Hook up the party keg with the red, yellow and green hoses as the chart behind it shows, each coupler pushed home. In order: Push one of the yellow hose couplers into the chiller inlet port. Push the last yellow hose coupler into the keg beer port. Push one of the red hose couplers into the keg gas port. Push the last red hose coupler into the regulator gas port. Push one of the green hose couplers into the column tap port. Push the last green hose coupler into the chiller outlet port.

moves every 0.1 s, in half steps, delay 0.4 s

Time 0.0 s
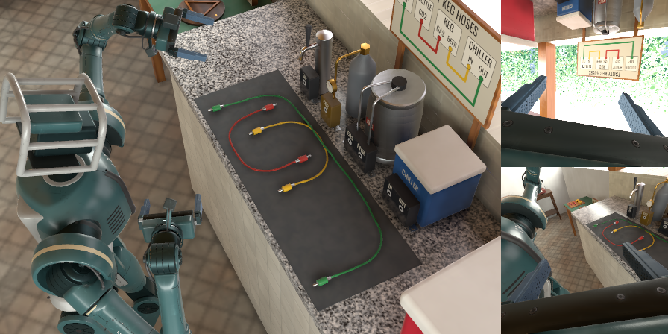C550 R432808481496535594600495506110e432859401 L455773584596528492514482597110e362806630

hold
B502499501
B506495505
B511489511
B517483517
B523479522
B529475527
B533471531
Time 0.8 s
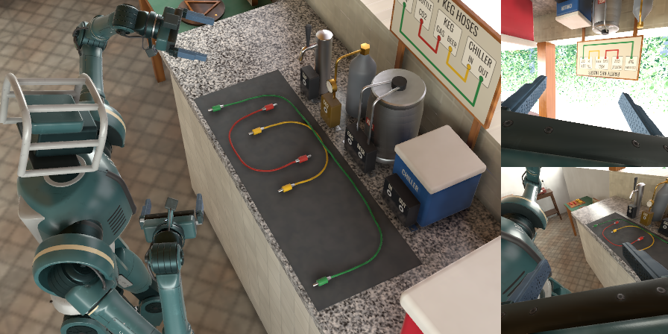C550 R434808480495535594600495507110e433859400 L456773584596528492513482597110e362806630

B537468534
B539466536
B541464538
B542463539
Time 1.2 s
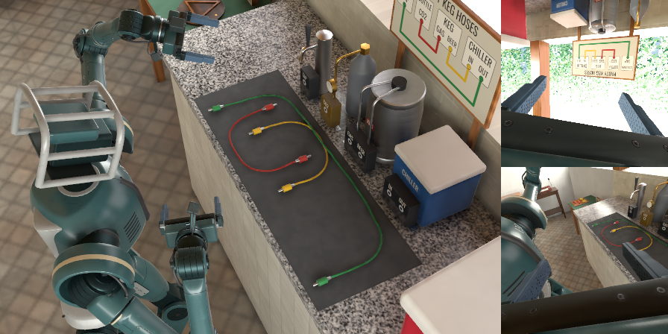C550 R445808477489535593599495514110e448859397 L460773582596528499506482598110e363806622

B542463540
B542464539
B540466537
B537468534
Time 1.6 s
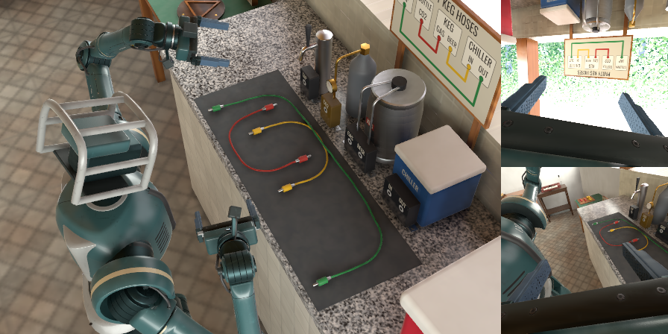C550 R465808473479535591597495524110e475859394 L469773578596528509496482598110e367806609

B533471531
B528475527
B523479523
B518484517
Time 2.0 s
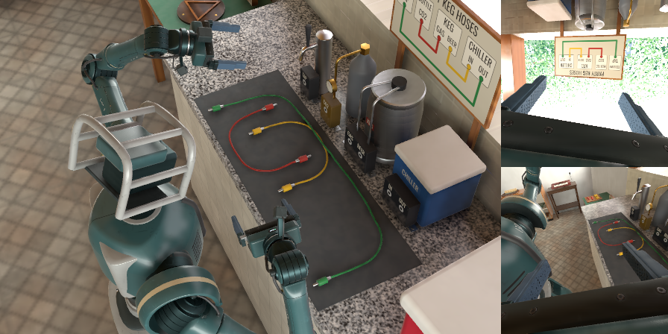C550 R485808471469535589594495535110e504859394 L477773576594528520485482597110e373806595

B513489512
B507494506
hold
hold
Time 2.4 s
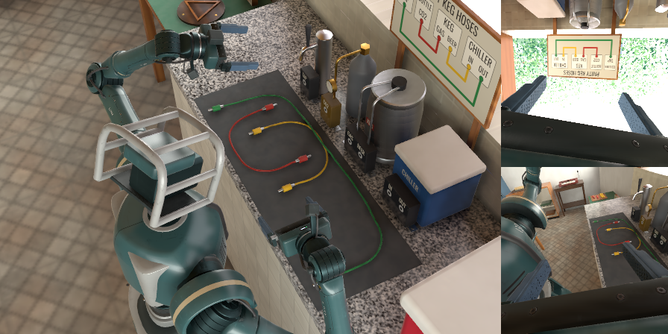C550 R499808471462535586591495542110e525859396 L483773575592528527478482596110e378806585

hold
hold
hold
hold
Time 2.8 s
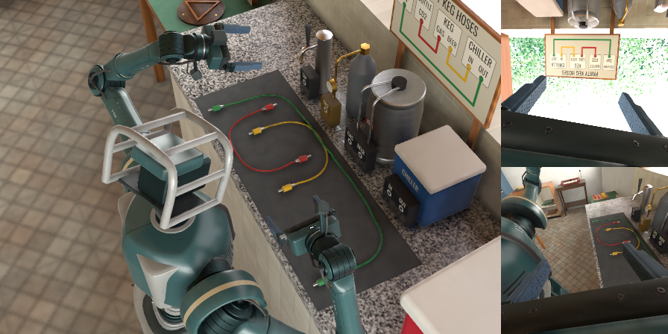C550 R502808471461535585590495543110e531859397 L484773575592528528476482595110e380806583

hold
E497501
E479509
E451521
E425533
E415536
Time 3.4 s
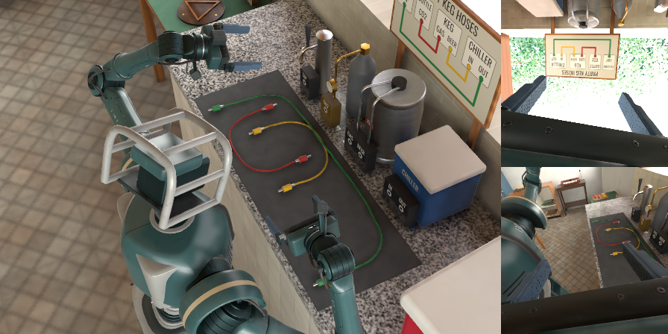C550 R501808471461535585590495543110e531859397 L484773575592528528476482595110e380806583

E429530
hold
hold
hold
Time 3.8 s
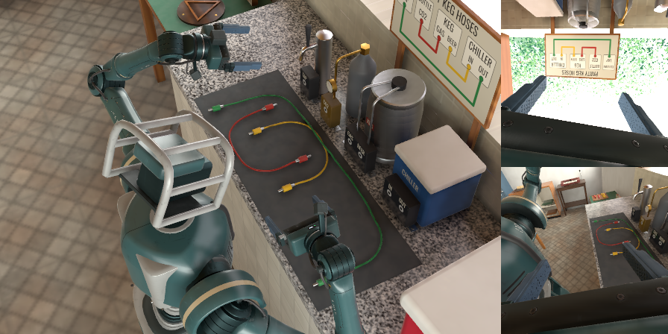C550 R501808471461535585590495543110e531859397 L484773575592528528476482595110e380806583

hold
hold
hold
hold
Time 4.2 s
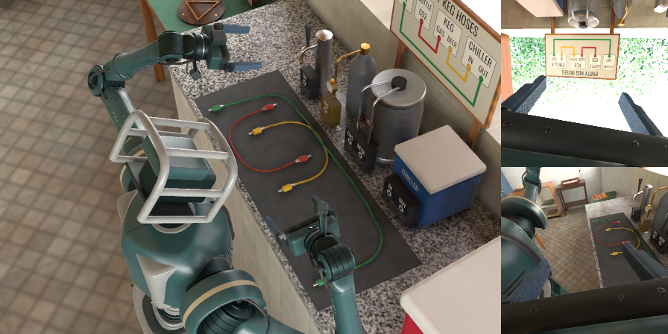C550 R502808471461535585590495543110e531859397 L484773575592528528476482595110e380806583

hold
Le494494495
Le485488489
L504500497500500500460e480484486
L519508493500500500460e486470482
L537518487500500500460
L559534483500500500460
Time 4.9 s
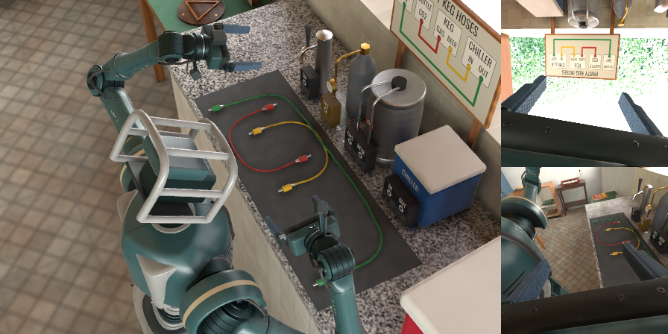C550 R502808471461535585590495543110e531859397 L484773575592528528476482595110e379805583

L569550486500500500460
L570572497500500500460
L563588512498500499463
L549600527
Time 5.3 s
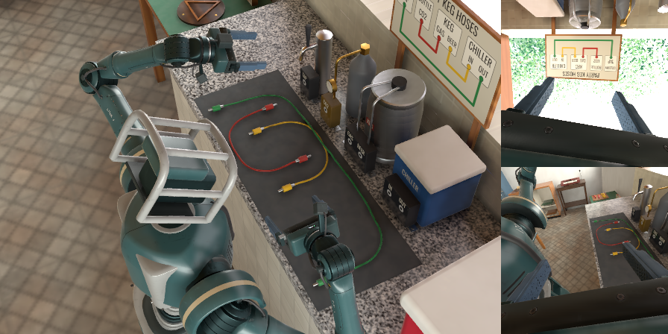C550 R501808471461535585590495543110e531859397 L489776573592528528476481595084e376799579

L532600535493504501500
L520594534474514508500
L511586527456524514500e504576524
L503584526446528521500e509574519
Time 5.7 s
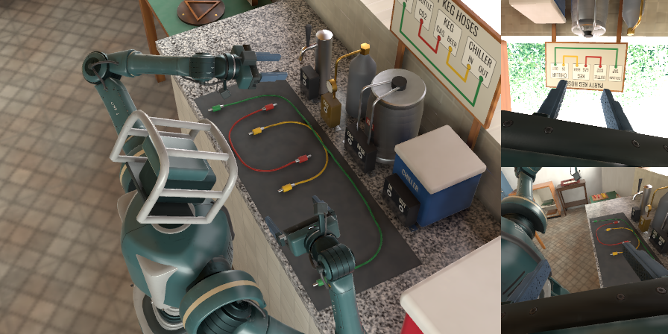C550 R502808471461535585590495543110e531859397 L503791574592529528477482595048e381791578

L499588530446528525500e522592524
L494596537448526531500e536604526
L488602543453524535500e546600519
L482602547461518537500e549584512
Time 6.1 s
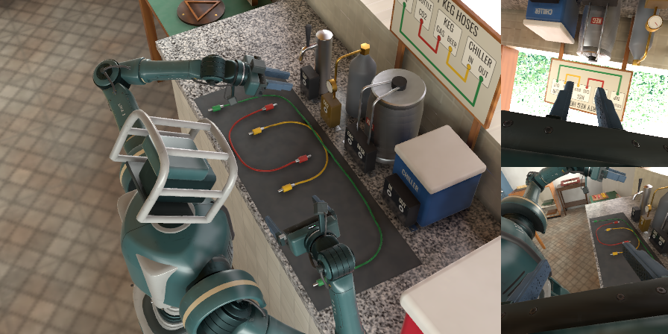C550 R502808471461535585590495543110e531859397 L507811581591539511488502599033e384805585

L479602550467514537500
L475602552475512539500
L474602556479510541500
L471600557485506542500
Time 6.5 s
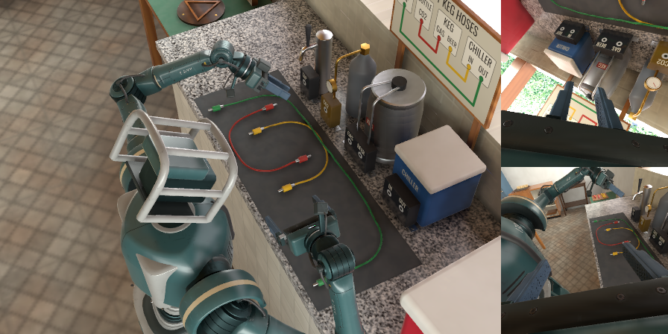C550 R502808471461535585590495543110e531859397 L505831590580556478500536593033e390824589

L468600558490504544500
L465602561497504549500
L465602561500504555500
L464598558509502562500
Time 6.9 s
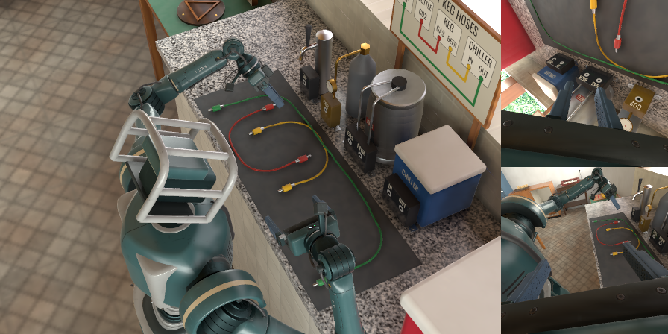C550 R502808471461535585590495543110e531859397 L499852601560570460494553585033e402837591

L462592553516502565500
L463578545523502564500
L467564537528502562500
L473550529532502559500
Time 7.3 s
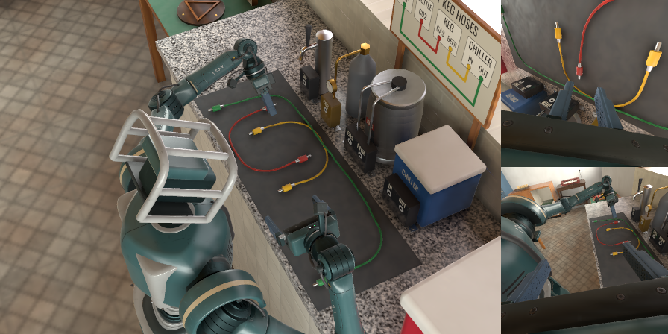C550 R501808471461535585590495543110e531859397 L492874612530584456478551583033e415841591

L478536523532502550500
L483524516527502537500
L489514510520500527500
L496508505511500514500
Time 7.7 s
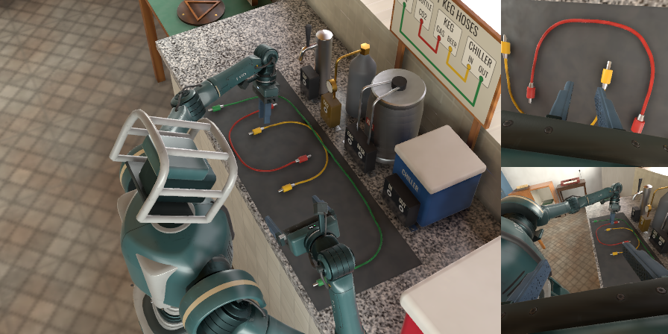C550 R501808471461535585590495543110e531859397 L484889620489594468463526589033e432840590

hold
L499500502502500501500
hold
L500502500
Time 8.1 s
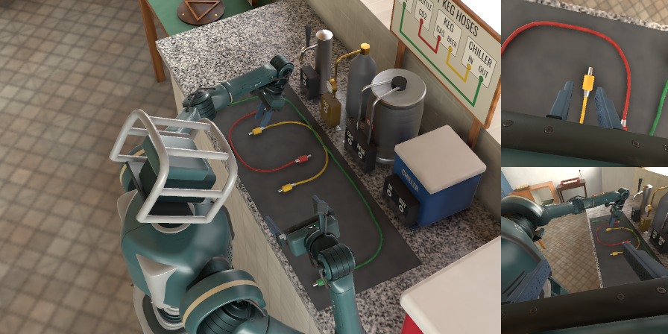C550 R501808471461535585590495543110e531859397 L481894623465592483460501592033e440840587

L496520500500496500500
L488538501500494500500
L486548502500494500500
L486546502500496500500
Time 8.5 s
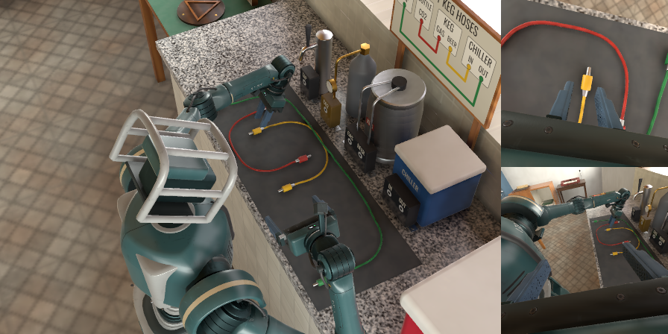C550 R501808471461535585590495543110e531859397 L481894623464592485460500592033e441840587

L491536500
L494526499
L496514498
hold
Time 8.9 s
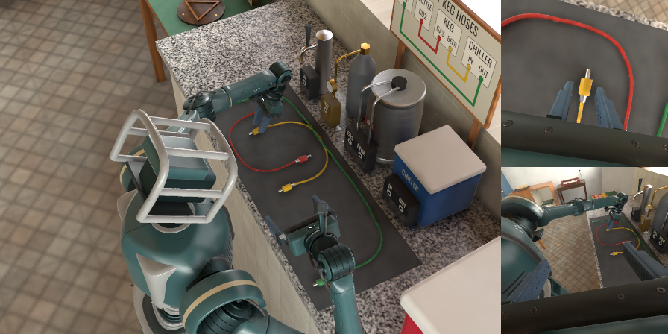C550 R501808471461535585590495543110e531859397 L479901623464592483457500590033e440843587

hold
L500500500500500500466
hold
hold
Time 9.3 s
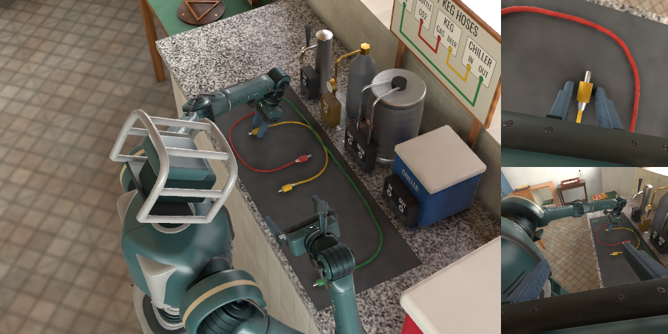C550 R502808471461535585590495543110e531859397 L478906623465592483457500590033e439845586

hold
hold
hold
hold
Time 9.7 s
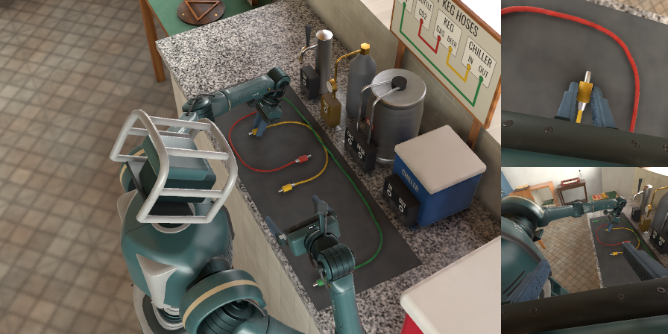C550 R501808471461535585590495543110e531859397 L478906623465592483457500590018e439845586

hold
L490488493497504496500
L481478484494512493500
L478470476489526486500
L483468470483540479500
L494466462481550474500
L501466452481556471500
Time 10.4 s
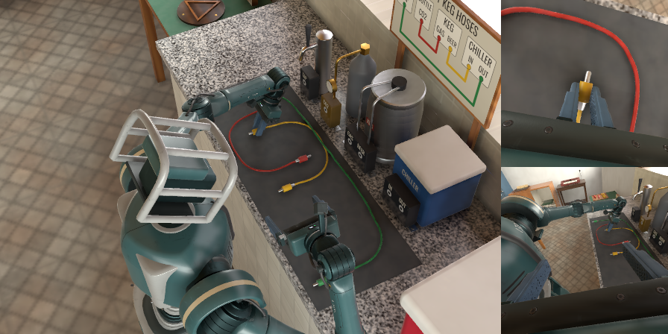C550 R502808471461535585590495543110e531859397 L477905623465592483458500591017e438845587

L513470444482558472500
L522472440485560471500
L533474434488560470500
L540476430492560470500
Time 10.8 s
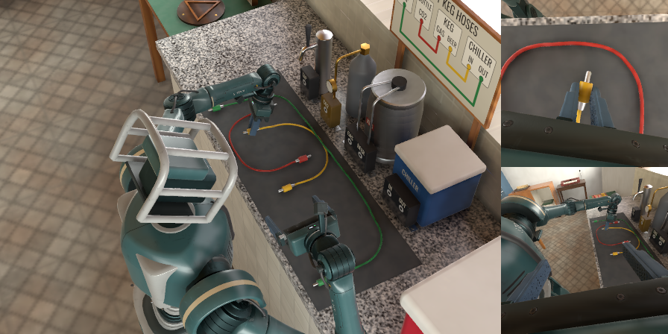C550 R502808471461535585590495543110e531859397 L474899617474595483483513598017e424843590

L547478427496560471500
L555482426498562472500
L563484423499560473500
L568486421502562472500
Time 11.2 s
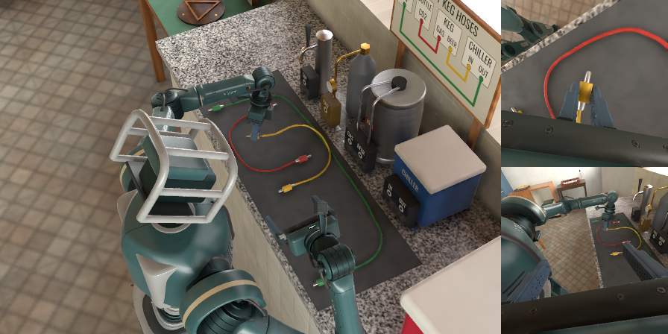C550 R502808471461535585590495543110e531859397 L479893604486597481529522593017e416841591

L572488421506562474500
L577490421507562475500e557526487
L582492419511560476500
L583494422513560477500
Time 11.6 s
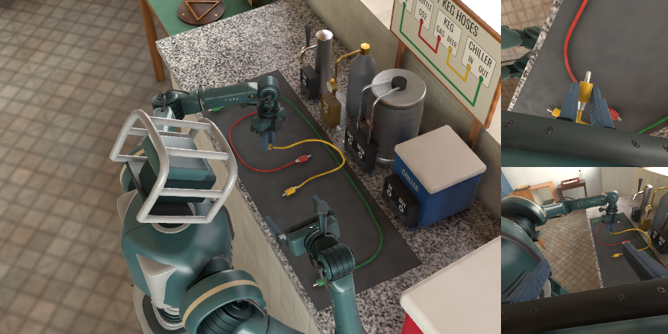C550 R501808471461535585590495543110e531859397 L490889589498599483570514571017e418842591

L584496425517562479500
L586500425518562480500
L586502430519560483500
L586502434521560483500
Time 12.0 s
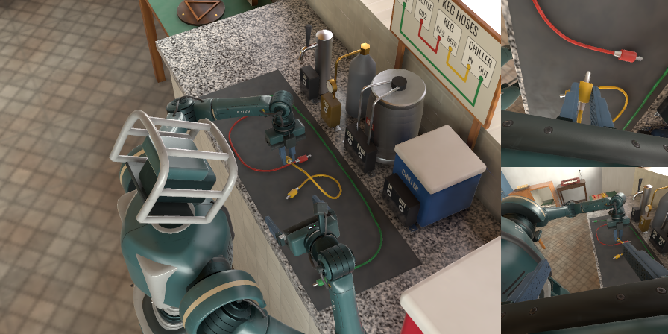C550 R501808471461535585590495543110e531859397 L506887572509599487594496533017e429847588

L586504439525560485500
L585506443527560486500
L581508450530558488500
L578510457532558489500
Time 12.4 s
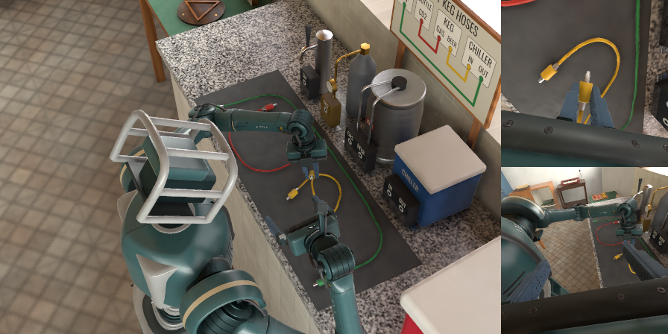C550 R502808471461535585590495543110e531859397 L524887557518598494598482488017e445849582

L572512463533558491500
L569514471534556494500
L565516480532548497500
L559516488527538499500
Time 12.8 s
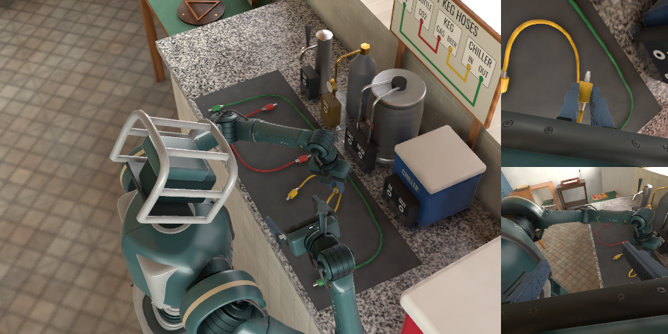C550 R502808471461535585590495543110e531859397 L542888545526596503581480445017e461848574

L550516497516522499500
L542516504
L523512507500502500500
L510506502
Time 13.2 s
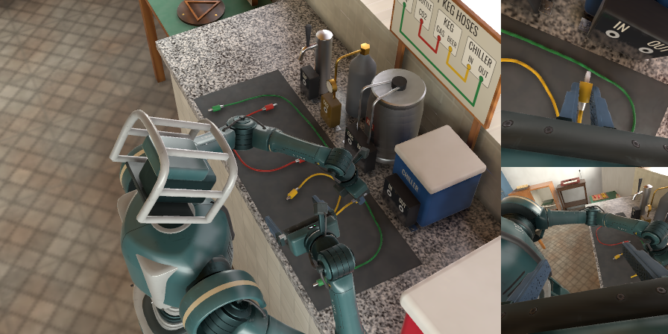C550 R501808471461535585590495543110e531859397 L556891538533593514552494415017e472844565

hold
hold
L509502509
L518502517
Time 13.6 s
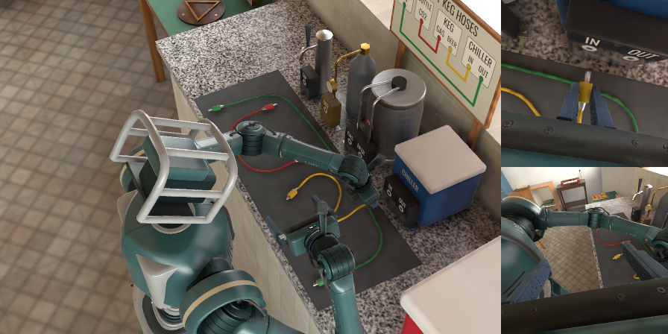C550 R502808471461535585590495543110e531859397 L565894538535592517542500409017e477843559

L526502521499500497500
L525500518
L524500516
L522498510
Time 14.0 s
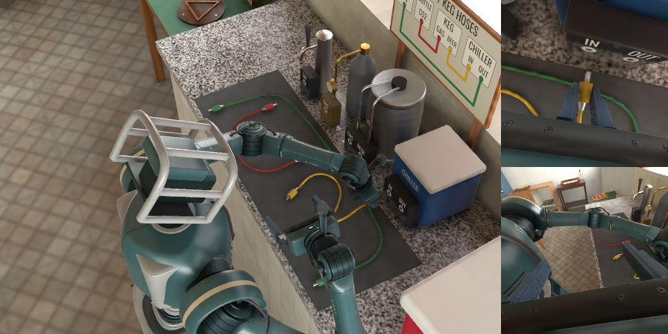C550 R501808471461535585590495543110e531859397 L566894539535592517542500409017e478843558

L521500508
L521500508
L520500509
L522500510
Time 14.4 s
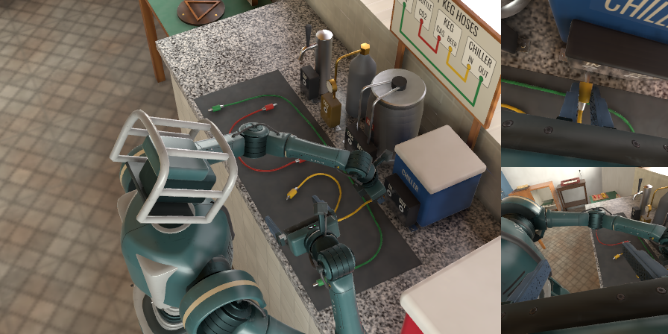C550 R501808471461535585590495543110e531859397 L571894543536592516542499409017e480842556

L524500511
L525500512
L523500508
hold
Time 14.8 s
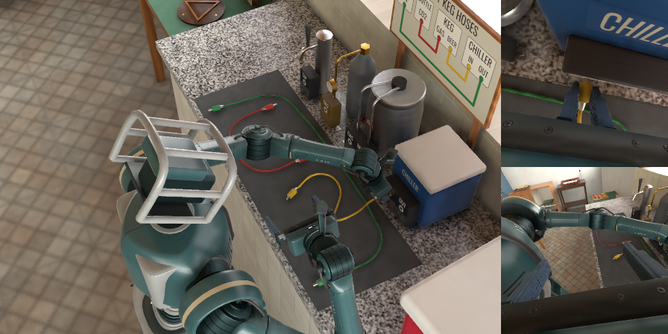C550 R501808471461535585590495543110e531859397 L574894544535592516543500409017e482841552

hold
hold
L507500503
L496500498
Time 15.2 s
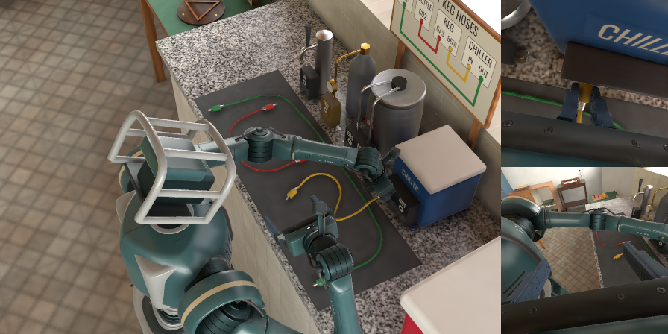C550 R501808471461535585590495543110e531859397 L575894545534593516543500410017e484840550

L495500497
hold
hold
hold
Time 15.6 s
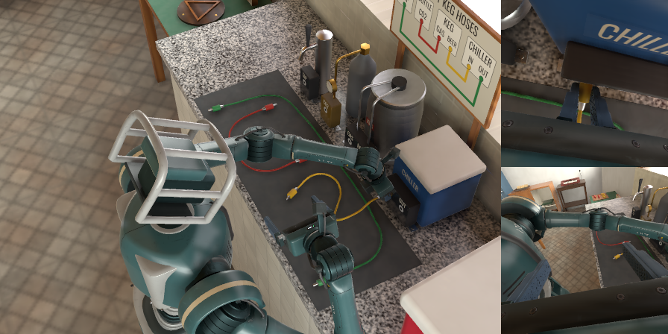C550 R501808471461535585590495543110e531859397 L575894545535592516543500409017e483840550

L500500500
hold
hold
hold
L498500499500500500517
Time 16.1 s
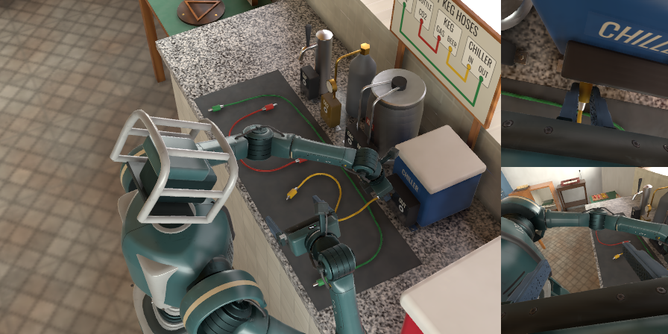C550 R502808471461535585590495543110e531859397 L575894545536592516542499409017e482841553

hold
hold
L499500502
hold
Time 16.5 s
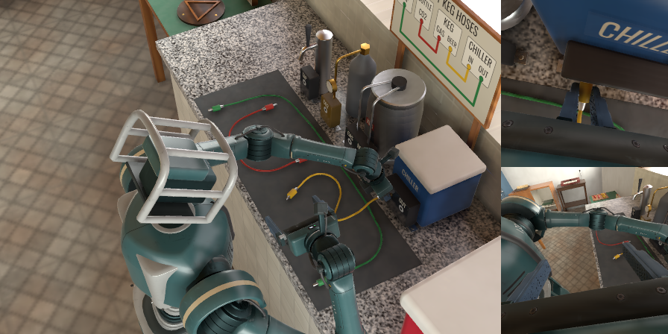C550 R502808471461535585590495543110e531859397 L575894545536592516542499409017e482840552

hold
hold
L487484494
L475466488500498500500
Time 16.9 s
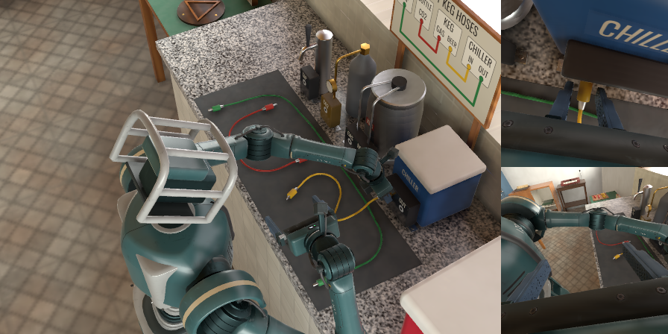C550 R502808471461535585590495543110e531859397 L575894545536592516542499409034e482840552

L467454486491488500500
L464456487480476500500
L466464493470464499500
L468474494462456500500
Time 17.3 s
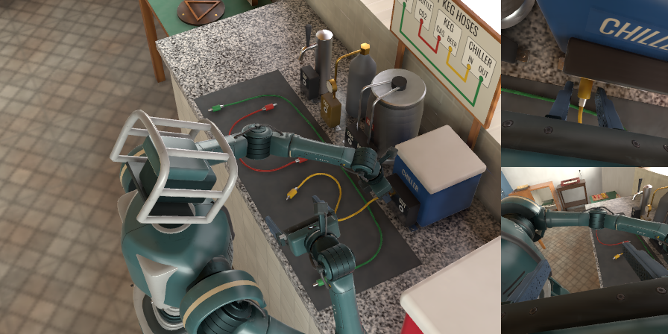C550 R502808471461535585590495543110e531859397 L573892544536592516542499409034e482840553

L468480498462450502500
L465482499463450504500
L463484503462448506500
L461486504463448509500
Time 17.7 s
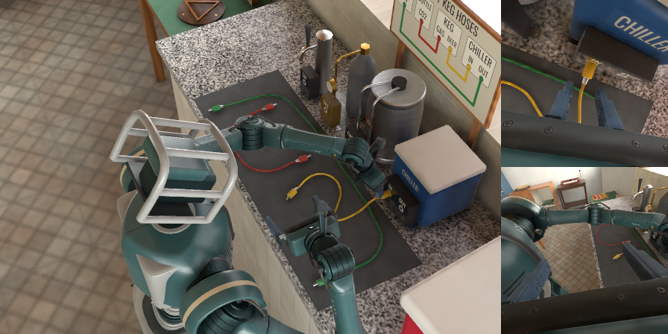C550 R502808471461535585590495543110e531859397 L566884542535593509559485421034e478839560

L460488505466448511500
L459490507467448513500e474520519
L457492511468448516500e472522518
L455494512469446519500
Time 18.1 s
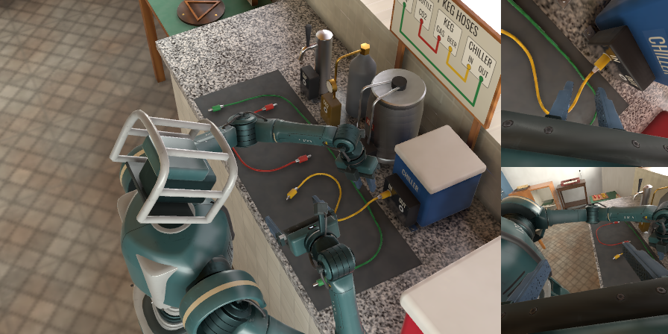C550 R502808471461535585590495543110e531859397 L559880542532595495583470454034e472841566

L454494514473446520500
L453496515475446521500
L453500515476446522500
L453502515478446523500
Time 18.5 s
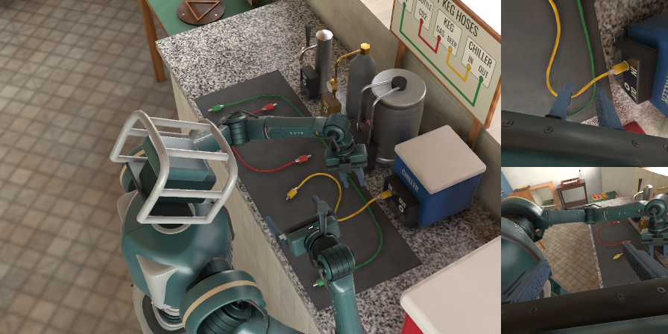C550 R502808471461535585590495543110e531859397 L550878544527595483596472495034e467845570

L452504517479446526500
L452504517480446528500
L454506518482446529500
L456506519485444528500
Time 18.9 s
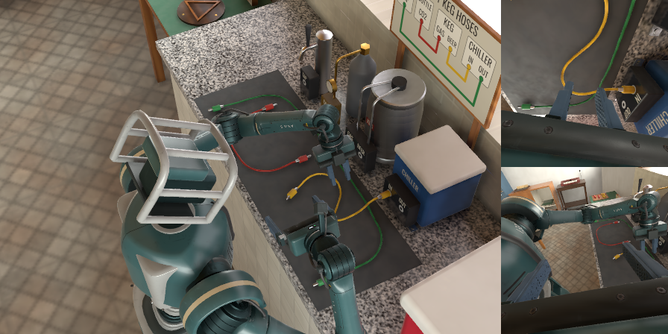C550 R501808471461535585590495543110e531859397 L540878547521595475592489537034e461848574

L456510519488446530500
L456510519489446532500
L457514517491446533500e473494516
L459514516494446532500
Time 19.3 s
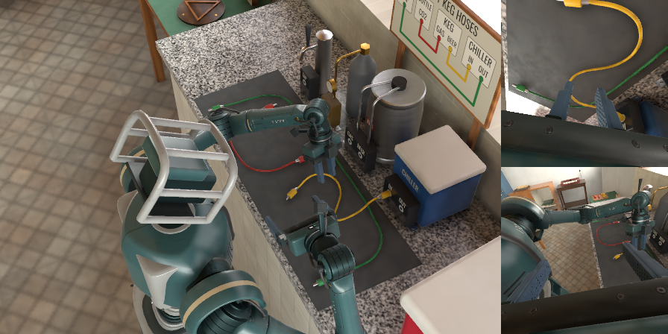C550 R502808471461535585590495543110e531859397 L531878550514594469571513570034e454850578

L461516517495446533500
L464518516497446534500e480486515
L467518513501446536500e484482515
L469518514504448535500
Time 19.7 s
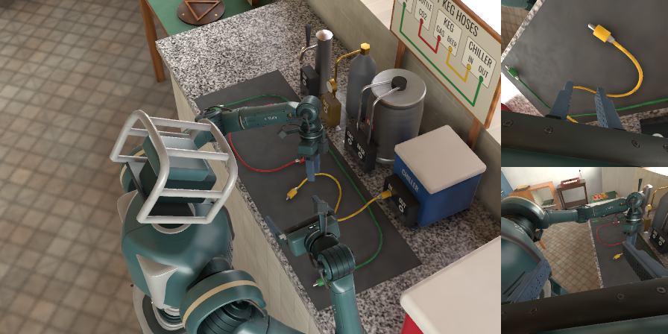C550 R502808471461535585590495543110e531859397 L521881554505594466534531589034e448851580

L471522511505448536500e493492506
L473522510507448537500e495486506
L476522509510448536500
L480524506512450535500e505490503
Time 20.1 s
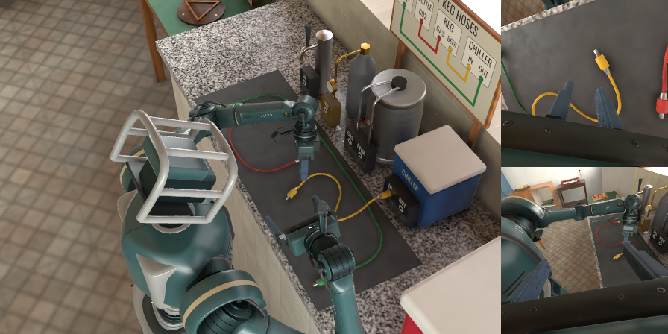C550 R501808471461535585590495543110e531859397 L514884557496594465489534593034e444848583

L483524503513452533500e507484503
L489520504515458529500
L493516501512468521500
L496512500510478516500
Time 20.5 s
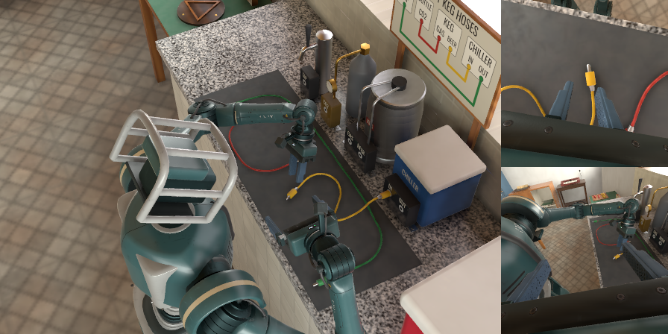C550 R501808471461535585590495543110e531859397 L508889559485593466448522583034e443847584

L498506499505488509500
L500502500
hold
L500500500500500500500
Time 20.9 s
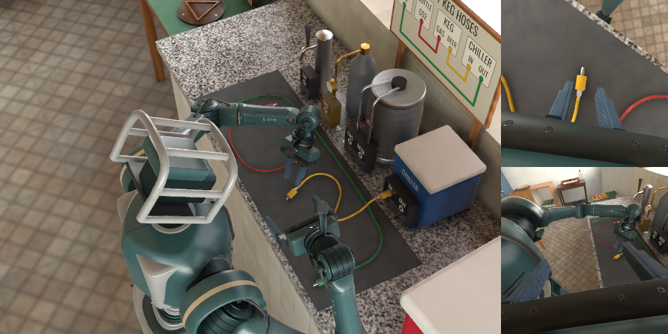C550 R502808471461535585590495543110e531859397 L506893559477592469425503566034e445845584

hold
L500502500
L502520496
L502538490
L501548487
L501548489
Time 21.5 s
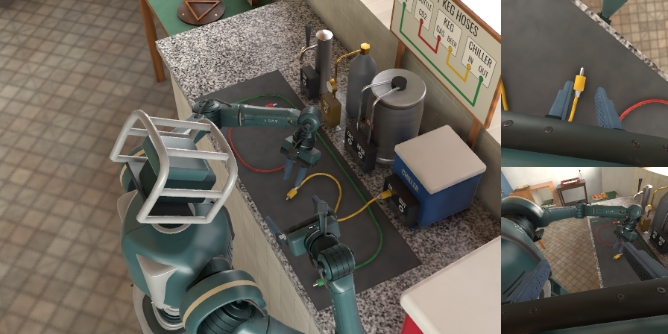C550 R502808471461535585590495543110e531859397 L506894559475592470423500564034e446845584

L500538491
L498526495
L499514497
hold
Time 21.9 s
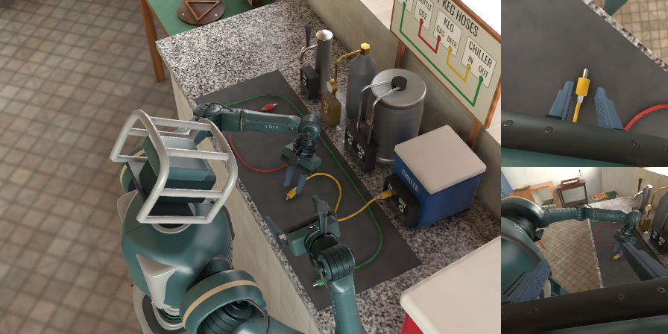C550 R502808471461535585590495543110e531859397 L506901557475592470423500564034e446848583

hold
L500500500500500500466
hold
hold
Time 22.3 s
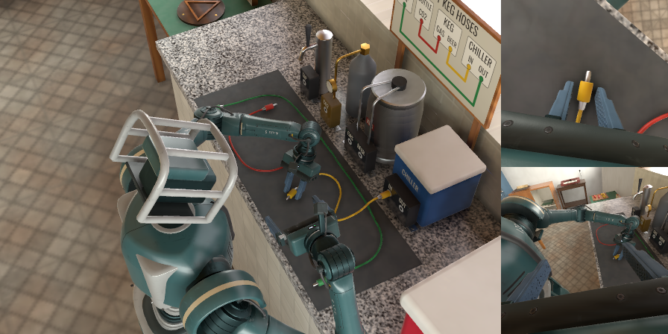C550 R501808471461535585590495543110e531859397 L506906556475592470423500564034e446850582

hold
hold
hold
hold
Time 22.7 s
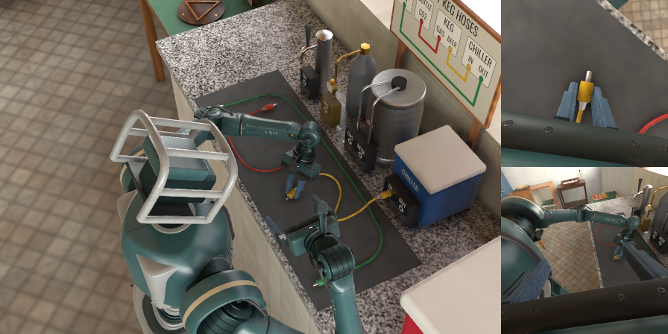C550 R501808471461535585590495543110e531859397 L506906556475592470423500564018e446850582

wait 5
L496482498498504499500
L493464497498510495500
L491452496493522486500
L489454495491536478500
L489454495489548473500
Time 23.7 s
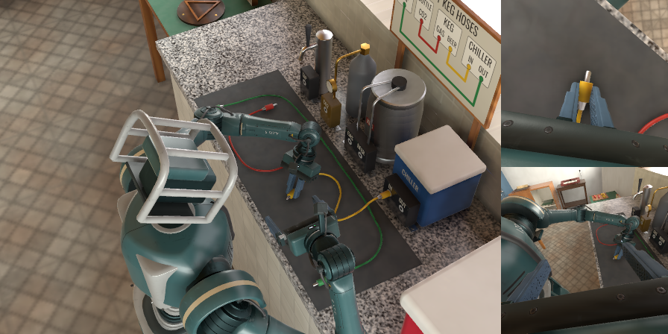C550 R502808471461535585590495543110e531859397 L506906556475592470423500564017e446850582

L492454494489554468500
L494458495491556467500
L493462497493556468500
L495464497495556469500
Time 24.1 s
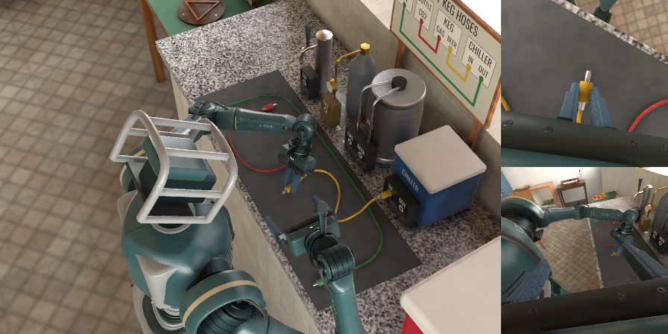C550 R502808471461535585590495543110e531859397 L504897555480593470438512577017e443847584

L497464496497556470500
L497468496498556471500
L497472496500556471500
L498474499502558472500
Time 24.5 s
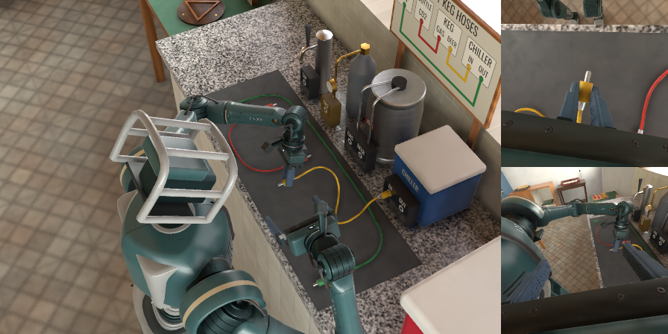C550 R502808471461535585590495543110e531859397 L503888554490595471477527594017e437844587

L501476498505558471500
L503480499506558472500
L504482502508558473500
L504486502510558474500
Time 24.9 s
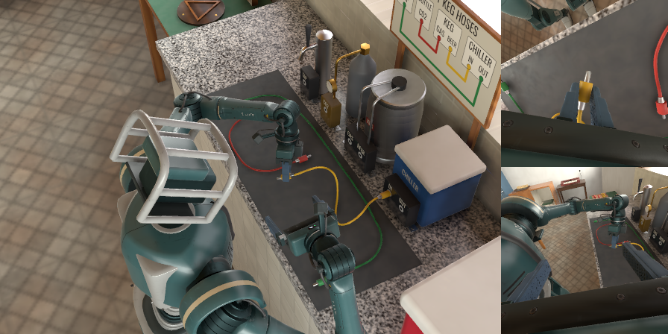C550 R501808471461535585590495543110e531859397 L502881554499596473522527594017e433842589

L505488503512558475500
L508490502514558476500
L508490502515558478500
L510494502518558480500
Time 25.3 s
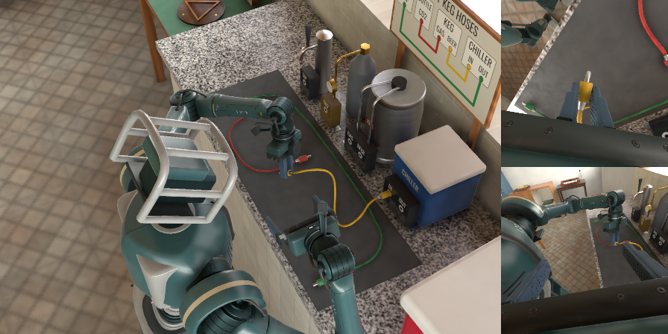C550 R502808471461535585590495543110e531859397 L503877554508597477563514576017e430840590

L511496505520558481500
L513498506520558481500
L513500506522558482500
L514502507526558483500
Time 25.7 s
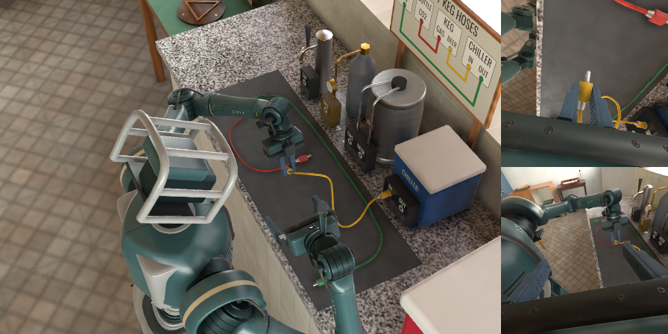C550 R502808471461535585590495543110e531859397 L504875554515597482590494544017e429839591

L516504508527558486500
L519504507527558489500
L520506509527558489500
L522508510529556489500
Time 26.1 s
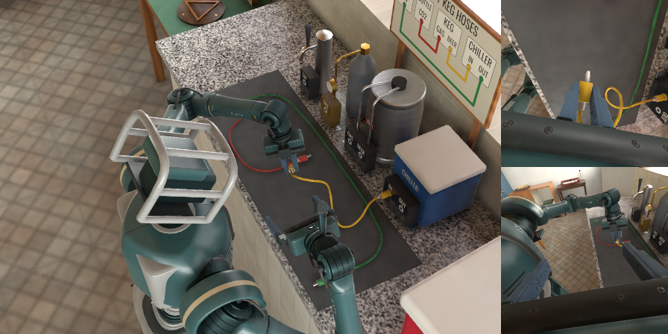C550 R501808471461535585590495543110e531859397 L507875555522597490598478502017e429839591

L524510511533556491500
L524510511534554494500
L525512512533554496500
L529514514534554498500
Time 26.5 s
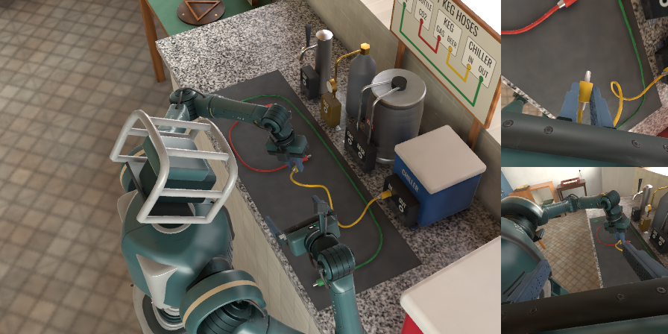C550 R502808471461535585590495543110e531859397 L511876557528596499587474458017e430839591

L534516516535552501500
L552524522526538501500
L570534531515520501500
L586542538
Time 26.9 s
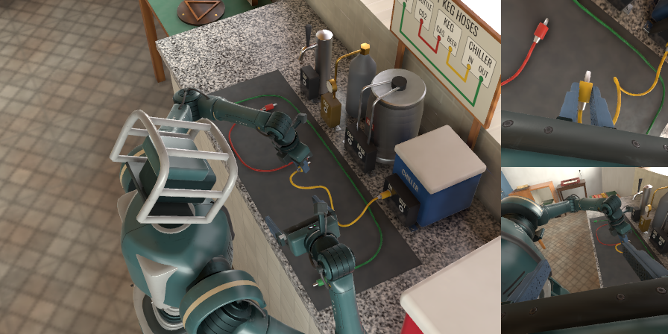C550 R501808471461535585590495543110e531859397 L516878560533594509562486423017e433838590

L592544539
L589542537
L577536534
L561528526498500499500
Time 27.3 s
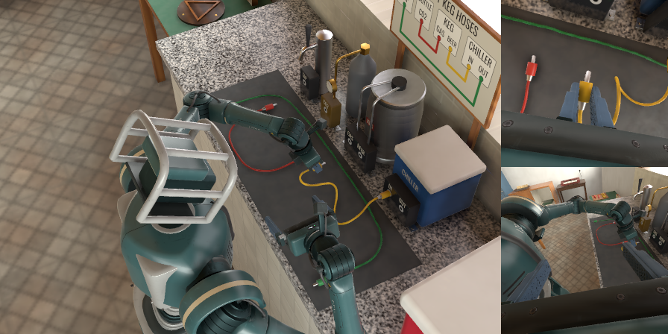C550 R501808471461535585590495543110e531859397 L527884565535592516543500410017e440840588

L544520519
L524510511
L509502504501500498500
hold
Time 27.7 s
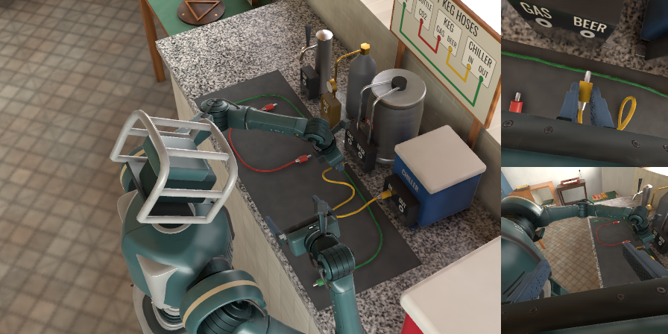C550 R502808471461535585590495543110e531859397 L544892573535592517542500409017e452842582

hold
L506500511
L513500524
L519498526
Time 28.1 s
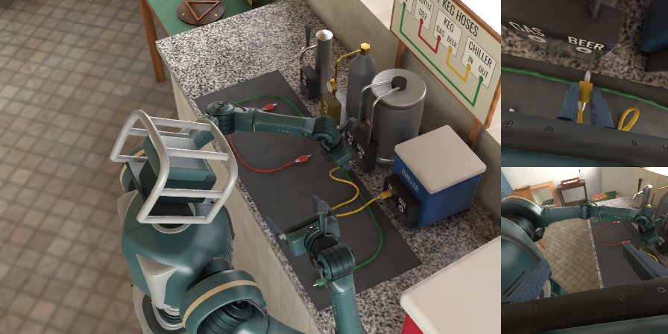C550 R502808471461535585590495543110e531859397 L549894575535592516542500409017e456843579

L519498520
L520498514
L519500511
L520500509
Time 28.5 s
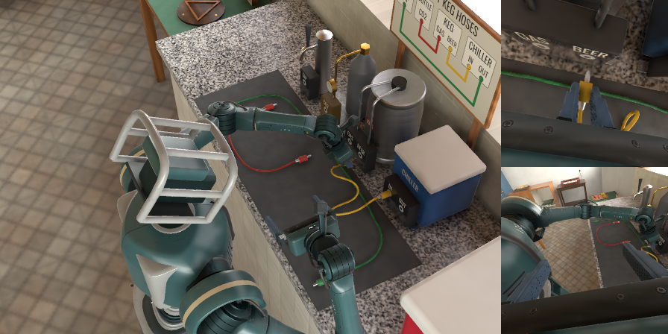C550 R501808471461535585590495543110e531859397 L550894578535592516542500409017e457843579

L520500509
L523498508
L524500509
L524500509
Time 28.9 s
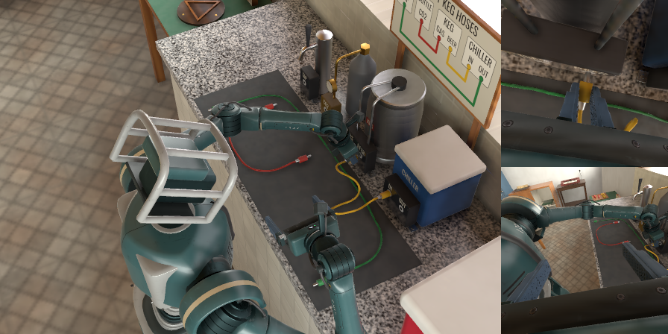C550 R501808471461535585590495543110e531859397 L554894581535592516542500409017e460842577

L526500510500500496500
hold
L521500508
hold
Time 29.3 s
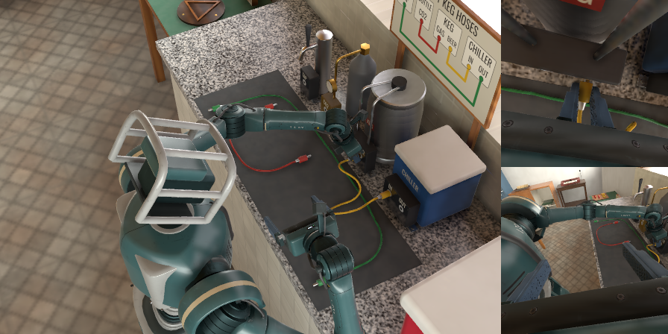C550 R501808471461535585590495543110e531859397 L557894582534593516542500409017e464841574

hold
L508500502
L497500496
L494500495
hold
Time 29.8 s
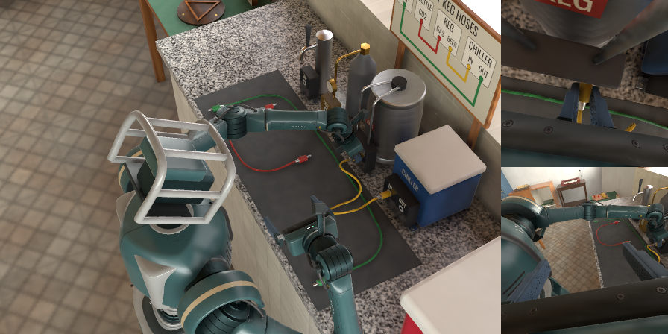C550 R501808471461535585590495543110e531859397 L557894583533593516543500410017e465841573

hold
hold
L498498499500500500500
hold
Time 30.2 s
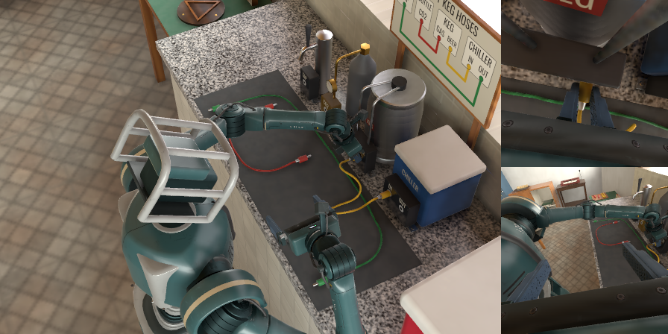C550 R502808471461535585590495543110e531859397 L557894583536592516543500410017e463841575

hold
hold
L500500500
hold
hold
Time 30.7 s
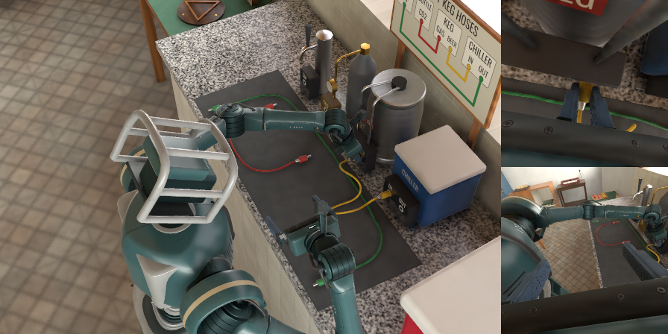C550 R502808471461535585590495543110e531859397 L557894583536592516543499410017e463841575

hold
L500500500500500500517
hold
hold
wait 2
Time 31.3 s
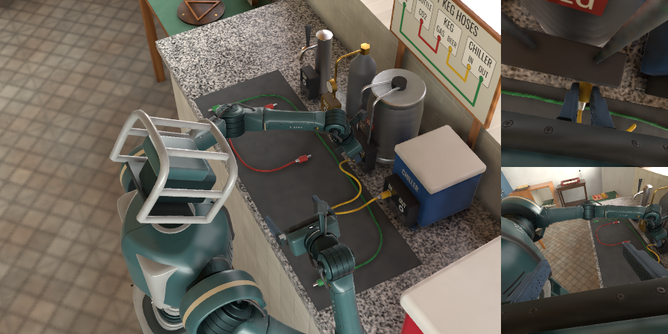C550 R502808471461535585590495543110e531859397 L557894583536592516543499410017e463841575

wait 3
L498500499
hold
L497500501
hold
hold
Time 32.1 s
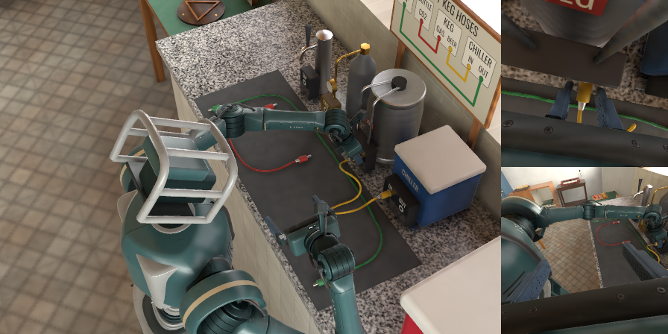C550 R502808471461535585590495543110e531859397 L557894583536592516543499410034e463841575

L498498499
L487482494
L477466487
L469454486493490497500
L465456486485478491500
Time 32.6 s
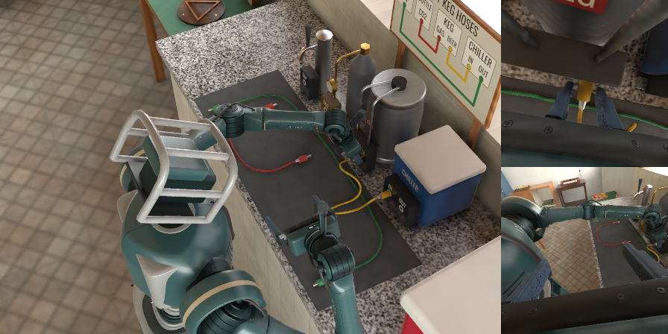C550 R501808471461535585590495543110e531859397 L557894583536592516543499410034e463841575

L468462489475464484500
L469472490467456480500
L472478494465452481500
L469482496464450483500
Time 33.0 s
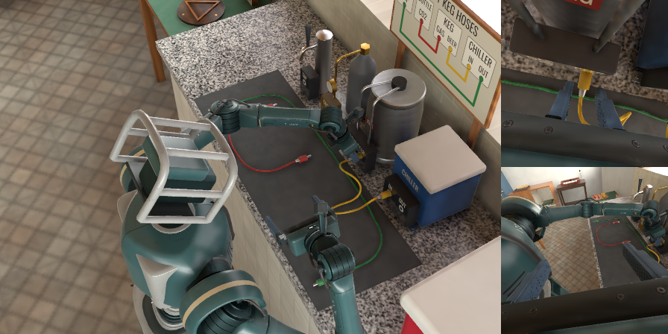C550 R501808471461535585590495543110e531859397 L553888580536592516545498411034e459840578

L468484498463450485500
L467488500463452485500
L464492501463452485500
L463494503462450487500
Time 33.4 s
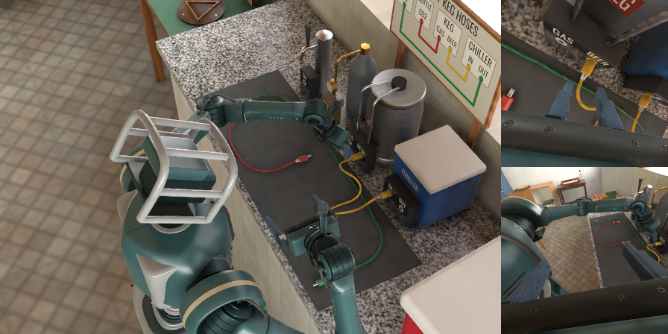C550 R501808471461535585590495543110e531859397 L546882578545589509566474430034e449841584

L463496503461450488500
L463498504461450488500
L462502506463450489500
L461504508463450489500
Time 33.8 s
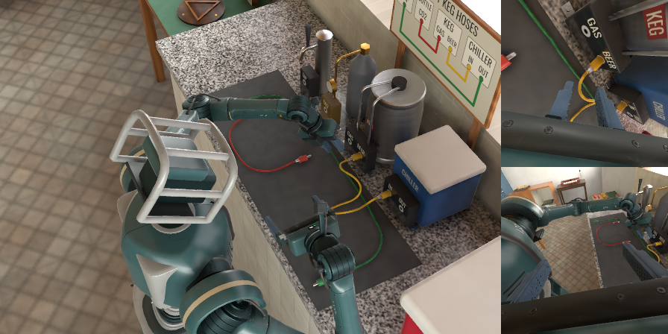C550 R502808471461535585590495543110e531859397 L539879578553585503581451467034e438843587

L461506508463450489500
L463508509462450491500
L464512510460450490500
L464514510461450488500
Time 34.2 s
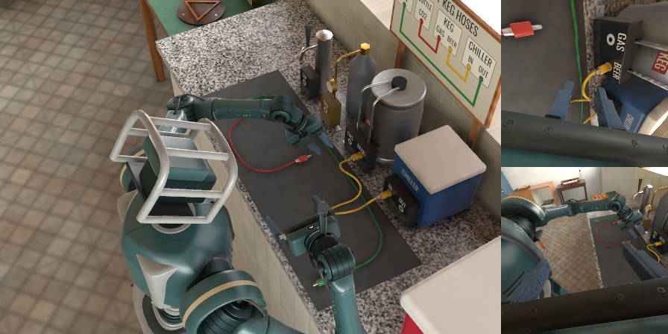C550 R502808471461535585590495543110e531859397 L532878579560580501580441511034e426845589

L465516512463448489500
L467516513465448490500
L472518513465448490500
L473520514466448488500
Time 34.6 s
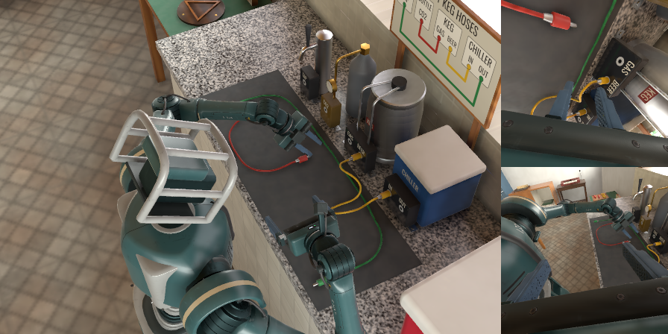C550 R502808471461535585590495543110e531859397 L524880581565576503564444553034e415845590

L476522513465446486500
L481524513467448485500
L485526513467446485500
L490524513470446484500
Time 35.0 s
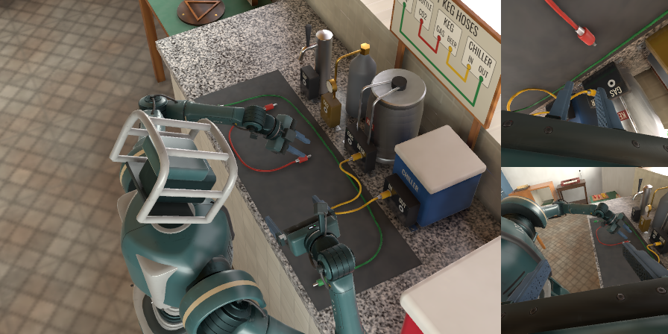C550 R502808471461535585590495543110e531859397 L517883583569572509534457584034e405844590

L492524512473450483500
L497522512476456484500
L500518509482464487500
L502512505487474490500
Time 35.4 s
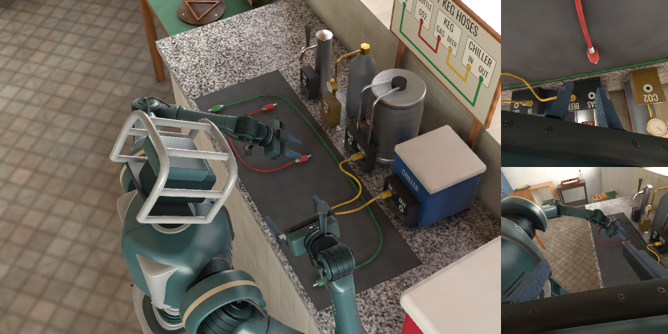C550 R501808471461535585590495543110e531859397 L513888586572567519496478597034e400845588

L501506503494486495500
hold
hold
hold
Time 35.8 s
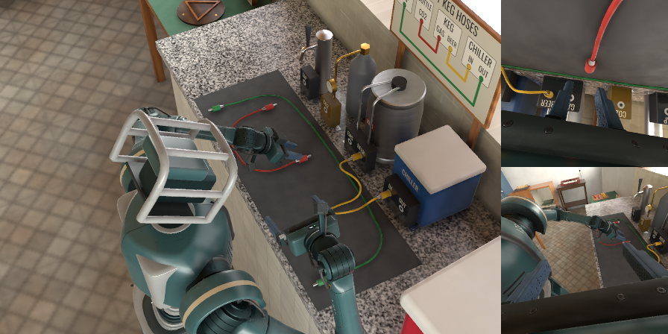C550 R501808471461535585590495543110e531859397 L512892588571564530464496593034e399853585

L505510504
L512522508500502500500
L516536512500504500500
L518540513
L517538510500502500500
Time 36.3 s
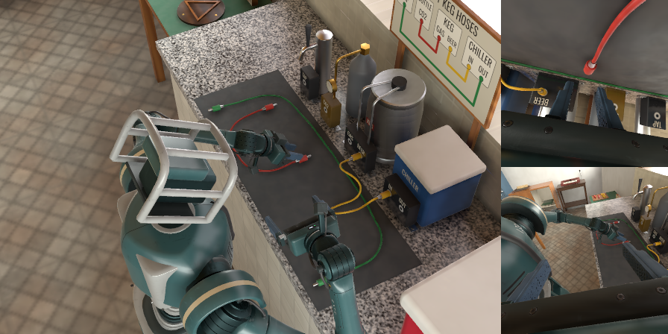C550 R502808471461535585590495543110e531859397 L512893588571563533458500591034e400855584

L514530507
L509524504
L505516504
L502510501
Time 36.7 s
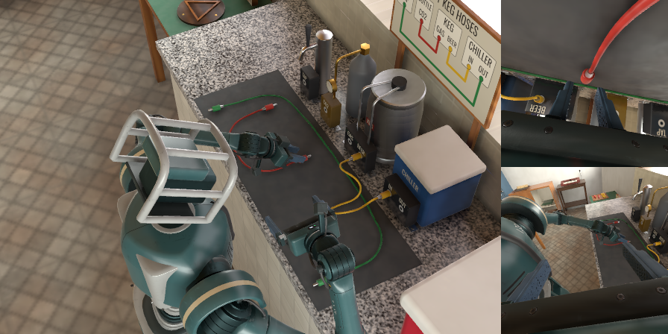C550 R502808471461535585590495543110e531859397 L515899590571563531460500592034e402859582

hold
hold
L500502500500500500466
hold
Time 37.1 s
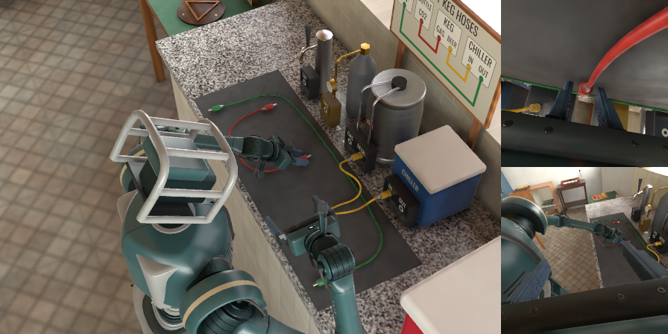C550 R502808471461535585590495543110e531859397 L517905592571563531460500592034e404862581

hold
hold
hold
hold
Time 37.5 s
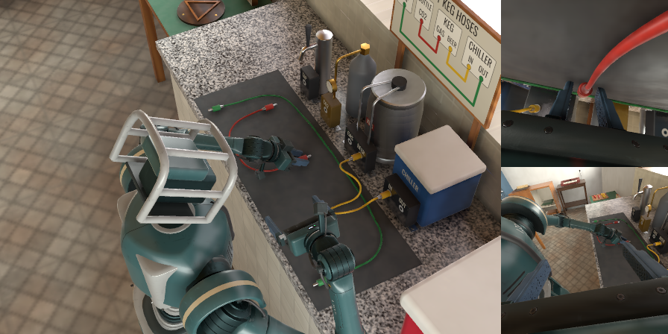C550 R501808471461535585590495543110e531859397 L517905592571562532460499592030e404862581

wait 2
L503486499
L508468497
L523448498e523486513
L537444496498498499500
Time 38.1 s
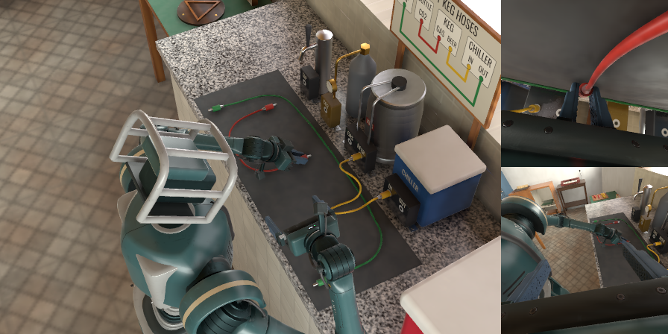C550 R501808471461535585590495543110e531859397 L517905592572562531460499592017e404862581

L559450497
L575462496
L578482499500498500500
L571496505
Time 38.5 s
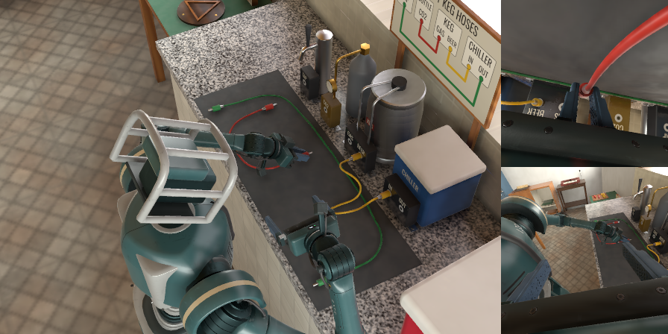C550 R501808471461535585590495543110e531859397 L519899591571563531460500592017e406861582

L556506509500498500500
L538508509
L519508507
hold
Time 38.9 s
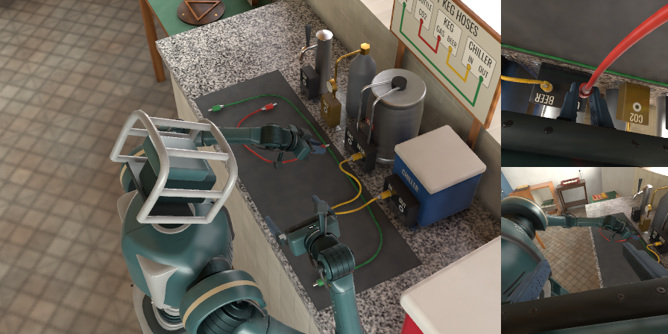C550 R502808471461535585590495543110e531859397 L533892591571563532459501591017e420864581

L500500500
hold
L500500500
L509500504
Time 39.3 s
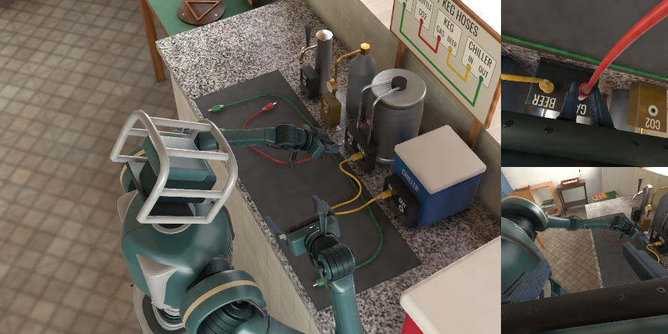C550 R502808471461535585590495543110e531859397 L542893592571563532458501591017e429866578

L518498509
L524498509502500501500
L524498509
L523498508
L520498509
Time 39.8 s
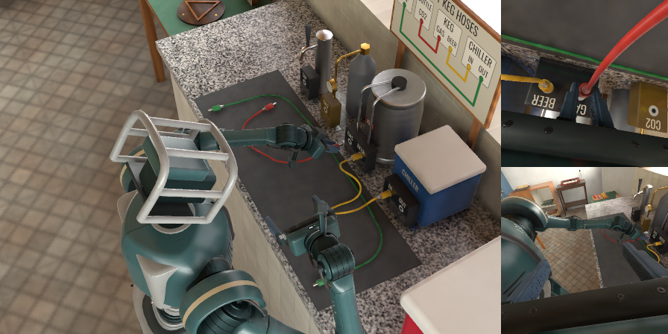C550 R501808471461535585590495543110e531859397 L542893593571563532458501591017e429866578

L518500509
L518500509
L522498510
L524498511
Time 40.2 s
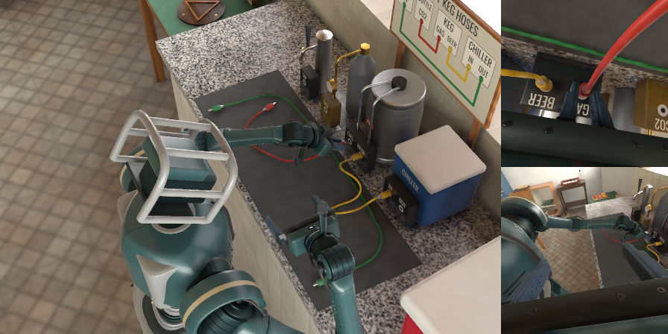C550 R502808471461535585590495543110e531859397 L547893595571563533458500591017e434866577

L522498510
L524498511
L523498508
hold
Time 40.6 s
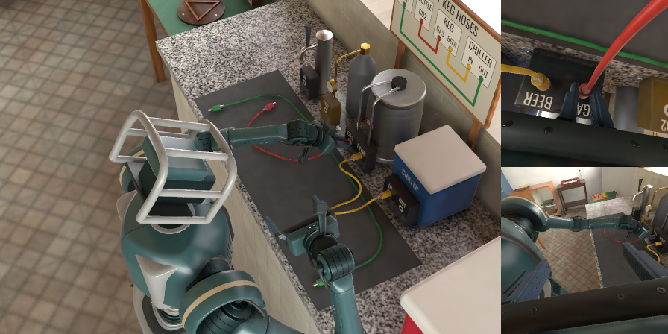C550 R501808471461535585590495543110e531859397 L550893596570563533458500591017e438865576

hold
hold
L505498503
L496498498
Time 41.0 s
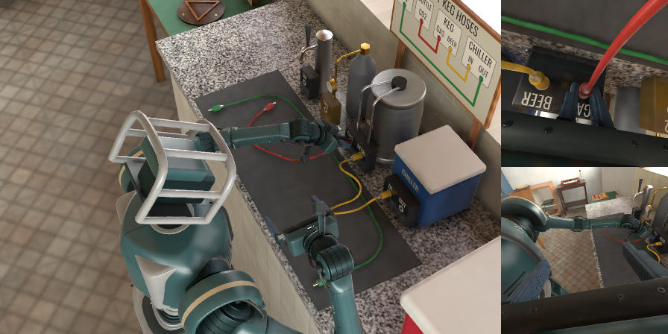C550 R501808471461535585590495543110e531859397 L551893597570564533458500591017e439865576

L495498496
hold
hold
L497496496
L498498499500500500500
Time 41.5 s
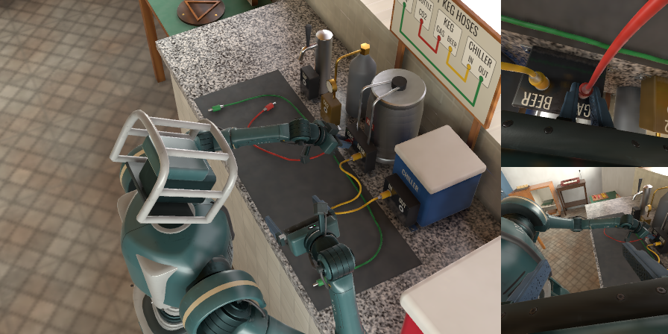C550 R502808471461535585590495543110e531859397 L551893597570563533458500591017e438865576

hold
hold
L498498499
L500500500
hold
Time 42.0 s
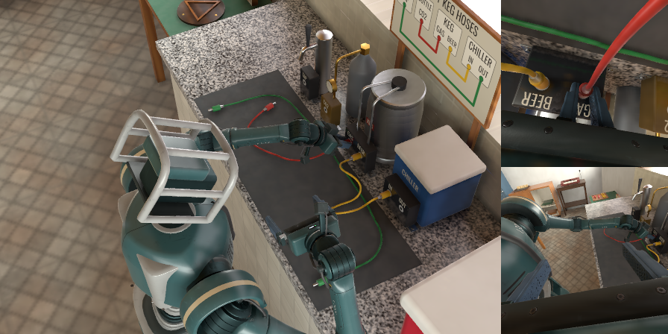C550 R502808471461535585590495543110e531859397 L551893597570563533458500591017e438865576

hold
hold
L500500500500500500517
hold
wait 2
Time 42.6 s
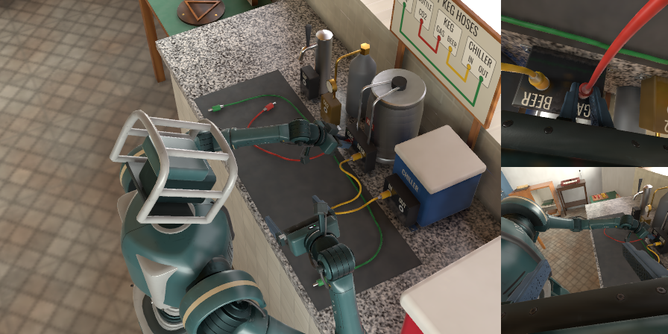C550 R502808471461535585590495543110e531859397 L551893597570563533458500591017e438865576

hold
hold
L487482494
L472462489
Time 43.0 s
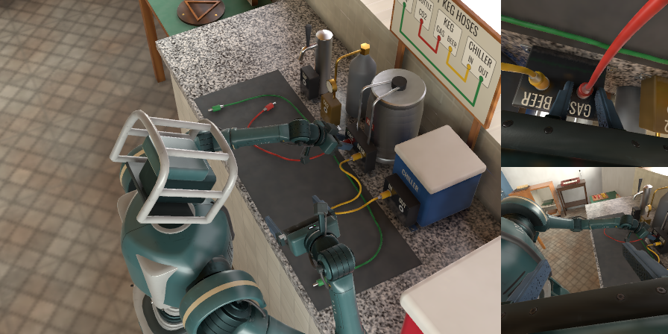C550 R502808471461535585590495543110e531859397 L551893597570563533458500591034e438865576

L453446491500498500500
L440444501500494500500
L424448520500490500500
L413458539499490502500
L408472554497490501500
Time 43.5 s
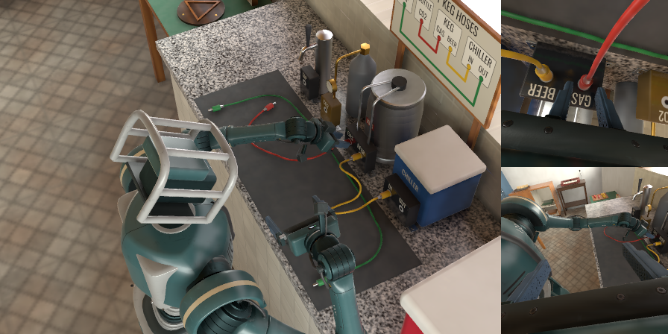C550 R502808471461535585590495543110e531859397 L547888596571563533457500590034e436865577

L408484563497490501500
L409494567499490502500
L411498571500490500500
L415504573500490500500e416430514
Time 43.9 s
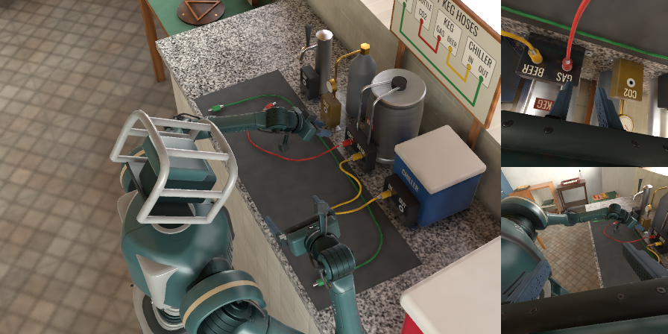C550 R502808471461535585590495543110e531859397 L532878600568563537452500588034e423860583

L417510574500490500500
L417516578500490500500
L421522578500490500500
L426528578499490502500
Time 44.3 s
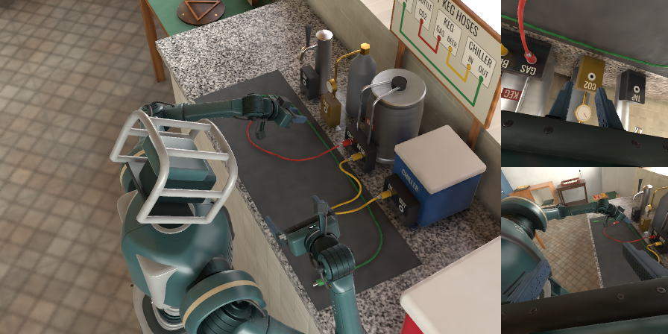C550 R501808471461535585590495543110e531859397 L513876614566563542446500584034e405850587

L430536578499490502500
L442544572500490500500
L455550563500488500500
L475548544500490500500
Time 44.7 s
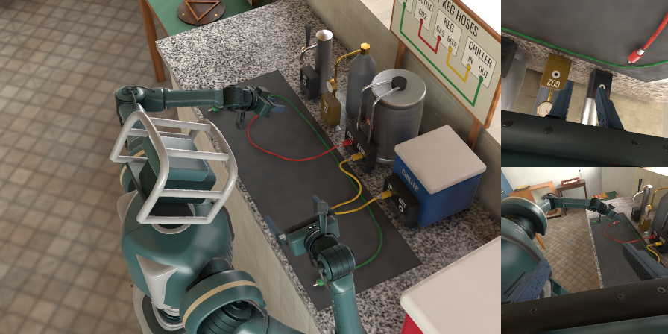C550 R501808471461535585590495543110e531859397 L496880630563563546440500580034e391833589

L490542526500492500500
L499524511
hold
hold
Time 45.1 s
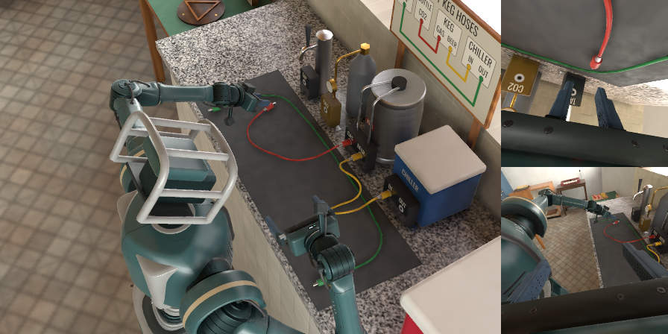C550 R501808471461535585590495543110e531859397 L485888644559563550435501576034e388827588

L500500500
L501502503
L507510508
L515520511500502500500
L521530517500504500500
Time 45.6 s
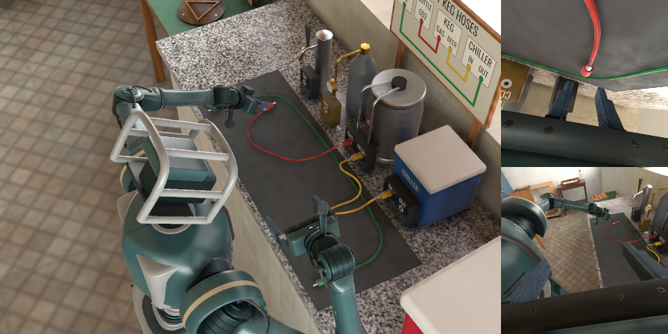C550 R501808471461535585590495543110e531859397 L485893646558563552433501574034e389832588

L524536520500504500500
L523536517
L518530513
L509524509
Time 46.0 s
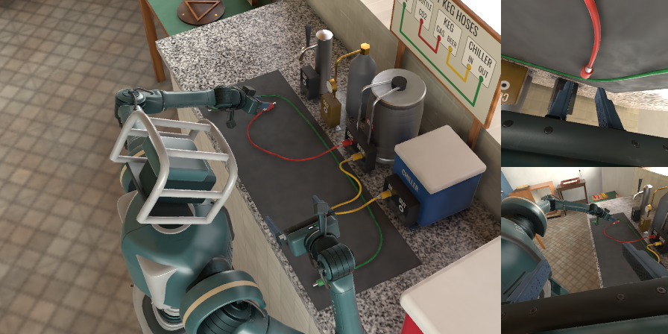C550 R501808471461535585590495543110e531859397 L486895647558563552433500574034e390836588

L505518504
hold
hold
hold
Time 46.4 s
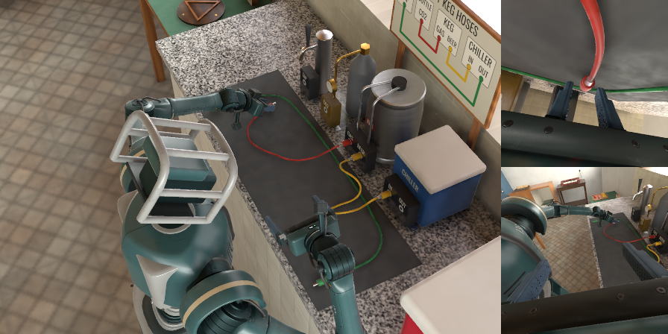C550 R502808471461535585590495543110e531859397 L490902651559563551434500576034e396846587

L502502501500500500466
hold
hold
hold
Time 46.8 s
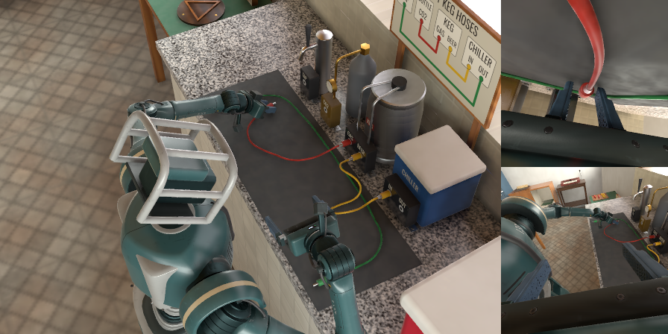C550 R501808471461535585590495543110e531859397 L491904652559563551434500575034e397848587

L500502500
hold
hold
hold
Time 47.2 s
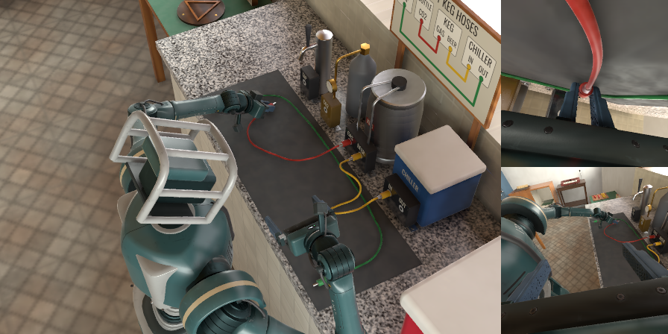C550 R501808471461535585590495543110e531859397 L491904652559563551434500575018e397848587

L487484494
L475466488
L462440482500502500500
L455426474500506500500
L455412463500508500500
L461408451498510499500e481324493
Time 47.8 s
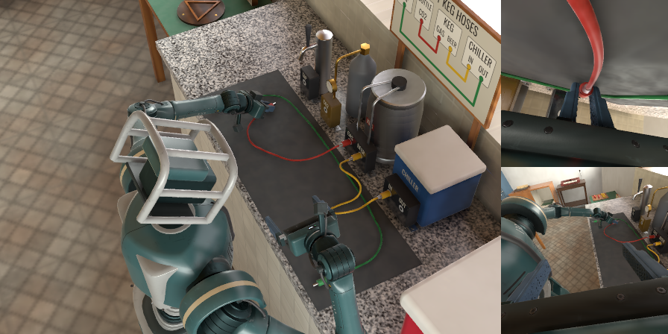C550 R502808471461535585590495543110e531859397 L490903651559563551434500575017e396847587

L481418432497514501500
L504434422498516499500
L543470423498518499500
L576504436498516499500
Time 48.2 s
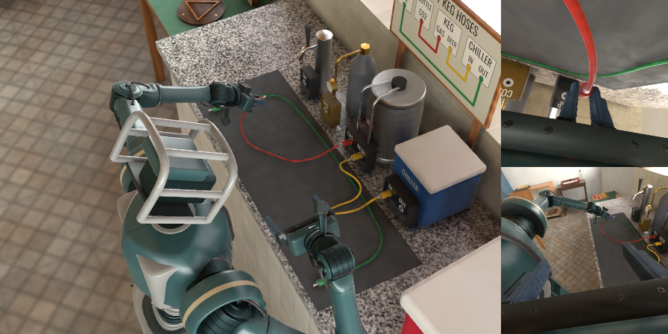C550 R501808471461535585590495543110e531859397 L482889646560563549437500577017e388823588

L587528457500514500500
L576532478500510500500
L575534487501510498500e530674497
L590538492501510498500
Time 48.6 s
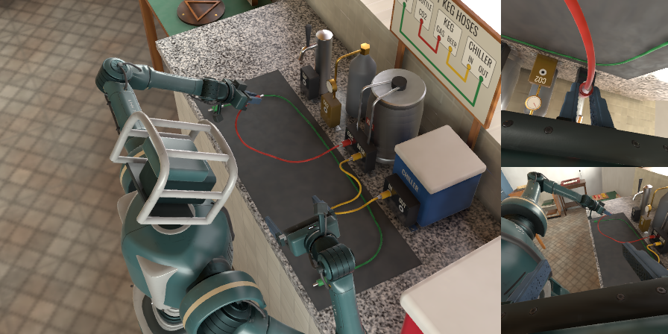C550 R501808471461535585590495543110e531859397 L483876631565563542445501584017e386805585

L605538498504510500500
L601538506502508501500
L586530514503506499500
L566520515
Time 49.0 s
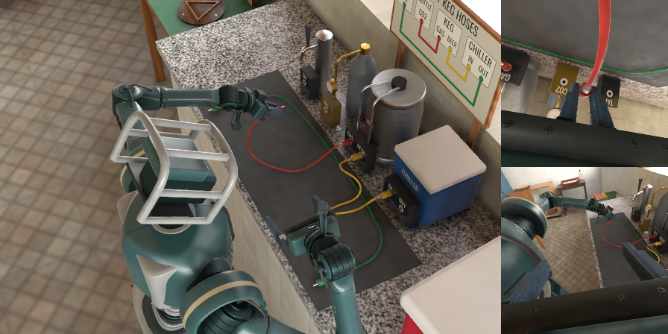C550 R501808471461535585590495543110e531859397 L499883625568564536452502588017e390835588

L544512514
L520506509
L505502504500500500500
hold
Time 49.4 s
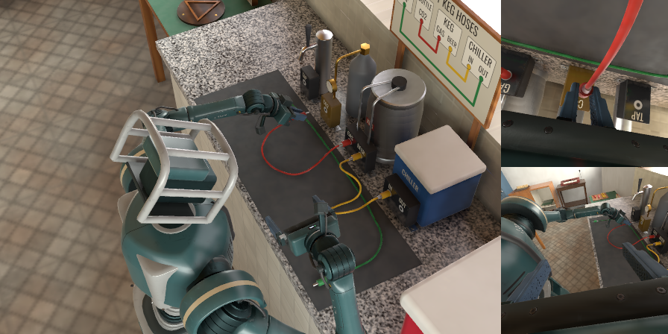C550 R502808471461535585590495543110e531859397 L519891626570563533457500590017e409856585

hold
hold
L508500506
L517500510
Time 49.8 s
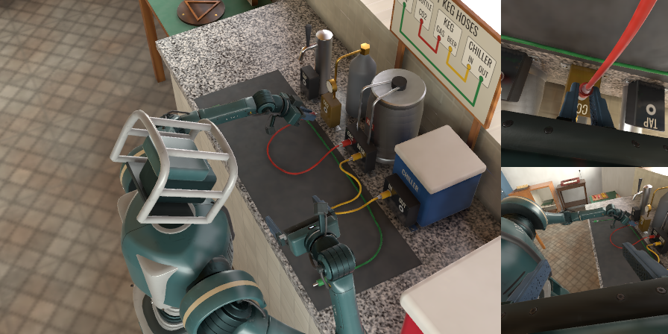C550 R502808471461535585590495543110e531859397 L525893628570563533458500591017e416859584

L523500513
L523498513
L522498510
L520498509
L520500509
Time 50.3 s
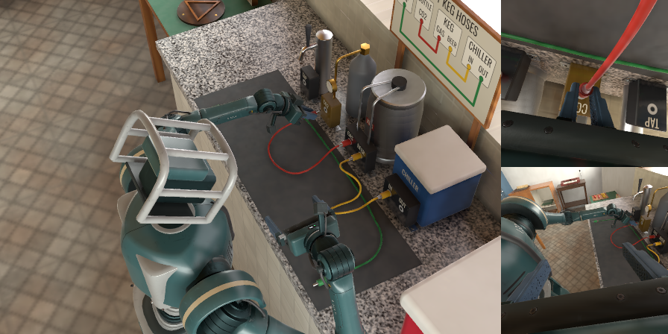C550 R501808471461535585590495543110e531859397 L526892629571563533458500591017e418859584

L520498509
L522494510502500496500
L524494511
L522494510502500496500
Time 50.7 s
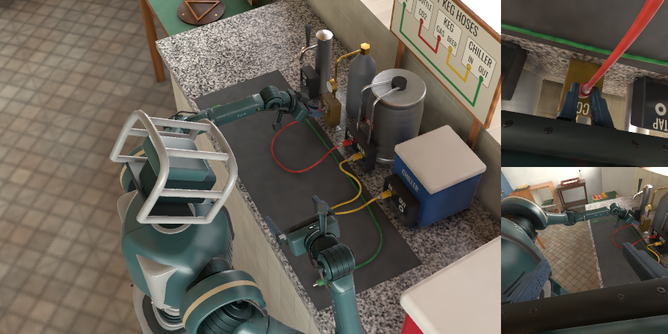C550 R501808471461535585590495543110e531859397 L531892632570563533458500591017e424859583

L524494511
L522494510
hold
hold
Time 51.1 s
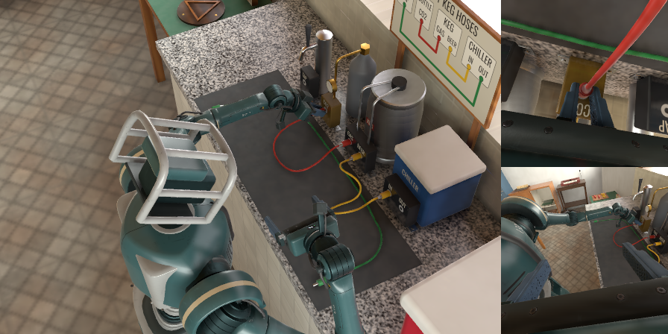C550 R501808471461535585590495543110e531859397 L533893633570564532458500591017e428859583

hold
L507494503
L498494499
L498494499
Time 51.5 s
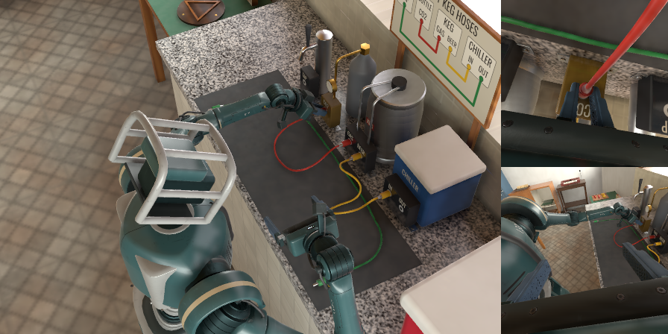C550 R501808471461535585590495543110e531859397 L534893633569564532458500591017e430859583

L499494497
hold
hold
L500498500500500500500
hold
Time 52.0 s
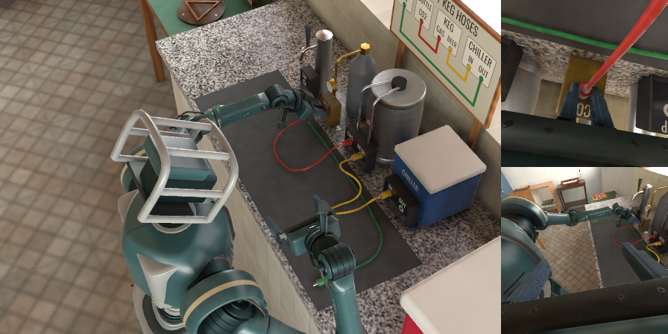C550 R502808471461535585590495543110e531859397 L534893633570563533458500591017e428859583

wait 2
L498500499500500500517
hold
L498500499
hold
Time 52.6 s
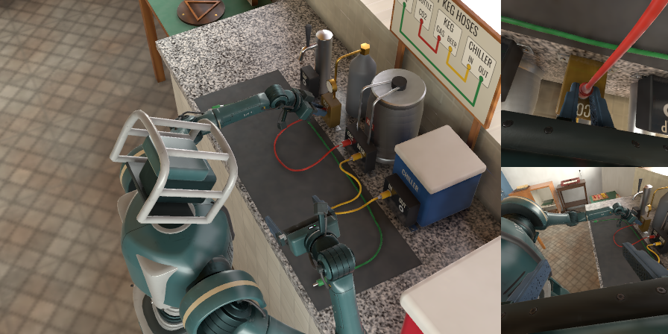C550 R502808471461535585590495543110e531859397 L534893633570564533458500591017e428859583

hold
hold
L489482495501500498500
L476462489
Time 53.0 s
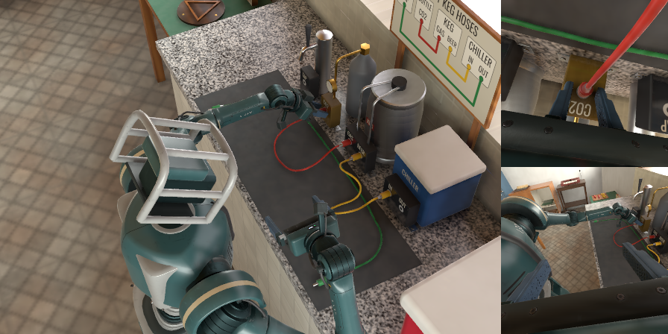C550 R501808471461535585590495543110e531859397 L534893633570563533458500591034e428859583

L461442484501504498500
L452436475500510500500
L443430466499518502500
L436432457499526502500
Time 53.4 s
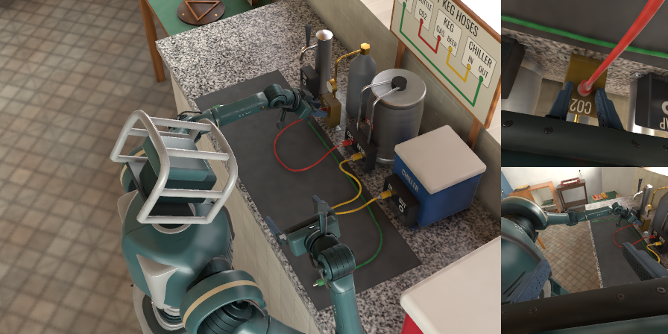C550 R502808471461535585590495543110e531859397 L533890632570563533458500591034e427859583

L437446450500536500500
L444466449498540499500
L465482461499536497500
L484492477499530497500
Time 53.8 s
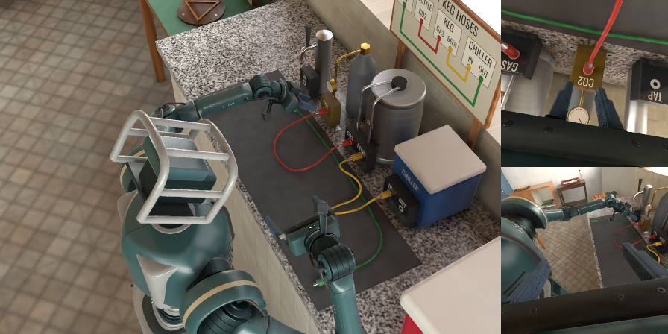C550 R502808471461535585590495543110e531859397 L522877627573563527466500594034e415853587

L496498489
L499500497500506500500
L498500499500502500500
hold
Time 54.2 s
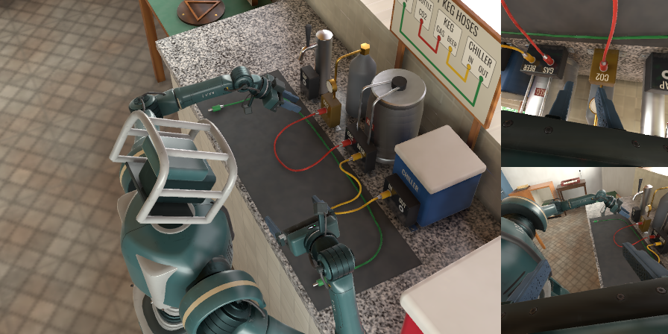C550 R501808471461535585590495543110e531859397 L513870618578562508489500599034e400843589

hold
hold
hold
B500501500
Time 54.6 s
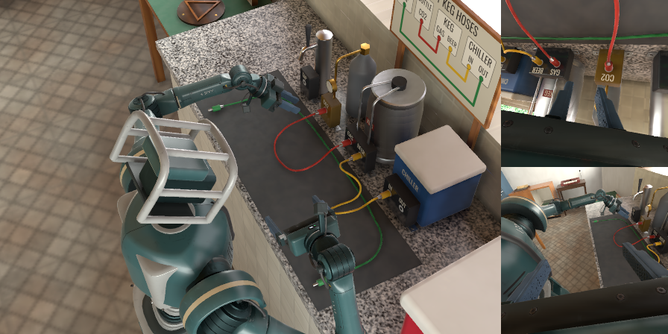C550 R501808471461535585590495543110e531859397 L513870617578562504495500600034e400843589

B500505500
B500511500
B500517500
B501522500
B501526500
B500530500
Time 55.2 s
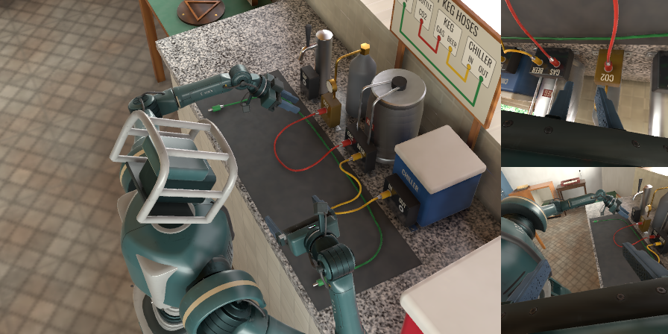C550 R501808471461534585590495543110e531859397 L512870618578562504495500600034e400843589

B500533500
B500536500
B500538500
B500538500
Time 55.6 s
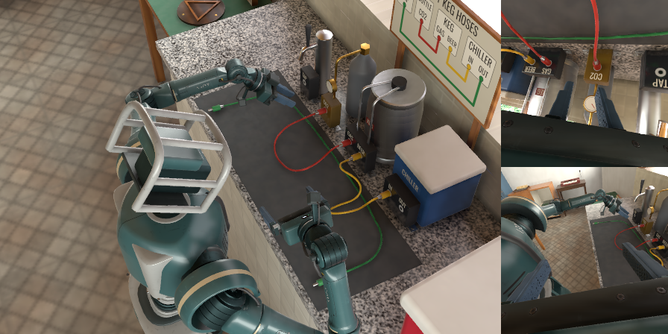C550 R498808479461535585590495543110e528859405 L509870625578562504495500600034e396843597

B500537500
B500536500
B500534500
B501532500
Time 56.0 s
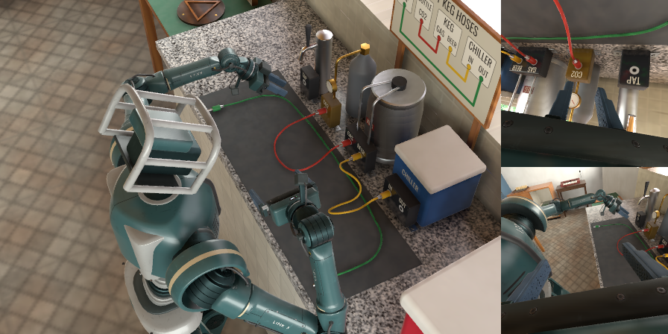C550 R492808493461535585590495543110e521859418 L503870639578562504495500600034e390843611

B501528500
B500523500
B500518500
L501498498 B500513500
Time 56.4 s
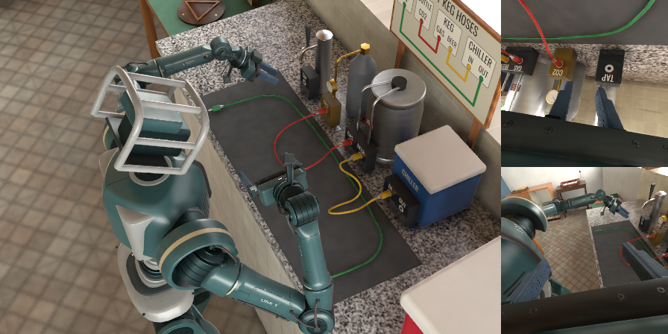C550 R485808506461535585590495543110e515859432 L496870653578562504495500600034e384843624

B500508500
hold
hold
hold
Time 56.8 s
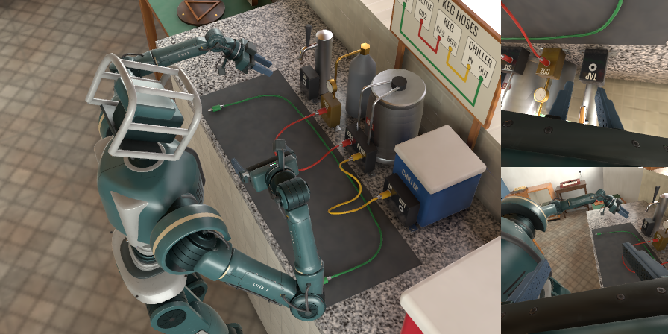C550 R481808516461535585590495543110e511859441 L492870662578562504495500600034e379843633

hold
hold
L496502500497500512500
L490506498493498523500
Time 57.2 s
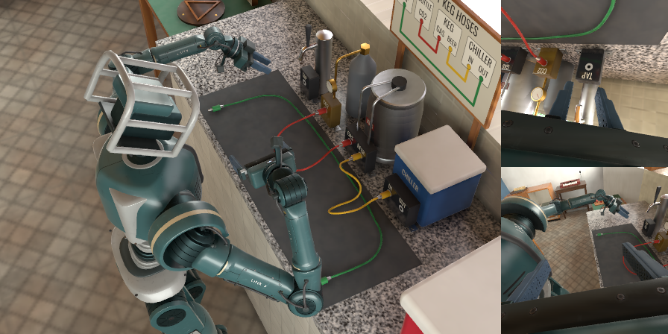C550 R480808517461535585590495543110e510859443 L491870664578562504495500600034e379843635

L479512492488498539500
L467520491486498549500
L449522487484496557500
L435528483484494561500
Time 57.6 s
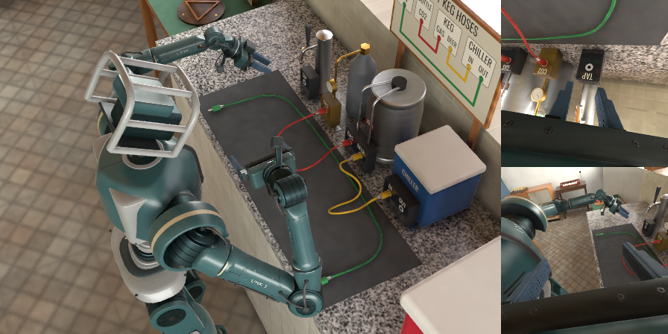C550 R480808517461535585590495543110e510859443 L491870664577564504495501600034e380843635

L424530482485494564500
L419534480487494565500
L415538480489494566500
L415540478492494565500
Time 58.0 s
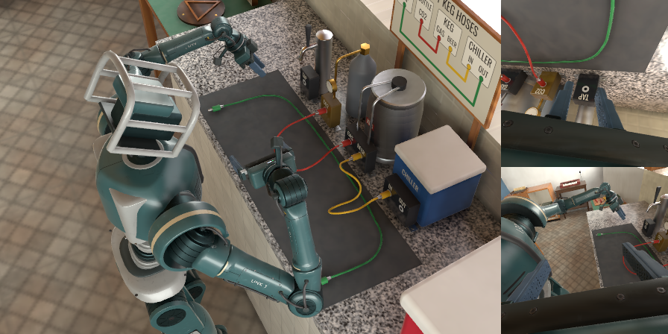C550 R480808517461535585590495543110e510859443 L484874662552585497491509599034e387842637

L419540480492494565500e530496501
L425542480493494565500e532488502
L437540484495494562500e538490500
L451536488497494554500e544486501
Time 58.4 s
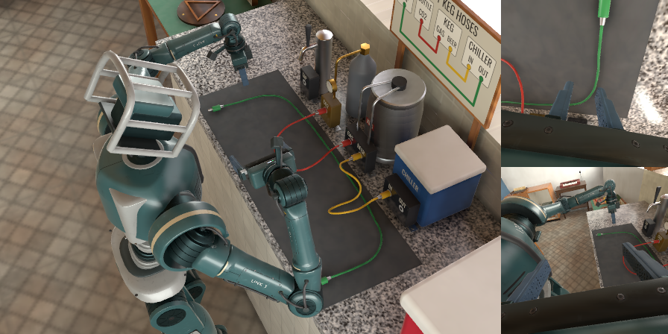C550 R480808517461535585590495543110e510859443 L468880657511599490481512597034e394841638

L468528494498496541500e539478501
L479520497502498529500e537478502
L490512498501498516500e520486500
hold
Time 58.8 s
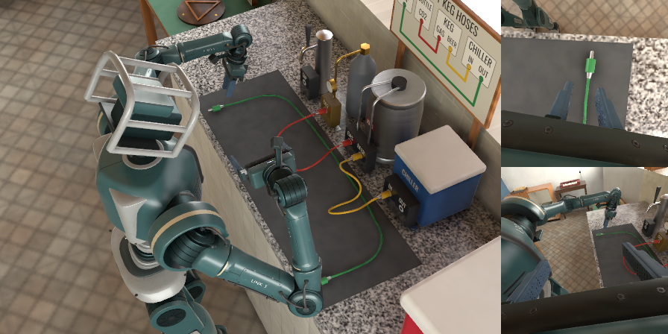C550 R480808517461535585590495543110e510859443 L453889653467593484472506596034e400840638

hold
hold
L494518499499498502500
L486538498499494502500e496500500
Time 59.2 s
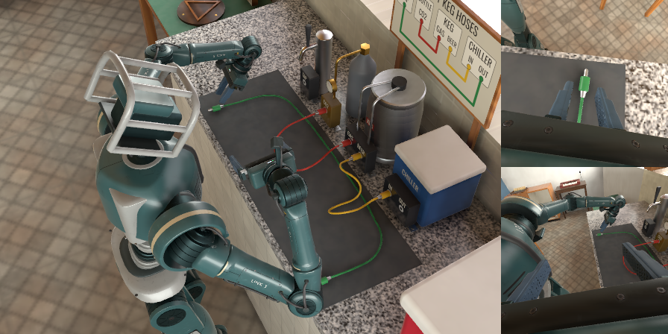C550 R480808517461535585590495543110e510859443 L448893652447583483469500595034e407836638

L482548496
L484546497501496498500
L486538496
L492528498
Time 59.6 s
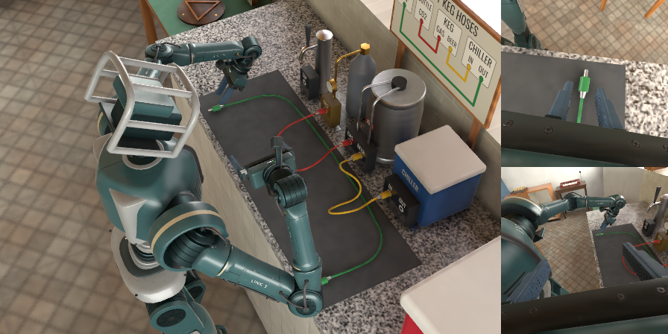C550 R480808517461535585590495543110e510859443 L447895652447583482468500595034e407836638

L496514498
hold
L498502499498500499465
hold
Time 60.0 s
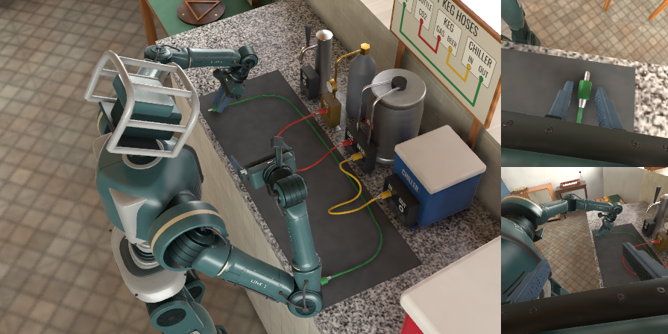C550 R480808517461535585590495543110e510859443 L444904651447583481465500594034e405837638

hold
L502502496
hold
hold
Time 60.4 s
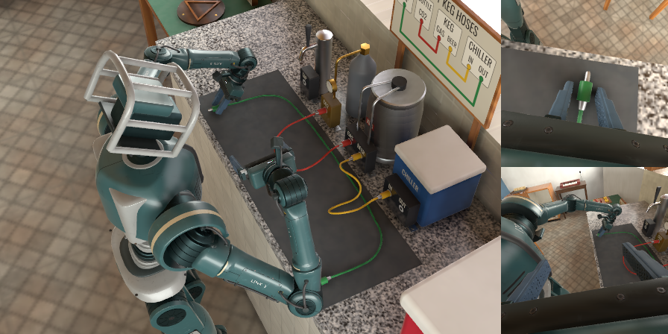C550 R480808517461535585590495543110e510859443 L443905651448583481465500594034e405838638

hold
hold
L495484497498502499500
L491464496494508495500
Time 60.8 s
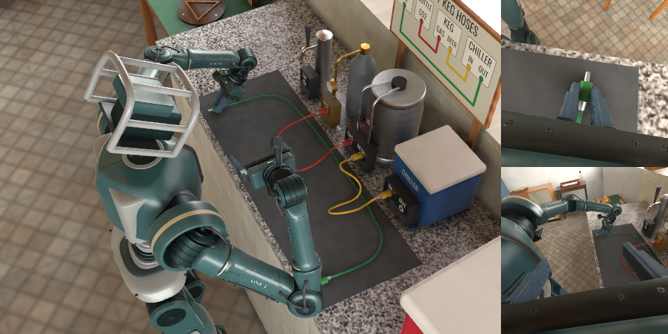C550 R480808517461535585590495543110e510859443 L443905651448583480465500594017e405838638

L491450496488520483500
L492448494479534475500
L492448494475544468500
L494448493474548466500
L497452492478550463500
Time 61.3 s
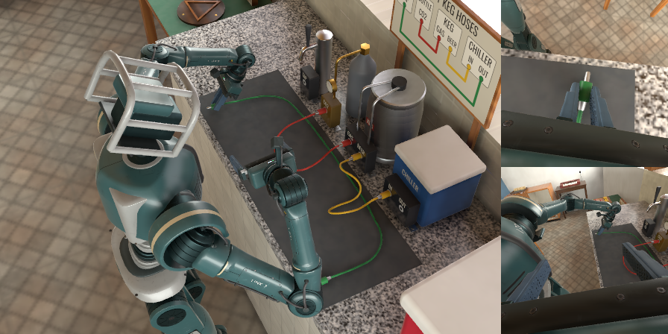C550 R480808517461535585590495543110e510859443 L442901651449584480469504595017e403836638

L500456491480552462500
L503462493484554464500
L507464494488554465500
L510468494490556464500
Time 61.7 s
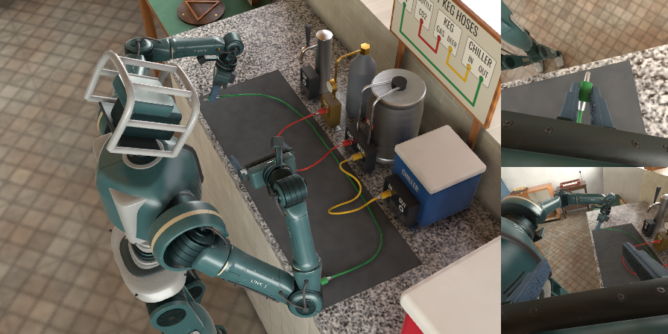C550 R480808517461535585590495543110e510859443 L441890649463591479503523597017e392831639

L512470493495556464500
L512476493498556466500
L516478494500558467500
L518484495504558469500
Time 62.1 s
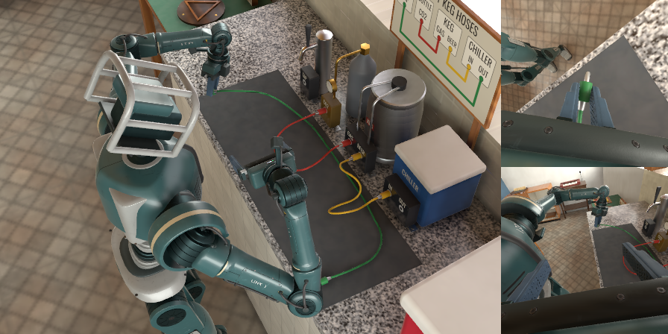C550 R480808517461535585590495543110e510859443 L442882648480596481546526585017e382827639

L522486495506558468500
L522488495510558469500
L526490497514558471500
L528494498517558473500
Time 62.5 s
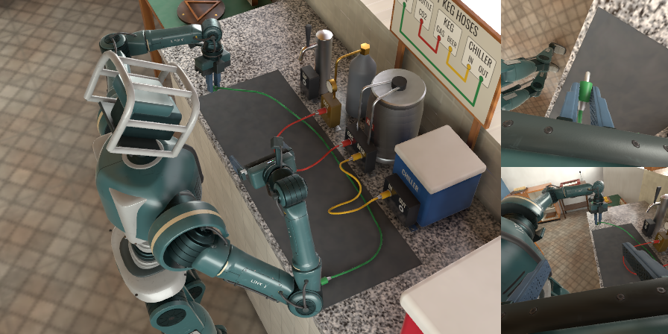C550 R480808517461535585590495543110e510859443 L445877647497599485581511558017e375824638

L529496498521558474500
L531498499524558476500
L533500500526558477500
L536504499529556481500
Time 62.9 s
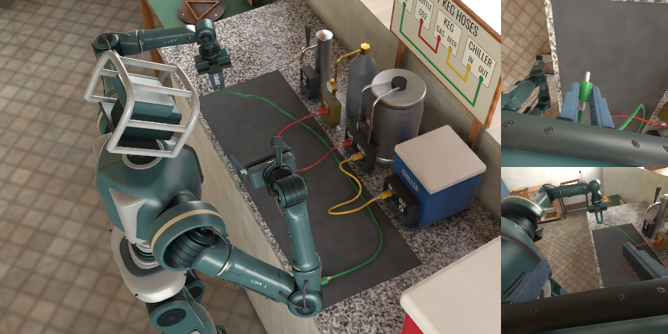C550 R480808517461535585590495543110e510859443 L450875646513599492597489519017e370822636

L537506502531556481500
L540508504534554483500
L542510504536552484500
L544512505539552487500
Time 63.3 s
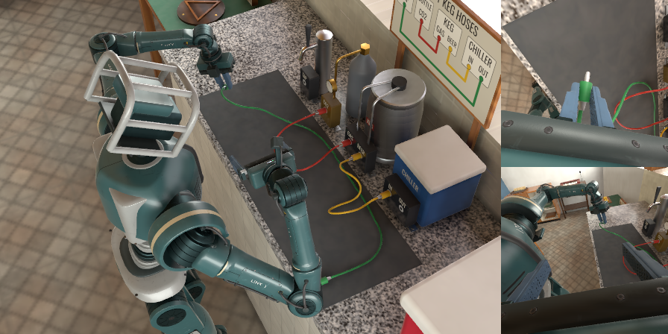C550 R480808517461535585590495543110e510859443 L457874646528596501593473475017e368821635

L544514505542552491500
L547514509544548492500
L553518509543544494500
L572526516530530497500e557520516
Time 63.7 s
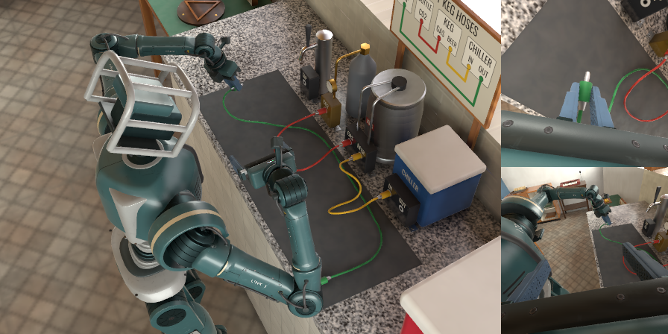C550 R480808517461535585590495543110e510859443 L465876646540591512572476435017e369822636

L591534523513514500500e583530517
L602538528504504500500
L601544530
L594538531
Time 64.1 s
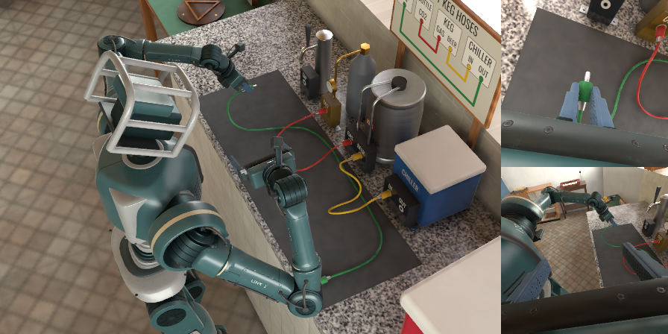C550 R480808517461535585590495543110e510859443 L476880648550584522545497411017e373825637

L583534530
L565526526
L546518519
L524508511
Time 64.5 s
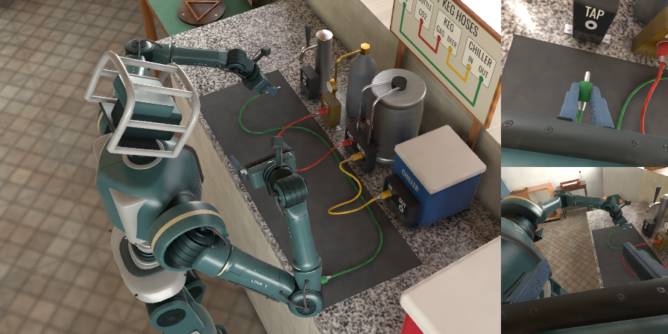C550 R480808517461535585590495543110e510859443 L496888654551583523542500409017e392832639

hold
L499500502
hold
hold
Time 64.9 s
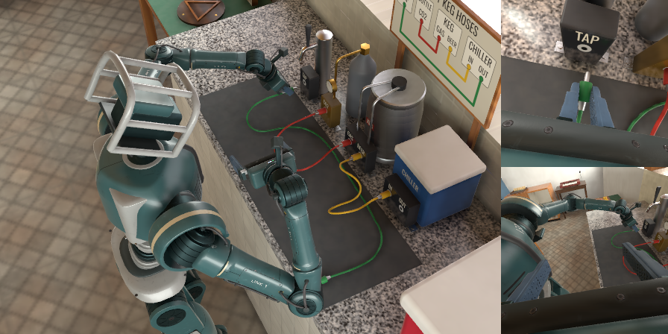C550 R480808517461535585590495543110e510859443 L508894659551583524542500409017e407837638

L500500500
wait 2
L509498513
L518498524
L525498527498500499500
L526498521
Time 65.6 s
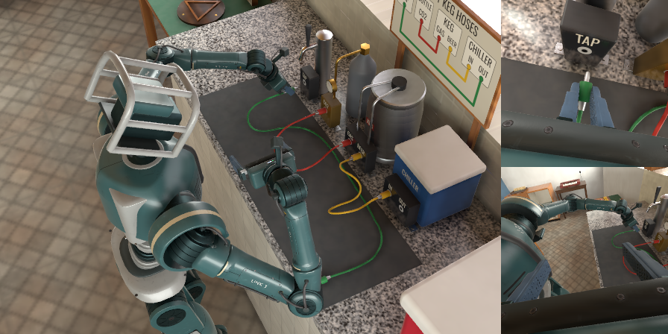C550 R480808517461535585590495543110e510859443 L509894659551583524542500409017e408837637

L524498516
L522498510
L520500509
L520498509
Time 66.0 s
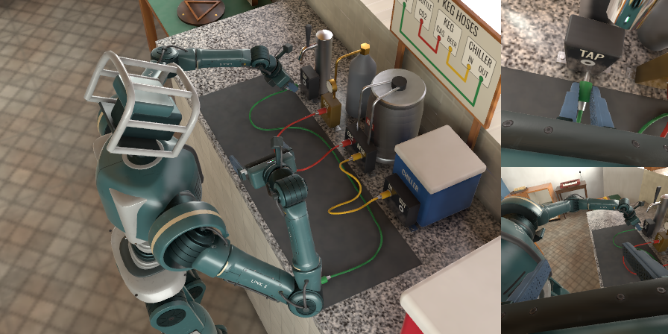C550 R480808517461535585590495543110e510859443 L512894664551583523542499409017e411838637

L523498508
L524498509
L524498509
L526498510
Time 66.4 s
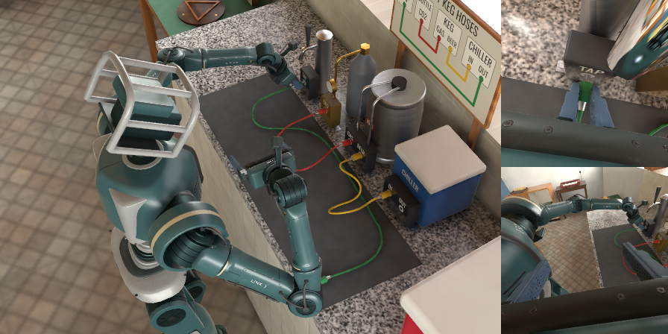C550 R480808517461535585590495543110e510859443 L516894666550583523542500409017e416838635

L521498508
hold
hold
hold
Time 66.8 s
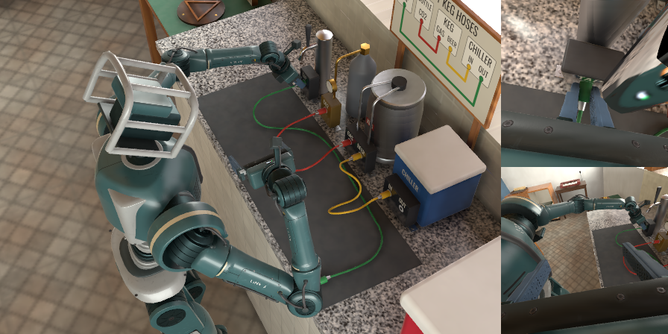C550 R480808517461535585590495543110e510859443 L518894667549584523543500409017e420838634

L508498502
L499498497
L497498496
hold
hold
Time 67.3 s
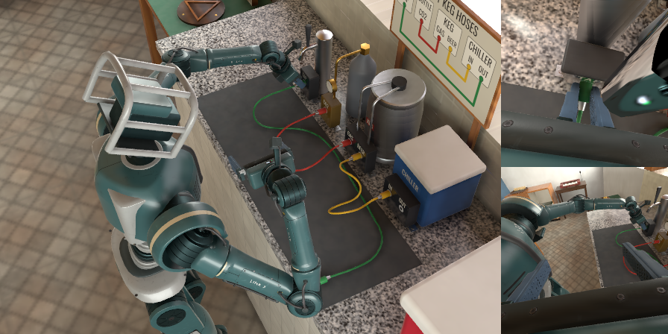C550 R479808517461535585590495543110e510859443 L518894667549584522542500409017e421838634

hold
L500500500
hold
hold
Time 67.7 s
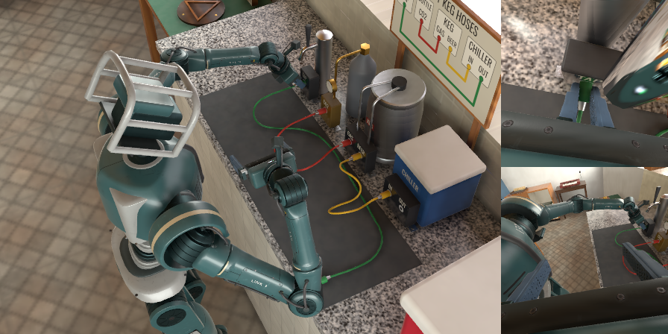C550 R480808517461535585590495543110e510859443 L518894667551583524543500409017e419838635

hold
L498500499500500500517
hold
hold
hold
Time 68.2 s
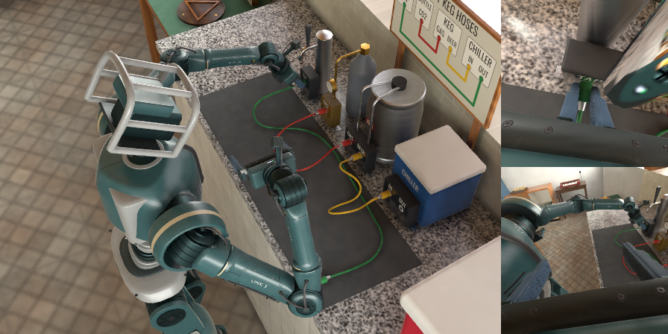C550 R480808517461535585590495543110e510859443 L518894667551583523542500409017e419838634

hold
hold
hold
hold
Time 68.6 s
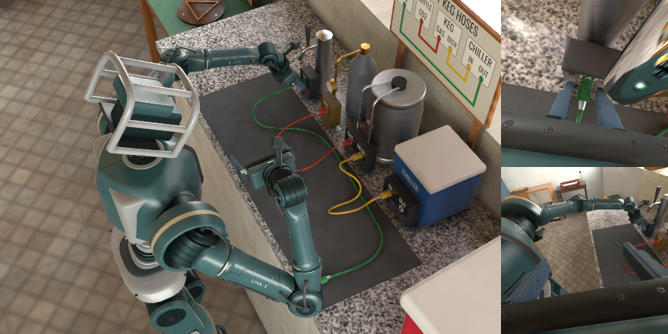C550 R480808517461535585590495543110e510859443 L518894667551583523542500409034e419838635

L502498501
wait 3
R501502498492502507460 L490484493
R502508496483502518460 L476466486
R509520491471506528460 L461446479
R518532484464508534460 L452438471
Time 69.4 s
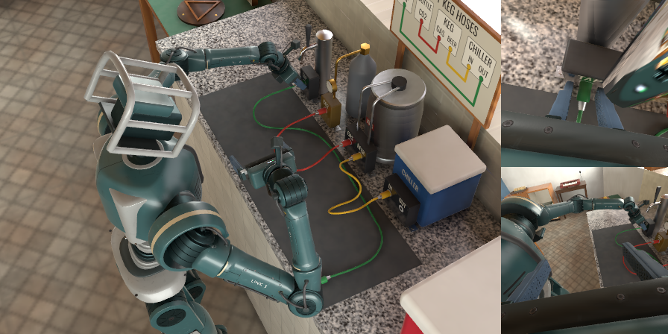C550 R480808517461535585590495543110e510859443 L518893667551583523542500409034e419838635

R533552476458512538460 L444438454
R543570469453514540460 L439446438
R552584465452518537464 L438458425502500501500
R557592463452518532500 L442468417
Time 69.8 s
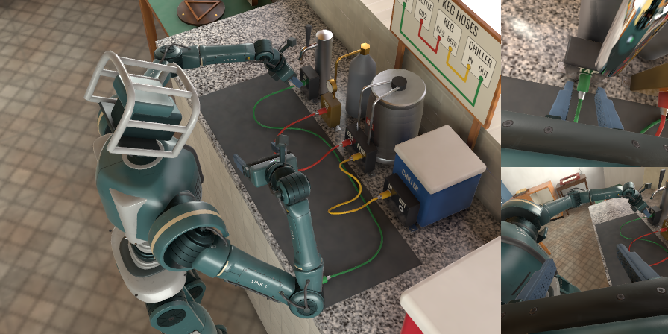C550 R481810516459540582591511541088e510857441 L514887665551583523542500409034e413836637

R559596459454518527500e472508456 L442478411
R559596459453518524500e476492449 L445484410
R558596461455518521500e482474445 L451492415
R559596459454520518500e485464447 L459496423
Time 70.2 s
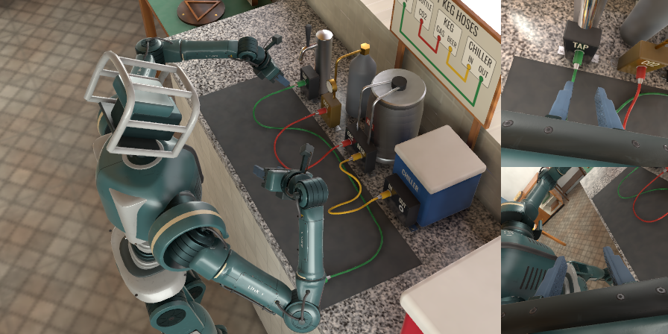C550 R489823511454552572586545522052e507857431 L502876653551582524543500409034e399831639

R557598458453520515500e492466461 L467502438
R557598458452522513500e499474479 L477502456
R555600459448522511500e506476492 L487504476
R552600460444524507500e512474499
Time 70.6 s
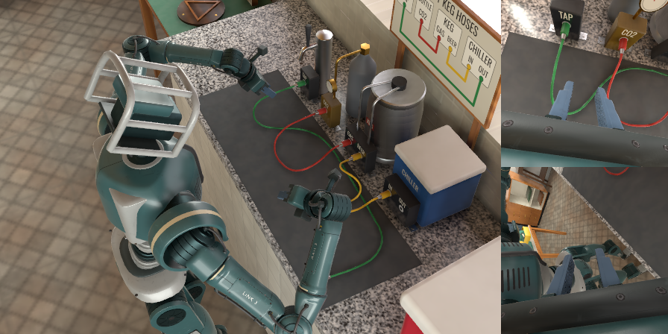C550 R501843503451565558577564494034e501856420 L491872635551582524542500409034e391829640

R547596460441524503500e517472506
R542590462441524499500e522476515
R534582465441524494500e524478520
R528574469440524492500e523486526
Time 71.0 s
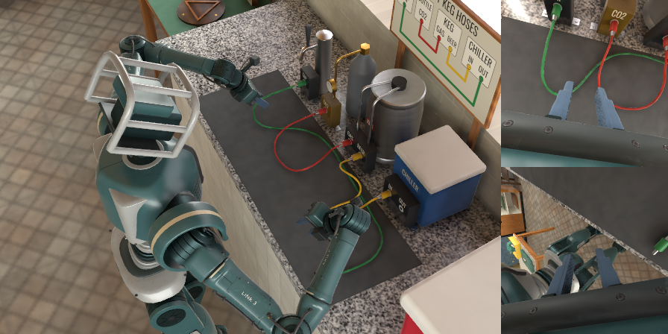C550 R513863494451577541566564460034e501850415 L486872625551583524542500409034e389828640

R520560476446524488500e524484529
R513546482451520486500e523478526
R506532487462514487500e520478523
R502520492474510490500e514484518
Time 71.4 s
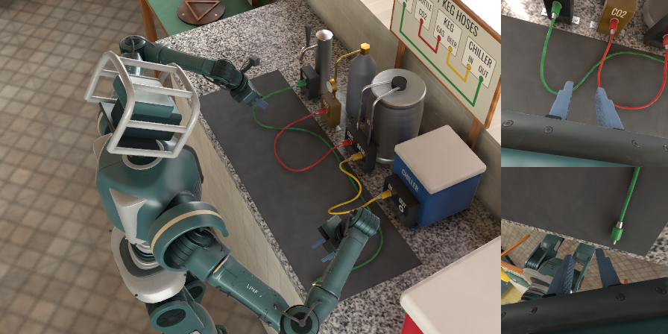C550 R522882487455588514556540427034e505845417 L486872625551583524542500409034e389829640

R500512496485506495500e508490511
hold
hold
hold
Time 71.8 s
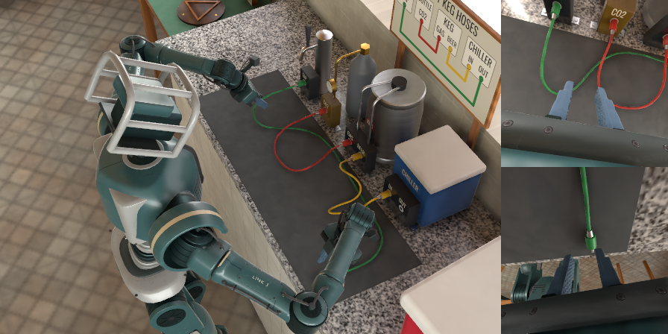C550 R525892482463592488546507411034e510841423 L486872625551583524542500409034e389828640

R496514494503502499500
R494532489503504499500
R493542488502504501500
R492540489
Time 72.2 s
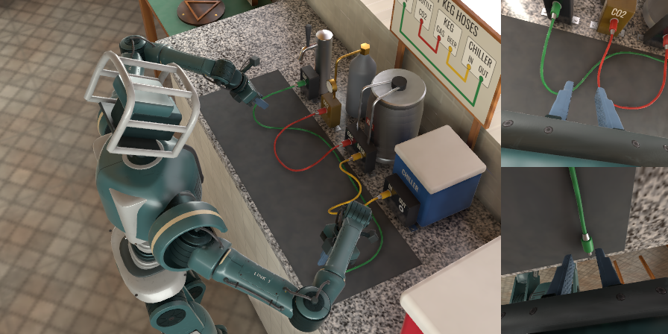C550 R525894482465592483543500410034e511840424 L486872625551583523542500409034e389828640

R493532492500502500500 L500500500
R495522496
R498510499
hold
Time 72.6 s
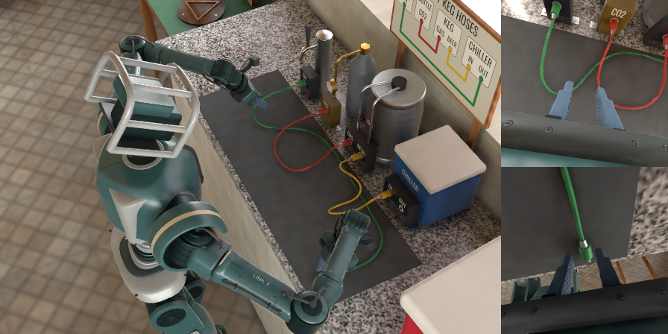C550 R524900480464592485541501409034e509841422 L486872624551583523542500409034e389828640

hold
R498500499500500500466
hold
R500500500
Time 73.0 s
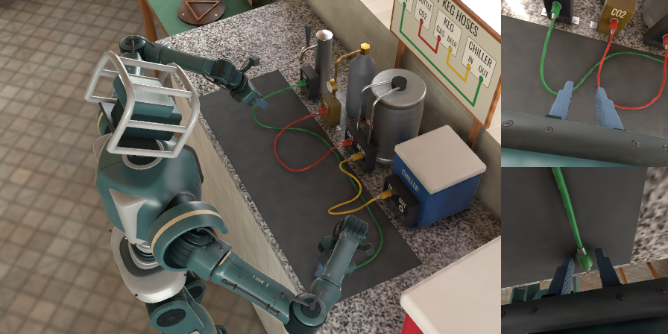C550 R523904479464592485541501409034e508843421 L486872624551583523542500409034e389828640

hold
hold
hold
hold
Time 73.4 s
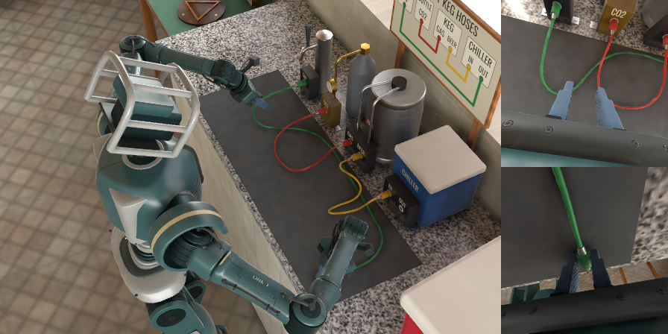C550 R523904479464592485541501409018e508843421 L486872624551583523542500409034e389828640

hold
R496482498503496499500
R492464498507490499500
R490450498516476499500
R490448498525462499500
R491448500529450498500
R492450503532446497500
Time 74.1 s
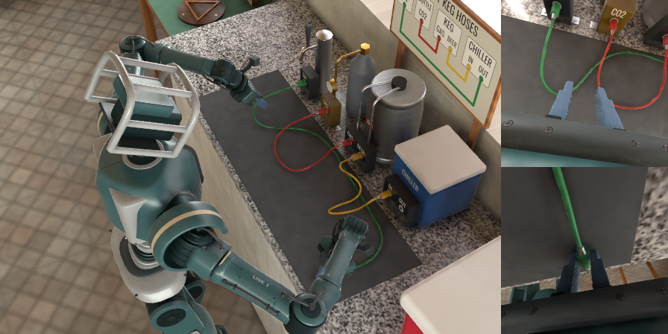C550 R523903479465592485541501409017e508842421 L486872624551583523542500409034e389828640

R493452506532444493500
R495456506531444490500
R496460509529442489500
R499464513527440489500
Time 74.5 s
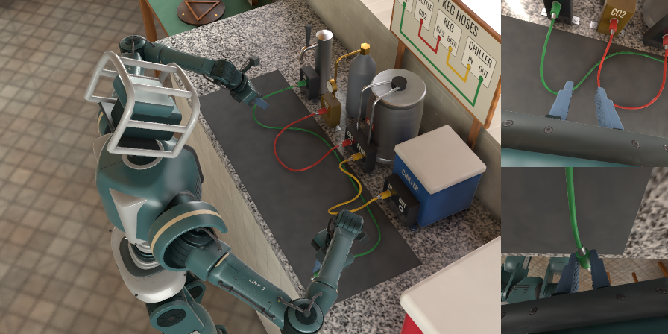C550 R521892479469595492563514423017e506838415 L486872624551583523542500409034e389828640

R502466514524440487500
R504470515523440484500
R503474517521440483500
R505478518518440480500
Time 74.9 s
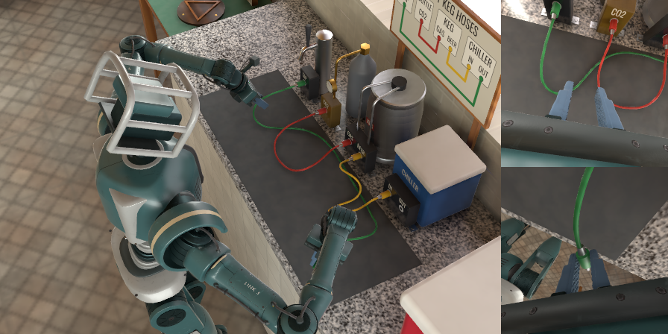C550 R519883480476597502588522459017e503834410 L486872624551583523542500409034e389828640

R509482519517438479500
R510484520515438478500
R513486524511440476500
R515490525509440476500
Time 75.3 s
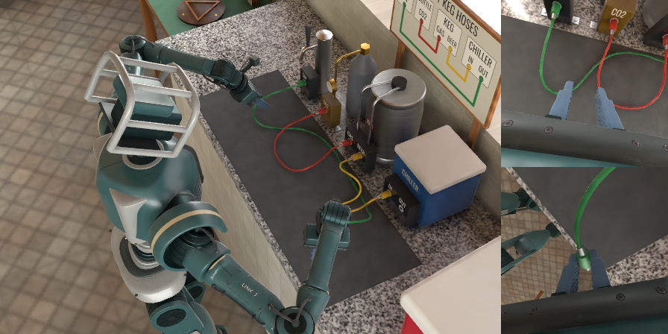C550 R520877483484598510599515503017e501833408 L486872624551583523542500409034e389828640

R514494527505438476500
R517496526503438475500e510498511
R519498526501440474500e511500514
R522500528499440473500e512504517
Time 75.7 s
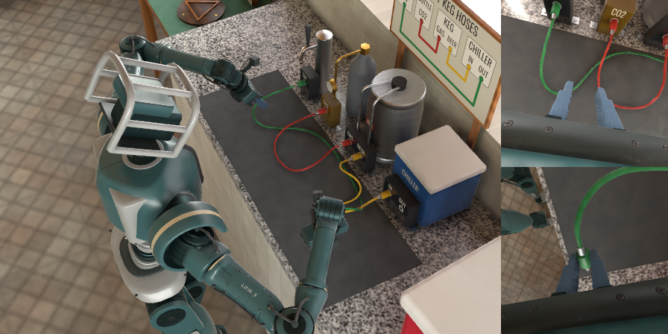C550 R522874487495599515589498546017e502832408 L486872624551583523542500409034e389828640

R524504529496440471500e515504520
R526506530494440471500
R526508530491442472500
R528508531489442471500
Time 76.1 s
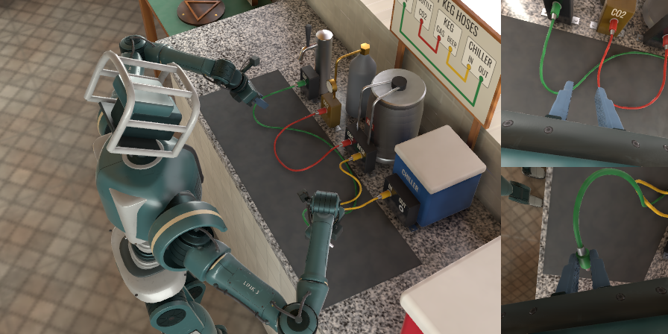C550 R525873493505598518559482579017e504832411 L486872624551583523542500409034e389828640

R529510532485442471500
R531512532483444470500
R536516532481444471500
R541520535480448473500
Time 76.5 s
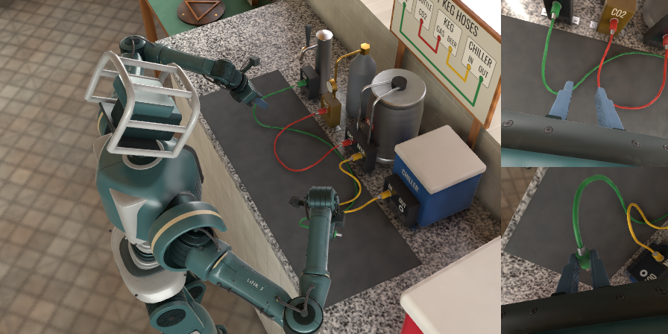C550 R531874499517597519516478596017e507834416 L486872624551583523542500409034e389829640

R557528547484466482500
R575536557493486492500
R585542560
R586542556501500498500
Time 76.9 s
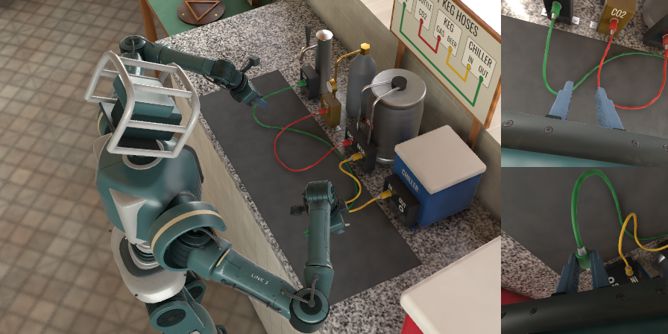C550 R537876505530594518473490596017e511835422 L486872624551583523542500409034e389829640

R583540550
R577536543
R562526532
R545518521
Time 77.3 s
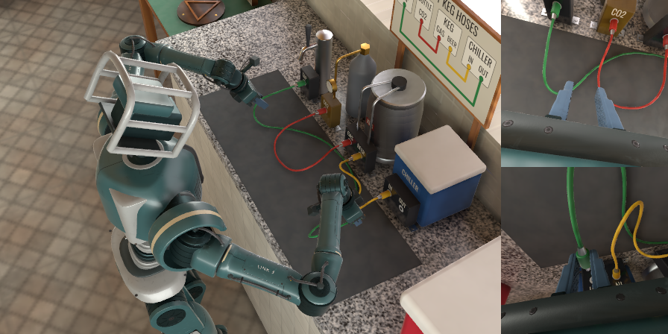C550 R551883516534593516458500591017e515838434 L486872625551583524542500409034e389829640

R524508509
hold
R500500500
hold
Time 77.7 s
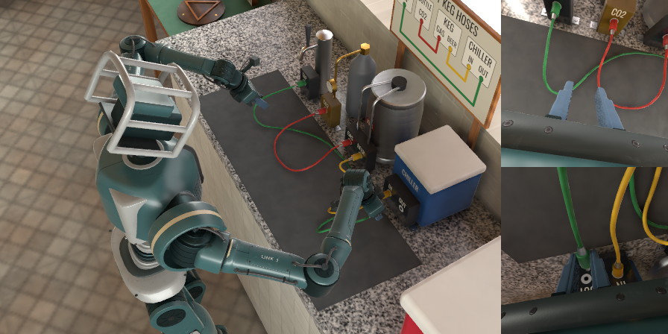C550 R567891526535592516457500590017e518841448 L486872625551583524542500409034e389829640

R501500498
R512500497498500499500
R524500496
R528502498
R528502502
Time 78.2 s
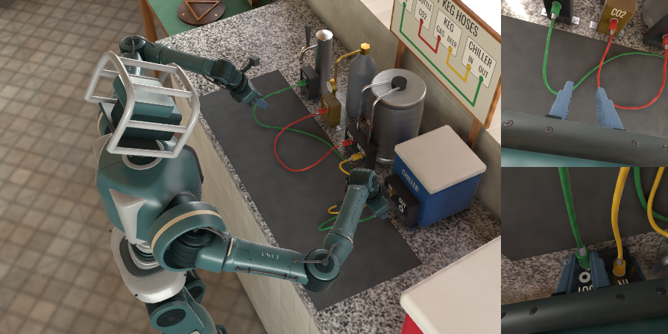C550 R570892527535592517458500591017e518841450 L486872624551583523542500409034e389829640

R524500505
R521498508
R520498509
R520500509
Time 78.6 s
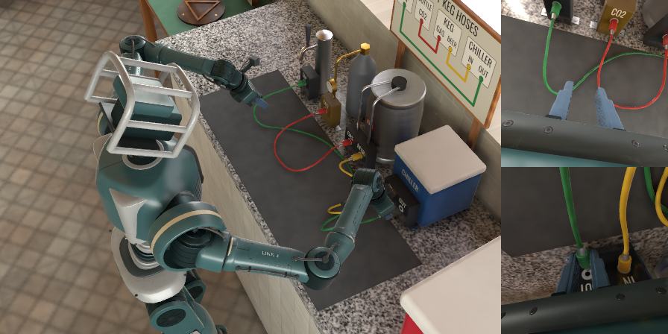C550 R574892526535592516458500591017e519841452 L486872624551583523542500409034e389829640

R520498509
R524498511
R522498510
R524498511
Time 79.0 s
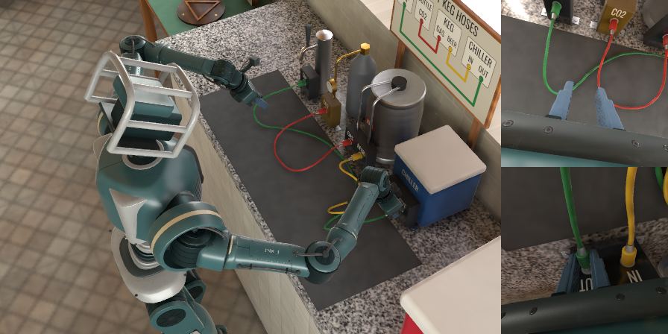C550 R578892528535592516458500591017e519840456 L486872624551583523542500409034e389829640

hold
hold
R505500503
R498500499
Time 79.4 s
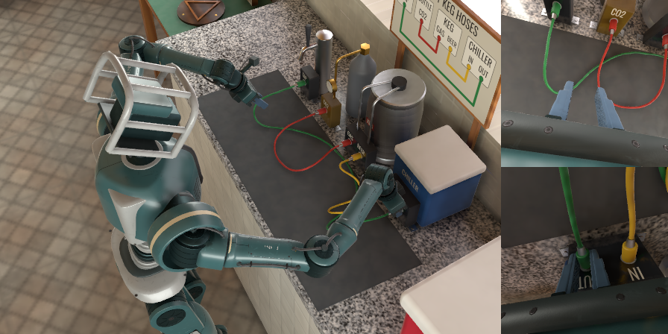C550 R580892529534593515458500591017e519840459 L486872624551583524542500409034e389829640

R496498498
hold
hold
R498498499
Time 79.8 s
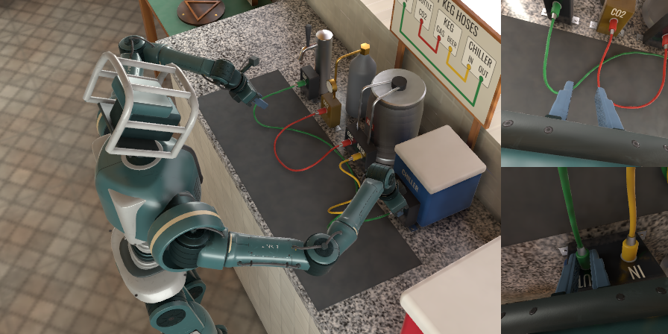C550 R581892529534593515458500591017e519840460 L486872624551583524542500409034e389829640

hold
hold
R498498499
R498498499500500500517
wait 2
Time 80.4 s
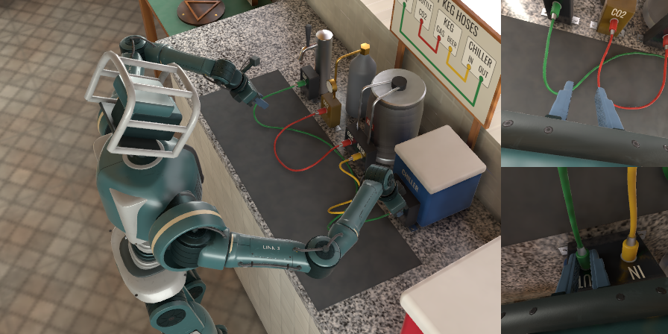C550 R581892529535592516458500591017e519840458 L486872625551583523542500409034e389829640

hold
hold
hold
R489484495
R476464489
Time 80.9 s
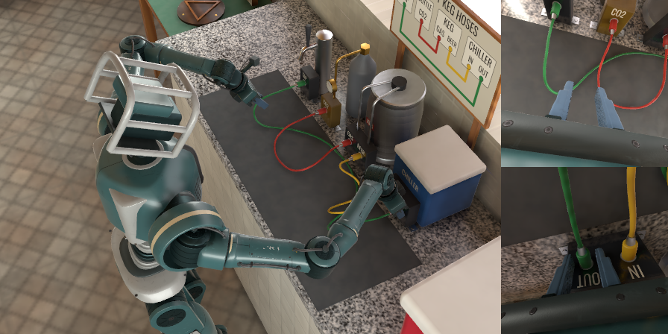C550 R581892529535592516458500591034e519840458 L486872624551583523542500409034e389829640

R461444479
R447436473
R428436464
R416444458
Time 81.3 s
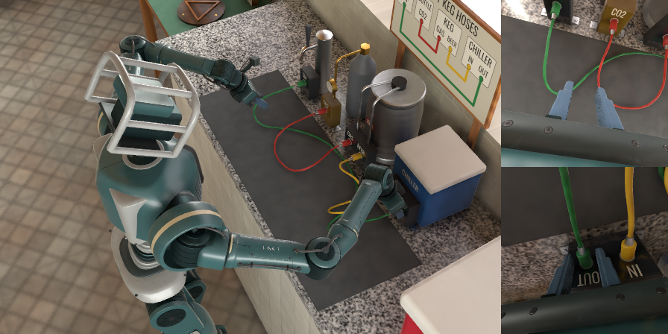C550 R580890528535592516457500591034e519839457 L486872625551583523542500409034e389829640

R407460449499502502500
R404472446
R409486448
R418496453
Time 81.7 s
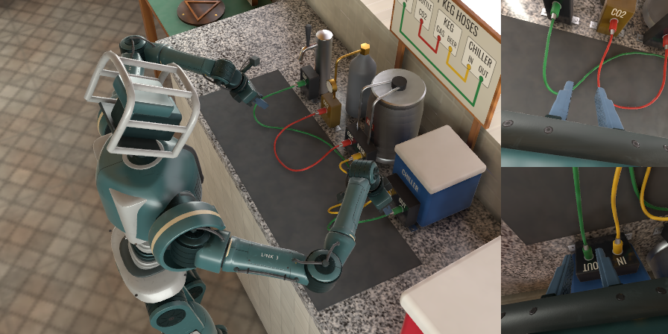C550 R567877522536592516457501591034e519835446 L486872625551583523542500409034e389829640

R436502463
R453506473
R474504485
hold
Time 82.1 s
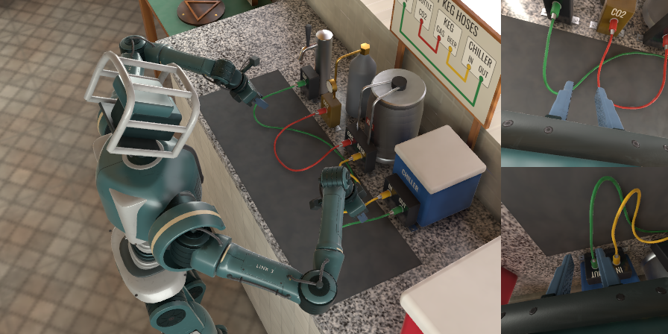C550 R549872511536592516458501591034e515833431 L486872624551583523542500409034e389829640

hold
hold
hold
hold
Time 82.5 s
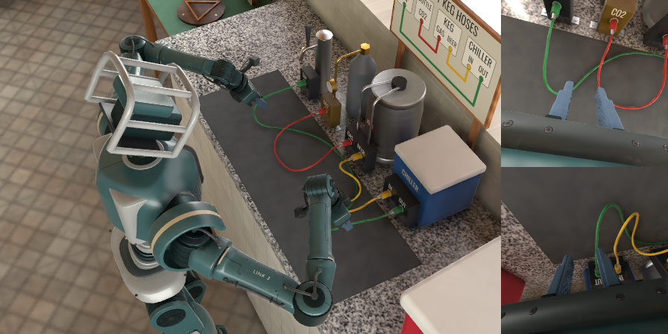C550 R540873506536592516458501591034e512833424 L486872624551583523542500409034e389829640

hold
hold
hold
hold
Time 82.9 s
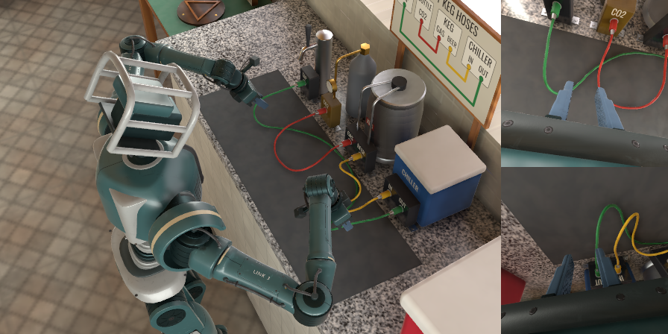C550 R540873506535592515458501591034e512833424 L486872624551583523542500409034e389829640

hold
hold
hold
hold
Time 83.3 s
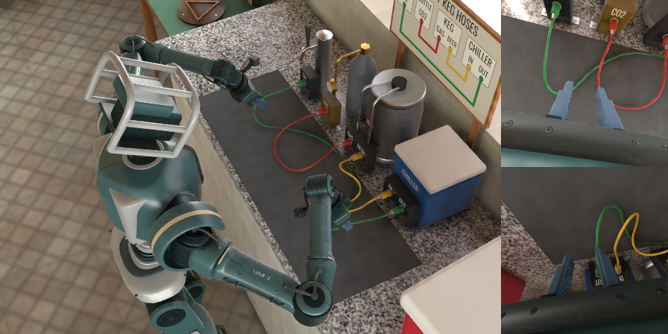C550 R540873506535592515458501591034e512833424 L486872624551583523542500409034e389829640

done
